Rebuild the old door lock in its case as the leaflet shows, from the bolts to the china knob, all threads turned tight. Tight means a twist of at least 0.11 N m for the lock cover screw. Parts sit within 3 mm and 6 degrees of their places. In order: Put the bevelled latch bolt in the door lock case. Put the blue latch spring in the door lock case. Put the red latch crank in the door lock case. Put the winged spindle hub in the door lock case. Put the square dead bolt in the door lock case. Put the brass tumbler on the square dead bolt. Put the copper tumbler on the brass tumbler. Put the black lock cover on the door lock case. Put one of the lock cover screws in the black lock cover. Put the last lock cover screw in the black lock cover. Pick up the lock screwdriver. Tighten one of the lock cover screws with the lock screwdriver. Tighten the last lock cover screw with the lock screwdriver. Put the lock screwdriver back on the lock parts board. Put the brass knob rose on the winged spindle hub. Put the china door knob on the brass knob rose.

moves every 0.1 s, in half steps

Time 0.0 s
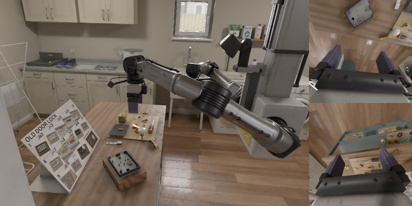C523 R559609549500600500490500401094e605576615 L479582445500600500510500599094e543552397

hold
R500498500 L500498500
R500490500e500490500 L500490500e500490500
R500480500e500480500 L500480500e500478500
R500470500e500470500 L500470500e500468500
R500464500e500464500 L500462500e500464500
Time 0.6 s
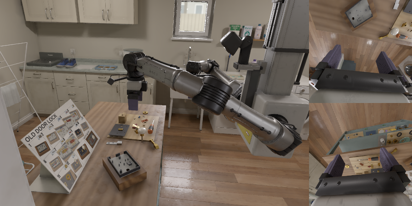C523 R559605549500600500490500401094e605572615 L479578445500600500510500599094e544548397

R500454500e500458500 L500454500e499460502
R500448500e500456500 L500450500e501458504
R500454500e500458500 L500454500e501458503
R500460500e500460500 L500460500e500460500
R500462500e500460500 L500462500e498460499
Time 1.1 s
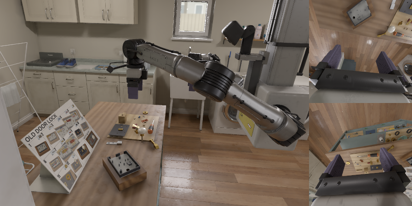C523 R559592549500600500490500401094e605561615 L479566445500600500510500599094e544537397

R500460500e500458500 L500460500e500460500
R500462500e500460500 L500460500e500460500
R500460500e500460500 L500460500e500460500
R500460500e500460500 L500460500e500460500
R500458500e500460500 L500458500e500460500
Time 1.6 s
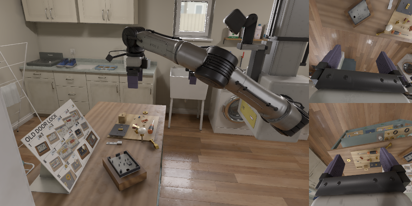C523 R559581549500600500490500401094e605550615 L479555444500600500510500599094e544526397

R500460500e500460500 L500460500e500460500
R500462500e500460500 L500462500e500460500
R500460500e500460500 L500460500e500460500
R500460500e500460500 L500462500e500460500
R500460500e500460500 L500460500e500460500
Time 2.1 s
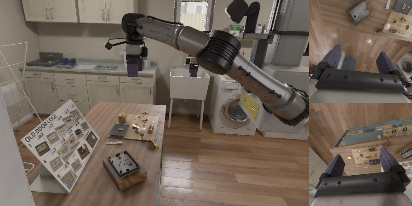C523 R559570549500600500490500401094e605539615 L479544445500600500510500599094e544515397

R500462500e500462500 L500462500e498462499
R500460500e500460500 L500460500e500460500
R500460500e500460500 L500460500e500460500
R500460500e500460500 L500458500e500460500
R500462500e500460500 L500462500e500460500
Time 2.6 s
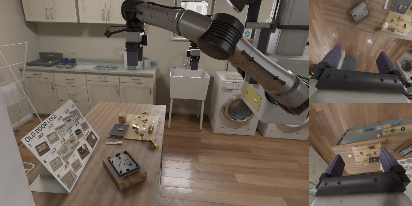C523 R559560549500600500490500401094e605528615 L479533445500600500510500599094e544504397

R500462500e500460500 L500462500e500460500
R500460500e500460500 L500460500e500460500
R500464500e500462500 L500464500e498462499
R500472500e499466502 L500472500e499464496
R500480500e499474502 L500482500e499472496
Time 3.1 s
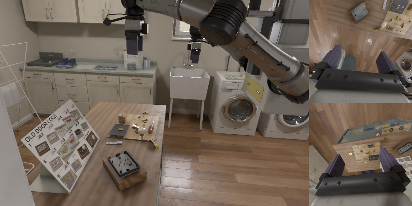C523 R559550549500600500490500401094e605518615 L479523445500600500510500599094e544494397

L500492500
L500498500
hold
hold
hold
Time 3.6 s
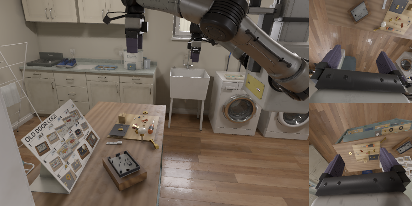C523 R559549549500600500490500401094e605516615 L479522445500600500510500599094e543492397

hold
B500500504
B500500514
B500500526
B500500537
B500500547
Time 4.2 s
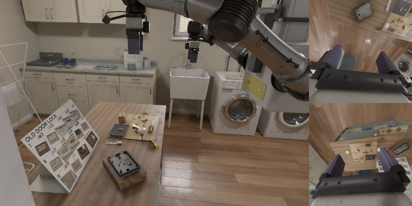C523 R553549543500600500497500400094e595516612 L481522433500600500503500600094e549492390

B500500555
B500500563
B500500570
B500500575
B500500577
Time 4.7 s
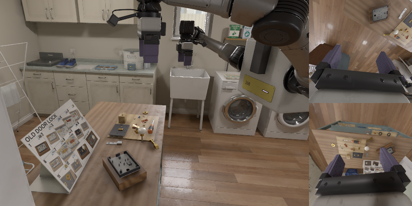C523 R538549520500600500521500402094e561516597 L495522396500600500479500598094e571492371

B500500578
B500500578
B500500575
B500500571
B500500565
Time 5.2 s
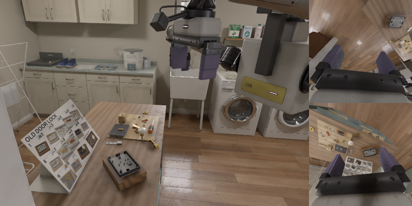C523 R528549489500600500548500412094e528516570 L522522359500600500452500588094e602492356

B500500558
B500500550
B500500540
B500500529
B500500518
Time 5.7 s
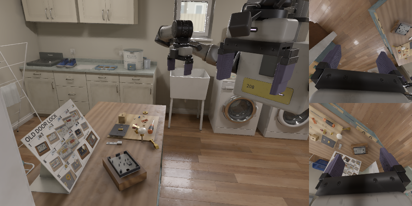C523 R526549470500600500562500422094e513516549 L543522340500600500438500578094e622492351

hold
hold
R499500502500500500460 B500500500
R493504508500506500460
R483508517499512502460
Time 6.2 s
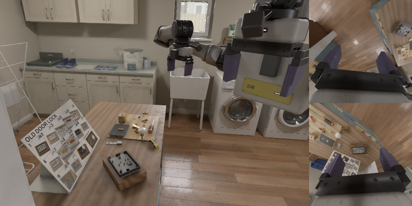C523 R526549469500600500562500422094e512517549 L544522339500600500437500577094e624492351

R467516533497524503500
R451524548496534505460
R438532561497542508460
R434540566497548509460
R441554559499552510460
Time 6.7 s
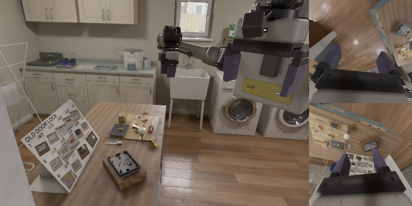C523 R512557483494600498533500406056e518528563 L544522339500600500437500577094e624492351

R453568547499552510500
R467586533500548511500
R477600522501546509500
R485608514501546509500
R490610511500546511500
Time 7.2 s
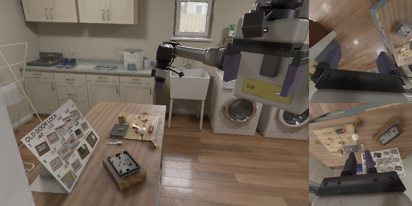C523 R504581491486599503488501401025e523537571 L544522339500600500437500577094e624492351

R492612512501546509500
R490612511501546509500e486508485 Le500500500
R490612509503546510500
R490610509504546508500
R492612512504546506500
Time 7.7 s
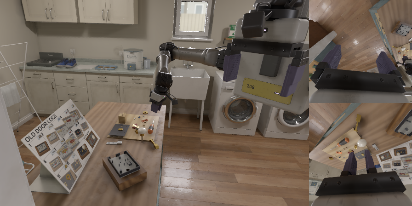C523 R501611494481597513447501415025e519541566 L544522339500600500437500577094e624492351

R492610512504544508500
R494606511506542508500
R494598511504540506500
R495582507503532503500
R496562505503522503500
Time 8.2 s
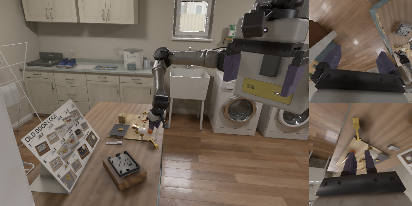C523 R499639497483596524419501441025e511548553 L544522339500600500437500577094e624492351

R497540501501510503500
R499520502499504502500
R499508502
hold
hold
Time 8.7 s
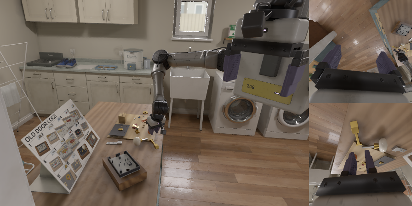C523 R499645498483595525416500445025e510551551 L544522339500600500437500577094e624492351

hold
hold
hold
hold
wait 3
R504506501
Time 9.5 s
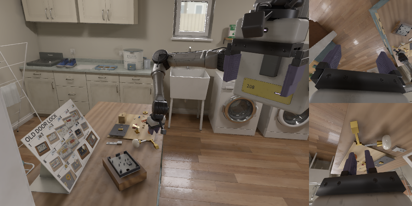C523 R499645498483595525416500445025e510551551 L544522339500600500437500577094e624492351

R506514502500502500500
R508526503
R508536503
R505542504
R501544504
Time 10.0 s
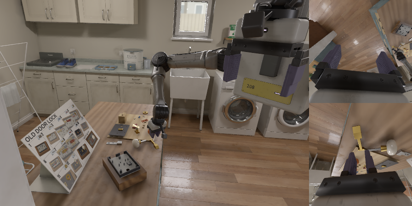C523 R500652499483595526416500446025e509554548 L544522339500600500437500577094e624492351

R498542506
R496542505
R497536503
R499530504
R499520502
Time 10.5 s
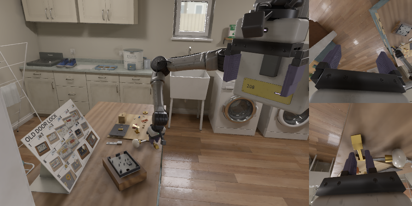C523 R500663500483595526416500446025e509559544 L544522339500600500437500577094e624492351

R499510502
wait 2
R500500500
hold
R500500500500502500476
hold
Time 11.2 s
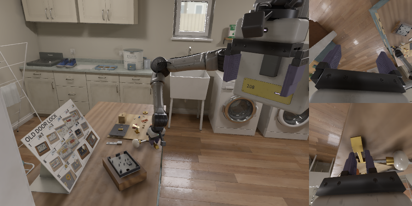C523 R500664500483595526416500446025e509560544 L544522339500600500437500577094e624492351

hold
hold
hold
hold
hold
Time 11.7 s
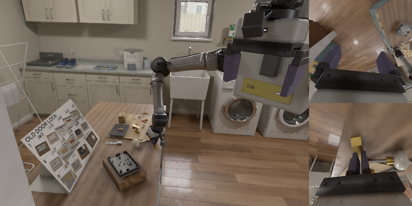C523 R500664500484595526415500447008e509560544 L544522339500600500437500577094e624492351

hold
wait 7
R500494500
R502488501
R508476496
R513468494
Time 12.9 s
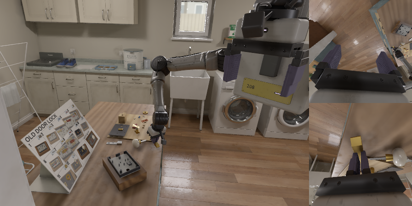C523 R501660500483595526415500447007e509559545 L544522339500600500437500577094e624492351

R509470493500510500500
R501474492498524499500
R491466488498544499500
R485454482498564499500e495482496
R480450472496582499500e493480491
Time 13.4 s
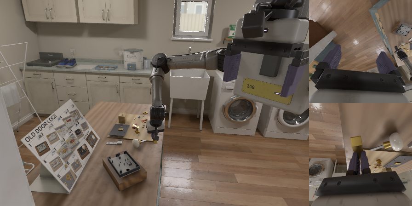C523 R500650496495596528401499484007e509555546 L544522339500600500437500577094e624492351

R473452463496592499500
R467464456496596499500
R463478449496598501500
R459490443497600503500
R454496439497598503500
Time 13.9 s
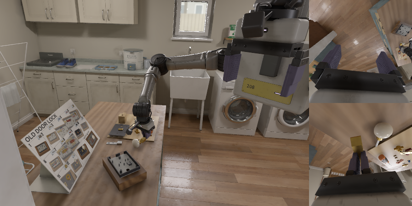C523 R490643483517597518427500569007e506555540 L544522339500600500437500577094e624492351

R452500438497598503500e488508457
R452500438499598504500
R450498438498598506500
R450500438500598506500
R449500439501598504500
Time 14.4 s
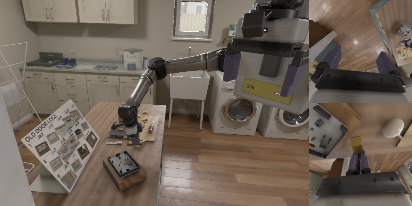C523 R476644466521598498512499599007e504558529 L544522339500600500437500577094e624492351

R449500439501598504500
R452506445502594505500
R456510450502586505500
R465516462501570503500e497508461
R475518474501550503500
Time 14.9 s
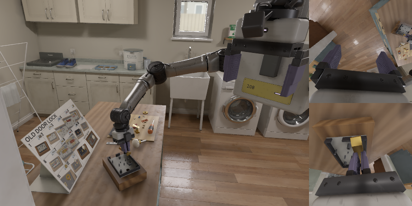C523 R465646453512598486578499563007e503562518 L544522339500600500437500577094e624492351

R488516487501528503500
R498514495
R500508500500502500500
hold
hold
hold
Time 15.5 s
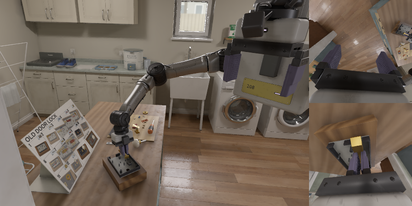C523 R464649452510598485583500556007e503563515 L544522339500600500437500577094e624492351

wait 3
R501500498502500501500
hold
hold
R500500500499500502500
R500502500
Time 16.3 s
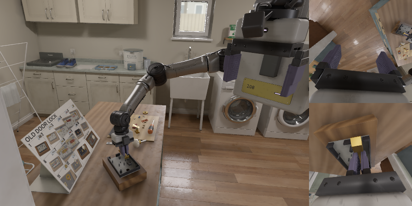C523 R464649452510599486583500556007e503563515 L544522339500600500437500577094e624492351

R500506500
R500508500
R500508500
hold
hold
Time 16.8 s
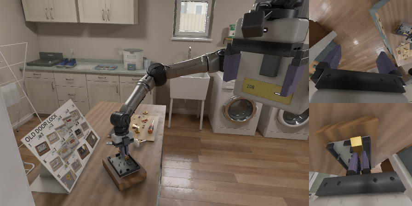C523 R464650451509599486583501556007e503564514 L544522339500600500437500577094e624492351

R502502501
R502498501
R502500501501502498500
R501502498
R500502500500500500500
R502502501
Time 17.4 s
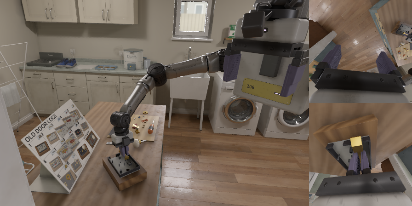C523 R464650451509599486583500556007e503564514 L544522339500600500437500577094e624492351

R501502503
hold
R499502502
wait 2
R500502500
R501502498
hold
R500504500
R502506501
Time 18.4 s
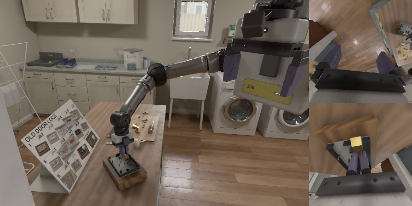C523 R464650452509599486583500556007e503564514 L544522339500600500437500577094e624492351

hold
hold
R502504501
R503502503
R501502503
R499502502
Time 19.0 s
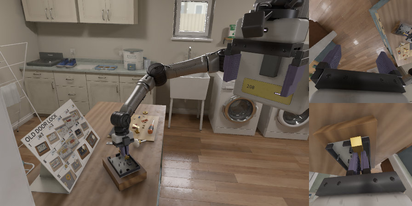C523 R464650452509599486583500556007e503564515 L544522339500600500437500577094e624492351

hold
R497498497500498500500
hold
R499498496500502500500
hold
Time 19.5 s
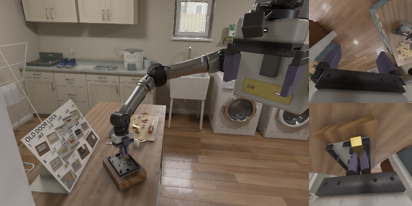C523 R464650452510599486583500556007e503564514 L544522339500600500437500577094e624492351

R501498496499500502500
R503498499499498502500
hold
R501500503
R499500504
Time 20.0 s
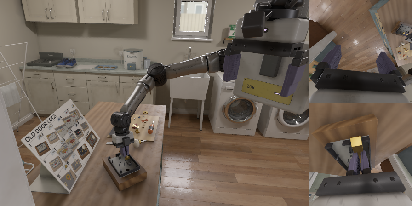C523 R464650451509599486583500556007e503564514 L544522339500600500437500577094e624492351

R497502503
R498504499
hold
hold
hold
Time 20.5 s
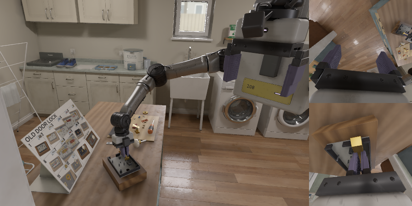C523 R464651452509599486583500556007e503564514 L544522339500600500437500577094e624492351

R498506499
R498512499
R500516500
R501516498
R498506499
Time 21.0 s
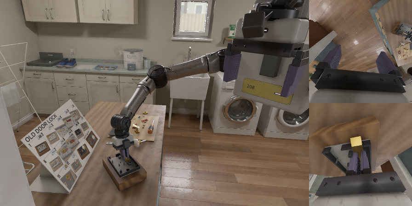C523 R464654451509599486583500556007e503566513 L544522339500600500437500577094e624492351

hold
R498500499
hold
R500500500500500500510
R500500500500500500505
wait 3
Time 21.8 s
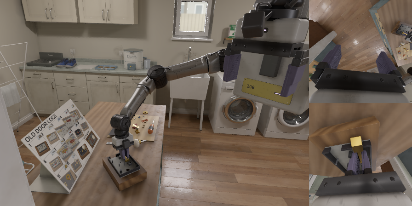C523 R464654452509599486583500556012e503566513 L544522339500600500437500577094e624492351

hold
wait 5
R500494500
R500486500
R498472499
R497464501
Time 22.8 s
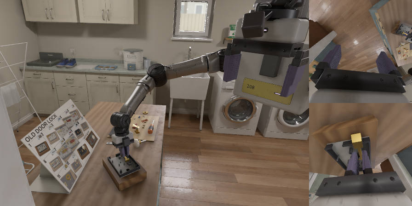C523 R464649451509599486583500556012e503564514 L544522339500600500437500577094e624492351

R500466506500502500500
R501470515502504501500
R503468533505506504500
R503464552507510505500
R503466575509512505500
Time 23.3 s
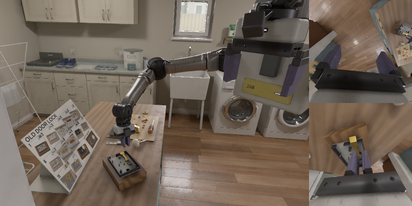C523 R464640460506599489586500551012e502557523 L544522339500600500437500577094e624492351

R504474595511514506500
R506486608511516504500
R506494615511516504500
R505500617513514505500
R507502617513514505500e528480571
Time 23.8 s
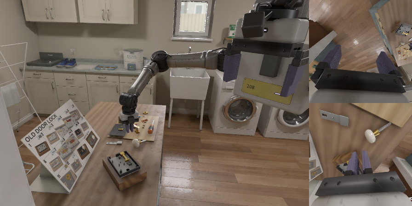C523 R466637490500600500592500538012e508551545 L544522339500600500437500577094e624492351

R507500617513516505500
R505498617513516505500
R506500619513516505500
R506500619511516504500
R507500617512514502500
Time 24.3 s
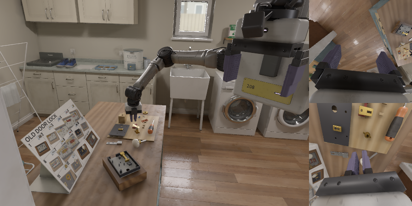C523 R468637523496599512597501524012e518547564 L544522339500600500437500577094e624492351

R507500617514514503500
R507500617514516503500
R507500617514516503500
R507498617515516501500
R507500617513514500500
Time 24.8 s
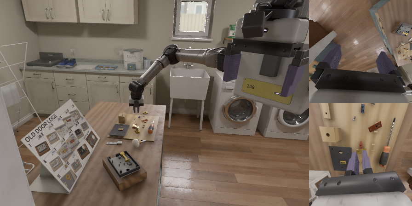C523 R470637554498597525599500510012e528545576 L544522339500600500437500577094e624492351

R508506613512514502500
R507516606514516503500
R506534589513516500500
R504550572511512500500
R503554550510510501500
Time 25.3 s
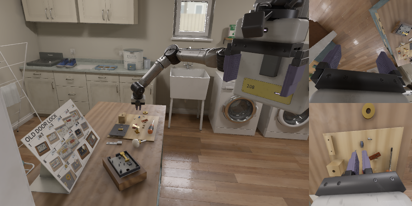C523 R472646579501594535600500497012e530546578 L544522339500600500437500577094e624492351

R504550531508508501500
R501536515
R501522504
R499508502
hold
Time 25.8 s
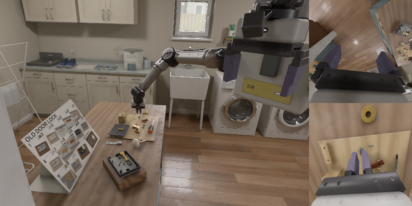C523 R473652582501593538600501495012e526549574 L544522339500600500437500577094e624492351

hold
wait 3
R501508504500508500505
R503516510500516500500
R504526514500522500500
R503534516501526498500
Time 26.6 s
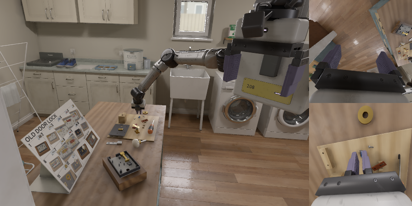C523 R473656584505593537599501484014e524551571 L544522339500600500437500577094e624492351

R502536511501520498500
R502532505500512500500
R503522503
R499512502
hold
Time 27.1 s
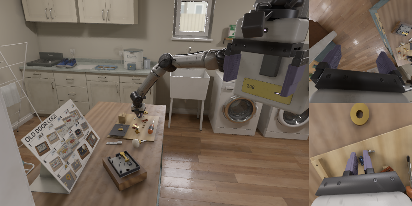C523 R474663586510593537597500474017e521557566 L544522339500600500437500577094e624492351

R500502500
hold
hold
R500500500500500500483
hold
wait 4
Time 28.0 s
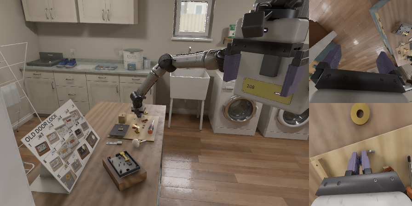C523 R474663586510593536597500474011e521557566 L544522339500600500437500577094e624492351

hold
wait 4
R500494500
R500486500
R500476500
R500468500500498500500
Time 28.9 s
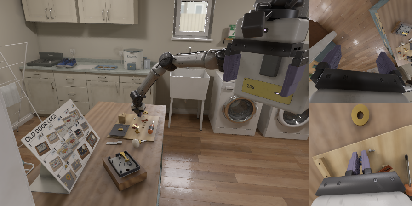C523 R474660586510593537597500474010e522555568 L544522339500600500437500577094e624492351

R500468494500492500500
R498470489500482500500
R497456478500466500500
R497438467500452500500
R495426454500438500500
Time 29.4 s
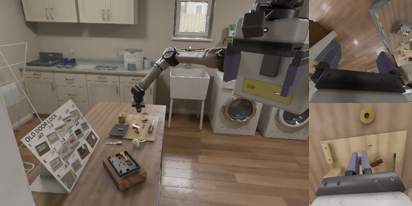C523 R473648581500593538600501498010e529547576 L544522339500600500437500577094e624492351

R494426440501426498500
R495440424501422498500
R494458409500420500500
R495478396498420499500
R494494387498420499500
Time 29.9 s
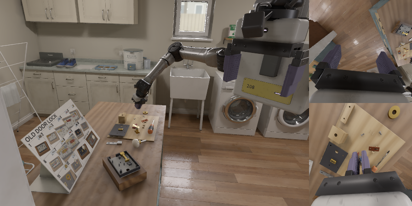C523 R471634559476593529576500565010e536542583 L544522339500600500437500577094e624492351

R496500382500418500500
R496500380500418500500
R496500380498420499500
R498502380498420499500
R500502381500420500500
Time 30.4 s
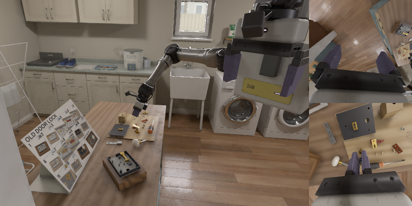C523 R470634527463593504510500599010e530545577 L544522339500600500437500577094e624492351

R501500379500420500500
R501500379500420500500e459514455
R500500381498420499500e460512452
R500498381498420499500e456508444
R504500382500420500500
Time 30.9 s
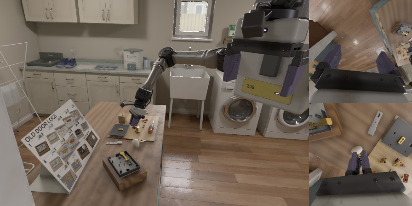C523 R470635495471593477439500580010e519549565 L544522339500600500437500577094e624492351

R504498382500418500500
R505500385500418500500
R505500385500418500500
R505500385500418500500
R505508389500420500500
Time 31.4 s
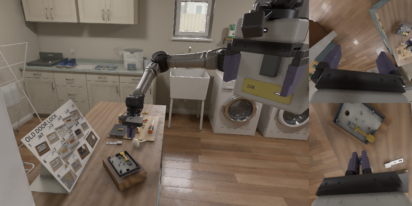C523 R471634463494593464401500515010e507553543 L544522339500600500437500577094e624492351

R507518398500420500500
R508534413498424499500
R504546429497432501500
R503552455499446502500
R503550473499462502500
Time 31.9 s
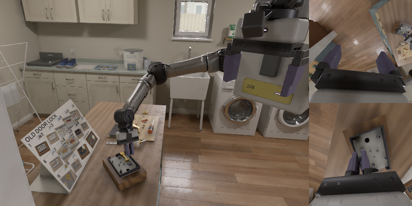C523 R472644441518593467412501453010e503564518 L544522339500600500437500577094e624492351

R500536487500478500500
R499520496
R499508497
R500502500499500502500
hold
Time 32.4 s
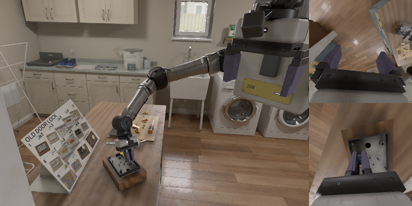C523 R472649439521593469417500444010e504568513 L544522339500600500437500577094e624492351

R499500502
hold
hold
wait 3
R499500502
R497500501500498500500
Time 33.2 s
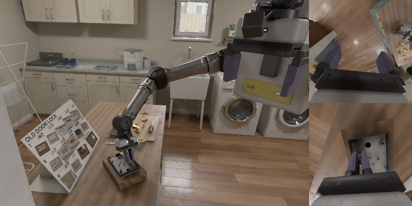C523 R472650440521593469417500444010e504568513 L544522339500600500437500577094e624492351

hold
R500500500
R500504500
R499506502
R500506500
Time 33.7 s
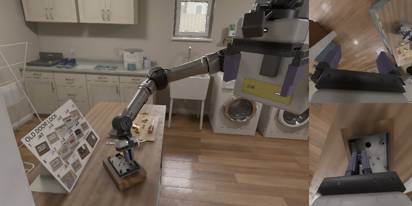C523 R472650440521593469418500443010e504569513 L544522339500600500437500577094e624492351

R500506500
R500506500
R500506500
hold
hold
hold
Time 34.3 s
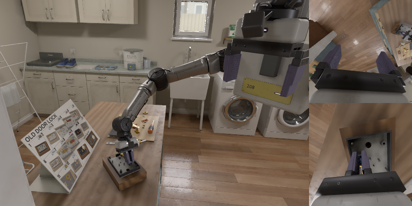C523 R472652440521593469418500443010e504569512 L544522339500600500437500577094e624492351

R500506500
R500510500
hold
hold
hold
R500502500500500500510
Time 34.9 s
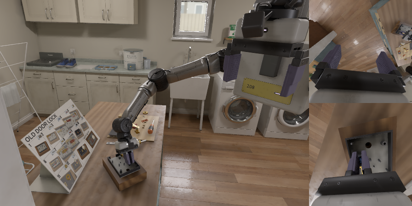C523 R472653440521593469418500443010e505570512 L544522339500600500437500577094e624492351

R500502500500500500505
hold
hold
hold
hold
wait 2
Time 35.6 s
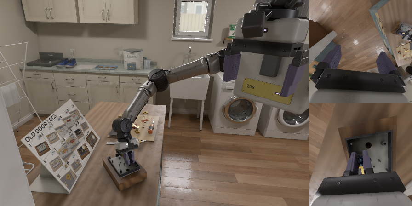C523 R472653440521593469418500443015e505570512 L544522339500600500437500577094e624492351

R500496500
R500488500
R500478500
R500468500
R498466506502498501500e492472510
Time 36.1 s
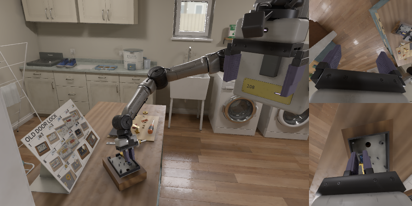C523 R472648440521593469418500443015e504568513 L544522339500600500437500577094e624492351

R499474515504494501500
R497480531507488505500
R496482558512482508500
R493482585517476512500
R491488607520470516500
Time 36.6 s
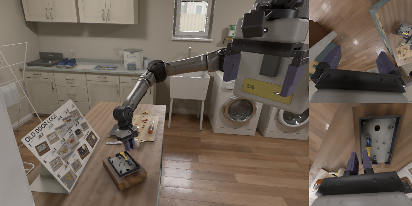C523 R471642455517597482428500431015e503560522 L544522339500600500437500577094e624492351

R492494618519468517500
R492500623519468519500
R490502624518466521500
R490500624518466521500
R490500622516468521500
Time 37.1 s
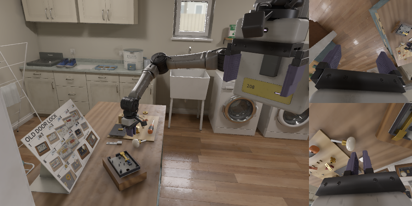C523 R469642489500600502453502412015e507554543 L544522339500600500437500577094e624492351

R489500621513468522500
R489500621513466524500
R489500621512466526500
R489500619510468527500
R487500619508468526500
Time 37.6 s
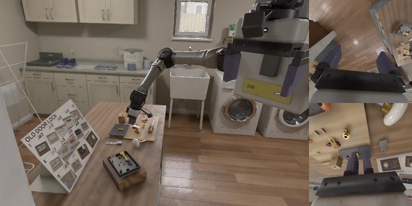C523 R466642521475596509481504402015e519549565 L544522339500600500437500577094e624492351

R489506613506468525500
R490516600504470525500
R493528580503474520500
R493536555503480516500
R495534532502488511500
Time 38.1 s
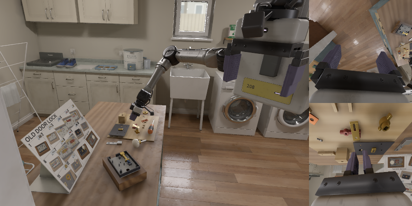C523 R464649543456590504504507400015e528547576 L544522339500600500437500577094e624492351

R500524513500494506500
R501512504
hold
hold
R500500500
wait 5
R500504500501502498517
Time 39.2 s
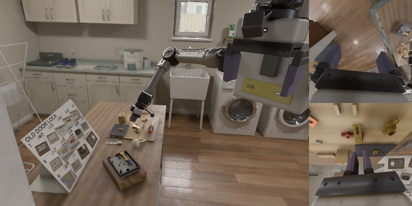C523 R464651544454589503506507400015e527548575 L544522339500600500437500577094e624492351

R502508501499504497500
R504514501498510495500
R503518503496512492500
R502524501497512490500
R499526502498510493500
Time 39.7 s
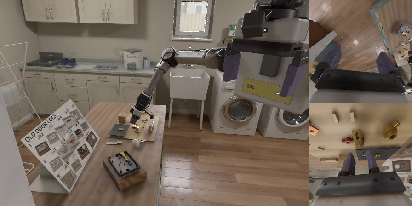C523 R464655545460591505497505400032e525550572 L544522339500600500437500577094e624492351

R496526501499506496500e482508479
R493522502e484506479
R493514502
R499510502
hold
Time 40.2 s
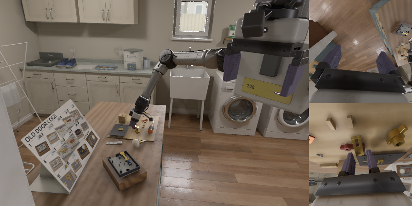C523 R463660545462592506495504400032e522552568 L544522339500600500437500577094e624492351

hold
hold
hold
R500500500498500499468
hold
hold
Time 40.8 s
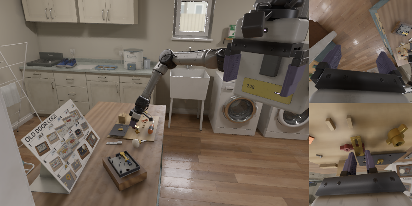C523 R463660545462592505495504400022e522552568 L544522339500600500437500577094e624492351

hold
hold
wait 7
R500496500
R500490500
R499482502
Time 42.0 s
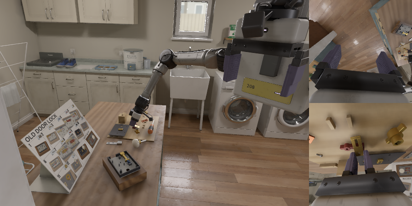C523 R463659545462592505495504400020e522551569 L544522339500600500437500577094e624492351

R499472502
R501468498501500498500
R501470490499500496500
R501468475499500491500
R502464454498500482500
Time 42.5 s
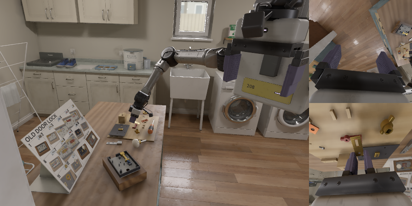C523 R463651543465594505495504400020e525548572 L544522339500600500437500577094e624492351

R504470436496500475500
R505490421496498471500
R506520419496498469500
R505548425496500471500
R506564443496500475500e457534425
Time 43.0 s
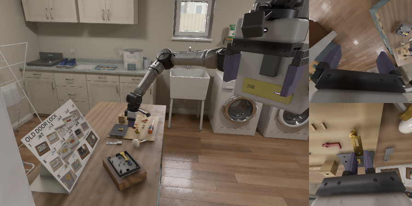C523 R464652523490600501496501400020e516552561 L544522339500600500437500577094e624492351

R506566464498498482500e465536432
R501550479499500491500
R501532492499500496500
R501518498
R499510502
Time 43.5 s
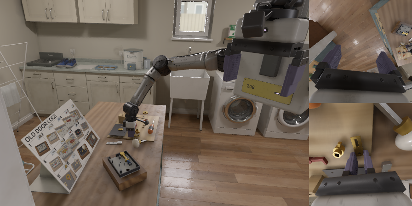C523 R465664518500600500497500400020e511559550 L544522339500600500437500577094e624492351

R500506500
hold
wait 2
R499500502500500500510
R499500502500500500507
R500500500
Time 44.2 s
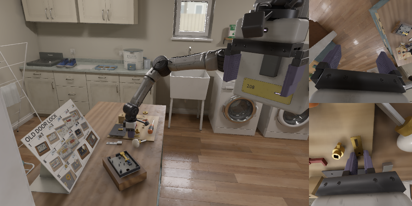C523 R465665518500600500497500400023e511559549 L544522339500600500437500577094e624492351

hold
hold
hold
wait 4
R500498500
R500492500
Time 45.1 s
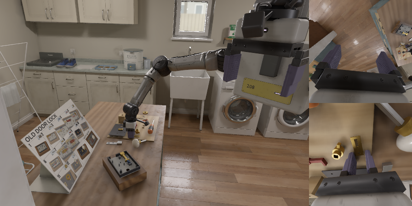C523 R465665518500600500497500400027e511559549 L544522339500600500437500577094e624492351

R500482500
R500474500
R499470502
R500472500
R499466502500502500500
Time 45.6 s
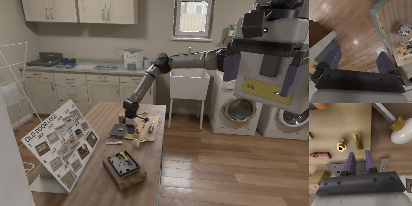C523 R465658518500600500497500400027e512555553 L544522339500600500437500577094e624492351

R502454505501508498500
R502446518500520500500
R503448533500534500500
R505462551501552498500
R508478567501570498500
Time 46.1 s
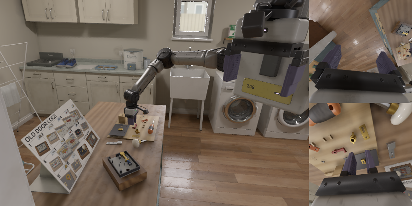C523 R466646526500600500465500406027e517549563 L544522339500600500437500577094e624492351

R509490575500582500500
R511498582500588500500
R511502582500592500500
R511506582500592500500
R509516575500588500500
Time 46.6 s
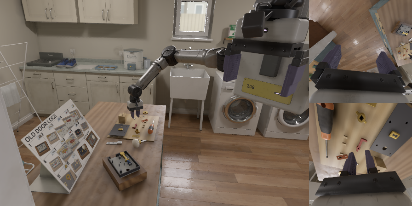C523 R469646548500600500407500464027e526547573 L544522339500600500437500577094e624492351

R507526564500580500500
R506532549500566500500
R505536534500548500500
R502532518500530500500
R500520506500514500500
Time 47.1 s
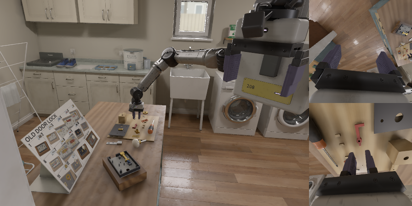C523 R470654558500600499401500511027e526549573 L544522339500600500437500577094e624492351

R499510502
hold
R500502500500500500500
R500500500
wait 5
R500506500500500500494
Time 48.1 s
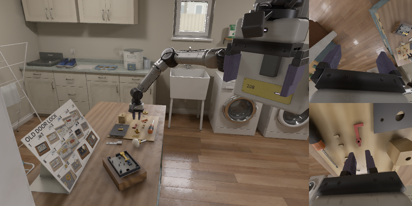C523 R470655558500600499401500511027e525550572 L544522339500600500437500577094e624492351

R500516500e490502488
R500528500502502501500
R499534497501502503500
R502536501
R502528501
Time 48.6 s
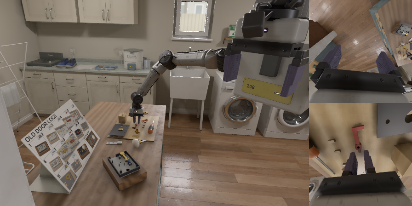C523 R470663558500600500401500512021e522553568 L544522339500600500437500577094e624492351

R498518499
R498510499
R500504500
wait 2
R500500500500500500480
hold
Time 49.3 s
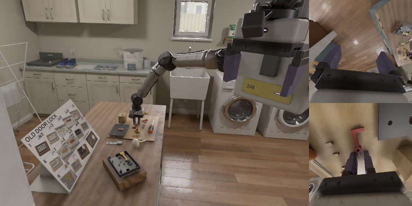C523 R470665558499600500401499512021e521555566 L544522339500600500437500577094e624492351

hold
hold
hold
hold
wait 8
R500496500
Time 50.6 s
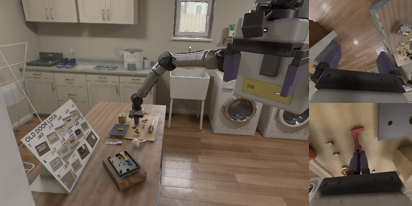C523 R470665558499600500401499512005e521555566 L544522339500600500437500577094e624492351

R500492500
R500482500
R500472500
R499466497500504500500
R501468492500510500500
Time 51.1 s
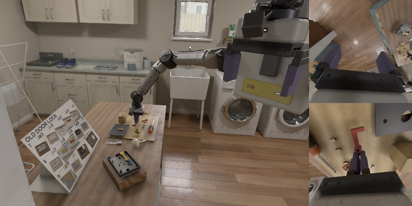C523 R470659558499600500401499513005e523551569 L544522339500600500437500577094e624492351

R499464478500520500500
R501454462498534499500
R499450442498546499500
R499458421501554498500
R500470400501560498500
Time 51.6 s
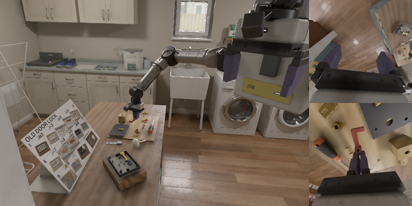C523 R470648546500600500411500546005e525547572 L544522339500600500437500577094e624492351

R500486387500562500500
R499496383500562500500
R500500381498562499500
R498500380498562499500
R499500383500562500500
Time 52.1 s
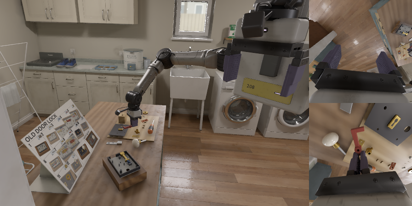C523 R470646514500600500451500587005e515550560 L544522339500600500437500577094e624492351

R500500381500564500500
R500500381500564500500
R500500381500562500500
R498500380500562500500e466510409
R497500382500562500500
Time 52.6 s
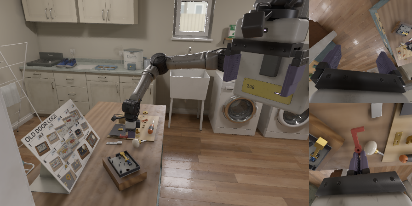C523 R469646482500600500508500600005e506554539 L544522339500600500437500577094e624492351

R497498382499562502500
R502498382499562502500
R500500381500562500500
R499502385498560499500
R500506394500558500500
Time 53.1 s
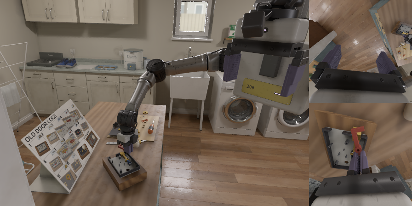C523 R468646450500600500561500579005e502559512 L544522339500600500437500577094e623492351

R500512411500550500500
R501518432499538502500
R500518460499524502500
R500516481500512500500
R499512496
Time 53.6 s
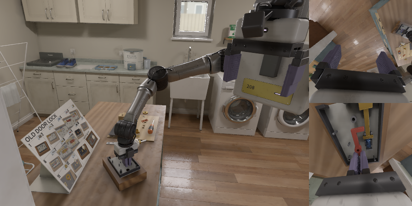C523 R469650434500600500582500557005e504564496 L544522339500600500437500577094e623492351

R498504499
hold
hold
R500500500500502500500
hold
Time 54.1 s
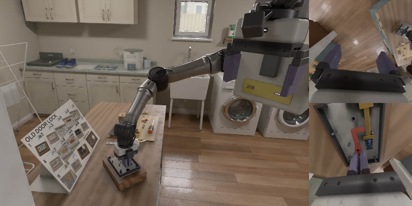C523 R468651434500600500583500556005e504565496 L544522339500600500437500577094e624492351

hold
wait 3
R502500501502498501500
R504500499
hold
R500502500
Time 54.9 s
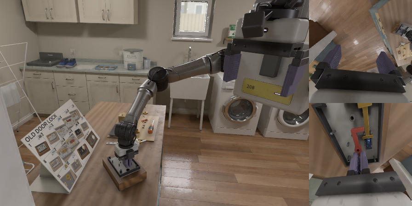C523 R469651434500600501582500557005e504564496 L544522339500600500437500577094e624492351

R498504499
R500506500
R500506500
R500508500
R500508500
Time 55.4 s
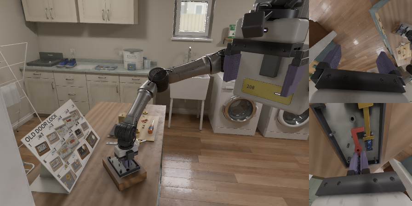C523 R469653434500600501582500557005e504566495 L544522339500600500437500577094e624492351

R500506500
R500504500
hold
hold
hold
R500504500
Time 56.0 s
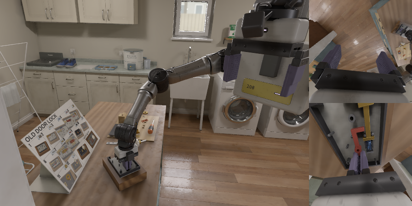C523 R469654434500600501582500557005e504566494 L544522339500600500437500577094e624492351

R500508500
R500510500
R500508500
R500506500
hold
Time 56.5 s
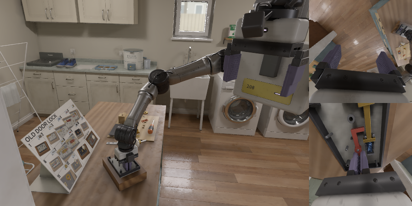C523 R469656434500600501583500556005e505567494 L544522339500600500437500577094e624492351

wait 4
R500502500499500502510
R500502500499500502508
R500502500500500500500
hold
R502500501
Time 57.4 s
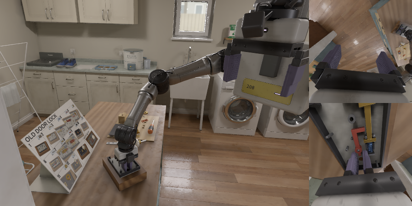C523 R469656434499600501583500556014e505568494 L544522339500600500437500577094e624492351

hold
hold
hold
R500496500
R500490500
R500480500
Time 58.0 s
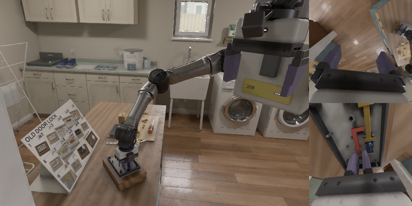C523 R469654434499600501583500556013e505567494 L544522339500600500437500577094e624492351

R499468502
R501464504
R500474511500502500500
R501482526500506500500e492478529
R503482546501508498500e491474548
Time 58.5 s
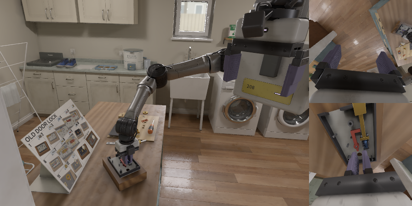C523 R469647438499600501584501554013e503561499 L544522339500600500437500577094e624492351

R502482566500512500500e491474567
R503488588500516500500
R504492601500516500500
R504496608501518498500
R503500610501518498500
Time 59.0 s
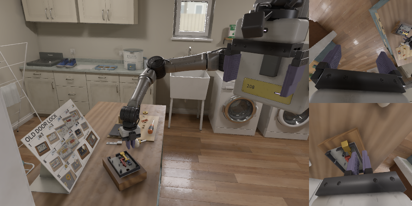C523 R470644463499600501591500541013e502555522 L544522339500600500437500577094e624492351

R505502610500518500500
R506500608500516500500
R503500610500516500500
R503500610500518500500
R506500608498518499500
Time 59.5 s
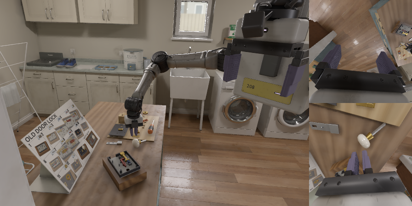C523 R472644493499600500597501525013e508552547 L544522339500600500437500577094e624492351

R504500608499518497500
R503500610501518498500
R504504603500516500500
R505512593500514500500
R503518575500512500500
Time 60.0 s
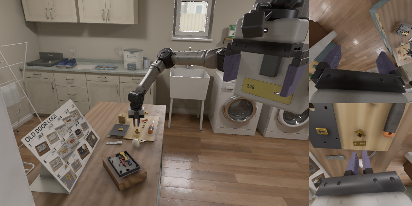C523 R473646520500600500599500511013e518550564 L544522339500600500437500577094e624492351

R500520553500510500500
R501518532502506501500
R501514515
R501510504500502500500
hold
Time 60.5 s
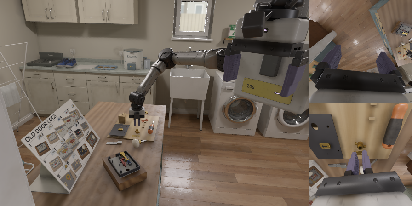C523 R473650526500600500600500506013e520550567 L544522339500600500437500577094e624492351

hold
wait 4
R500504500500500500517
R499508502
R499514504e493500491
R501520504
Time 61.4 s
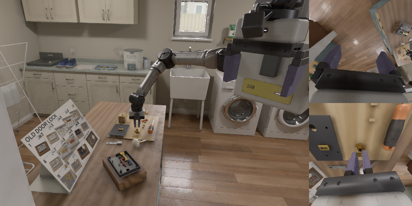C523 R473652527500600500600500506017e519550566 L544522339500600500437500577094e624492351

R499526504
R501530504
R499528502500502500500
R500524500
R500516500
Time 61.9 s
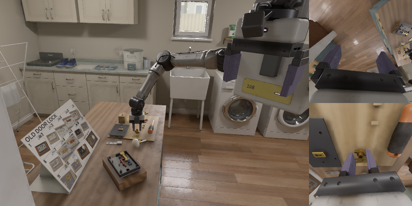C523 R473659527500600500600500505030e517553562 L544522339500600500437500577094e624492351

R500508500
hold
R500502500
hold
hold
R500500500500500500470
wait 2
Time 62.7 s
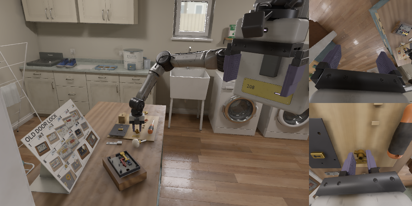C523 R473660527500600500600500505030e517554561 L544522339500600500437500577094e624492351

hold
hold
hold
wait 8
R500498500
R500494500
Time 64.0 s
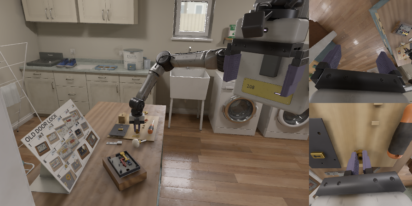C523 R473660527500600500600500505014e517554561 L544522339500600500437500577094e624492351

R500486500
R500476500
R500468500500498500500
R499470496500488500500
R501474490500476500500
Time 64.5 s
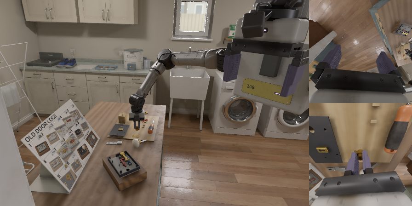C523 R473654527500600500600500509014e519551565 L544522339500600500437500577094e624492351

R499464480500456500500
R498450470501438498500
R498448457501420498500
R499454444500408500500
R500468430498402499500e480490474
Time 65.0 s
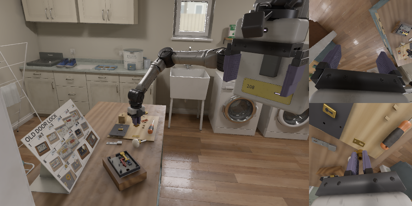C523 R473642517500600500575500566014e519549565 L544522339500600500437500577094e624492351

R499480421500402500500
R496492416500402500500
R499500415500402500500
R499500413500402500500
R498498410500402500500
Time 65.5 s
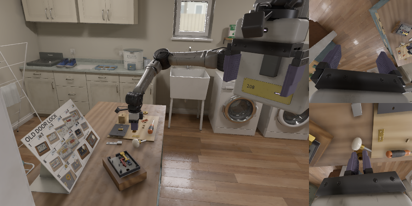C523 R472640495500600500493500600014e511549552 L544522339500600500437500577094e624492351

R497500412498402499500e469504432
R499500413498402499500
R497498412499400502500
R497500412499400502500
R499500413500402500500
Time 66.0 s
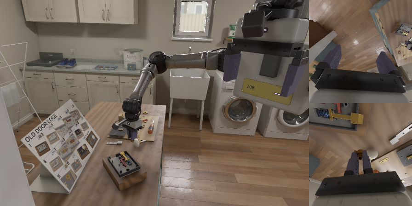C523 R471640471500600500416500554014e504551533 L544522339500600500437500577094e623492351

R499500413500402500500
R497500412500400500500e488506419
R497500412500402500500
R497500414500402500500
R500506417500402500500
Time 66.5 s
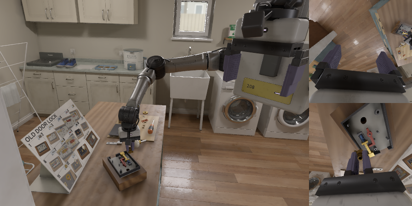C523 R471640447500600500406500465014e501554512 L544522339500600500437500577094e624492351

R499518425498406499500
R499528436497414501500
R499534455499432502500
R499536472500450500500
R498528487500472500500
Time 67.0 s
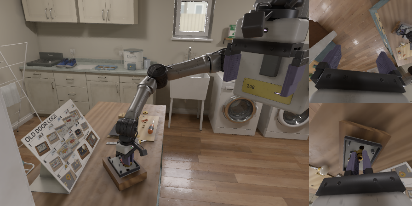C523 R470647432500600500452500412014e503562496 L544522339500600500437500577094e624492351

R499518496499488502500
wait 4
R500500500
hold
hold
R497500501501498498500
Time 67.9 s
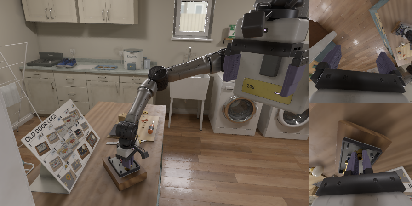C523 R470650432500600500456500410014e504563495 L544522339500600500437500577094e624492351

R496500501501496498500
hold
hold
R499504502
R499506502
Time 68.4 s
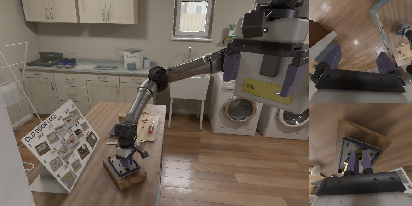C523 R470650432500600500458500409014e504564494 L544522339500600500437500577094e624492351

R500508500
R498506499
R500508500
R502510501
R502512501
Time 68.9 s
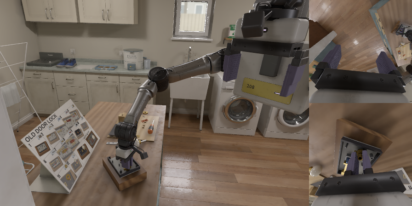C523 R470651432500600500458500409014e504564494 L544522339500600500437500577094e624492351

hold
hold
R504506501
R504500501
R504500499
R503502499
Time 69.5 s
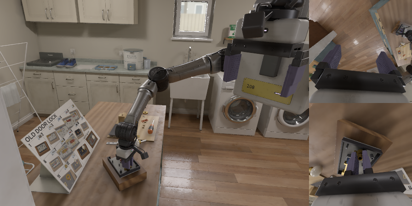C523 R470651432500600500458500409014e504564494 L544522339500600500437500577094e624492351

R501502498
R502502501
R501500503
R499500502
hold
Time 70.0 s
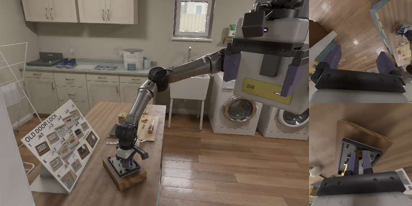C523 R470651432500600500458500409014e504565494 L544522339500600500437500577094e624492351

R497500501
R498500499
R499500497
R501500498
R503500499
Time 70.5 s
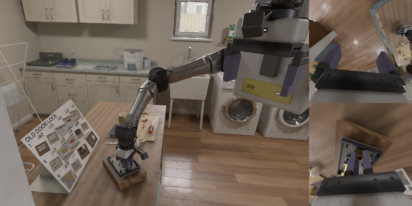C523 R470651432500600500458500409014e504565494 L544522339500600500437500577094e624492351

R502502501
hold
R500502500
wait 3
R500502500
R500504500
hold
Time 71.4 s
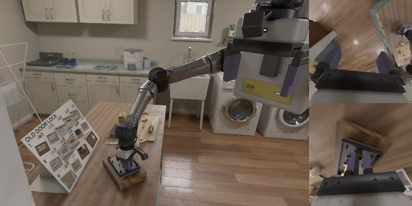C523 R470652432500600500458500409014e504565494 L544522339500600500437500577094e624492351

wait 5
R503504499
hold
hold
R502504501
R501504503
hold
R499504502
R500504500
R501504498
hold
R503504499
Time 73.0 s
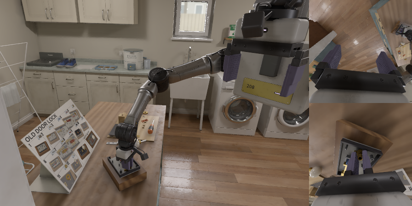C523 R470652431500600500458500409014e504565493 L544522339500600500437500577094e624492351

hold
R502504501
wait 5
R504504501
R503502503
hold
R499502502
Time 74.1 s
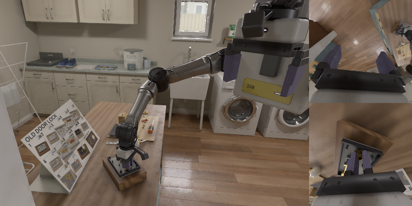C523 R470652432500600500458500409014e504565494 L544522339500600500437500577094e624492351

hold
R498502499
hold
R499502497
R501502496
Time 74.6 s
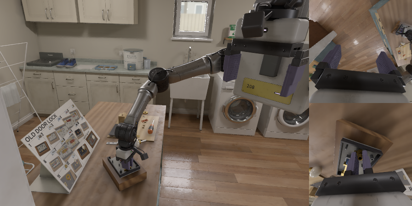C523 R470652432501600500458501409014e504565493 L544522339500600500437500577094e624492351

R503502497
R505502498
R504502499
R504502501
R503502503
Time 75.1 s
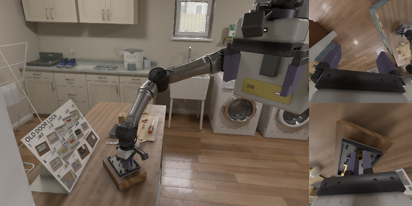C523 R470652432500600500458500409014e504565494 L544522339500600500437500577094e624492351

R502504501
hold
R500504500
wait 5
R498504499
R496504501
hold
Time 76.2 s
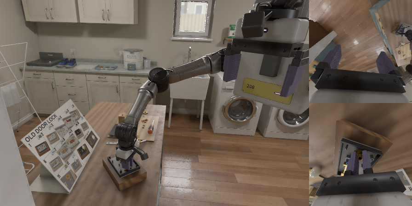C523 R470652431501600500458500409014e504565493 L544522339500600500437500577094e624492351

R499504497
hold
R501504496
R503504497
R505504498
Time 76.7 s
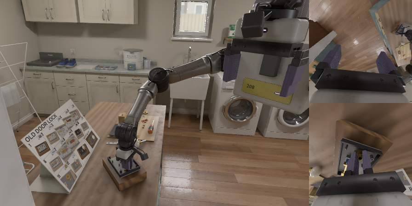C523 R470652431500600501458501409014e504565493 L544522339500600500437500577094e624492351

R506504500
hold
R506504502
R503504503
R501504503
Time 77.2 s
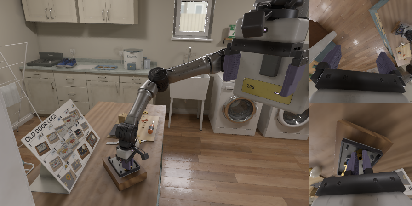C523 R470652432500600500458500409014e504565494 L544522339500600500437500577094e624492351

R499504504
R497504501
hold
R500504500
hold
R503504499
hold
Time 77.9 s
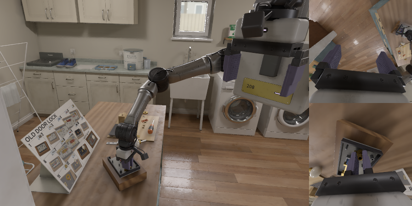C523 R470652432500600500458500409014e504565494 L544522339500600500437500577094e624492351

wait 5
R501504496
R503504499
Re499494496
R504504501
R503504503
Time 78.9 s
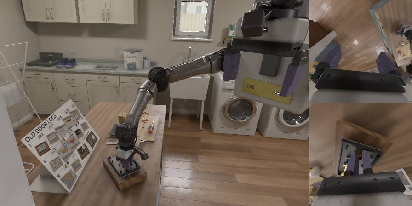C523 R470652432500600500458500409014e504564493 L544522339500600500437500577094e624492351

R501504503
R499504502
hold
R498504499
R501504498
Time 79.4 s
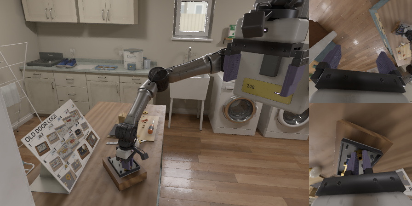C523 R470652432501600500458500409014e504564493 L544522339500600500437500577094e624492351

hold
hold
R502504501
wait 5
R502504501500500500510
R502504501500500500507
hold
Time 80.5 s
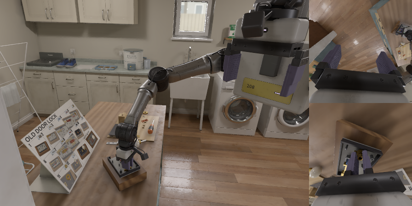C523 R470652432500600500458500409019e504564493 L544522339500600500437500577094e624492351

hold
hold
hold
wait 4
R500496500
R500490500
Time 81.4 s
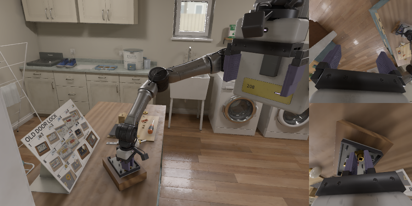C523 R470652432500600500458500409021e504564493 L544522339500600500437500577094e624492351

R500480500
R500468500
R499466504500506500500
R498474506500516500500
R495482513500534500500
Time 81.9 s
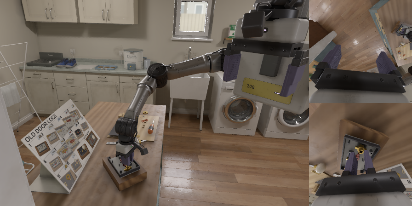C523 R470645432500600500453500412021e503560496 L544522339500600500437500577094e624492351

R491482524501554498500
R486482540501574498500
R484486550500590500500
R482492557502598501500
R480498561502600501500
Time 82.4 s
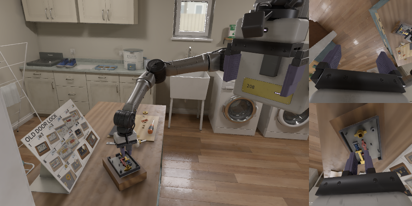C523 R467641443500600500407500464021e501556506 L544522339500600500437500577094e624492351

R480500563500600500500e498490548
R481502565500600500500e498488546
R480500563500600500500
R480500561500600500500
R480500561501600498500
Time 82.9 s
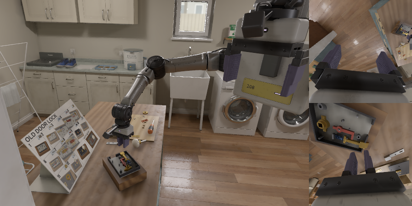C523 R461641460500600500416500554021e501554519 L544522339500600500437500577094e624492351

R480500563501600498500
R480500563502600501500
R480500563502602501500
R480500563500600500500e505490534
R480500563500600500500
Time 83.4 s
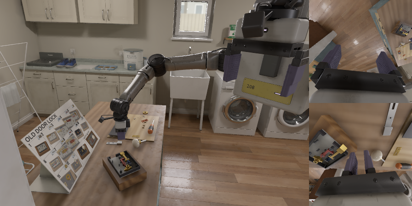C523 R456641477501600500495500600021e503553530 L544522339500600500437500577094e624492351

R480500563502600501500
R482504562502600501500
R484510558500600500500
R483520553500600500500
R486532544501598498500
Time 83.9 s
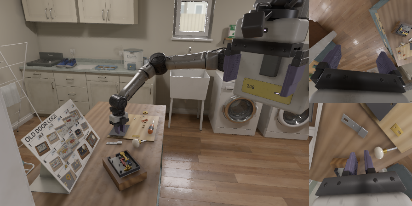C523 R451643493500600500578500563021e505554537 L544522339500600500437500577094e624492351

R489546536501592498500
R491550526502578501500e500522483
R495546520502560501500
R497534509500540500500
R498522506500520500500
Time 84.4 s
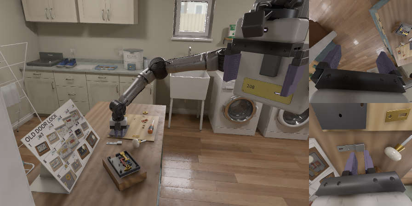C523 R449655500501600500600499502021e505560534 L544522339500600500437500577094e624492351

R499512502
hold
R500502500500500500500
R500500500
hold
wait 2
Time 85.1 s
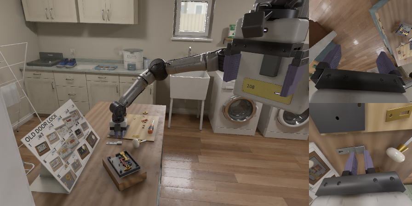C523 R449657500501600500600499500021e505561533 L544522339500600500437500577094e624492351

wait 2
R500502500500500500521
R500506500
R500512500499502502500
R499518502
R499524502
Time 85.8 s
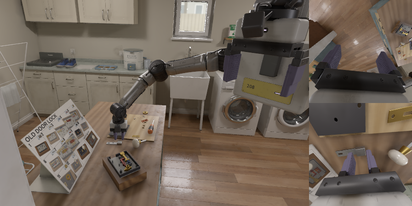C523 R449660501500600500600500499036e505562532 L544522339500600500437500577094e624492351

R500528500502500501500
R501528498
R500526500
R499518502
R500510500
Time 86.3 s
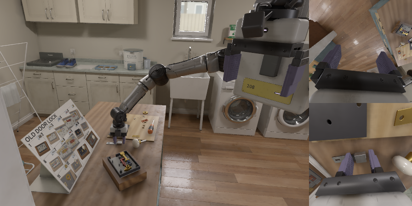C523 R449666501500600500600500499042e506568528 L544522339500600500437500577094e624492351

hold
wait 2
R500500500500502500460
R500500500500502500460
R500500500500500500460
hold
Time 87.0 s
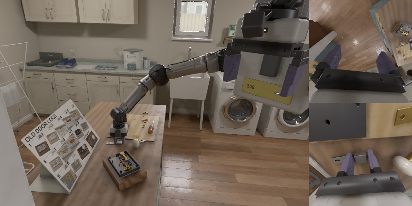C523 R449666501500600500600500498033e506568528 L544522339500600500437500577094e624492351

R500500500500500500467
hold
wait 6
R500498500
R500492500
R500480500
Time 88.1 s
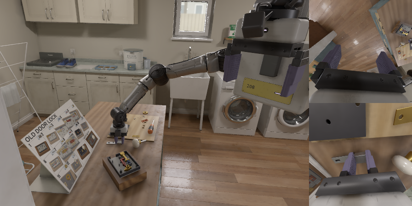C523 R449665501500600501600500498028e506567528 L544522339500600500437500577094e624492351

R497470501
R499466497500494500500
R501470492500484500500
R499468485500470500500
R500456477500452500500
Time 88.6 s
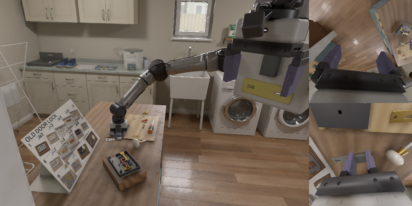C523 R449656499500600501599500515028e505562532 L544522339500600500437500577094e624492351

R498446463500434500500
R500444451500418500500
R501454437500410500500
R501470426500408500500e490488462
R499484419500408500500e488498445
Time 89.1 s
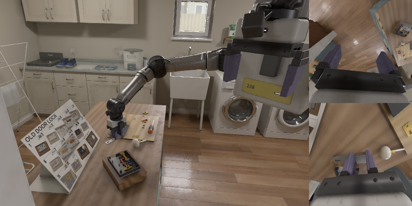C523 R449645483499600500558500581028e503556529 L544522339500600500437500577094e624492351

R499494415500408500500e491508437
R501500413500406500500e494514434
R502500411500406500500e497516431
R500502417500410500500e500518430
R499510425500418500500e504522429
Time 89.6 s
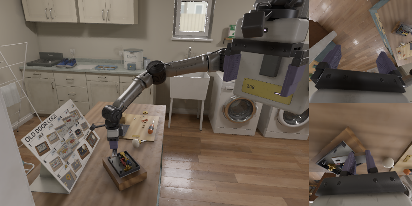C523 R449645460500600500477500597028e502559510 L544522339500600500437500577094e624492351

R501514439500430500500
R501516456499448502500
R501518475499468502500
R500514489498484499500
R499508496
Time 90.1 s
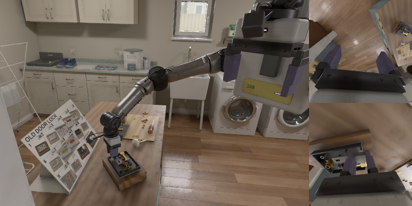C523 R449649451500600500445500583028e503565499 L544522339500600500437500577094e624492351

R500504500500498500500
R500500500
hold
hold
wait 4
R500500500
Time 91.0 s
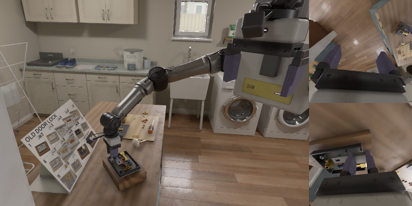C523 R449650451499600500444500583028e504565499 L544522339500600500437500577094e624492351

R502502501
R502504501
R500506500
R501506498
R501508498500498500500
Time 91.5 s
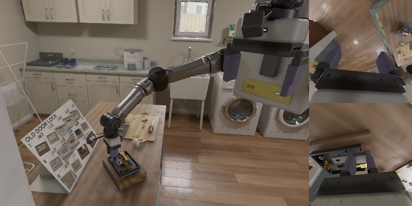C523 R449650451500600500444500583028e504566498 L544522339500600500437500577094e624492351

hold
hold
R500504500
R501500498
hold
R501502498500502500500
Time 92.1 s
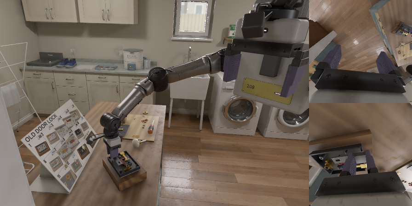C523 R449650451500600500444500583028e504566498 L544522339500600500437500577094e624492351

R500502500500500500500
hold
R499500502
hold
R499500502
R497500501
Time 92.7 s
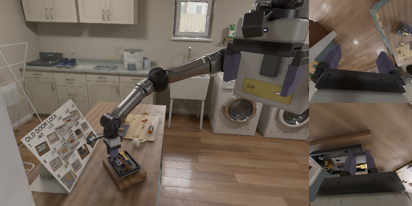C523 R449651451500600500444500583028e504566498 L544522339500600500437500577094e624492351

hold
R499498497
R501498496
R503498499500502500500
R502502501
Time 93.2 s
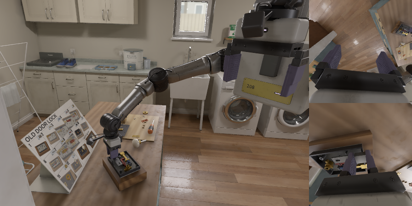C523 R449651451500600500444500583028e504566498 L544522339500600500437500577094e624492351

R499504502498500499500
hold
hold
hold
R500506500
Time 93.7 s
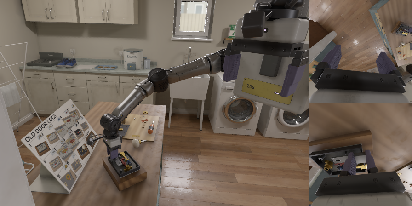C523 R449651451500600500444500583028e504566498 L544522339500600500437500577094e624492351

R500512500
R500514500
R500514500
R500508500
hold
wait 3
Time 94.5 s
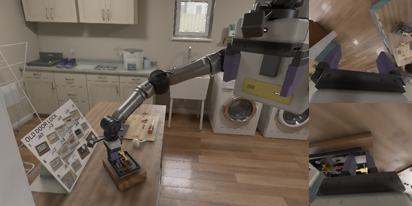C523 R449654451500600500444500583028e505569496 L544522339500600500437500577094e624492351

hold
R500502500500500500510
R500502500500500500506
hold
hold
hold
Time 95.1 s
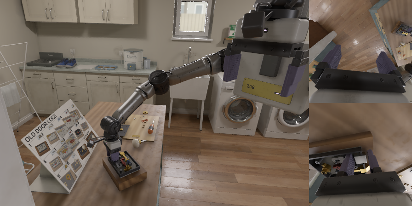C523 R449655451500600500444500583034e505569496 L544522339500600500437500577094e624492351

hold
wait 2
R500498500
R500490500
R500478500
R500466500
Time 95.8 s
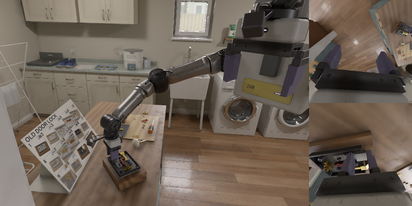C523 R449651451500600500444500583034e504567497 L544522339500600500437500577094e624492351

R501466504500504500500
R504474512500514500500
R511482529501530498500
R516482550501550498500
R522482574500568500500
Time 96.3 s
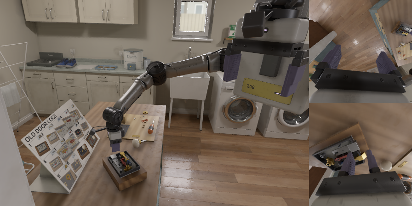C523 R452645459500600500470500595034e502560508 L544522339500600500437500577094e624492351

R530488594500582500500
R534494606501590498500e505466604
R537498611501594498500
R537500611500594500500
R536500613500594500500
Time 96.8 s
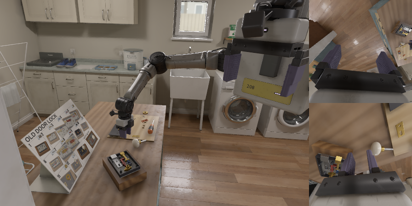C523 R462643488499600500552500586034e505552537 L544522339500600500437500577094e624492351

R535502610501594498500
R536504608499594497500
R535516599500590500500
R530530587500584500500e530496553
R521540565500572500500e518502528
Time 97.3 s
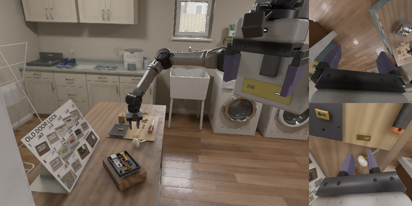C523 R471648514499600500598501519034e514550558 L544522339500600500437500577094e624492351

R514546545501556498500e507508509
R508540526501534498500
R504526512500516500500
R501514504
hold
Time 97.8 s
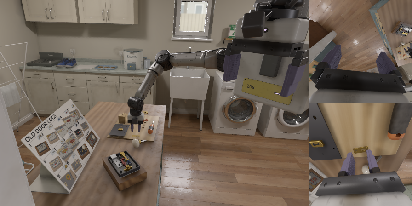C523 R472656519500600500600500497034e515552559 L544522339500600500437500577094e624492351

R501500498500500500500
hold
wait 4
R500504500500500500527
R500506500
R500510500
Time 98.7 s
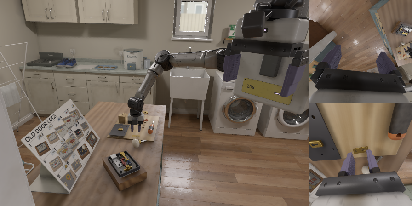C523 R472656519500600500600500497036e515552558 L544522339500600500437500577094e624492351

R500514500
R500520500
R500522500500498500500
R500524500
R500526500
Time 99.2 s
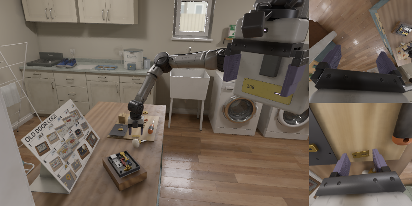C523 R472662519500600500600500497061e514555556 L544522339500600500437500577094e624492351

R500524500
R500520500
R499512502
R500506500
hold
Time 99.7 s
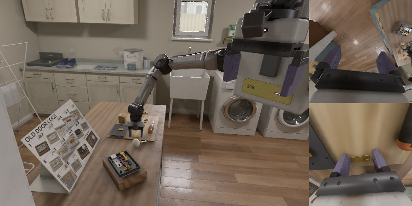C523 R472666519500600500600500497060e513557553 L544522339500600500437500577094e624492351

hold
hold
R500502500
R500504500
hold
hold
R500502500500500500460
R500502500500500500460
R500500500500500500460
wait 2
R500502500500500500460
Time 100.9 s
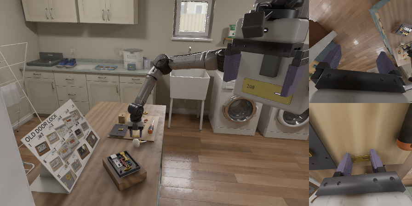C523 R472665519500600500600500498048e513557554 L544522339500600500437500577094e624492351

R500502500500500500490
R500500500500500500490
R500496500500500500490
R500488500
R500476500
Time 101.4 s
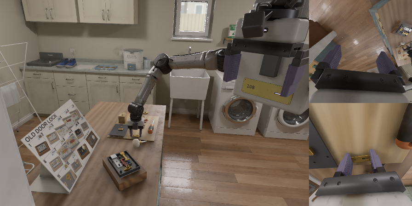C523 R472664519500600500600500498047e513557554 L544522339500600500437500577094e624492351

R500468500500498500500
R498468495500492500500
R496470486500482500500
R495462473501466498500
R491452459500452500500
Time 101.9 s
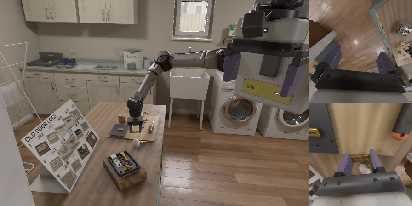C523 R471654515500600500599500517047e514553557 L544522339500600500437500577094e624492351

R486452438500438500500e485484478
R485460418500426500500e475488457
R480474402500422500500
R481490393500420500500
R480498389500420500500
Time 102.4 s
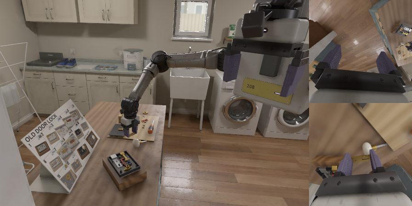C523 R466647491500600500564500577047e508551545 L544522339500600500437500577094e624492351

R478500388500420500500
R478500390500420500500
R478500388500420500500
R478500388500418500500e488514396
R478500388497420501500
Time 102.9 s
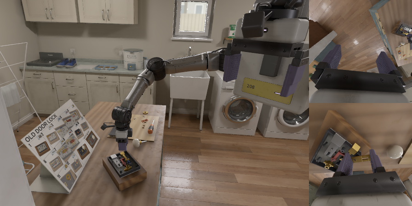C523 R460647460501600500494500600047e502557518 L544522339500600500437500577094e624492351

R478504395499424502500
R482512409499430502500
R487518430500446500500
R489520454500462500500
R494518475499478502500
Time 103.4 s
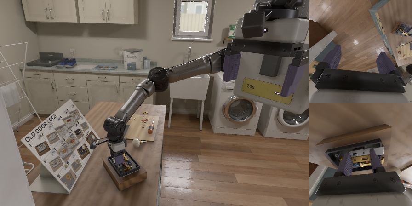C523 R456651441501600500446500584047e504565494 L544522339500600500437500577094e624492351

R499512491499490502500
R500506500
hold
hold
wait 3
R498502499
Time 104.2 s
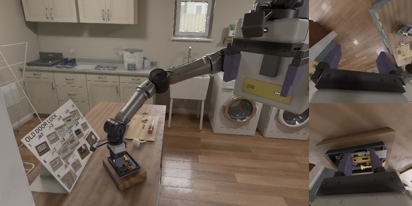C523 R456652440500600500444500583047e505566493 L544522339500600500437500577094e624492351

hold
R498504499
R498506499
R500508500
R502512501
hold
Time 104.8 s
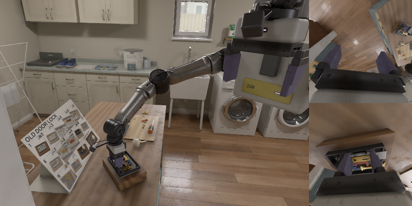C523 R455652440499600500444500583047e505567492 L544522339500600500437500577094e624492351

hold
hold
R504506501
R504502501
hold
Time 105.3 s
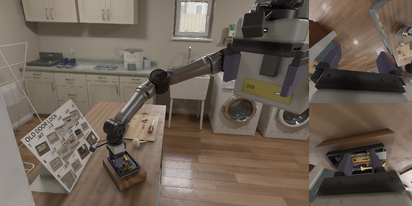C523 R455652440499600500444500583047e505567492 L544522339500600500437500577094e624492351

R504504499501502498500
R502504501501500498500
R504504501500496500500
R503504503500498500500
R501504503
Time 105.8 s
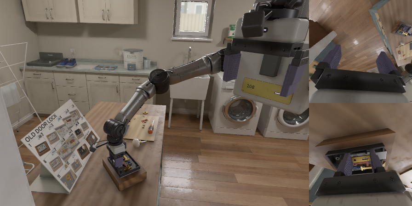C523 R455652440499600500443500582047e505567492 L544522339500600500437500577094e624492351

R501504503501502498500
R499504502
R499504502500498500500
R500504500
R500504500501502498500
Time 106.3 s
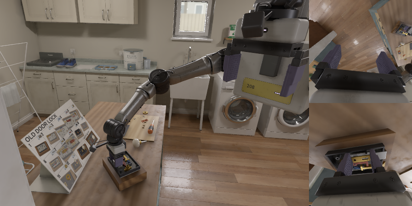C523 R455652440500600500443500582047e505567492 L544522339500600500437500577094e624492351

R502504501501504498500
R502506501
R501508503500498500500
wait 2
R503506503
R505504504501502498500
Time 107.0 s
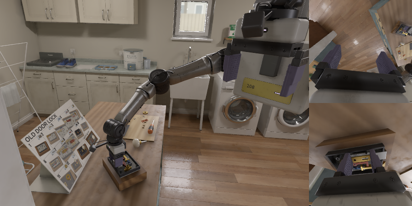C523 R455652440499600500444500583047e505567492 L544522339500600500437500577094e624492351

R502504505
hold
R499504504500498500500
R497504501500496500500
R498504499500498500500
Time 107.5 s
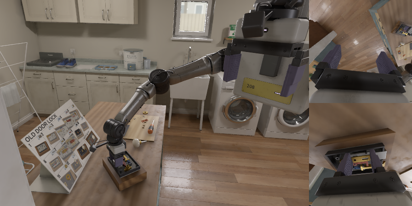C523 R455652440500600500443500582047e505567492 L544522339500600500437500577094e624492351

R501504498500504500500
hold
R503504499
R504504499501498498500
R506504502501496498500
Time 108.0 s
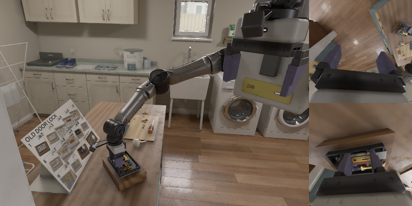C523 R455652440500600500444500583047e505567492 L544522339500600500437500577094e624492351

hold
R503504503500502500500
R501506503
R499508502
hold
hold
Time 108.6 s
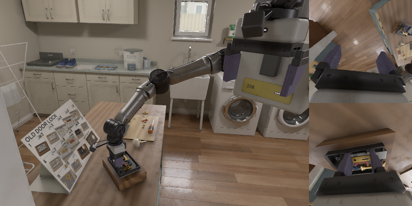C523 R455652440499600500444500583047e505567492 L544522339500600500437500577094e624492351

R499506502501498498500
R497504503
R497504501500500500500
R498504499500502500500
R501504498
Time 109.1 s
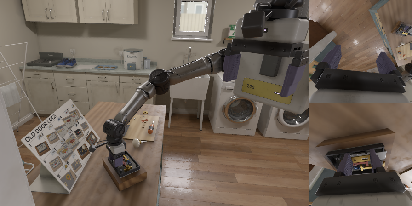C523 R455652440500600500444500583047e505567491 L544522339500600500437500577094e624492351

R503504499
R505504498500498500500
R506504500500496500500
R508504501500498500500
R505504504500502500500
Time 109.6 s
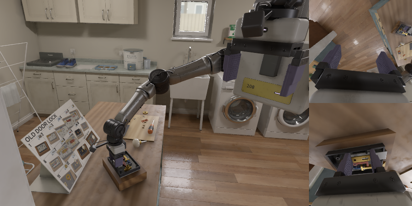C523 R456652440499600500443500582047e505567492 L544522339500600500437500577094e624492351

R502504505501502498500
R500504506501502498500
hold
R499504504500498500500
R497504501
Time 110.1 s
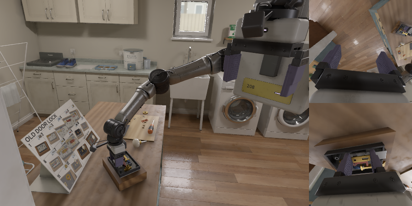C523 R456652440500600500444500583047e505567492 L544522339500600500437500577094e624492351

R494502498
R496504499
R498504499
R498502499
hold
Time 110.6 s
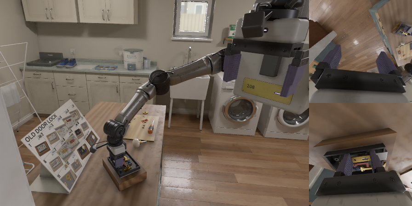C523 R456653440500600500443500582047e506568491 L544522339500600500437500577094e624492351

hold
hold
R498502499
hold
R498502499500500500500
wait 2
R498504499
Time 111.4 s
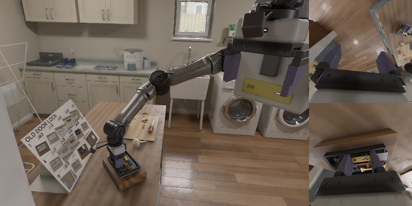C523 R456654440500600500444500583047e506568491 L544522339500600500437500577094e624492351

R498506499
R498506499
hold
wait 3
R501500498
hold
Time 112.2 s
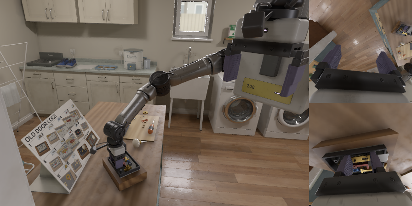C523 R456655440500600500444500583047e506569490 L544522339500600500437500577094e624492351

hold
R501500498500500500510
R501500498500500500508
hold
hold
hold
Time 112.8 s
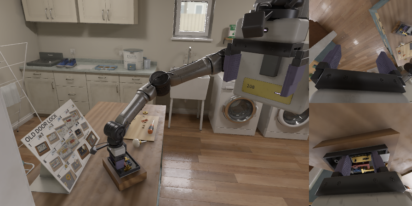C523 R456655440500600500444500583055e506569490 L544522339500600500437500577094e624492351

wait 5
R498498499
R498492499
R498484499
R498472499
R499464502
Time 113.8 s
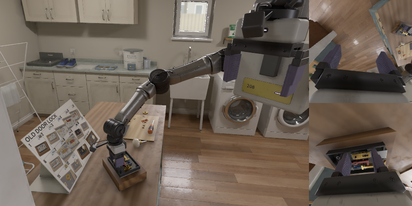C523 R456651440500600500444500583055e505567492 L544522339500600500437500577094e624492351

R501466509500504500500
R504478518500510500500
R508482537502518501500
R511482557501526503500
R515484582501534503500
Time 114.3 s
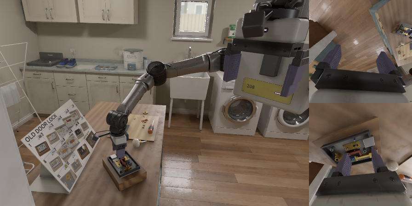C523 R458644450498600501458499591055e502559504 L544522339500600500437500577094e624492351

R518490598502538501500e494466595
R521496607502540501500e500466596
R522500610504542501500e509474599
R522500612504542501500
R522502610502542501500
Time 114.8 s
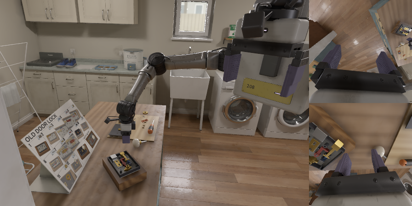C523 R464643479498600504495496600055e503552530 L544522339500600500437500577094e624492351

R522500610502542501500
R522500612504542501500
R522500612504542501500
R522500610504542499500
R522500610503542499500
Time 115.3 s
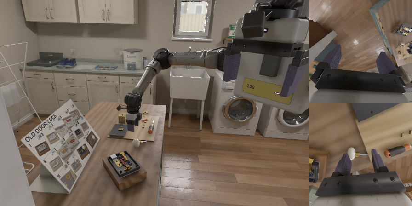C523 R470643509499600507534494594055e512549554 L544522339500600500437500577094e624492351

R522500610503540499500
R522502612504540499500
R522502610504542499500
R522500610504542499500
R522500610504542499500
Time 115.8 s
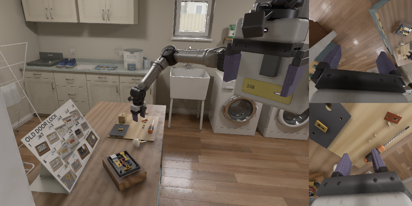C523 R477643539503599510568491573055e524547572 L544522339500600500437500577094e624492351

R522504610503542499500
R522508605503540499500
R520520592503538499500
R515532576503534499500
R511540553503526499500
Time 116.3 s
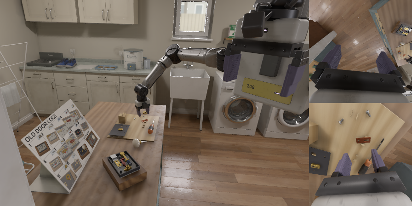C523 R482649564507599511589489545055e532545580 L544522339500600500437500577094e624492351

R507540534503520499500
R503530516
R502518507502504501500
hold
R500502500
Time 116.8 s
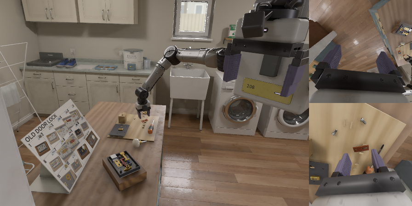C523 R483655567508599511592488538055e530547577 L544522339500600500437500577094e624492351

hold
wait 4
R502506501500500500503
R503514503
R505526504
R504534506
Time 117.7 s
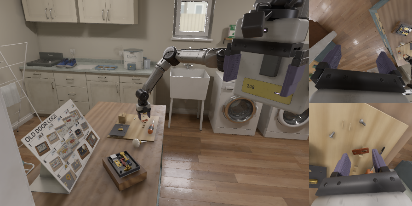C523 R483659568508599511592488538058e528548576 L544522339500600500437500577094e624492351

R502534505
R502526505500502500500
R501518503
R499510502
hold
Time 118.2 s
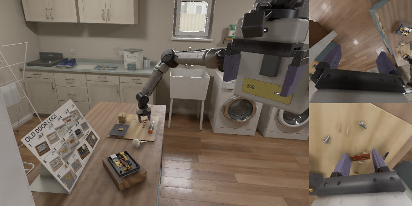C523 R484664568508599511592488538058e525551572 L544522339500600500437500577094e624492351

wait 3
R500500500500500500460
R500500500500500500460
R500500500500500500460
R500500500500500500460
R500500500500500500460
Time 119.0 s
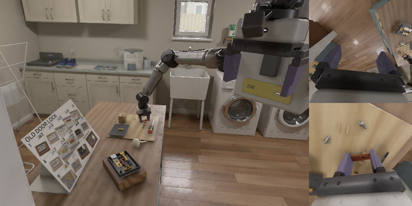C523 R484664568508599511592488538047e525551572 L544522339500600500437500577094e624492351

R500500500500500500490
R502500501500500500490
R502500501500500500490
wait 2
R500498500
R500492500
R498482499
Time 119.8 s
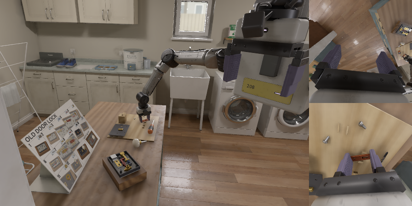C523 R484663569508599511592488537047e526551573 L544522339500600500437500577094e624492351

R498472499
R499466497500498500500
R498470493500494500500
R497468480498486499500
R492460463496478499500
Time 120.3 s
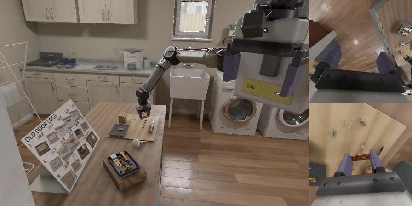C523 R483655566508599511590488543047e530547577 L544522339500600500437500577094e624492351

R488456445496470499500
R485460424494464500500
R480472406494460500500
R478488396494458498500
R476498389494458498500
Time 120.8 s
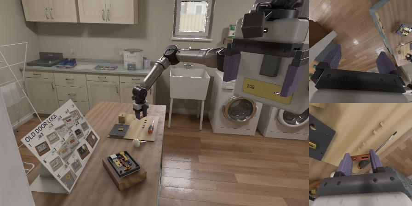C523 R479647545505599509570490571047e527547575 L544522339500600500437500577094e624492351

R478500388494460498500
R478500388494460498500
R476500388494458498500
R476500388495458496500
R477500386495458496500
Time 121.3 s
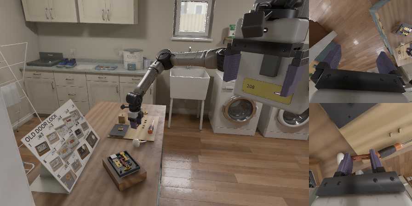C523 R472647515505600506538493592047e515552559 L544522339500600500437500577094e624492351

R478500388495460496500
R478500388495460496500e462516416
R478500388497458497500e463512408
R478498388497458497500
R478498390498460495500
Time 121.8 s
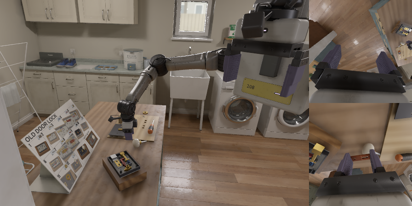C523 R466647484507600504499496600047e505556536 L544522339500600500437500577094e624492351

R480500391498460495500
R478502388498458495500
R478502388498458495500
R479502393498460495500
R482508402499462497500
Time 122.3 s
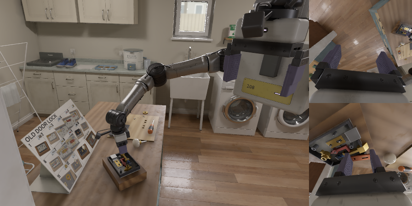C523 R460647454511599506461499592047e503563506 L544522339500600500437500577094e624492351

R484514420499468497500
R489518441501476498500
R491518465500486500500
R496516486500492500500
R499510497
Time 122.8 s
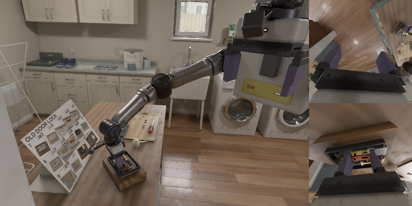C523 R457651441512599508444500583047e508570485 L544522339500600500437500577094e624492351

hold
hold
hold
hold
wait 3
R496500499501500498500
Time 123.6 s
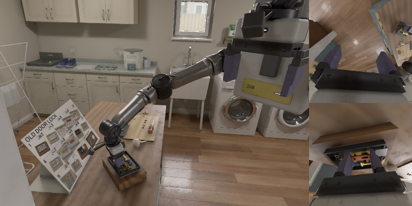C523 R457652441512599508443500582047e508571484 L544522339500600500437500577094e624492351

R496502499503500497500
R499502497
R500502500
R497504503
R499508502
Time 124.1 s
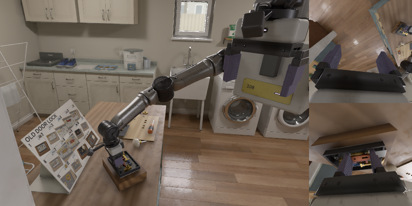C523 R456652441513599509444500583047e510573480 L544522339500600500437500577094e624492351

R503510499
R503510499
R501510498
hold
hold
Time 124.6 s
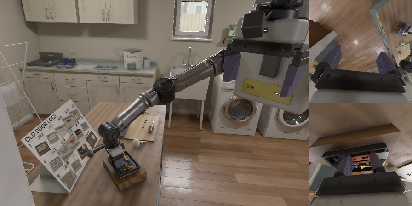C523 R456654440513599509443500582047e511574478 L544522339500600500437500577094e624492351

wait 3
R501500498
hold
hold
R501500498498500499510
R501500498498500499508
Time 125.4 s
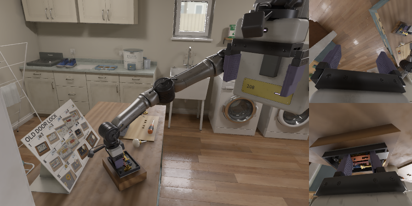C523 R456654440513599509443500582047e511574479 L544522339500600500437500577094e624492351

hold
hold
hold
hold
hold
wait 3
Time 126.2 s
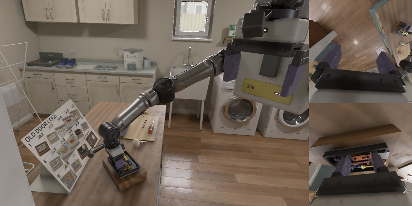C523 R456654440513599509443500582055e511574479 L544522339500600500437500577094e624492351

R500496500
R500490500
R499478502
R500466500
R499466504
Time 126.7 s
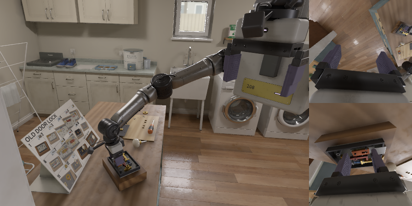C523 R456648440513599509443500582055e508570483 L544522339500600500437500577094e624492351

R499474510500496500500
R497482527499490502500
R493482549499486502500
R491482573497482501500
R489486591497476503500
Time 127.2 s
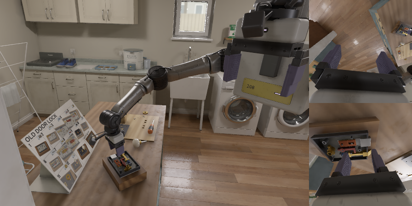C523 R455643453510599509434500575055e503564498 L544522339500600500437500577094e624492351

R486492603497474503500
R487498608495472502500
R486500610495472502500
R488500612497474503500e505480587
R488500610497474503500
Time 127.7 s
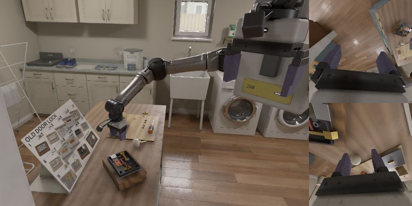C523 R452643482504600507417500555055e503558525 L544522339500600500437500577094e624492351

R486500610495472502500
R488502612495472502500
R486500612495472502500
R486500610495472502500
R487504608496474501500
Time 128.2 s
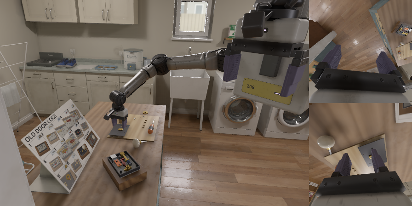C523 R448643512501600503405500532055e508556545 L544522339500600500437500577094e624492351

R490512600496474501500
R490524588497476501500
R492534565497480501500
R495538545497484501500
R498534525497490501500
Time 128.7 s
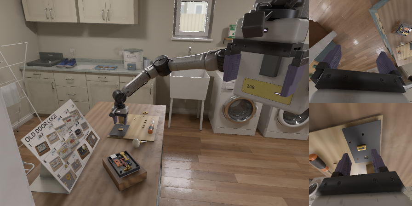C523 R446650531500600500401500513055e512559551 L544522339500600500437500577094e624492351

R499522510
R499512502
hold
hold
hold
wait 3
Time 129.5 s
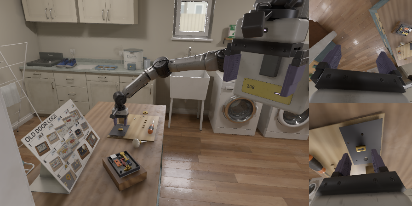C523 R446653532500600500401500512055e512561550 L544522339500600500437500577094e624492351

R500506500500500500491
R498514499
R498526499
R497534501
R500536500
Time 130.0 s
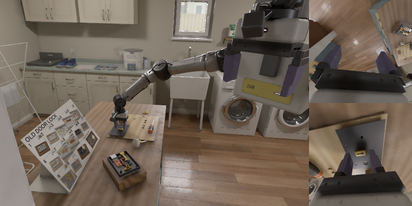C523 R446659532500600500401500512046e511565547 L544522339500600500437500577094e624492351

R500530500
R498520499
R497510501
R500504500
hold
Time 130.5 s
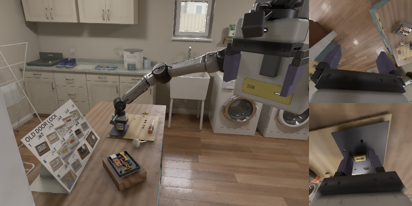C523 R446663532500600500401500512046e511569544 L544522339500600500437500577094e624492351

hold
hold
R500500500500500500460
R500500500500500500460
R500500500500500500460
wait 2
R500500500500500500461
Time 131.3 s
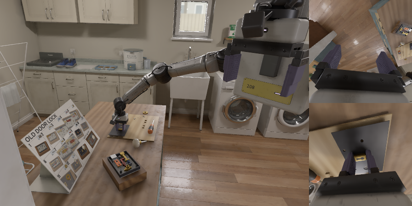C523 R446663532500600500401500512030e511569544 L544522339500600500437500577094e624492351

hold
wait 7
R500496500
R500492500
R497480501
R497468501
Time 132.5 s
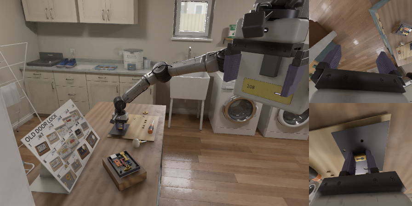C523 R446660532500600500401500512030e511567545 L544522339500600500437500577094e624492351

R498464499500504500500
R500464494500512500500
R503462480500524500500e499468515
R505452468500540500500e495464513
R506446447500554500500e495466509
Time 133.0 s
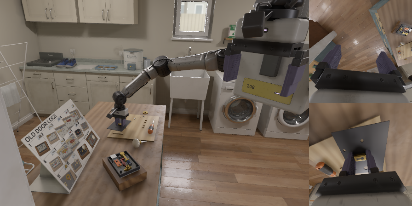C523 R447649527500600500407500536030e511559550 L544522339500600500437500577094e624492351

R510450429500566500500e492472499
R515464412500574500500e490478486
R517480398498578499500
R520492390498578499500
R521496388500578500500
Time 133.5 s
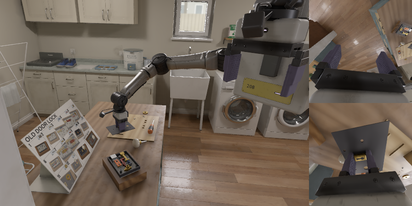C523 R451643501500600500452500587030e508555544 L544522339500600500437500577094e624492351

R519496388500578500500
R519496386500578500500
R519498388500578500500
R519498388500578500500e483504424
R519498388500578500500e485506418
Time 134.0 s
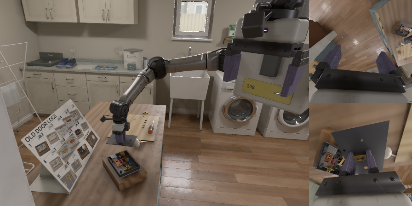C523 R456643470500600500523500597030e503557527 L544522339500600500437500577094e624492351

R519496388500578500500e490506416
R519500392500576500500e494510415
R518504402500570500500e498512416
R514512418500560500500
R511516440500546500500
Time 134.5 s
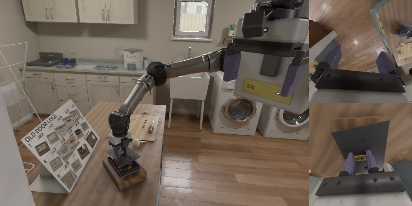C523 R461645444500600500576500565030e502560505 L544522339500600500437500577094e624492351

R506516464498528499500
R502512484498514499500
R499506496
hold
hold
R497498501
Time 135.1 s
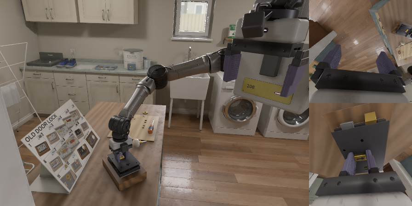C523 R461648441500600499582500557030e503563499 L544522339500600500437500577094e624492351

hold
R500498500
hold
R500496500500502500500
hold
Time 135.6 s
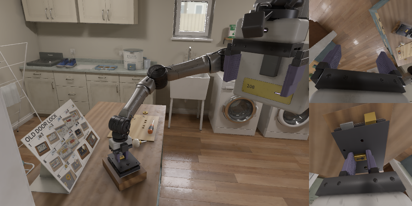C523 R461648441500600499583500556030e503563500 L544522339500600500437500577094e624492351

hold
hold
R496498499502500501500
R496498499504500499500
R497498497
hold
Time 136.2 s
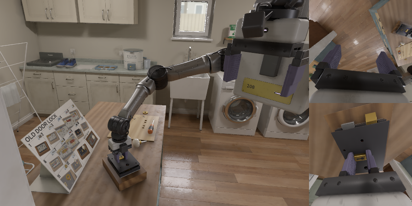C523 R461648440500600501583499556030e503563498 L544522339500600500437500577094e624492351

R500500500
R500502500
R500502500
R498502499
R498504499
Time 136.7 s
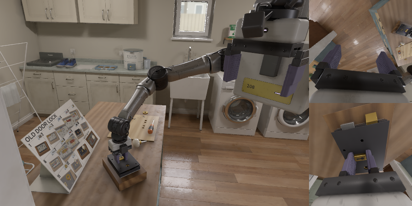C523 R461649440500600501583499556030e503564498 L544522339500600500437500577094e624492351

R500504500
R500504500
hold
hold
hold
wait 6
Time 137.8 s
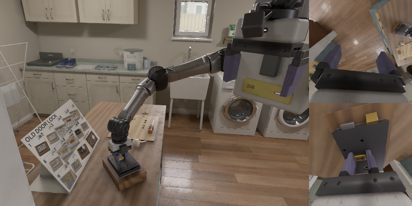C523 R461650440501600501583499556030e504564497 L544522339500600500437500577094e624492351

R500498500
R500494500
R500494500
R500494500
hold
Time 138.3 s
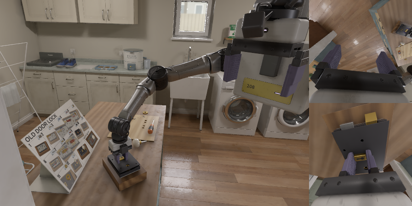C523 R461649441500600501583499556030e503564498 L544522339500600500437500577094e624492351

R500498500
R498500499
R498502499
hold
R500500500
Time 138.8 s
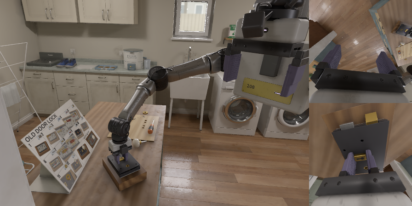C523 R461650441500600501583499556030e504564497 L544522339500600500437500577094e624492351

hold
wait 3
R500500500
R500504500
R500506500
hold
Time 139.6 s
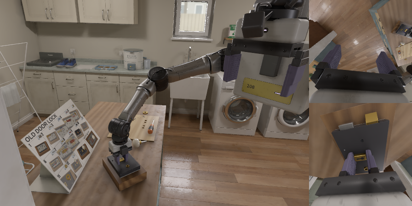C523 R461651441500600501583499556030e504565497 L544522339500600500437500577094e624492351

hold
R500500500
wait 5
R500502500498500499510
hold
hold
hold
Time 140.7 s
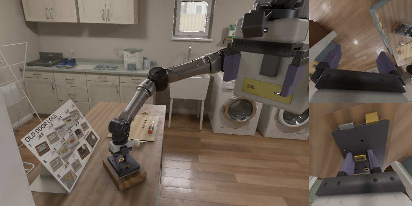C523 R461651441500600501583500556040e504565497 L544522339500600500437500577094e624492351

hold
hold
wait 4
R500496500
R500490500
R500478500
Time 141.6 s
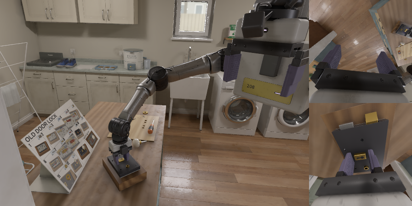C523 R461650441500600501583500556040e504564498 L544522339500600500437500577094e624492351

R500468500
R500470506500496500500
R500486519500492500500
R500500540501484498500
R501504564501472498500
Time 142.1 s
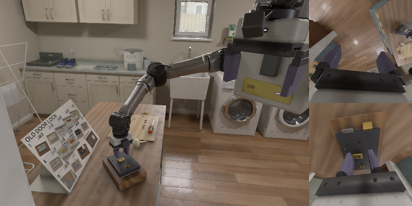C523 R461645447500600501577499564040e502561504 L544522339500600500437500577094e624492351

R498504589499462497500
R498506606499456497500
R498506614498452499500
R499506616498450499500
R501506617499450497500
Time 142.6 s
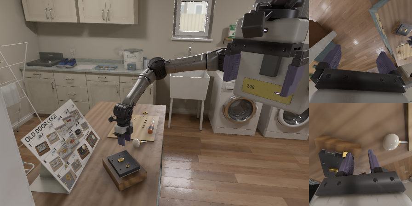C523 R461647476501600500543499590040e503558528 L544522339500600500437500577094e624492351

R501506617499450497500
R499506614501450498500
R499506616501450498500e521484567
R499506616501450498500
R497506616499450497500
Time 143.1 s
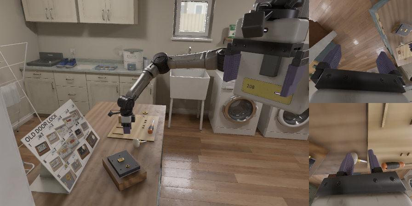C523 R461648507503600501497499600040e510554548 L544522339500600500437500577094e624492351

R499506616501450496500
R499506616501450498500
R499506616501450498500
R500506619501450498500
R499506616501450498500
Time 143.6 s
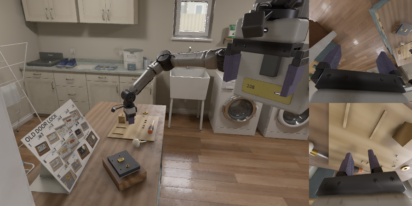C523 R461650539504600503452499588040e517553562 L544522339500600500437500577094e624492351

R498506618501450498500
R498506614501452498500
R500508608503454499500
R499510591503460499500
R499512570500470500500
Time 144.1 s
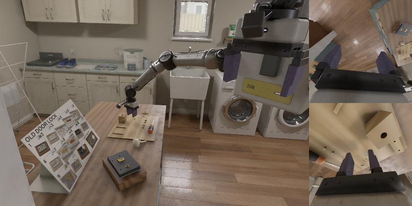C523 R461652568504600506421500561040e522553568 L544522339500600500437500577094e624492351

R499512544500480500500
R501512522502490501500
R500508506
hold
R500500500500500500500
hold
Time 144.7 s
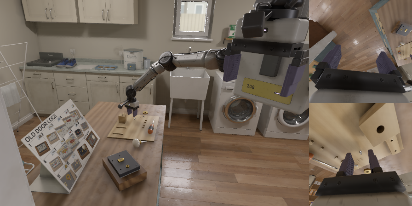C523 R461655572504600506417499556040e522555567 L544522339500600500437500577094e624492351

hold
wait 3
R500504500500498500480
R500508500
R502514501498498499500
R504520501498496499500
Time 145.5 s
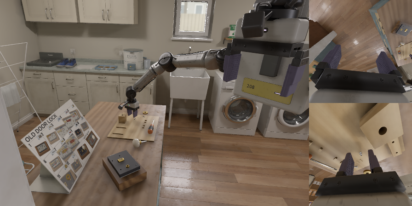C523 R462657572504600506416500555037e521556567 L544522339500600500437500577094e624492351

R504526501
R503528499500498500500
R502528501500498500500
R502526501500498500500
R502522501
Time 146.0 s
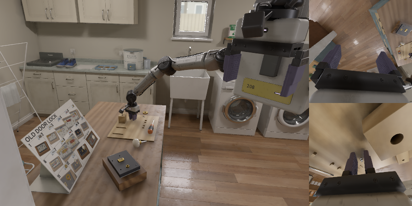C523 R462664572504600506415500553020e520562563 L544522339500600500437500577094e624492351

R500516500
R500508500
R500504500
R500504500
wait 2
R500502500500500500481
hold
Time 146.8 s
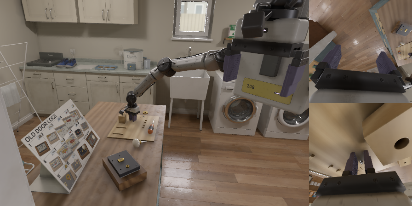C523 R462665572503600505415500553020e520563562 L544522339500600500437500577094e624492351

hold
hold
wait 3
R500500500
R500496500
R500488500
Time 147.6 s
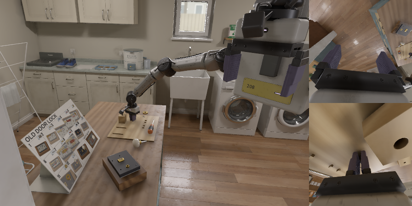C523 R462665572503600506415500553008e520563562 L544522339500600500437500577094e624492351

R500476500
R500466500
R499468496497500501500
R498470487492500504500
R500462470487498506500
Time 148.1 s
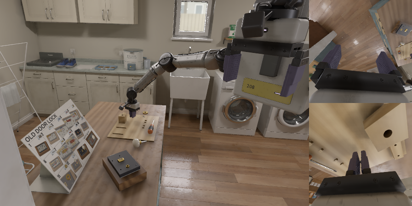C523 R462657570501600502415500552008e522557567 L544522339500600500437500577094e624492351

R498452453484498509500
R496452433478498513500
R496460411474498514500
R495474396471496515500
R494486385471496515500
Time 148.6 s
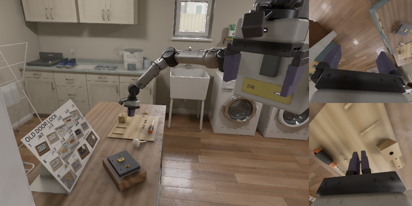C523 R461646548489597480413500550008e526549574 L544522339500600500437500577094e624492351

R496492382471498515500
R496494380471498515500
R496494382471498517500
R497494382471496517500e482510479
R497494382469496515500e480512474
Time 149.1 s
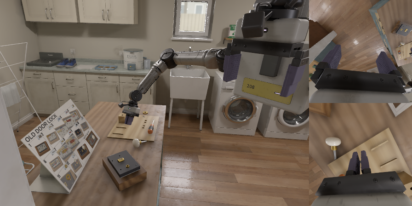C523 R459645516475586455412500548008e523551570 L544522339500600500437500577094e624492351

R494492381471498515500
R497494382471498515500
R497492382471498515500
R497492382471496515500
R498492380471496515500
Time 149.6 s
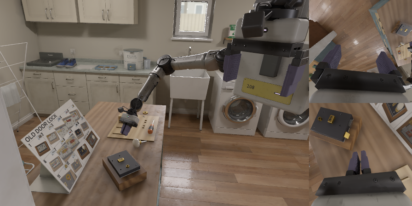C523 R458643483466567433411500545008e518560561 L544522339500600500437500577094e624492351

R497492382469498515500
R497492384470498513500
R498494393472498513500
R499496402476498513500
R499504425481498510500
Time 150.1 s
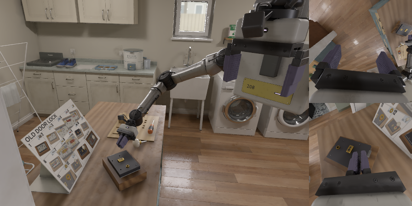C523 R457641454461544419410500543008e520582550 L544522339500600500437500577094e624492351

R498506446485498507500
R500510470
R500508487497500501500
R499504497
hold
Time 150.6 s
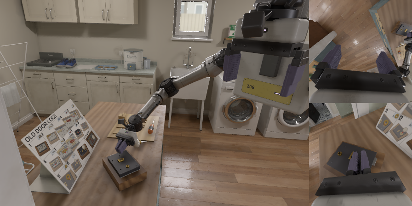C523 R457643449461539417410500543008e523591544 L544522339500600500437500577094e624492351

hold
hold
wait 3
R498500499499502502500
hold
R498506499
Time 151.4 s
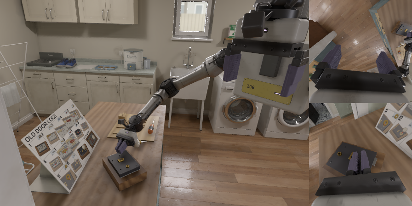C523 R457643449460538417410500543008e523592544 L544522339500600500437500577094e624492351

R498510499
R500512500
R500512500
R500510500
R500508500
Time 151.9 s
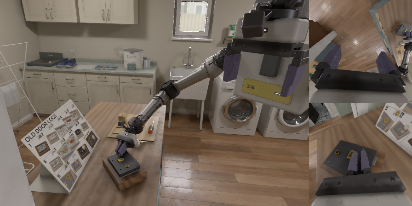C523 R456646448460538417410500543008e525595542 L544522339500600500437500577094e624492351

hold
hold
hold
R500500500500500500510
R500500500500500500506
hold
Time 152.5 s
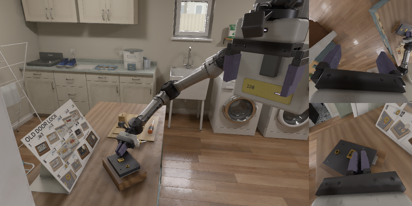C523 R456647448460538417410500544010e525595542 L544522339500600500437500577094e624492351

hold
hold
hold
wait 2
R500498500
R500492500
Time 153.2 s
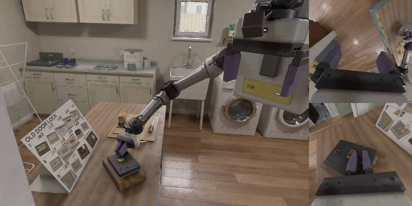C523 R457646448460538417410500544014e525595542 L544522339500600500437500577094e624492351

R500486500
R500474500
R499466502
R500476513501504498500
R501494526504508495500
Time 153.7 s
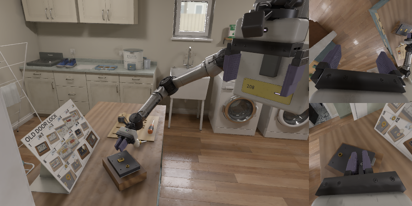C523 R457641450458539418411500545014e522589546 L544522339500600500437500577094e624492351

R506504549509514493500
R507506570513522492500
R507510594517528489500
R510512608518534485500
R511512617519536483500
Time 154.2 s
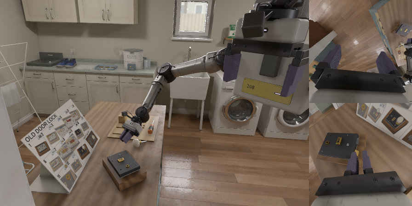C523 R459643473445554437425501566014e519572557 L544522339500600500437500577094e624492351

R513514619519536483500
R513514617517536481500
R513512617516536480500
R514510615514536479500
R516512616514536478500
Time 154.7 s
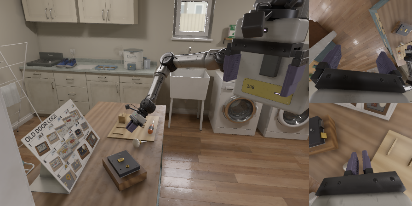C523 R463646506440572466452502588014e523557569 L544522339500600500437500577094e624492351

R516512616513536477500
R516510616511536476500
R516510616507536475500
R517510614504534476500
R518510615504534476500
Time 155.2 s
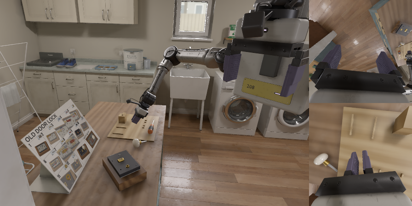C523 R468649537451586490484502599014e530548577 L544522339500600500437500577094e624492351

R519510613505536474500
R519510613503536473500
R519508613501536475500
R519508613498536476500
R518508610496536475500
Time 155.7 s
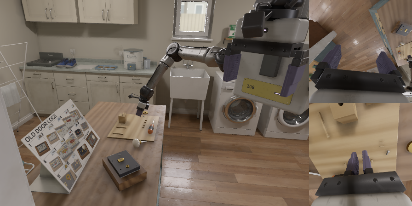C523 R474651568472596504518502598014e534542581 L544522339500600500437500577094e624492351

R519510602495534477500
R518512593495532479500
R514514573495524483500
R508514550498516489500
R505514527498510493500
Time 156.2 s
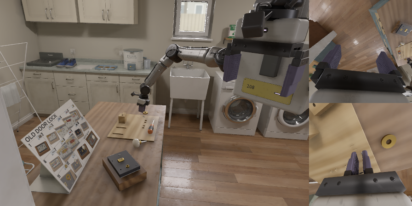C523 R477655588488599504540501592014e533544581 L544522339500600500437500577094e624492351

R502510511
hold
R500502500
hold
hold
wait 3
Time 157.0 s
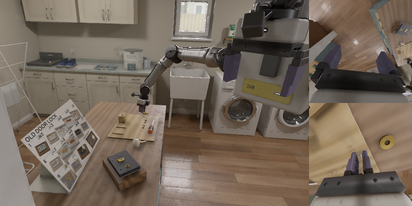C523 R477656589488599504541501591014e533545580 L544522339500600500437500577094e624492351

R500506500501504498500
R498512499501506498500
R497522497502508501500
R496528499502508501500
R499532497500506500500
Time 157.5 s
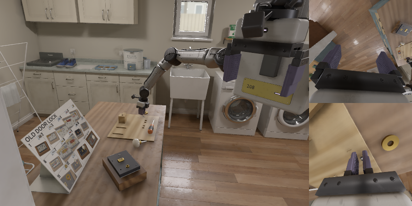C523 R477661588489599506546500589014e531549578 L544522339500600500437500577094e624492351

R498528499500504500500
R498522499
R499514502
R500510500
hold
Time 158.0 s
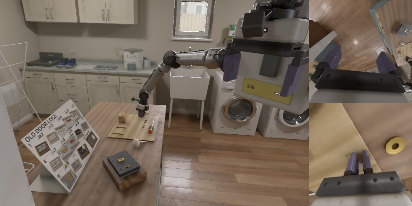C523 R477665588489599506547500588014e529553576 L544522339500600500437500577094e624492351

hold
R500502500500500500486
hold
hold
hold
hold
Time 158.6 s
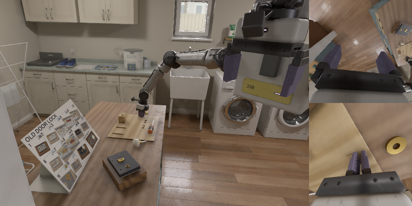C523 R476665588489599505547500588008e529553576 L544522339500600500437500577094e624492351

R502500501
R500496500
R500488500
R500476500
R500468500
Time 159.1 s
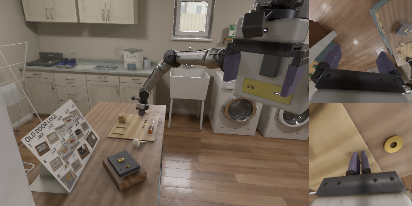C523 R477663588489599506547500588008e530551577 L544522339500600500437500577094e624492351

R498466495502500501500
R498466487503500503500
R498454476506500508500
R497438467506500513500
R494426451507500517500
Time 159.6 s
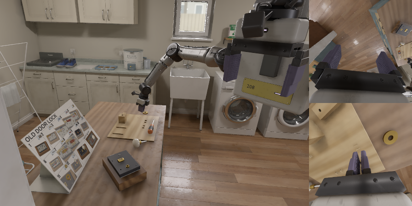C523 R476650583483598510547499588008e535541582 L544522339500600500437500577094e624492351

R491428435508500518500
R489446418510498520500
R489466405510498520500
R491486395510500520500
R488496390512500521500
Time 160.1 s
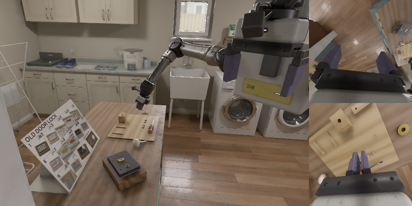C523 R474637561466592518546500589008e537536583 L544522339500600500437500577094e624492351

R488500385512500521500
R488500385510500520500
R488498385510498520500
R489498383512498521500
R490498384512498521500e453558441
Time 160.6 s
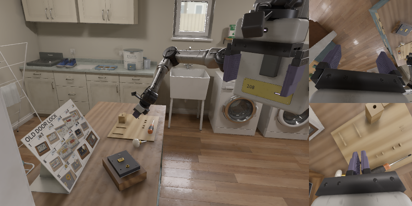C523 R470637530448581527546500589008e527550574 L544522339500600500437500577094e624492351

R490498386510500520500
R488498385510500520500
R490500386512498521500
R490498384512498521500
R490498384510500520500
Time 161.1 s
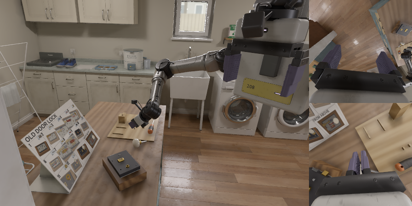C523 R467636498433566534545499589008e515567553 L544522339500600500437500577094e624492351

R492498387510500520500
R492496387510498520500
R490496384510498520500
R490496384510498520500e487534381
R490496384511498523500e495528377
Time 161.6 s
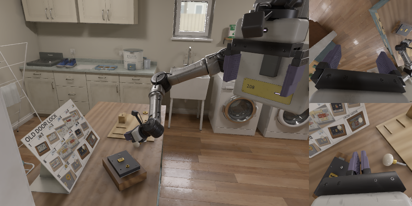C523 R464635467422549539544500590008e509579523 L544522339500600500437500577094e624492351

R492496387511500523500e505526379
R494500387510500520500e514524378
R494502387510498520500
R493512400510498519500
R495524413508498518500
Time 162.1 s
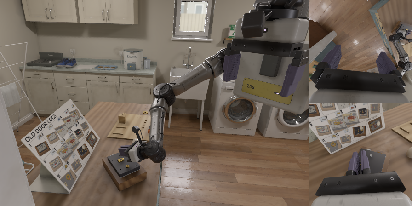C523 R461636437414529543544499590008e514586489 L544522339500600500437500577094e624492351

R494534439505498515500
R497538461503498510500
R498532482503498503500
R499522496502498501500
R499512502
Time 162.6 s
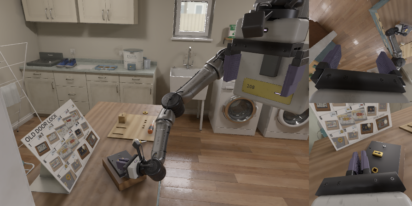C523 R461643427412520543543500590008e523591474 L544522339500600500437500577094e624492351

hold
hold
hold
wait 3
R499500502
R501500503
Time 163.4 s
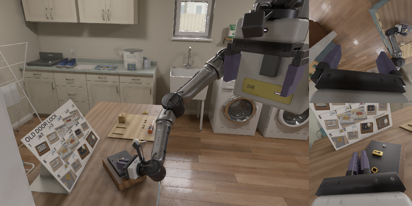C523 R461644428412520542543500590008e523591474 L544522339500600500437500577094e624492351

R501500503499500502500
R500502500
R500506500
R500508500
R500508500
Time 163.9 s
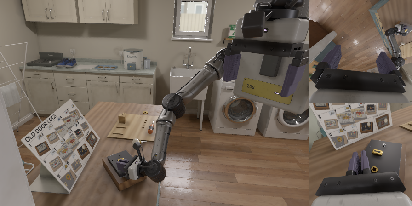C523 R461645428412519542543500590008e524592473 L544522339500600500437500577094e624492351

R500508500
R499508502
R499506502
hold
hold
R499504502
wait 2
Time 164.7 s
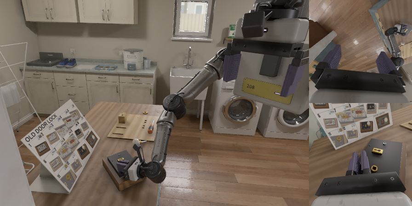C523 R461646428411519542543500590008e525593473 L544522339500600500437500577094e624492351

R499500502
R499496502
hold
R501496503
hold
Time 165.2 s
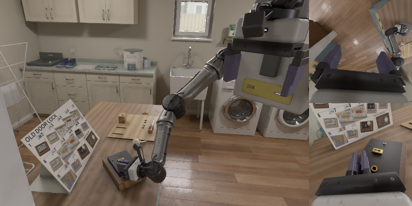C523 R461646428411520542543500590008e524593473 L544522339500600500437500577094e624492351

R499498502
R499504502
R501506503
hold
R499504502
hold
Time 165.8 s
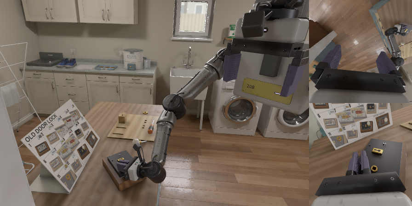C523 R461646428411519542543500590008e524593473 L544522339500600500437500577094e624492351

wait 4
R501504503501500498510
R501504503501500498506
hold
hold
hold
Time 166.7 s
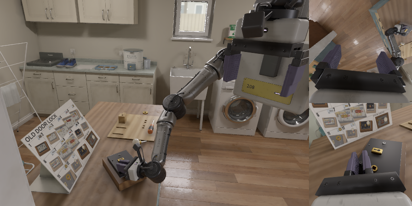C523 R461647428412520542543500590014e525593473 L544522339500600500437500577094e624492351

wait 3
R500496500
R500490500
R498480499
R498468499
R501466504498506499500
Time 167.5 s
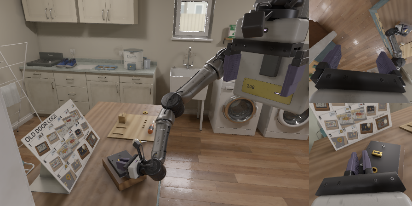C523 R461642428412520542543500590014e522591475 L544522339500600500437500577094e624492351

R504474512497516497500
R510482527492532493500
R517484542487552489500
R517488548487556489500
R516494540490544492500
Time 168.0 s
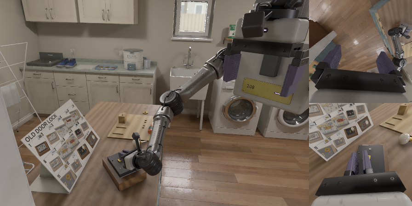C523 R464637436432530567571503571014e521589475 L544522339500600500437500577094e624492351

R514500533491532495500
R513500528491530495500
R510498525491528495500e491486497
R510498525492528497500e479460493
R510498531492532497500e473450492
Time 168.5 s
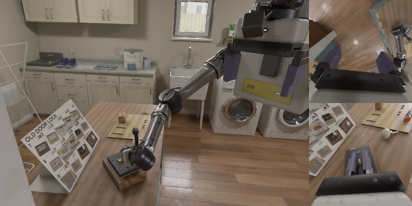C523 R467637444454539580588504548014e519585475 L544522339500600500437500577094e624492351

R517500542487544495500e471450498
R524502553483556494500e473454511
R527502561479566493500e470460525
R531504568475578498500e467464552
R534506576471588503500e459460579
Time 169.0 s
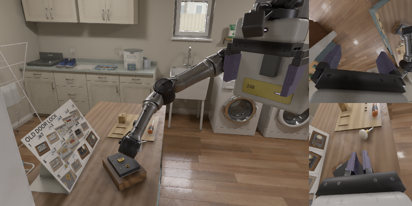C523 R474637458502554584600504495014e511574481 L544522339500600500437500577094e624492351

R535506580470594506500e457456603
R536504579471596511500e465464634
R534504576473596516500e478476656
R532504577478596520500e494482666
R528504576483596524500e512480670
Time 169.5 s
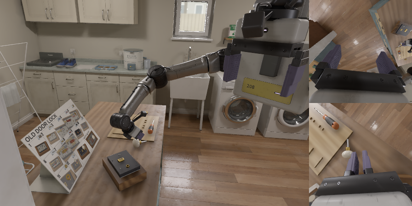C523 R483639479551575542559504420014e503565517 L544522339500600500437500577094e624492351

R524504575486596527500e526478666
R522504576490596528500
R519502579496596530500
R518502581500596530500
R516502580507596528500
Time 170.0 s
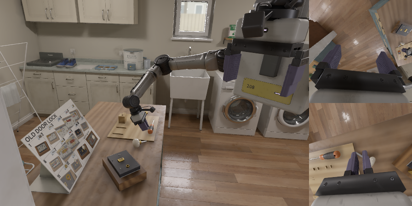C523 R489640500542590492474504404014e515557557 L544522339500600500437500577094e624492351

R515502582512596526500
R515502584517594525500
R517508584520594522500
R514516579523594519500
R512532568525590513500
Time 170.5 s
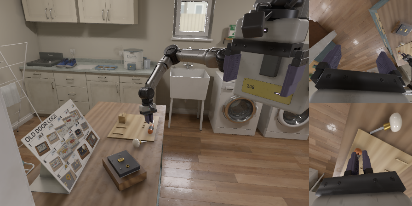C523 R493642522508599486408502460014e530545578 L544522339500600500437500577094e624492351

R511544557523582508500
R509548541519566507500
R505546527514548503500
R502534511508526501500
R501518504504512499500
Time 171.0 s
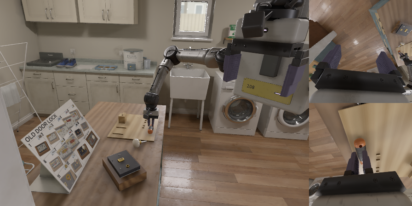C523 R496653532500600499401500513014e529547577 L544522339500600500437500577094e624492351

R499506502
hold
hold
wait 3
R500502500500500500534
R500506500
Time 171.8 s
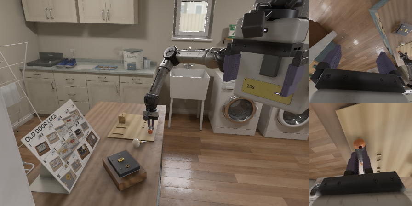C523 R496654532500600500401500515014e529548576 L544522339500600500437500577094e624492351

R500510500500498500500
R500512500
R500514500
R500516500500498500500
R500520500
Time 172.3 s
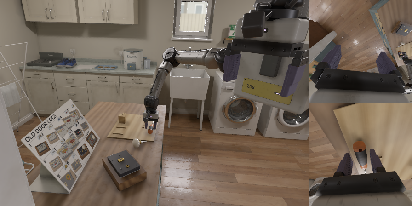C523 R495658532500600500401500513048e528550575 L544522339500600500437500577094e624492351

R500524500
R501526498
R500526500
R500520500
R498512499
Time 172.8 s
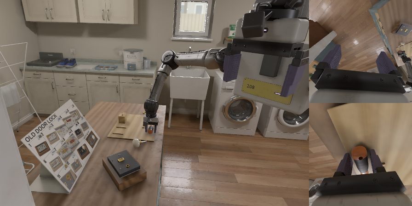C523 R496664532500600500401500513048e526554572 L544522339500600500437500577094e624492351

hold
R500500500
hold
hold
R500500500500500500496
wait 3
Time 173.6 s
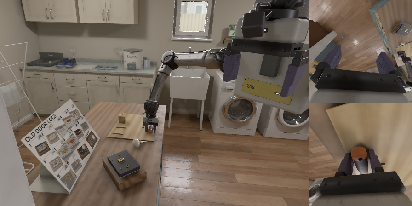C523 R495665532500600500401500513044e526554572 L544522339500600500437500577094e624492351

R500500500500500500496
hold
R500500500500500500496
hold
R500500500500500500496
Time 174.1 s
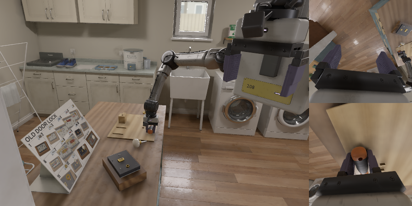C523 R495665532500600500401500513034e526554572 L544522339500600500437500577094e624492351

hold
R500500500500500500496
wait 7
R500498500
R500494500
R500486500
R500476500
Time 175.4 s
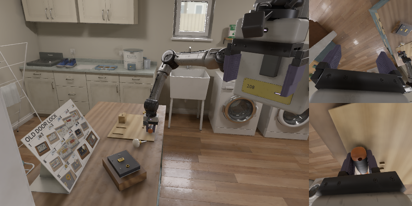C523 R496662532500600500401500513033e526553573 L544522339500600500437500577094e624492351

R500468500500498500500
R508468496497492501500
R515470493494484500500
R529464485489468496500
R540452478481452493500
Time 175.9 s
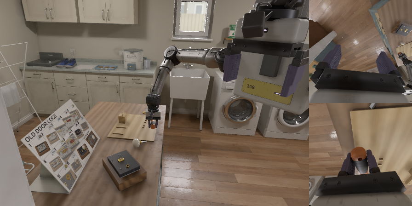C523 R500653529502600493400501495033e530547577 L544522339500600500437500577094e624492351

R552446474474432491500
R557444471471418487500
R548446473470414483500
R537450475473416480500
R519452483475414474500
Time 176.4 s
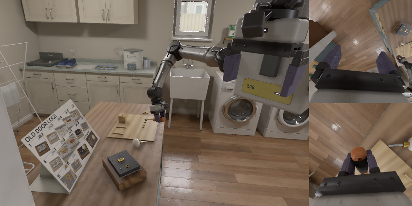C523 R512639522528594478431503427033e535540582 L544522339500600500437500577094e624492351

R498452493479410469500
R472452501484406467500
R454454505489406464500
R438456501496410463500e434546428
R426460493502412465500
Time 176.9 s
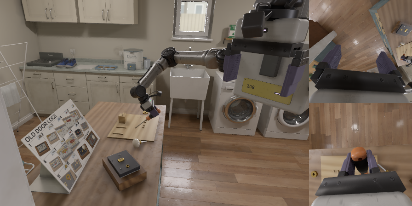C523 R502627523564577508509503400033e524549572 L544522339500600500437500577094e624492351

R409462480510414467500
R401468467515418471500
R410476461514430478500e436514371
R422480464515442482500e442478371
R424480469515450486500e453464375
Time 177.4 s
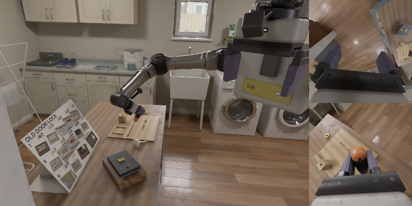C523 R479620515559558557568502427033e506554540 L544522339500600500437500577094e624492351

R421478459517446487500e465468366
R413478441519436488500e476484353
R411478423525430490500e489500345
R415480412527432495500e504514353
R422482404527432497500e515522363
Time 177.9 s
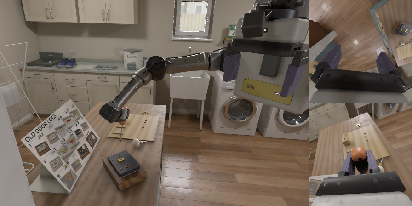C523 R457614497520538590597503477033e501552502 L544522339500600500437500577094e624492351

R424484398528432499500
R429492396527430501500e531544394
R435502396529430502500e538556416
R449514405527434503500e535558438
R463526414523440506500e533556461
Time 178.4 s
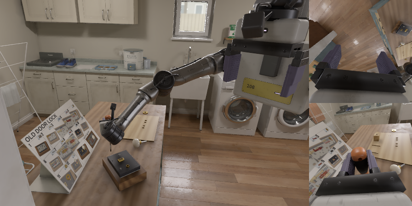C523 R440615471463515592593501537033e509565476 L544522339500600500437500577094e624492351

R476528436518450509500e522542480
R489526460513466507500e513528492
R496516475505480504500
R503508484498492499500
R507502486489498494500
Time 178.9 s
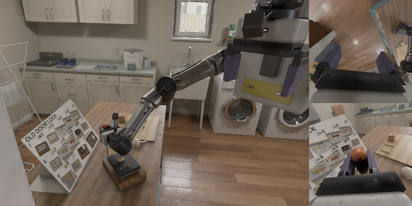C523 R439620463443509582582500557033e512571473 L544522339500600500437500577094e624492351

R510500484481500487500
R510502484469500478500
R508504488458500470500
R505504493449500465500
R501506496444500461496
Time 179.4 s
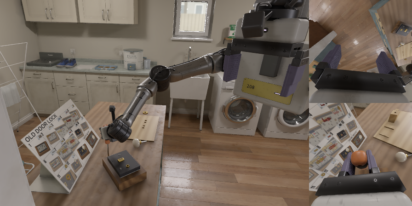C523 R441621460450550571582501557032e505560484 L544522339500600500437500577094e624492351

R502506494441500458500e476462572
R504504495441500458500
R504502495441500458500
R504504495441500458500
R504502495442500460500
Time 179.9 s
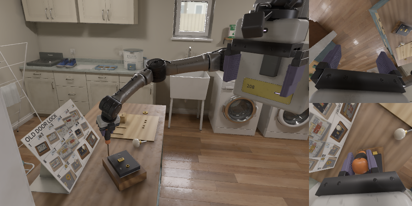C523 R442622458479593531582500557032e501555503 L544522339500600500437500577094e624492351

R502500494443500463500
R501500496454500469500
R504498495468500478500
R503498497481500487500
R500500500491500495500
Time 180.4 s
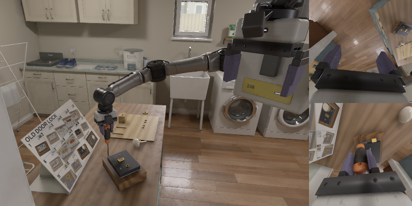C523 R442622458499600500582501557032e501557511 L544522339500600500437500577094e624492351

R500500500
hold
R501500498500500500490
hold
R500500500
R498498506
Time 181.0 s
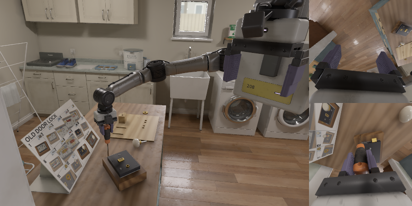C523 R442622457499600500582501557032e501557511 L544522339500600500437500577094e624492351

R493494513e498490506
R491478514
R490454509
R496450505500492500500
R501462503500482500500
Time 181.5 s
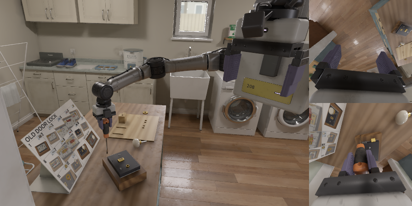C523 R440614460499600499581501558032e501553514 L544522339500600500437500577094e624492351

R507460498500464500500
R513444494500444500500
R518428492500424500500
R526424488502408501500e500464519
R534438482502400501500e499464515
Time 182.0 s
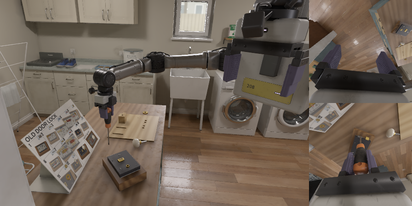C523 R445599458499600500535501594032e500546518 L544522339500600500437500577094e624492351

R541462481500396500500
R545496480500396500500
R543530479500400500500
R536548481500414500500
R526552486500430500500e501518498
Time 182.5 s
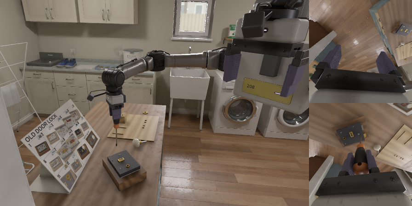C523 R456600453499600500447500585032e501547521 L544522339500600500437500577094e624492351

R516544491500452500500e499510496
R508528494500474500500
R504514499500488500500
hold
hold
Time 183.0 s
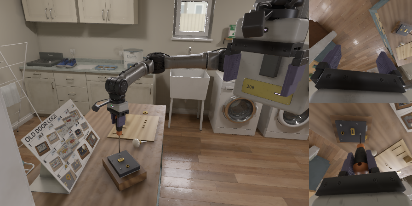C523 R458607452499600499427500569032e501549521 L544522339500600500437500577094e624492351

hold
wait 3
R498506499
R498514499
R499514497
R500508500
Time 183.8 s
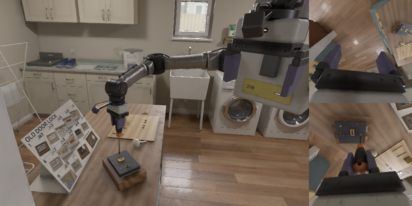C523 R458609451500600499428500569032e501550520 L544522339500600500437500577094e624492351

R500506500
R500506500
R500506500
R500508500500508500500
R501508498500550500500
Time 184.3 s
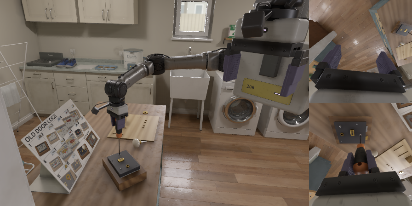C523 R458610451500600500432500574032e501550520 L544522339500600500437500577094e624492351

R501508498502592501500
R503508499500614500500
R501508498500618500500e501502498
R501508498500620500500e501500498
R501508496500620500500e499502496
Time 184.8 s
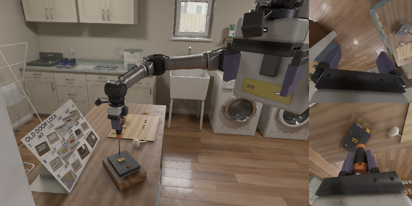C523 R458610451500600500531500595032e501551519 L544522339500600500437500577094e624492351

R501506498500618500500e501506498
R499508497500618500500
R499508497499618502500e500502500
R498508499499618502500
R498508499497618501500
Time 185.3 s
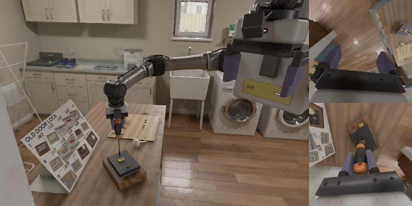C523 R457610450501600501599499516032e501551518 L544522339500600500436500577094e624492351

R498508499497620501500
R498508499499620502500e501500503
R497508501499618502500
R499508502499618502500
R499508502499618502500
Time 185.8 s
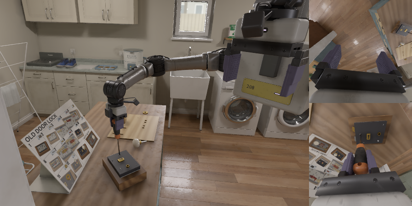C523 R457610450500600501558500419032e501552518 L544522339500600500437500577094e624492351

R499508504499618502500e501500504
R499508504499620502500
R501508504499620502500
R503508503499618502500
R503508503499618502500
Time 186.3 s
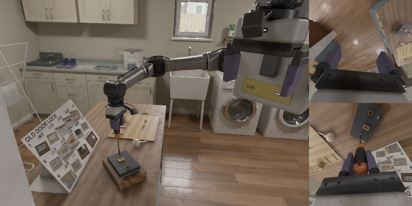C523 R457610451500600500454501411032e501553519 L544522339500600500437500577094e624492351

R501508503499620502500e501500504
R502508501499620502500
R502508501499618502500
R504508501499618502500
R504508501499610502500e502504507
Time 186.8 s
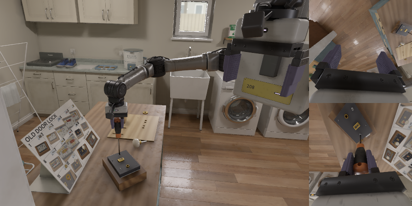C523 R457610452501600501400501500032e501554519 L544522339500600500437500577094e624492351

R502508501499570502500e501498504
hold
R500508500499506502500
hold
hold
R500500500499498502500
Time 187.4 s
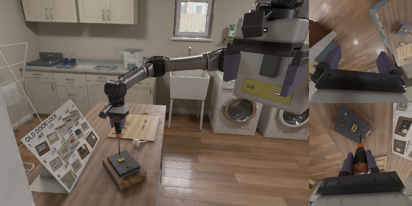C523 R457610452501600500402501522032e501553519 L544522339500600500437500577094e624492351

R500494500499488502500
R500492500499450502500
R498494499499412502500
R498498499500392500500
R498500499500388500500e499494497
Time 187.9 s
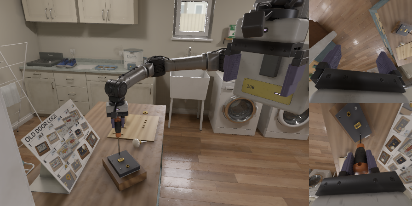C523 R457610452500600500406500466032e501553520 L544522339500600500437500577094e624492351

R496498499500388500500
R496498499500386500500
R499500497501386498500
R499500497500386500500e498492495
R499500497500386500500
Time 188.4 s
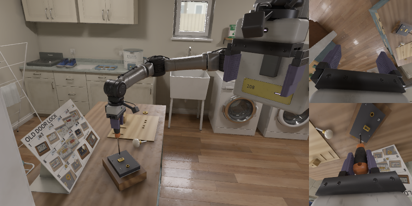C523 R457609451500600500484500401032e501552519 L544522339500600500437500577094e624492351

R500500500500386500500
R501500498500386500500
R501500498500386500500
R501500496500386500500e501496498
R503500497499386502500
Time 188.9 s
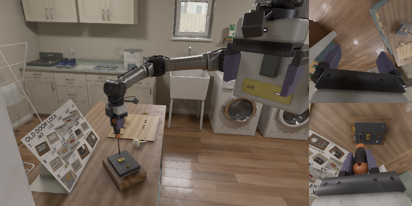C523 R457610451500600500579500439032e501552518 L544522339500600500437500577094e624492351

R503498499499386502500
R502500501500386500500e498492499
R502500501500386500500
R500498500500386500500
R502500501500386500500
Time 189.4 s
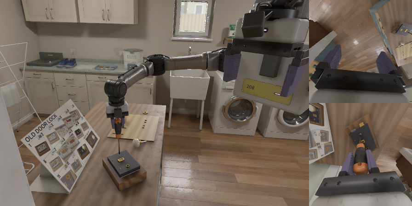C523 R457609450500600500592500540032e501551519 L544522339500600500437500577094e623492351

R502500501500386500500
R501500503499386502500e501496504
R501500503499394502500
R502500501500432500500
hold
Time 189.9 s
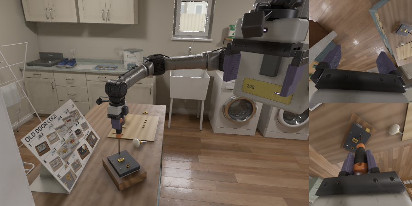C523 R458610451500600500523500597032e501551519 L544522339500600500437500577094e624492351

R500502500
R498504499
R500506500
R500508500
hold
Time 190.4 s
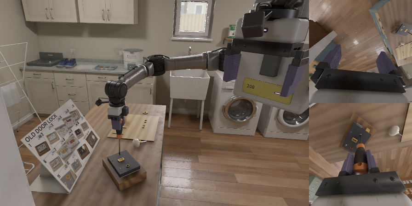C523 R458610451500600500522500598032e501551519 L544522339500600500437500577094e624492351

hold
hold
R500506500499546502500
R499506497499594502500e499498497
R499506497500614500500
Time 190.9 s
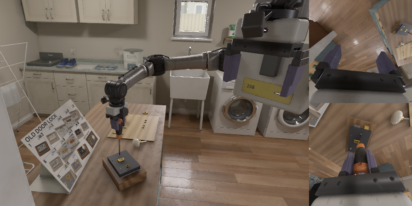C523 R458610450500600500561500579032e501551519 L544522339500600500437500577094e624492351

R498506499500616500500
R498506499499616502500
R498506499499616502500e500502500
R497506501500616500500
R497506501500616500500
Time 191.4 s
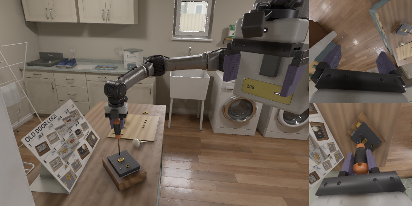C523 R457610450500600500599500484032e501552518 L544522339500600500437500577094e624492351

R499506502500616500500e500502500
R499506502500616500500
R499506504500616500500
R501506503500616500500
R501506503500616500500e502502505
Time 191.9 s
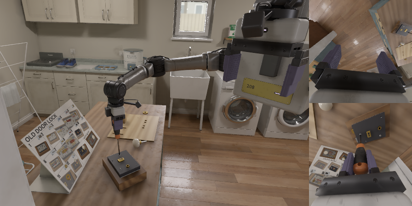C523 R457610451500600500534500406032e501553518 L544522339500600500437500577094e624492351

R501506503500616500500
R501506503498618499500
R503506503498616499500e500502506
R503506503500616500500
R504506501500616500500
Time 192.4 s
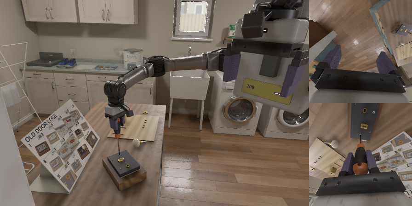C523 R457610451500600501433500425032e501553519 L544522339500600500437500577094e624492351

R504506501500616500500
R504506501498616499500e501502504
R504506499497616501500
R503506499499608502500
R503500499500568500500
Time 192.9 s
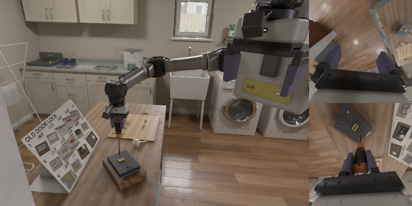C523 R458611451500600501401500516032e501554520 L544522339500600500437500577094e624492351

R500494500498516499500
R500494500497458501500
R498494499500412500500e500492500
R498498499500392500500
R496498499500388500500
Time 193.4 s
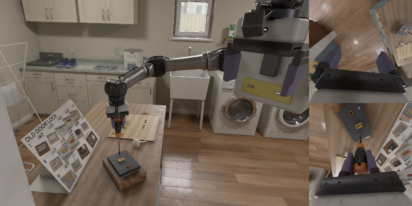C523 R457610451500600500410500456032e501553520 L544522339500600500437500577094e624492351

R498500499500386500500e499494497
R499500497500386500500
R497500497500386500500
R499500497500386500500
R499500497500386500500e499492497
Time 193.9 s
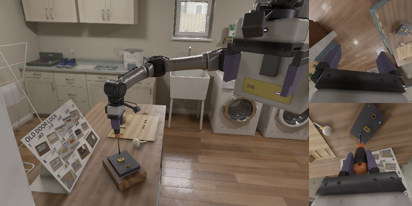C523 R457610451500600500495500400032e501553519 L544522339500600500437500577094e624492351

R499498497500386500500
R501498498500386500500
R503500499500386500500
R501500498499386502500e500494500
R501500498499386502500
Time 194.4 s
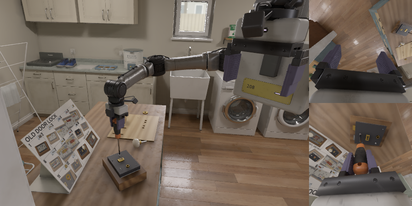C523 R457610450500600500585500448032e501552518 L544522339500600500437500577094e624492351

R501500498500386500500
R502500501500386500500
R502498501500386500500e499492502
R502500501500386500500
R502500501499386502500
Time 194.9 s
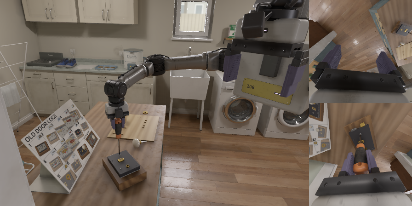C523 R458610450500600500587500550032e501551518 L544522339500600500437500577094e624492351

R504500501499386502500
R501500503500386500500e499496502
R502498501500394500500
R500498500500434500500
R500502500500476500500
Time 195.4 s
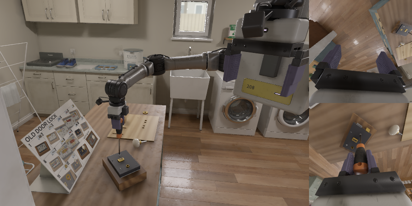C523 R458610451500600500522500598032e501551519 L544522339500600500437500577094e624492351

R500506500
R500506500
R500506500
R500508500
R500508500499500502500
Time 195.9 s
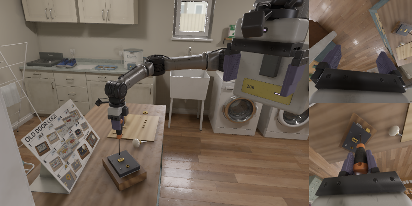C523 R458611451500600500522500598032e501551519 L544522339500600500437500577094e624492351

hold
hold
R500506500499548502500
R501506498499594502500e500498500
R499506497500612500500
R499506497500616500500
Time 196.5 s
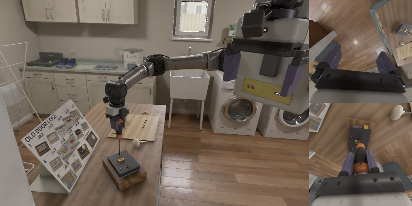C523 R458611450500600500569500573032e501551518 L544522339500600500437500577094e624492351

R498506499500618500500
R497506501497616501500
R497506501498616499500e500502500
R497506501500616500500
R500508500500616500500
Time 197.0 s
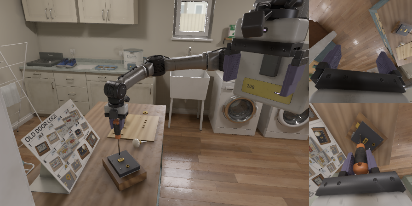C523 R457611450500600500597500474032e501552518 L544522339500600500437500577094e624492351

R499508502500616500500e501502503
R501508503498616499500e501502504
R501508503500616500500e502506505
R501508503500616500500e502506505
R501508503498616499500e501504504
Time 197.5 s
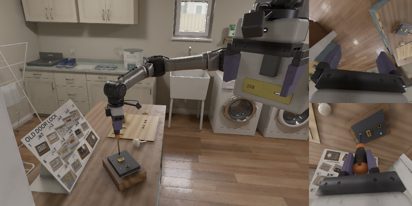C523 R457611451500600501524501403032e501553518 L544522339500600500437500577094e624492351

R503508503498618499500e501506504
R504508501500616500500e502506505
R504508501498616499500e501504504
R504508501498616499500e502502507
R504508501497616501500
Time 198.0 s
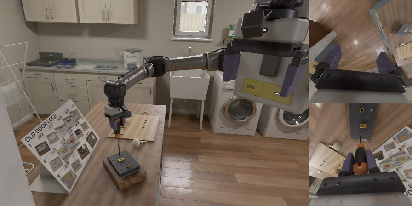C523 R457611451500600501426500433032e501553519 L544522339500600500437500577094e624492351

R504508499497616501500
R504508499497618501500
R503506499498610499500
R503500499498566499500
R503496499497514501500
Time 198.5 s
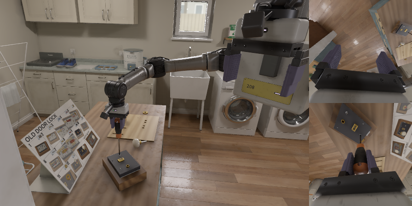C523 R458611451500600501402500519032e501555520 L544522339500600500437500577094e624492351

R500494500497458501500e499490504
R496494499498414499500
R496496499500392500500
R498500499500386500500
R498500499500386500500e499494497
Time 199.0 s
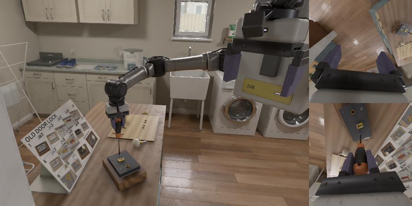C523 R457610451500600500415500447032e501554520 L544522339500600500437500577094e624492351

R499500497500386500500
R499500497500386500500
R499500497502386501500e499496496
R499500497502386501500
R499500497500386500500
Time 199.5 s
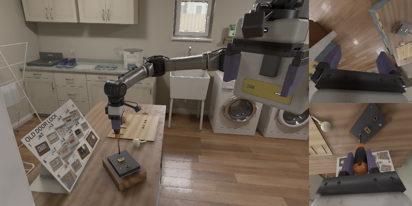C523 R457610451500600500506500400032e501552519 L544522339500600500437500577094e624492351

R501500498500386500500e500494500
R501500498500386500500
R501498498500386500500
R503500499500386500500
R502500501500386500500e501496503
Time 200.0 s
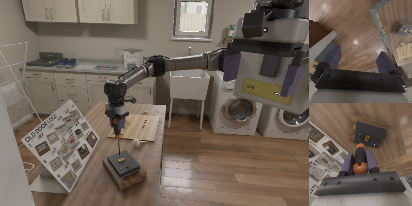C523 R457610450500600500590500457032e501552518 L544522339500600500437500577094e624492351

R502500501500386500500
R502498501499386502500
R502500501500386500500e499496502
R502500501500386500500
R502498501500386500500
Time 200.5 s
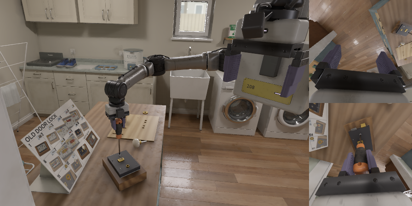C523 R458610450500600500581500559032e501551519 L544522339500600500437500577094e624492351

R502498501500386500500e499492502
R502500501500394500500
R500500500500434500500
R500502500500476500500
R500504500
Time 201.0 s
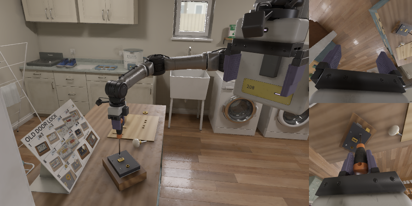C523 R458610451500600500522500598032e501551519 L544522339500600500437500577094e623492351

R500506500
R500506500
R500508500
hold
hold
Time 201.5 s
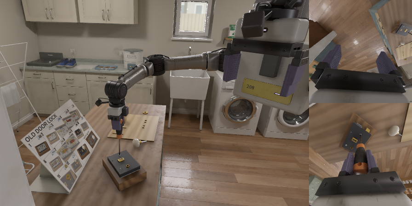C523 R458611450500600501521499598032e501551519 L544522339500600500437500577094e623492351

R500508500499548502500
R501508498499594502500
R499508497499614502500e501504498
R498508499498616499500e501504498
R498508499498616499500e500502500
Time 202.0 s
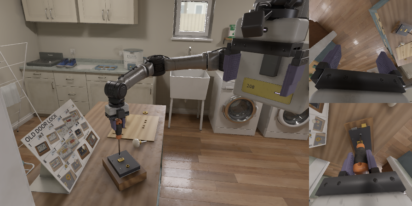C523 R458611450500600500588500547032e501552518 L544522339500600500437500577094e624492351

R500508500500616500500e500502500
R500508500500616500500e500504500
R499508502500616500500
R499508502498616499500
R499508502500616500500
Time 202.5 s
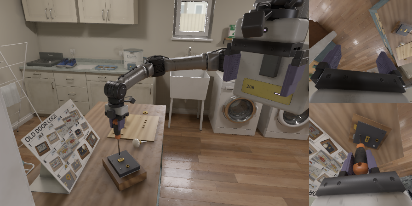C523 R457611450500600500583500445032e501552518 L544522339500600500437500577094e624492351

R501508503500616500500e500500500
R501508503498618499500
R501508503498616499500
R501508503498616499500
R504508501498616499500
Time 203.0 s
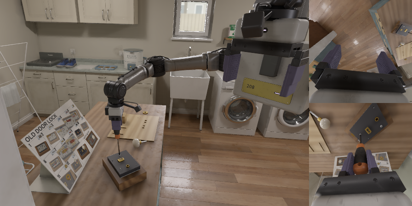C523 R457611451500600500491500400032e501553518 L544522339500600500437500577094e624492351

R504508501498616499500e501502504
R504508501498616499500e501500504
R504508501498616499500e501502504
R504508499498616499500
R504508499498616499500
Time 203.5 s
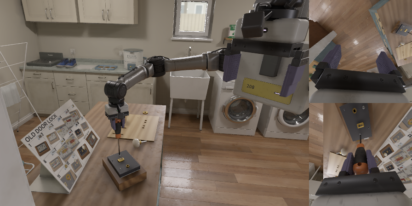C523 R457611451500600501408500460032e501553519 L544522339500600500437500577094e624492351

R504508499498616499500
R504508499497608501500
R503502499497568501500e501500504
R503496499498516499500
R501494498498458499500
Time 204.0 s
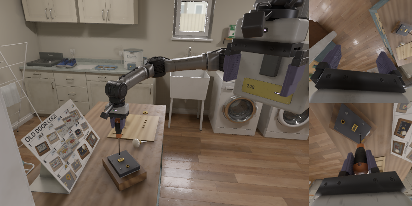C523 R458610451500600501401500513032e501554520 L544522339500600500437500577094e624492351

R499496497498412499500
R498498499498392499500e498494499
R497500501500388500500
R498500499500388500500
R499500497500386500500
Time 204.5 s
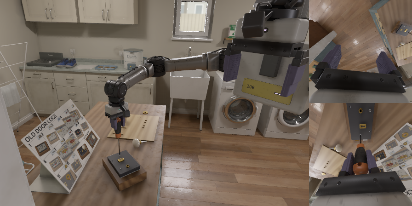C523 R457610451500600500436500423032e501553520 L544522339500600500437500577094e624492351

R499500497500386500500e499494496
R498500499499386502500
R499500497499386502500
R499500497500386500500e499498496
R501500498502386501500
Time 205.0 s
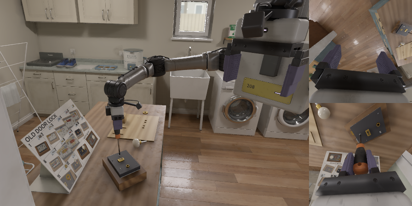C523 R457610450500600500537500407032e501553519 L544522339500600500437500577094e624492351

R501500498500386500500
R503500499500386500500e498492499
R501500498500386500500
R503500499500386500500
R503500499500386500500
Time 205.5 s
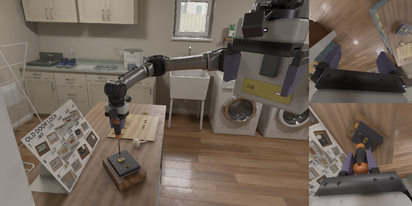C523 R458610450500600500599500488032e501552518 L544522339500600500437500577094e624492351

R502500501500386500500e500498500
R502500501500386500500
R502498501499386502500
R502500501499386502500e499492504
R501500503500386500500
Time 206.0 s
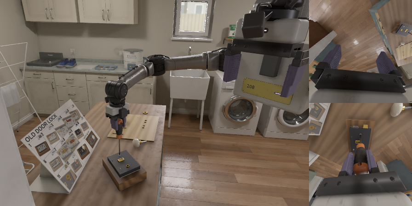C523 R458610450500600500558500581032e501551519 L544522339500600500437500577094e624492351

R501498503500392500500
R502500501500434500500
R500502500500476500500
R501504498
R500506500
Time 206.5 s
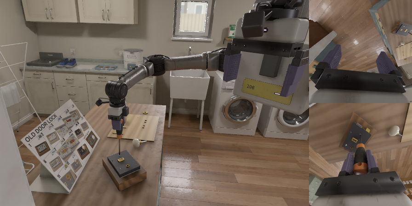C523 R458611451500600500521500598032e501551519 L544522339500600500437500577094e624492351

R500508500
R500508500
hold
R503508499
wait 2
R500508500498548499500
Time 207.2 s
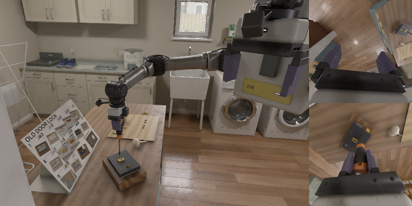C523 R458611450500600501521499598032e501552519 L544522339500600500437500577094e624492351

R501508498498596499500e499500497
R501508498500614500500
R499508497500616500500
R498508499500616500500
R500508500498616499500
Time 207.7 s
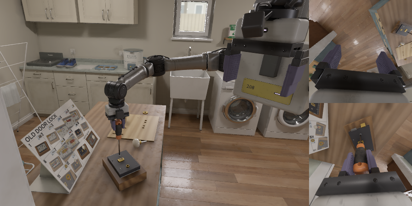C523 R458611450500600501593500537032e501552518 L544522339500600500437500577094e624492351

R499508502497616501500e499500502
R499508502500616500500
R499508502500616500500
R499508502500616500500
R501508503498616499500
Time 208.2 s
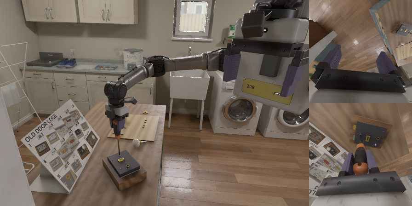C523 R457611450500600501577501436032e501553518 L544522339500600500437500577094e624492351

R501508503498616499500e499500502
R501508503498616499500
R501508503498618499500
R503508503498616499500
R504508501498616499500
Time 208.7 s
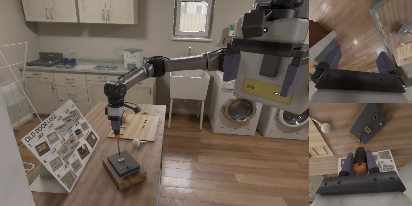C523 R457611451500600501481501402032e501553519 L544522339500600500437500577094e624492351

R504508501498616499500e501500504
R504510501498616499500
R504510501498616499500
R504510499498616499500
R504510499497616501500
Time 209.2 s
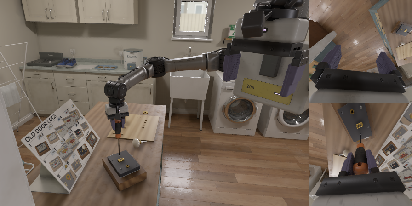C523 R457611451500600501405500470032e501554519 L544522339500600500437500577094e624492351

R504508499497608501500e501502504
R504502499497568501500
R503496499498516499500
R501496498498458499500
R498496499498414499500
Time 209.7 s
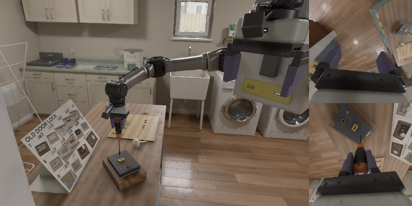C523 R458610451500600500400500506032e501554520 L544522339500600500437500577094e624492351

R498498499500392500500
R498500499500386500500e498494495
R497500497500386500500
R499500497500386500500
R499500497500386500500
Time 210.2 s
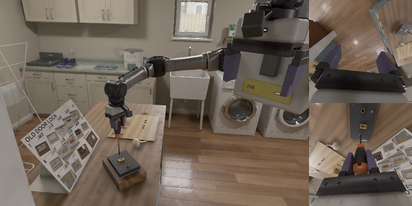C523 R457610451499600500445500417032e501553519 L544522339500600500437500577094e624492351

R499500497501386498500e499494496
R499500497501386498500
R501500498500386500500
R503500499500386500500e500498500
R501500498498386499500
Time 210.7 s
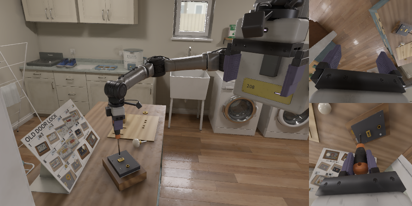C523 R457610451500600500547500411032e501553518 L544522339500600500437500577094e624492351

R501500498498386499500
R503500499500386500500e498492499
R503500499500386500500
R503500499500386500500
R503500499500386500500
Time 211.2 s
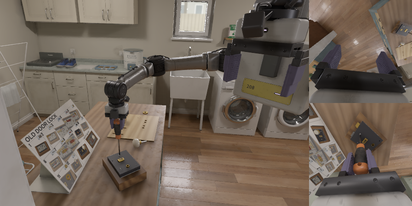C523 R458610450500600500600500498032e501552518 L544522339500600500437500577094e624492351

R503500499500386500500e500494500
R502500501500386500500
R504500501500386500500
R503500503500386500500
R501500503498394499500e501496504
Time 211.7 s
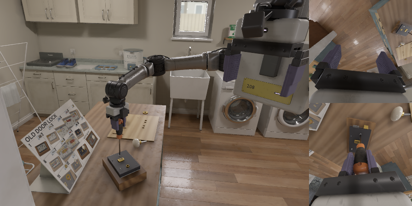C523 R458610450500600500550500587032e501552519 L544522339500600500437500577094e624492351

R500500500498432499500
R501502498
R501504498500496500500
R500506500
R500508500
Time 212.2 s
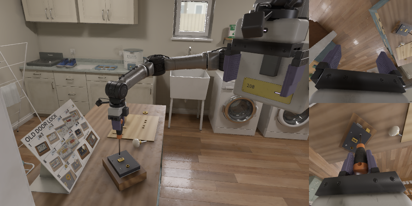C523 R458611451500600500521500598032e501551519 L544522339500600500437500577094e624492351

R502510501
R503512499
hold
hold
hold
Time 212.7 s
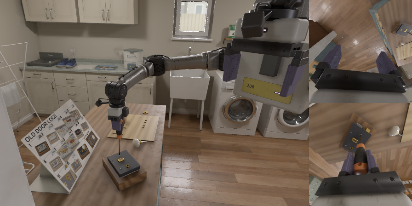C523 R458611450500600501521499598032e501551518 L544522339500600500437500577094e624492351

R502508501498544499500
R501510498498586499500
R501510498498604499500e500502500
R501510498498606499500
R501508498498606499500
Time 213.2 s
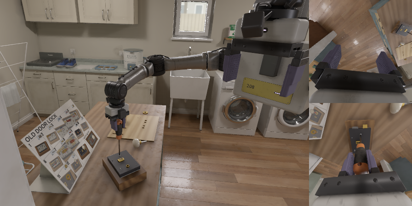C523 R458611450500600500579500561032e501552518 L544522339500600500437500577094e624492351

R501508498498606499500
R500508500498606499500
R500508500498606499500e500504500
R500508500498604499500
R500508500498598499500
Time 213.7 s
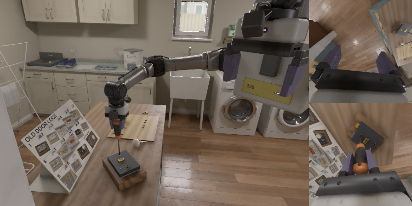C523 R457611450500600500595501470032e501553518 L544522339500600500437500577094e624492351

R502508501498562499500
R502508501498524499500
hold
hold
R502508501498530499500e498498499
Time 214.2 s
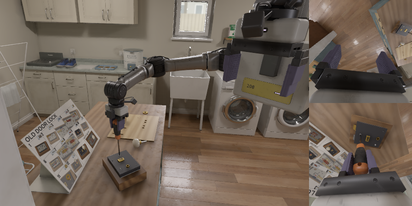C523 R457611450500600500584501445032e501553518 L544522339500600500437500577094e624492351

R502508501498556499500e498498499
R502508501498566499500
R502508501498562499500
R502508501498540499500
R502508501498518499500
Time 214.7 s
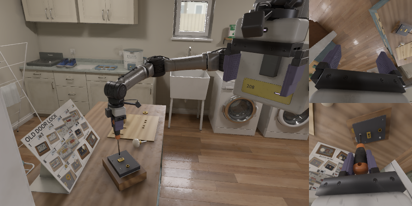C523 R457611450499600501550501414032e501553518 L544522339500600500437500577094e624492351

hold
hold
R503506499498498499500
R503504499498494499500
R503498499
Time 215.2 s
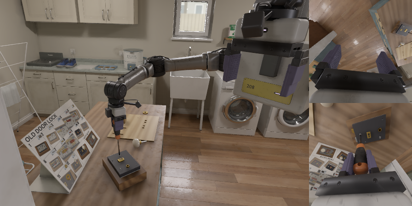C523 R457611450499600501551501414032e501553518 L544522339500600500437500577094e624492351

R502490501
R502478501
R500472500499498497500
R499482497501488498500
R500494494500474500500
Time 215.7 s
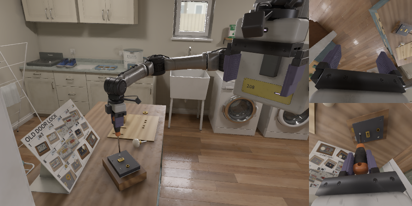C523 R457607450500600500555500416032e501551519 L544522339500600500437500577094e624492351

R504500489500454500500
R506500483500434500500e498494487
R506500477499416502500e498494482
R505498474499402502500e499498480
R508500473500394500500e499498478
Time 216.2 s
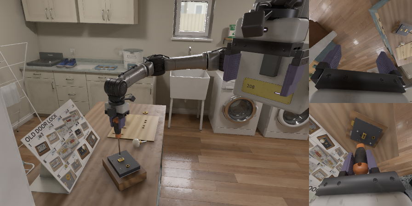C523 R459607445500600500595500468032e501551515 L544522339500600500437500577094e624492351

R508500473500392500500e499498478
R508500473499392502500e499500478
R509502476499392502500e499498480
R509500476500390500500
R507500475500392500500
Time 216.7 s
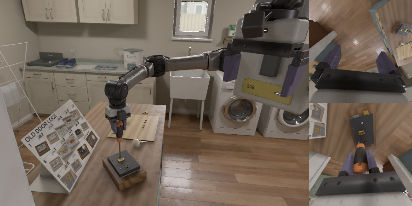C523 R461607438500600500577500564032e500550509 L544522339500600500437500577094e624492351

R507498475500392500500
R506500477499392502500
R506500477499392502500e500496481
R506500477500392500500e501492479
R504500476500394500500e502498477
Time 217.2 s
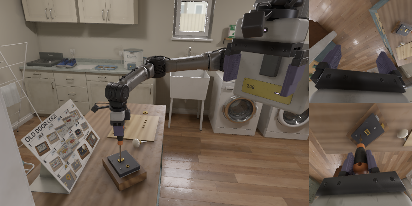C523 R462607432500600500486500599032e500550503 L544522339500600500437500577094e624492351

R506502479500400500500e501500479
R504506482500416500500e503500486
R503504486499436502500
R501504492500458500500
R502506494500478500500
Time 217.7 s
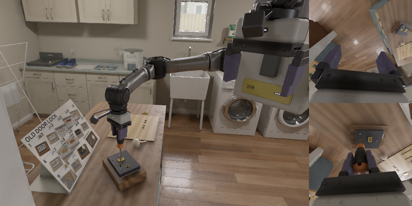C523 R463608427500600500426500567032e501551499 L544522339500600500437500577094e624492351

R501504498500492500500
hold
hold
R500498500500500500500
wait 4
R500500500
R501502503
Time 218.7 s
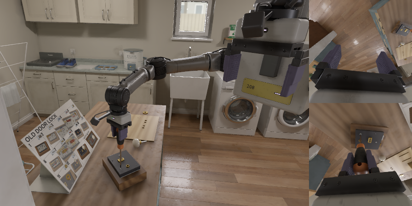C523 R463608427500600500424500564032e501551499 L544522339500600500437500577094e624492351

R501504503
R502506501
R500506500
R500506500
R500506500
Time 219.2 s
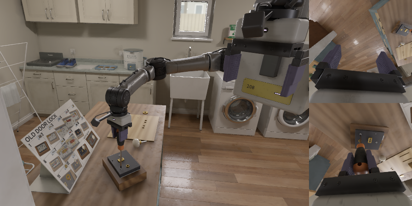C523 R464610427500600500424500564032e501552499 L544522339500600500437500577094e624492351

R500508500500508500500
R501508498500548500500
R503508497500592500500
R503508497500614500500e502502501
R503508497500618500500e502500501
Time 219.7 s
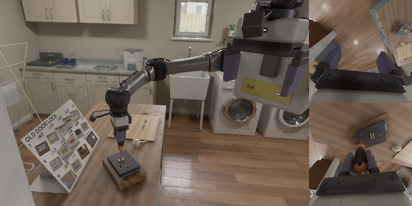C523 R464610427500600500470500595032e501552499 L544522339500600500437500577094e624492351

R501508496500618500500e503504499
R501508498500618500500e501506496
R501506498498618499500e499504496
R499506497498620499500
R499506497500620500500
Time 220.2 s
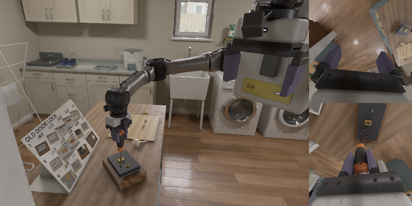C523 R463610426499600500572500570032e501553498 L544522339500600500437500577094e624492351

R498506499499618497500
R498506499498618499500e501504498
R498506499498618499500
R497506501498620499500
R497506501498620499500e500504500
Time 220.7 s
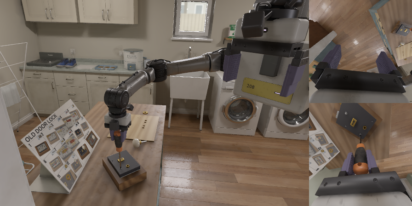C523 R463610426499600500595501468032e502554497 L544522339500600500437500577094e624492351

R497506501498618499500
R499506502498618499500
R499506504498618499500e500504506
R499506504498618499500
R501506503500618500500
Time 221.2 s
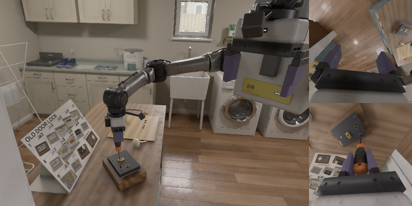C523 R462610427500600500515500401032e502555497 L544522339500600500437500577094e624492351

R503506503500620500500e500502506
R502506505498620499500
R502506505498618499500
R503506503500618500500
R504506501500620500500e501504504
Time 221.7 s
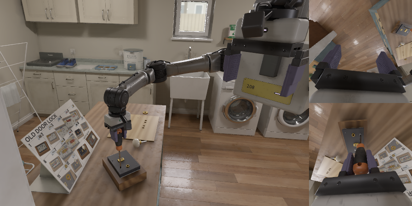C523 R462610427500600500419500442032e502556499 L544522339500600500437500577094e624492351

R504506501500620500500
R504506501500610500500
R504506501500568500500
R502506501500526500500
hold
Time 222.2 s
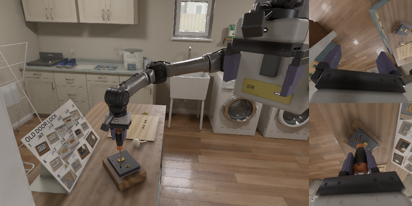C523 R463610428500600500401500513032e502557499 L544522339500600500437500577094e624492351

hold
R502500501500498500500
R502494501500490500500
R499492502500452500500
R496494501500412500500e499492497
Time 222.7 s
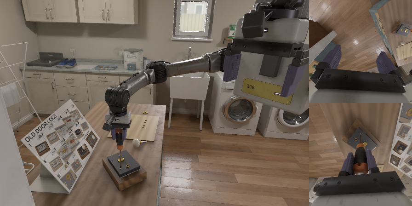C523 R463610428500600500400500498032e502556499 L544522339500600500437500577094e624492351

R496500499500392500500
R497500497500388500500e499492496
R499500497500386500500
R497498497500386500500
R497500497500386500500e500496494
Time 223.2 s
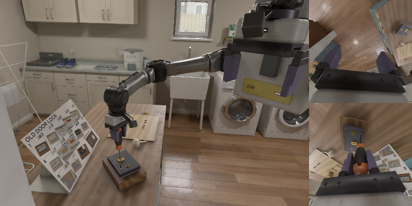C523 R462609427500600500452500413032e501555498 L544522339500600500437500577094e624492351

R499500497500386500500
R499498497500386500500
R501500496500386500500e499496496
R501500496500386500500
R501498496499386502500
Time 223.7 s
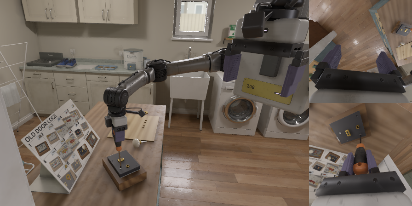C523 R462610426500600500553500415032e501554497 L544522339500600500437500577094e624492351

R503500499499386502500e498494499
R503500499500386500500
R503498499500386500500
R503500499500386500500
R504500501500386500500e499492504
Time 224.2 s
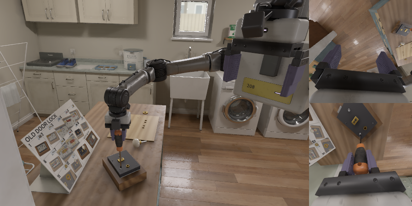C523 R463609426500600500600500506032e501554497 L544522339500600500437500577094e624492351

R504500501500386500500
R502498501499386502500
R504500501499386502500
R503500503500386500500e499494504
R501500504500392500500
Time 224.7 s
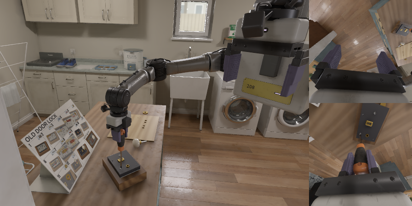C523 R464610426500600500543500590032e501553498 L544522339500600500437500577094e624492351

R499500502500432500500
hold
R501504498
R500506500
R500508500500500500500
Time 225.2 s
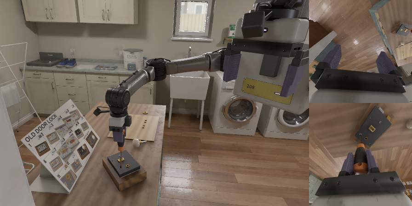C523 R464610427500600500514500599032e501553498 L544522339500600500437500577094e624492351

R502508501
R502506501
hold
hold
R501506498500548500500
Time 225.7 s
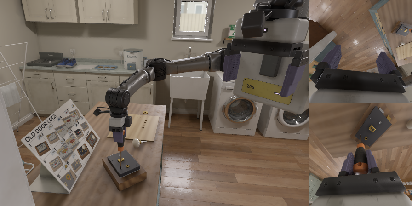C523 R464610426500600500518500598032e501553498 L544522339500600500437500577094e624492351

R499506497500594500500e501502496
R499506497500614500500
R499506497498616499500
R498506499498616499500e500502500
R496506499498616499500
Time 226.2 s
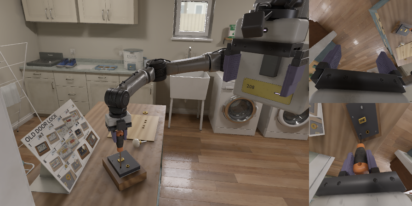C523 R463610426500600500594500534032e501553497 L544522339500600500437500577094e624492351

R498506499500616500500
R498506499500616500500
R497506501498616499500e500504500
R497506501498616499500
R499506502500616500500
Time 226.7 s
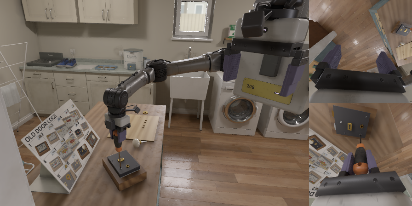C523 R462610426500600500575500434032e502554497 L544522339500600500437500577094e624492351

R499506502500616500500
R499506504497616501500e498502506
R501506504497616501500
R501506503499616502500
R501506503500616500500
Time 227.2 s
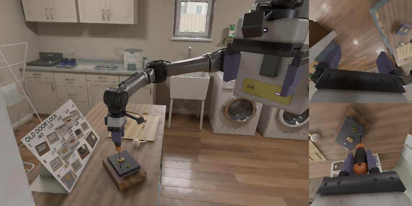C523 R462611427500600501478501403032e502555498 L544522339500600500437500577094e624492351

R501508503498616499500e501506504
R503508503497616501500e499502508
R503508503499616502500e500504506
R504508501497616501500e500508506
R504508501497616501500e500508506
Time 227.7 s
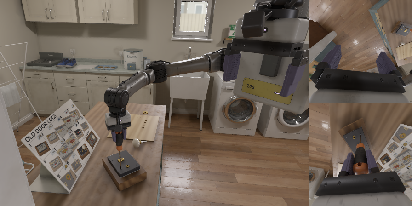C523 R463611428500600500404500473032e502556499 L544522339500600500437500577094e624492351

R504506501498608499500e500504506
R502500501500568500500
R502494501499516502500
R500494500499458502500
R496494499500412500500
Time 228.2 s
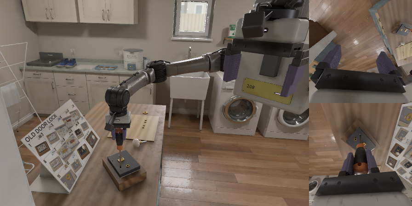C523 R463610428499600500401499489032e501556500 L544522339500600500437500577094e624492351

R494498498501392498500
R497500497500388500500
R497500497500386500500e501490498
R499500497500386500500
R497498497500386500500
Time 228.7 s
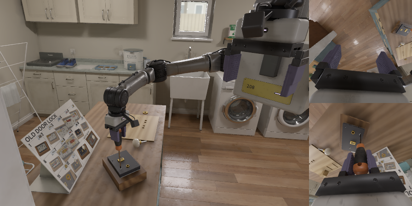C523 R462610427500600500460500408032e501555498 L544522339500600500437500577094e624492351

R499500497500386500500
R499500497500386500500e501492498
R501500496500386500500
R501498496499386502500
R503500497499386502500
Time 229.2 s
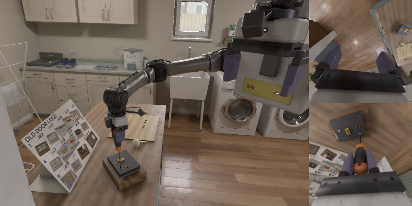C523 R462610426500600499562500421032e501554497 L544522339500600500437500577094e624492351

R503500499502384501500e499496496
R503500499502386501500
R503498499500386500500
R503500499500386500500e501494504
R502500501500386500500
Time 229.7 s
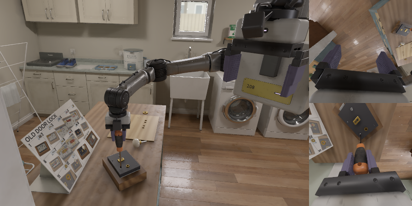C523 R463610426500600500599500517032e501553497 L544522339500600500437500577094e624492351

R502498501500386500500
R504498501500386500500
R504500501500386500500e500492506
R503500503500386500500
R501498504499394502500
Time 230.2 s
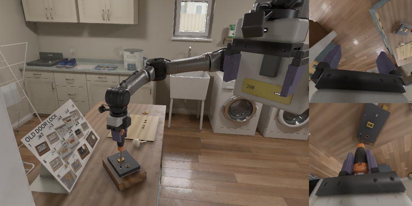C523 R464610426500600500533500594032e501552498 L544522339500600500437500577094e624492351

R501500503500432500500
R500502500500476500500
R499504497
R500506500500500500500
R500506500
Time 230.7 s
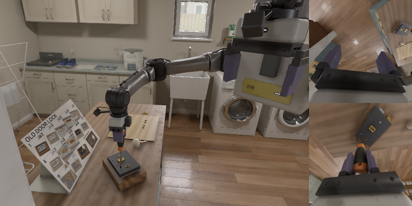C523 R464610426500600500514500599032e501553498 L544522339500600500437500577094e624492351

R500508500
hold
R502510501
hold
hold
R500508500500548500500
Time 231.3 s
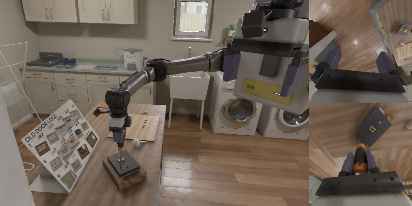C523 R464611426500600500518500598032e501553498 L544522339500600500437500577094e624492351

R499508497498596499500e501500498
R499508497500614500500e503500499
R499508497500616500500e501504496
R499508497499616502500e501506498
R498508499499616502500e501506498
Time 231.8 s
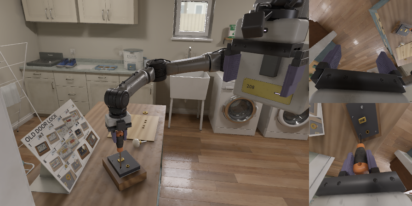C523 R463611426500600500594500534032e501553497 L544522339500600500437500577094e624492351

R498508499498616499500e501508498
R497508501498616499500e501506503
R497508501500616500500e502506501
R499508502500616500500e501506503
R499508502499616502500e501506504
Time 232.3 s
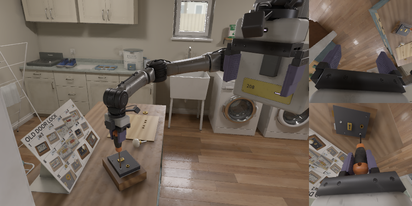C523 R462611426500600500575500434032e502554497 L544522339500600500437500577094e624492351

R499508502499616502500e501504504
R499508504498616499500
R501508504498616499500
R501508503499616502500
R503508503499616502500e500504506
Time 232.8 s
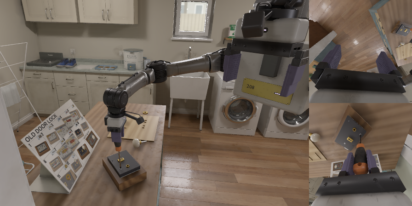C523 R462611427500600501478501402032e502555497 L544522339500600500437500577094e624492351

R503508503497618501500e498502506
R503508503497616501500
R504508501498616499500
R504508501498616499500
R504508501497616501500e500508506
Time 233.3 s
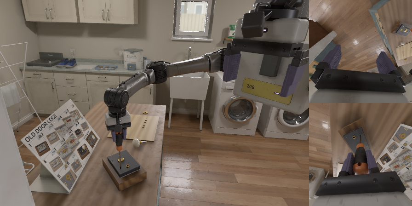C523 R463611427500600500404500473032e502557498 L544522339500600500437500577094e624492351

R504506501499608502500e500502506
R502502501499568502500
R500496500499516502500
R498494499500458500500
R496494499500414500500
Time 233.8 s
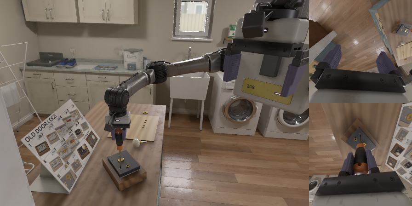C523 R463610428500600500401500489032e502556499 L544522339500600500437500577094e624492351

R496498499500392500500e500490500
R498500499500386500500
R496498499500386500500
R497500497500386500500
R498500495500386500500e501494496
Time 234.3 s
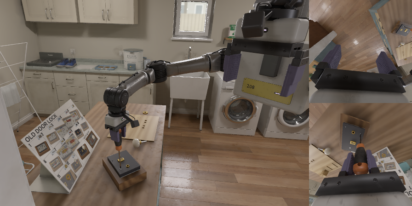C523 R462610427500600500461500408032e502556498 L544522339500600500437500577094e624492351

R499500496500386500500
R499498496500386500500
R501500498500386500500
R501500496500386500500e499494496
R501500496500386500500
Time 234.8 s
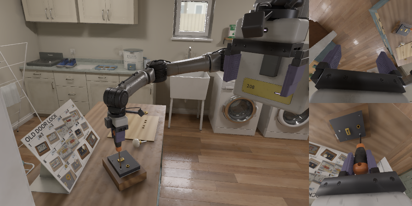C523 R462610426500600500562500421032e502555497 L544522339500600500437500577094e624492351

R503498497500386500500
R504500499500386500500e499494502
R503500499499386502500
R502500501499386502500
R504500499500386500500
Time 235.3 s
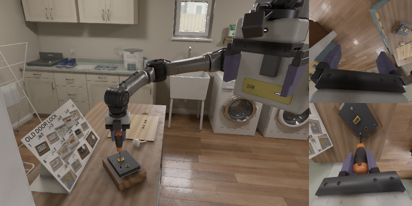C523 R463610426500600500599500517032e501554497 L544522339500600500437500577094e624492351

R504500501502386501500e499492502
R502500501500386500500
R501498503500386500500
R503500503500386500500
R503500503500394500500e499494504
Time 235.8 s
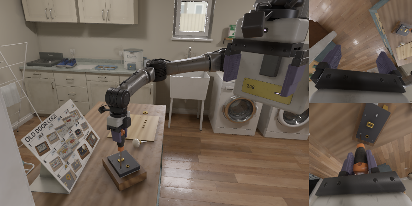C523 R464610426500600500533500594032e501553498 L544522339500600500437500577094e624492351

R499500502500434500500
R499500502500476500500
R500504500
R500506500
R500508500500500500500
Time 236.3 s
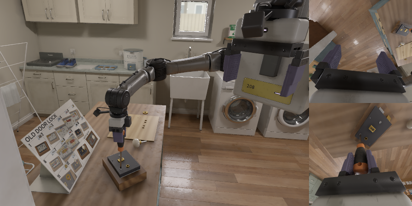C523 R464611426500600500514500599032e501553498 L544522339500600500437500577094e624492351

R502508501
hold
R502508501
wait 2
R501508498500548500500
R501508498500596500500
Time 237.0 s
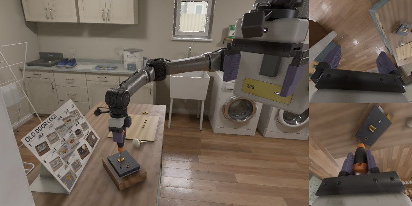C523 R464611426500600500527500596032e501553498 L544522339500600500437500577094e624492351

R499508497500614500500e501504496
R498508499498616499500e500500500
R498508499500616500500
R498508499500616500500
R498508499500616500500
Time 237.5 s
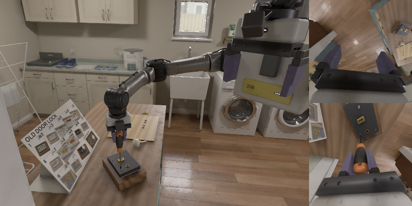C523 R463611426500600500597500523032e501554497 L544522339500600500437500577094e624492351

R498508499500616500500
R499508502500616500500e500500500
R499508502499616502500
R499508502498616499500
R499508502498616499500
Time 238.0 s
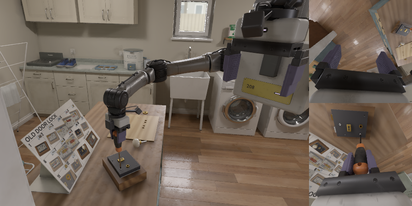C523 R462611426500600500567500426032e502554497 L544522339500600500437500577094e624492351

R501508503500616500500
R501508503500616500500e502502507
R503508503498616499500e500504506
R503508503497616501500e499506508
R503508503499616502500e500506506
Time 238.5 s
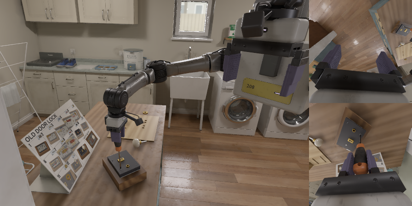C523 R462611427500600501467500406032e502555498 L544522339500600500437500577094e624492351

R503508503498616499500e500508506
R503508503498616499500e500506506
R504508501498616499500
R504510499499616502500
R504508499499608502500
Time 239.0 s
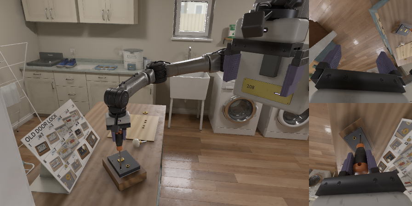C523 R463611427500600501401500483032e502557499 L544522339500600500437500577094e624492351

R504502501497568501500
R502496501497516501500
R498496499500456500500e499492497
R496496499500412500500
R496498499500394500500
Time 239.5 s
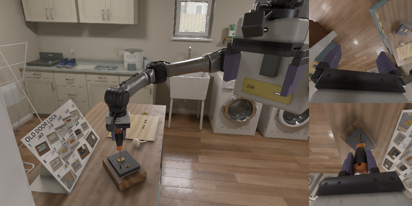C523 R463610427500600500402500478032e502556499 L544522339500600500437500577094e624492351

R498500499500388500500e499492497
R497498497500386500500
R497498497500386500500
R499500496500386500500
R499500496500386500500e500494494
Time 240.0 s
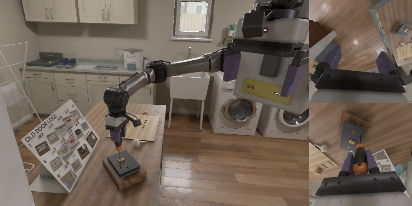C523 R462610427500600500471500404032e502556498 L544522339500600500437500577094e624492351

R499500496500386500500
R499500496500386500500
R501500498500386500500e499494497
R503500497500386500500
R503500497500386500500
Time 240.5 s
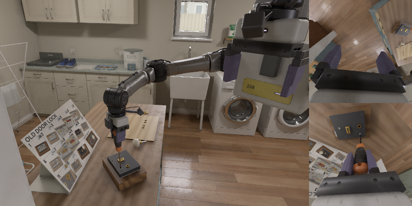C523 R462610426500600500570500429032e501554497 L544522339500600500437500577094e624492351

R503500497500386500500
R504500499500386500500e499494502
R504500499500386500500
R504500501500386500500
R504500501500386500500e500496506
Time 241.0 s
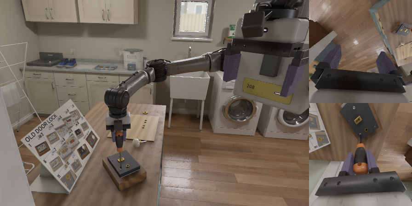C523 R463610426500600500596500527032e501554497 L544522339500600500437500577094e624492351

R502500501500386500500
R502498501500386500500
R503498503500386500500e499496504
R501500504500392500500
R499500502500432500500
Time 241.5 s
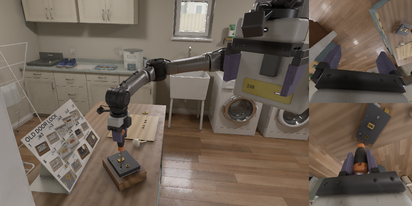C523 R464610426500600500524500597032e501553498 L544522339500600500437500577094e624492351

R500502500
R500504500
R500506500
R500508500
R502510501498500499500
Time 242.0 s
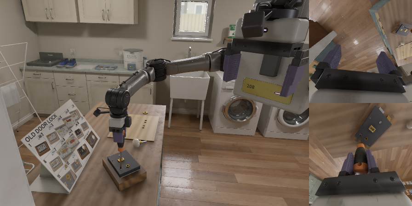C523 R464611426500600500514500599032e501553498 L544522339500600500437500577094e624492351

hold
hold
hold
R501508498500548500500
R501508498500594500500e501500498
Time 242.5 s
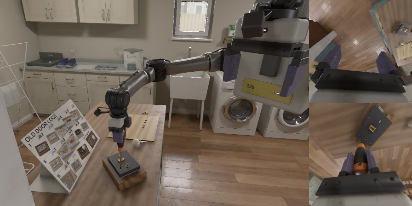C523 R464611426500600500527500596032e501554498 L544522339500600500437500577094e624492351

R499508497498612499500e501502498
R499508497498616499500e501504498
R499510497500616500500e501506496
R499510497500616500500e503506499
R498510499498616499500e502508501
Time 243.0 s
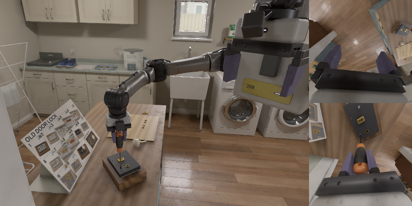C523 R463611426500600500597500524032e501554497 L544522339500600500437500577094e624492351

R497510501498616499500e501506503
R499510502500616500500
R500510500500616500500
R499510502500616500500
R501510503497616501500e499506504
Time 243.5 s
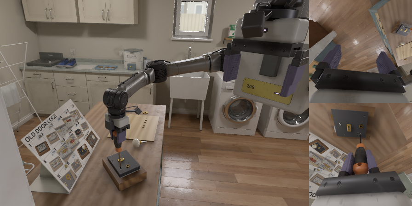C523 R462611426500600501568500426032e502555496 L544522339500600500437500577094e624492351

R501510503497618501500e500506506
R501510503498616499500e501508504
R501510503498616499500e501510504
R503510503498616499500e501510509
R505510504497616501500e499504510
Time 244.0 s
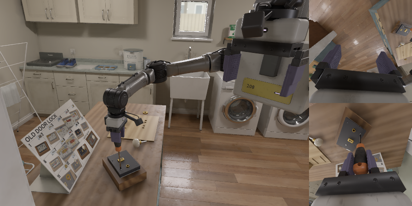C523 R462611427500600501467501405032e502556497 L544522339500600500437500577094e624492351

R506510502497616501500
R504510501498616499500
R504510501498618499500
R506510500498618499500
R506508500497608501500e500506506
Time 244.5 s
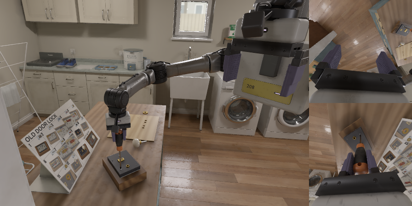C523 R463611428500600501401500484032e502557499 L544522339500600500437500577094e624492351

R504504499497566501500
R502498501498516499500
R498496499498458499500
R496496499500414500500
R497498497500392500500e499492496
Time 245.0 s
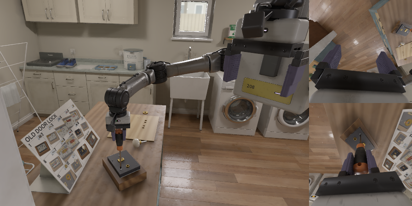C523 R463611428500600500402500479032e502557499 L544522339500600500437500577094e624492351

R497498497500386500500
R499500497500386500500
R499500497500386500500
R499500497500386500500e499490497
R499500497500386500500
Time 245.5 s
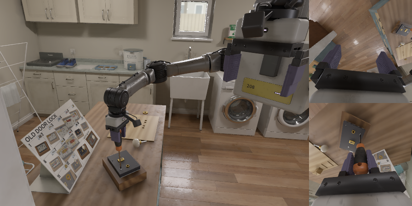C523 R462610427500600500471500404032e502555498 L544522339500600500437500577094e624492351

R499500496500386500500
R501500496500386500500
R501500496500386500500
R501500496500386500500e499494496
R503500497500386500500
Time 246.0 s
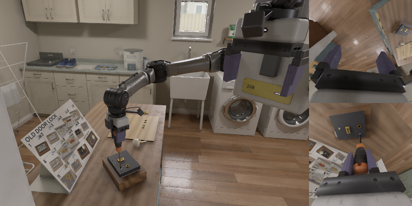C523 R462611426500600500570500428032e502555497 L544522339500600500437500577094e624492351

R503500497500386500500
R504502499500386500500e499492502
R504500499500386500500
R504500499500386500500
R504500501500386500500
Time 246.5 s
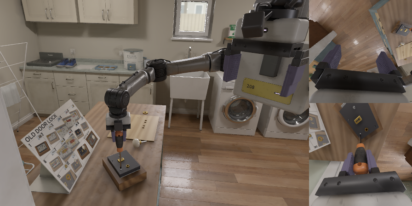C523 R463611426499600500596500527032e501554497 L544522339500600500437500577094e624492351

R503500503500384500500
R503500503500386500500e497494501
R501500503500386500500
R501498503500394500500
R501500503500432500500
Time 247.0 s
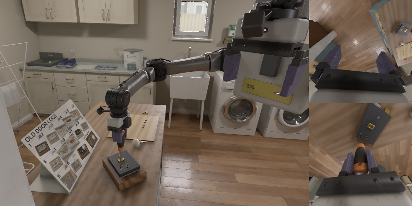C523 R464611426500600500525500597032e501553498 L544522339500600500437500577094e624492351

R500502500
R498504499
R500506500
R500508500
R502510501
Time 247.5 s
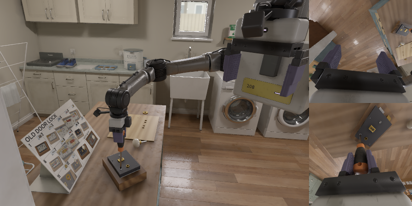C523 R464611426500600500514500599032e501554498 L544522339500600500437500577094e624492351

hold
hold
R501510498498542499500
R501510498498586499500e500500500
R501510496500604500500
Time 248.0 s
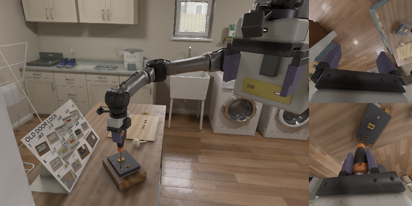C523 R464611426500600500543500590032e501553498 L544522339500600500437500577094e624492351

R501510498500606500500
R501510498500606500500
R498510499498606499500
R498510499498608499500e501504498
R498510499498608499500
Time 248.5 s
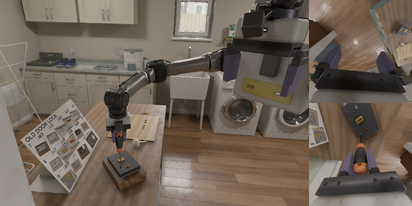C523 R463611426500600500599500515032e502554497 L544522339500600500437500577094e624492351

R500510500500606500500
R500510500500598500500
R502510501498564499500
R502510501
hold
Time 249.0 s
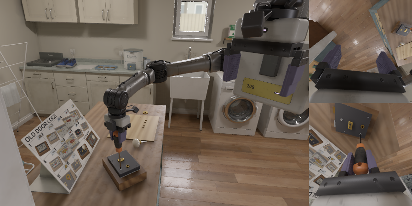C523 R462611426500600500587500450032e502555497 L544522339500600500437500577094e624492351

hold
R502510501500540500500e500500500
R501510503500580500500e499500502
R501510503498594499500e500502506
R501510503498590499500
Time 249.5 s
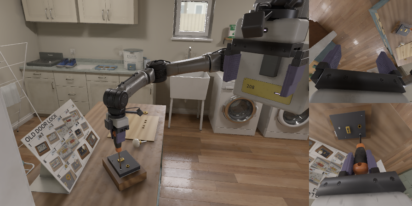C523 R462611426500600500557500418032e502555497 L544522339500600500437500577094e624492351

R502510501500558500500
R502510501500524500500
hold
hold
R503506499498498499505
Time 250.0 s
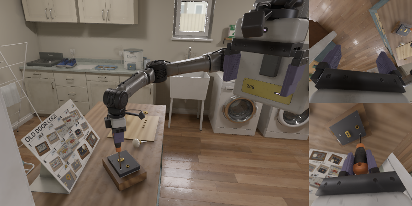C523 R462611426500600500535500406032e502555497 L544522339500600500437500577094e624492351

R503504499498494499500
R503498499
R503492499
R503480499
R502470501
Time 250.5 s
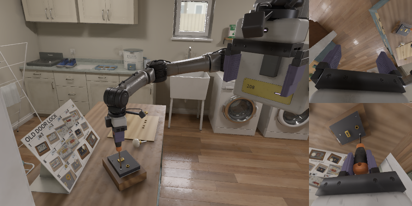C523 R462609426500600500538500407032e501554498 L544522339500600500437500577094e624492351

R501472509499504502500
R506480519499508502500
R514482539501516504500
R520480558501526504500
R529484580498534506500
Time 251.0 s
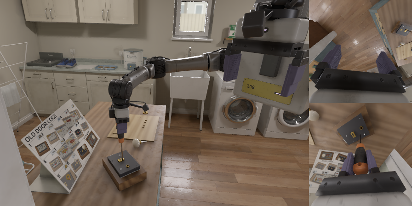C523 R465603434497600499526500404032e500552509 L544522339500600500437500577094e624492351

R536492596500538506500e506488613
R539498605500540506500e513486613
R538500607500540506500
R538502609500542506500
R538502609502542507500
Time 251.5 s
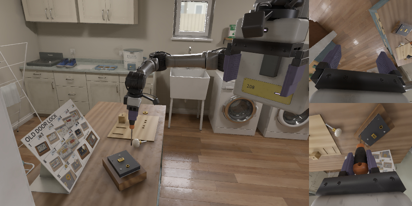C523 R475602462490599501489500401032e505549539 L544522339500600500437500577094e624492351

R539502610503544510500
R539502610503544510500
R539502612504546508500
R537502611504546506500
R535504610506548506500
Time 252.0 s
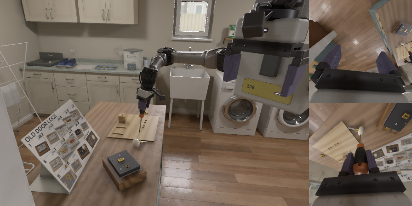C523 R486602491483598509450500414032e518546564 L544522339500600500437500577094e624492351

R534504612506548506500
R532504613508548507500
R531504615508548507500
R527504614509550505500
R525504613509550505500e566480553
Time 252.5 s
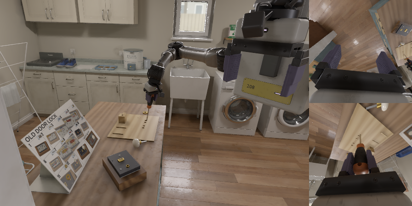C523 R495603522485596524416500445032e536539583 L544522339500600500437500577094e624492351

R522508612509550505500
R517514606509550503500
R511532595512548502500
R506550579510544501500
R502572560508542501500
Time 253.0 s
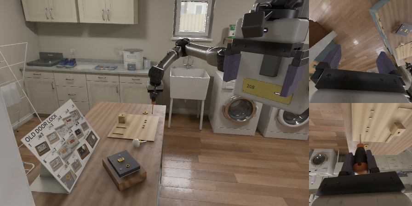C523 R499611549496593537401500488032e548535591 L544522339500600500437500577094e624492351

R497584545508538501500
R494578530508528501500
R495562520506520502500
R498540512502512501500
R499522504
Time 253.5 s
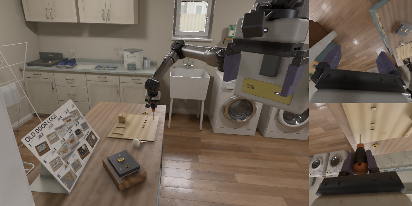C523 R499629557505591542401500512032e541538586 L544522339500600500437500577094e624492351

R499514491496502501500
R500520481491500501500
R498532465484498503500
R495540449478498503500
R494548440471500503500
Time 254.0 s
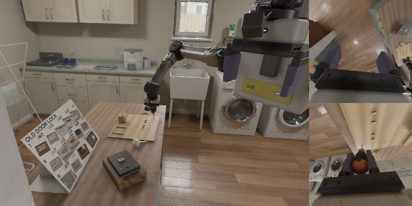C523 R497635550504594533401500513032e537541584 L544522339500600500437500577094e624492351

R494554440467500503500
R494558445468500506500
R495564449468500506500
R496566458471500504500
R495566466476500502500
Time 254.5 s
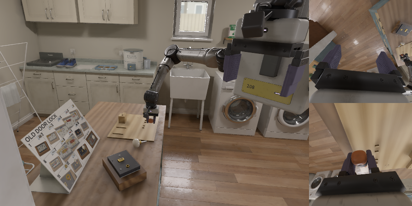C523 R496651536501600508401500513032e530546578 L544522339500600500437500577094e624492351

R498558476485498501500
R500550483491498501500
R500536489495500502500
R499524496
R499514497
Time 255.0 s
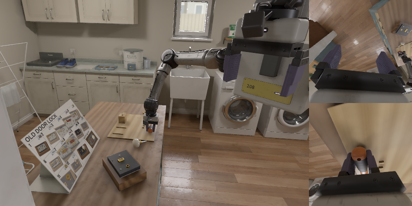C523 R495663532500600501401500513032e525552572 L544522339500600500437500577094e624492351

R499510497
hold
hold
R501506498497498501511
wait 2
R501506498498500499500
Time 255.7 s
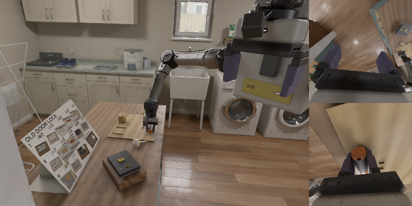C523 R495664532500600500401500513038e525553571 L544522339500600500437500577094e624492351

hold
hold
hold
hold
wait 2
R500494500
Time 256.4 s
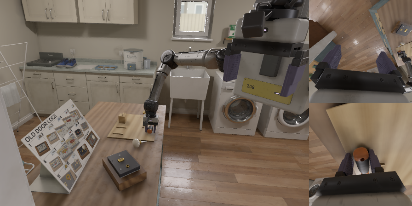C523 R495664532500600500401500513043e525553571 L544522339500600500437500577094e624492351

R500486500
R500474500
R499462502
R498462506
R497472514
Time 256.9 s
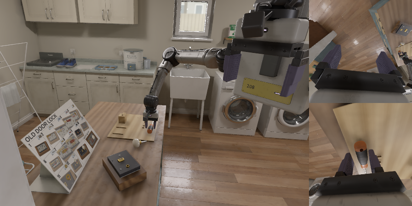C523 R495656533500600500401500513043e528549575 L544522339500600500437500577094e624492351

R494480528
R491480554
R486482580500498500500
R483488600
R480496610e529484525 Le500500500
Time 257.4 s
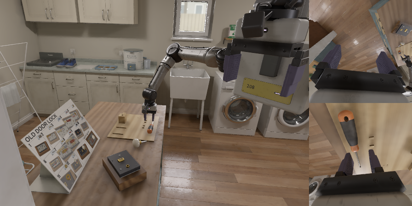C523 R492652552500600500401500512043e534543581 L544522339500600500437500577094e624492351

R480498616
R479500618
R481500619500498500500
R479500618
R479500618
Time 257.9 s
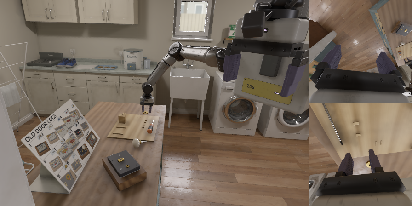C523 R487652584500600499401500511043e538542584 L544522339500600500437500577094e624492351

R481504612
R482512604502498501500
R485520584
R487526559
R493528538
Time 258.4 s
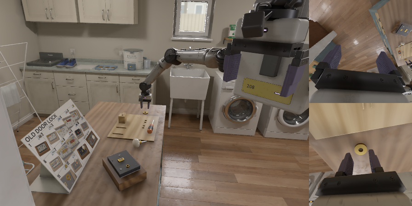C523 R483656607500600500401500511043e531549578 L544522339500600500437500577094e624492351

R497522516
R501514504
hold
hold
hold
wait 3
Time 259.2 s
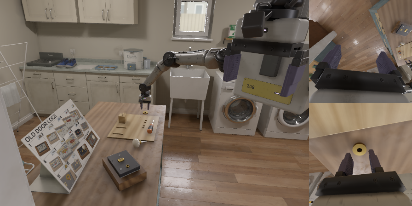C523 R483659608500600500401500510043e529553575 L544522339500600500437500577094e624492351

R500504500499500502513
R501508498
R501514498
R503518499
R504524499
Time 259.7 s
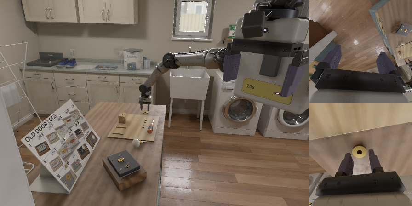C523 R483661608499600500401499510043e528556575 L544522339500600500437500577094e624492351

R502528501
R501526498
R503522499
R500514500
R499508502
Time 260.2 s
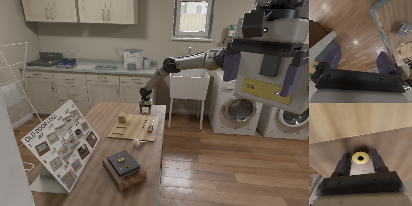C523 R484668608499600500401499510056e529563573 L544522339500600500437500577094e624492351

hold
hold
hold
R501500498500500500460
R500500500500500500460
R500500500500500500460
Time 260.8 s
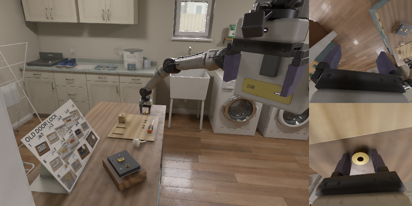C523 R483668608499600500401499510056e529563573 L544522339500600500437500577094e624492351

hold
R500500500500500500460
R500500500500500500460
R500500500500500500490
R500500500500500500490
R500500500500500500490
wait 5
R500498500
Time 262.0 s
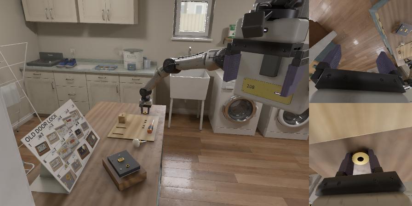C523 R483668608499600500401499510041e529563573 L544522339500600500437500577094e624492351

R500492500
R502482501
R499470502
R498466499500498500500
R499468491500494500500
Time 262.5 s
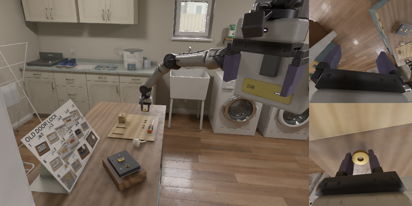C523 R483662608499600500400499509041e530557576 L544522339500600500437500577094e624492351

R499462480498490499500
R497448471498484499500
R496436456500478500500
R497436437500474500500
R497450420498472499500e514446514 Le500500500
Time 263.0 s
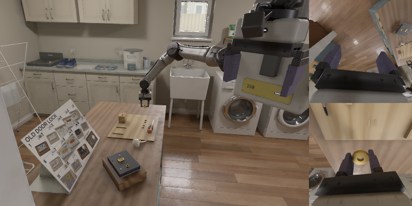C523 R483647596499600500400499490041e535541582 L544522339500600500437500577094e624492351

R495468407499470497500
R495484394501470498500
R492494387500470500500
R492500387498470499500
R492500385498470499500
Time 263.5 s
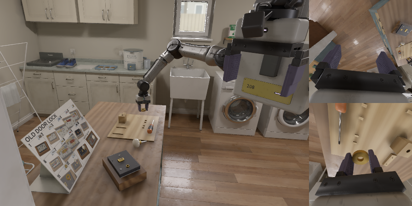C523 R480644567500600500407500463041e535537582 L544522339500600500437500577094e624492351

R494500385500470500500
R494500385500468500500
R494500387500470500500
R492500387500470500500
R492500387498470499500
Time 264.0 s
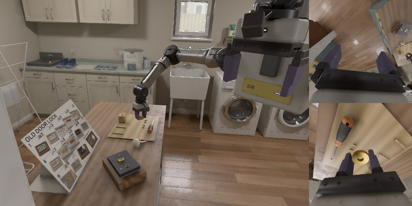C523 R478644536500600500422500438041e529546577 L544522339500600500437500577094e624492351

R494500385498470499500
R494498385499470502500
R492500385499470502500
R492500387500470500500e465548443
R494500387500470500500
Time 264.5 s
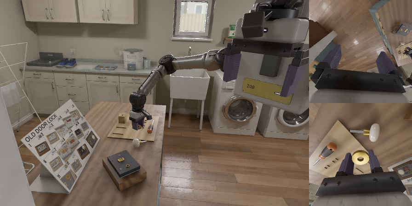C523 R476644505500600499442499418041e521560565 L544522339500600500437500577094e624492351

R494498387500470500500
R494500385500468500500
R492498385500468500500
R492498387500470500500
R494500387499470502500
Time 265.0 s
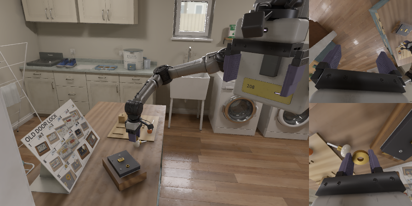C523 R474643474500600500468500405041e513572544 L544522339500600500437500577094e624492351

R494500385499470502500
R494500385500470500500e479518399
R492498387500470500500
R492500391499472502500
R496508399499472502500
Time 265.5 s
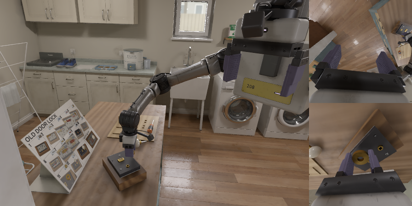C523 R472644443500600499496499400041e508577517 L544522339500600500437500577094e624492351

R495514418500476500500
R496516439500482500500
R498516463499490502500
R500514483499496502500
R499510496500498500500
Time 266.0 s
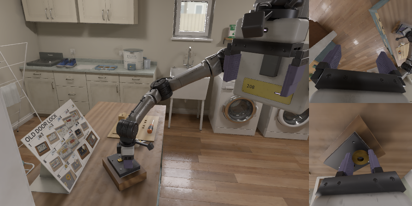C523 R471648432500600499508500400041e509580501 L544522339500600500437500577094e624492351

hold
hold
hold
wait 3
R496500501501500498500
R494500500
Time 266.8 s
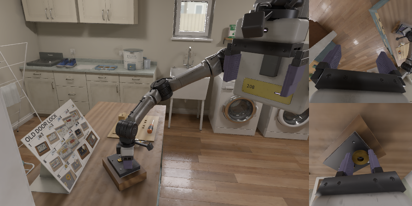C523 R471648432501600500508500400041e509580501 L544522339500600500437500577094e624492351

R496500499
hold
R500504500
R500506500
R500508500
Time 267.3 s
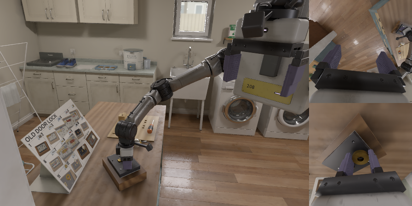C523 R470649432501600500508500400041e509581500 L544522339500600500437500577094e624492351

R500508500
R500510500
R500510500
R500506500
hold
hold
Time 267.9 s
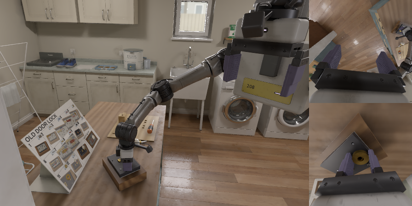C523 R470651432501600500508500400041e510582499 L544522339500600500437500577094e624492351

R500502500501500498510
R500502500501500498506
hold
hold
hold
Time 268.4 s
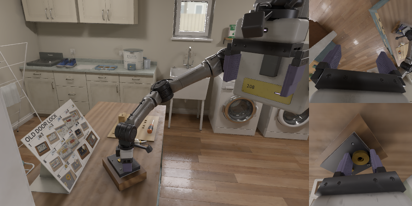C523 R470651432501600500508500400047e510582499 L544522339500600500437500577094e624492351

hold
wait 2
R500496500
R500490500
R500478500
R500466500
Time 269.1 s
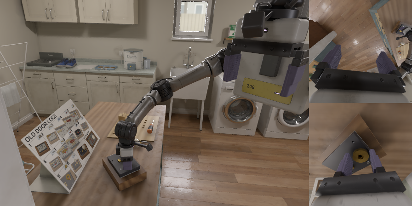C523 R470648432501600500508500400047e509581500 L544522339500600500437500577094e624492351

R501464504501498498500
R502474513500496494500
R503480533502490488500
R505480557505482480500
R506482583506474470500e490480547
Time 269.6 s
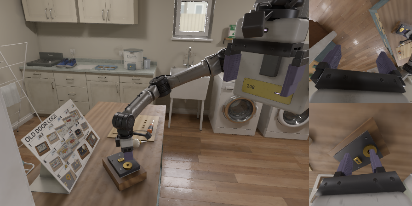C523 R471641441513599503518501402047e507577506 L544522339500600500437500577094e624492351

R509488605508470465500
R509492618511468464500
R511496623513466462500
R511500625517464464500
R509504624519466464500
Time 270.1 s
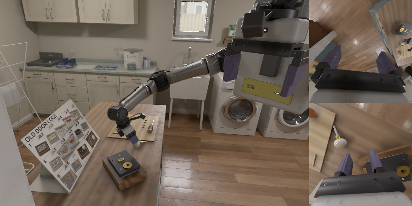C523 R474640473541589523548500412047e507574520 L544522339500600500437500577094e624492351

R507512617520468467500
R506528602522468469500
R503542580520472475500
R503550552515480482500
R502544530510486489500
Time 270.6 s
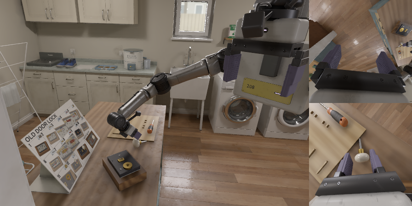C523 R475649494552572546567499426047e508578520 L544522339500600500437500577094e624492351

R501530515506492494500
R500516506
hold
hold
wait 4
R500502500500500500523
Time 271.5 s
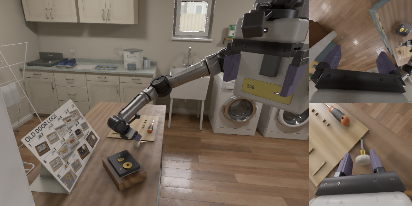C523 R475652496552571548569500427047e509580517 L544522339500600500437500577094e624492351

R501506498
R501510496
R501514496
R501518496501500503500
R501522496
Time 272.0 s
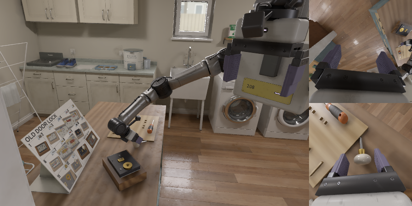C523 R476655495551571549569501427070e510582514 L544522339500600500437500577094e624492351

R501526498500502500500
R501530498
R501532498
R500528500
R499518502
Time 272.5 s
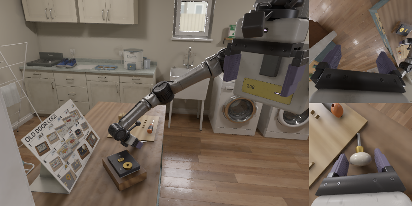C523 R476663495552571548568500427070e512587507 L544522339500600500437500577094e624492351

R500508500
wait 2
R500500500500500500460
R500500500500500500460
R500500500500500500460
hold
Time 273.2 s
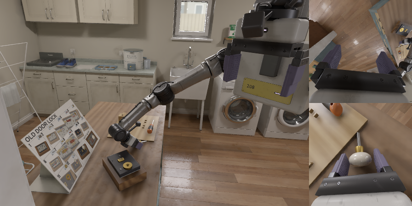C523 R476663495552571548568500427061e512587506 L544522339500600500437500577094e624492351

R500500500500500500460
R500500500500500500460
R500500500500500500490
R500500500500500500490
R500500500500500500490
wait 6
R500492500
R500482500
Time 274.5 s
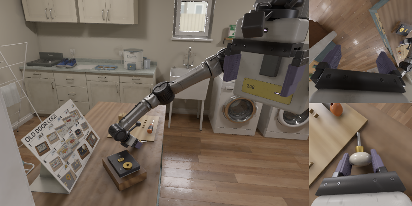C523 R476663495552571548568500427052e512587507 L544522339500600500437500577094e624492351

R497466501
R498456499e485468537
R498460493496498505500
R498468487491496507500
R497458478485492514500
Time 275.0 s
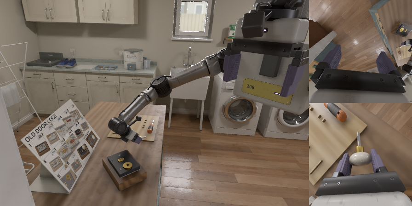C523 R476654493548574547569500428052e509580517 L544522339500600500437500577094e624492351

R493442466476490521500
R491424454468488529500
R491418442463484531500
R491428429459482532500
R492442416457482531500
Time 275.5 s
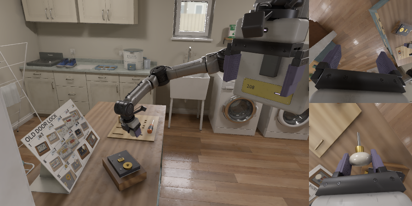C523 R473635480520594526579500438052e507569533 L544522339500600500437500577094e624492351

R493462402455482531500
R491478388451482531500
R491488382449482531500e498506487
R492490380449482529500
R492492385453482526500
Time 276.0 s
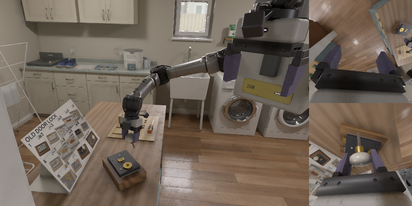C523 R471629450491598483588500452052e507569532 L544522339500600500437500577094e624492351

R495498396456484522500
R495502420464488517500
R497506444474490512500
R499510468485494507500
R498510487
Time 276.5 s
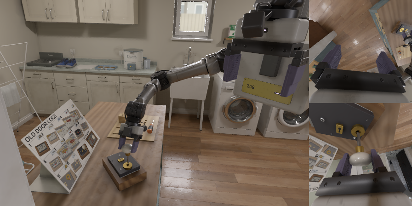C523 R470629431481587455593500462052e508575527 L544522339500600500437500577094e624492351

R497506497
R498502499
hold
hold
hold
R500500500498500499500
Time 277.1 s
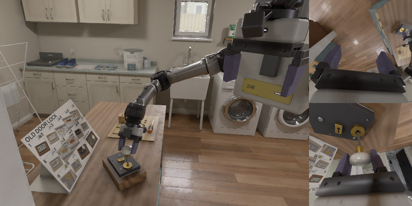C523 R470630430481587455593500462052e508576526 L544522339500600500437500577094e624492351

hold
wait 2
R500500500499498502500
hold
R497504501
R497506501
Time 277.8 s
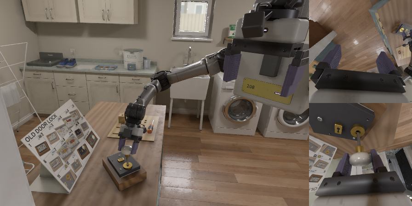C523 R470631430481587454593501463052e509576526 L544522339500600500437500577094e624492351

R500506500
R502506501
R500506500
R500506500
hold
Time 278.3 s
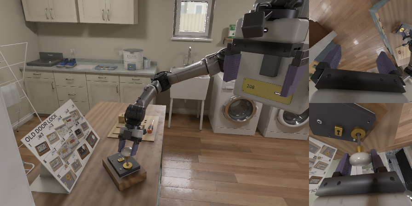C523 R470632430481587454593501463052e509577526 L544522339500600500437500577094e624492351

hold
hold
R498504499
R498512499
R500520500
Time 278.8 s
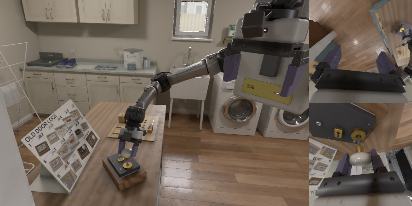C523 R470635430481587454593500463052e509578526 L544522339500600500437500577094e624492351

R500526500
R500528500
R500528500
R500524500
R500518500
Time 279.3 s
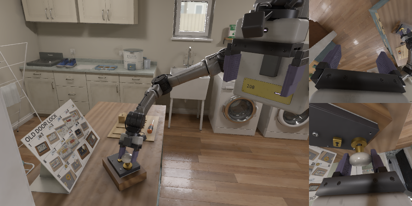C523 R470642430481587454593501463052e510581524 L544522339500600500437500577094e624492351

R499512502
R499506502
R500502500
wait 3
R498500499500500500533
hold
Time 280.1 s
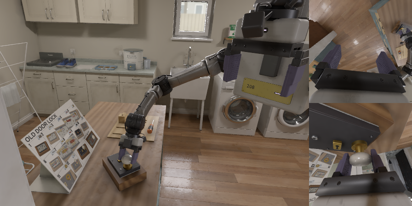C523 R470643430481587454593501463052e511582524 L544522339500600500437500577094e624492351

R500498500
hold
hold
hold
hold
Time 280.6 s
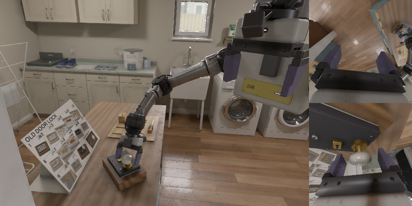C523 R470643430481587454593501463085e511582524 L544522339500600500437500577094e624492351

hold
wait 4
R500496500
R500490500
R500476500
R500460500
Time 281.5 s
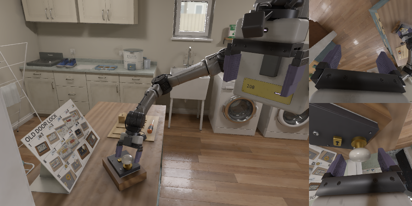C523 R470639430481587454593501463085e510581524 L544522339500600500437500577094e624492351

R498450499
R498444499e488472509
R506450502e491472514
R518464504
R536468506
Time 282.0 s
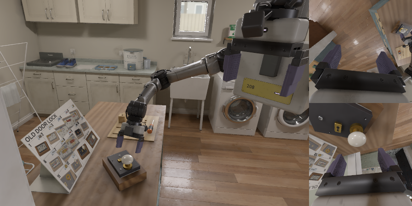C523 R472627431481587454593501463085e508575528 L544522339500600500437500577094e624492351

R550456509
R559446515
R562444516
R555452511
R540464506
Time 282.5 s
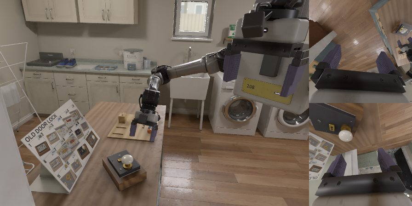C523 R487614434481586454593501463085e509570536 L544522339500600500437500577094e624492351

R524478504
hold
hold
hold
hold
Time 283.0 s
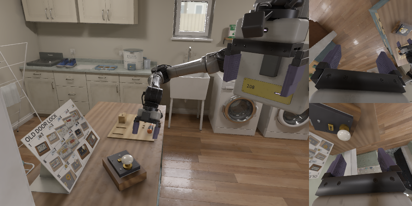C523 R489612435481587454593501463085e509569537 L544522339500600500437500577094e624492351

hold
hold
hold
hold
hold
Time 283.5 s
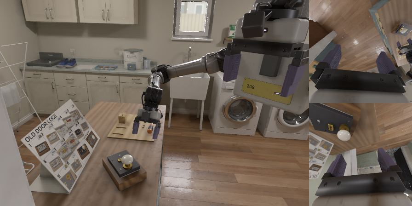C523 R489612435481587454593501463085e509569537 L544522339500600500437500577094e624492351

done
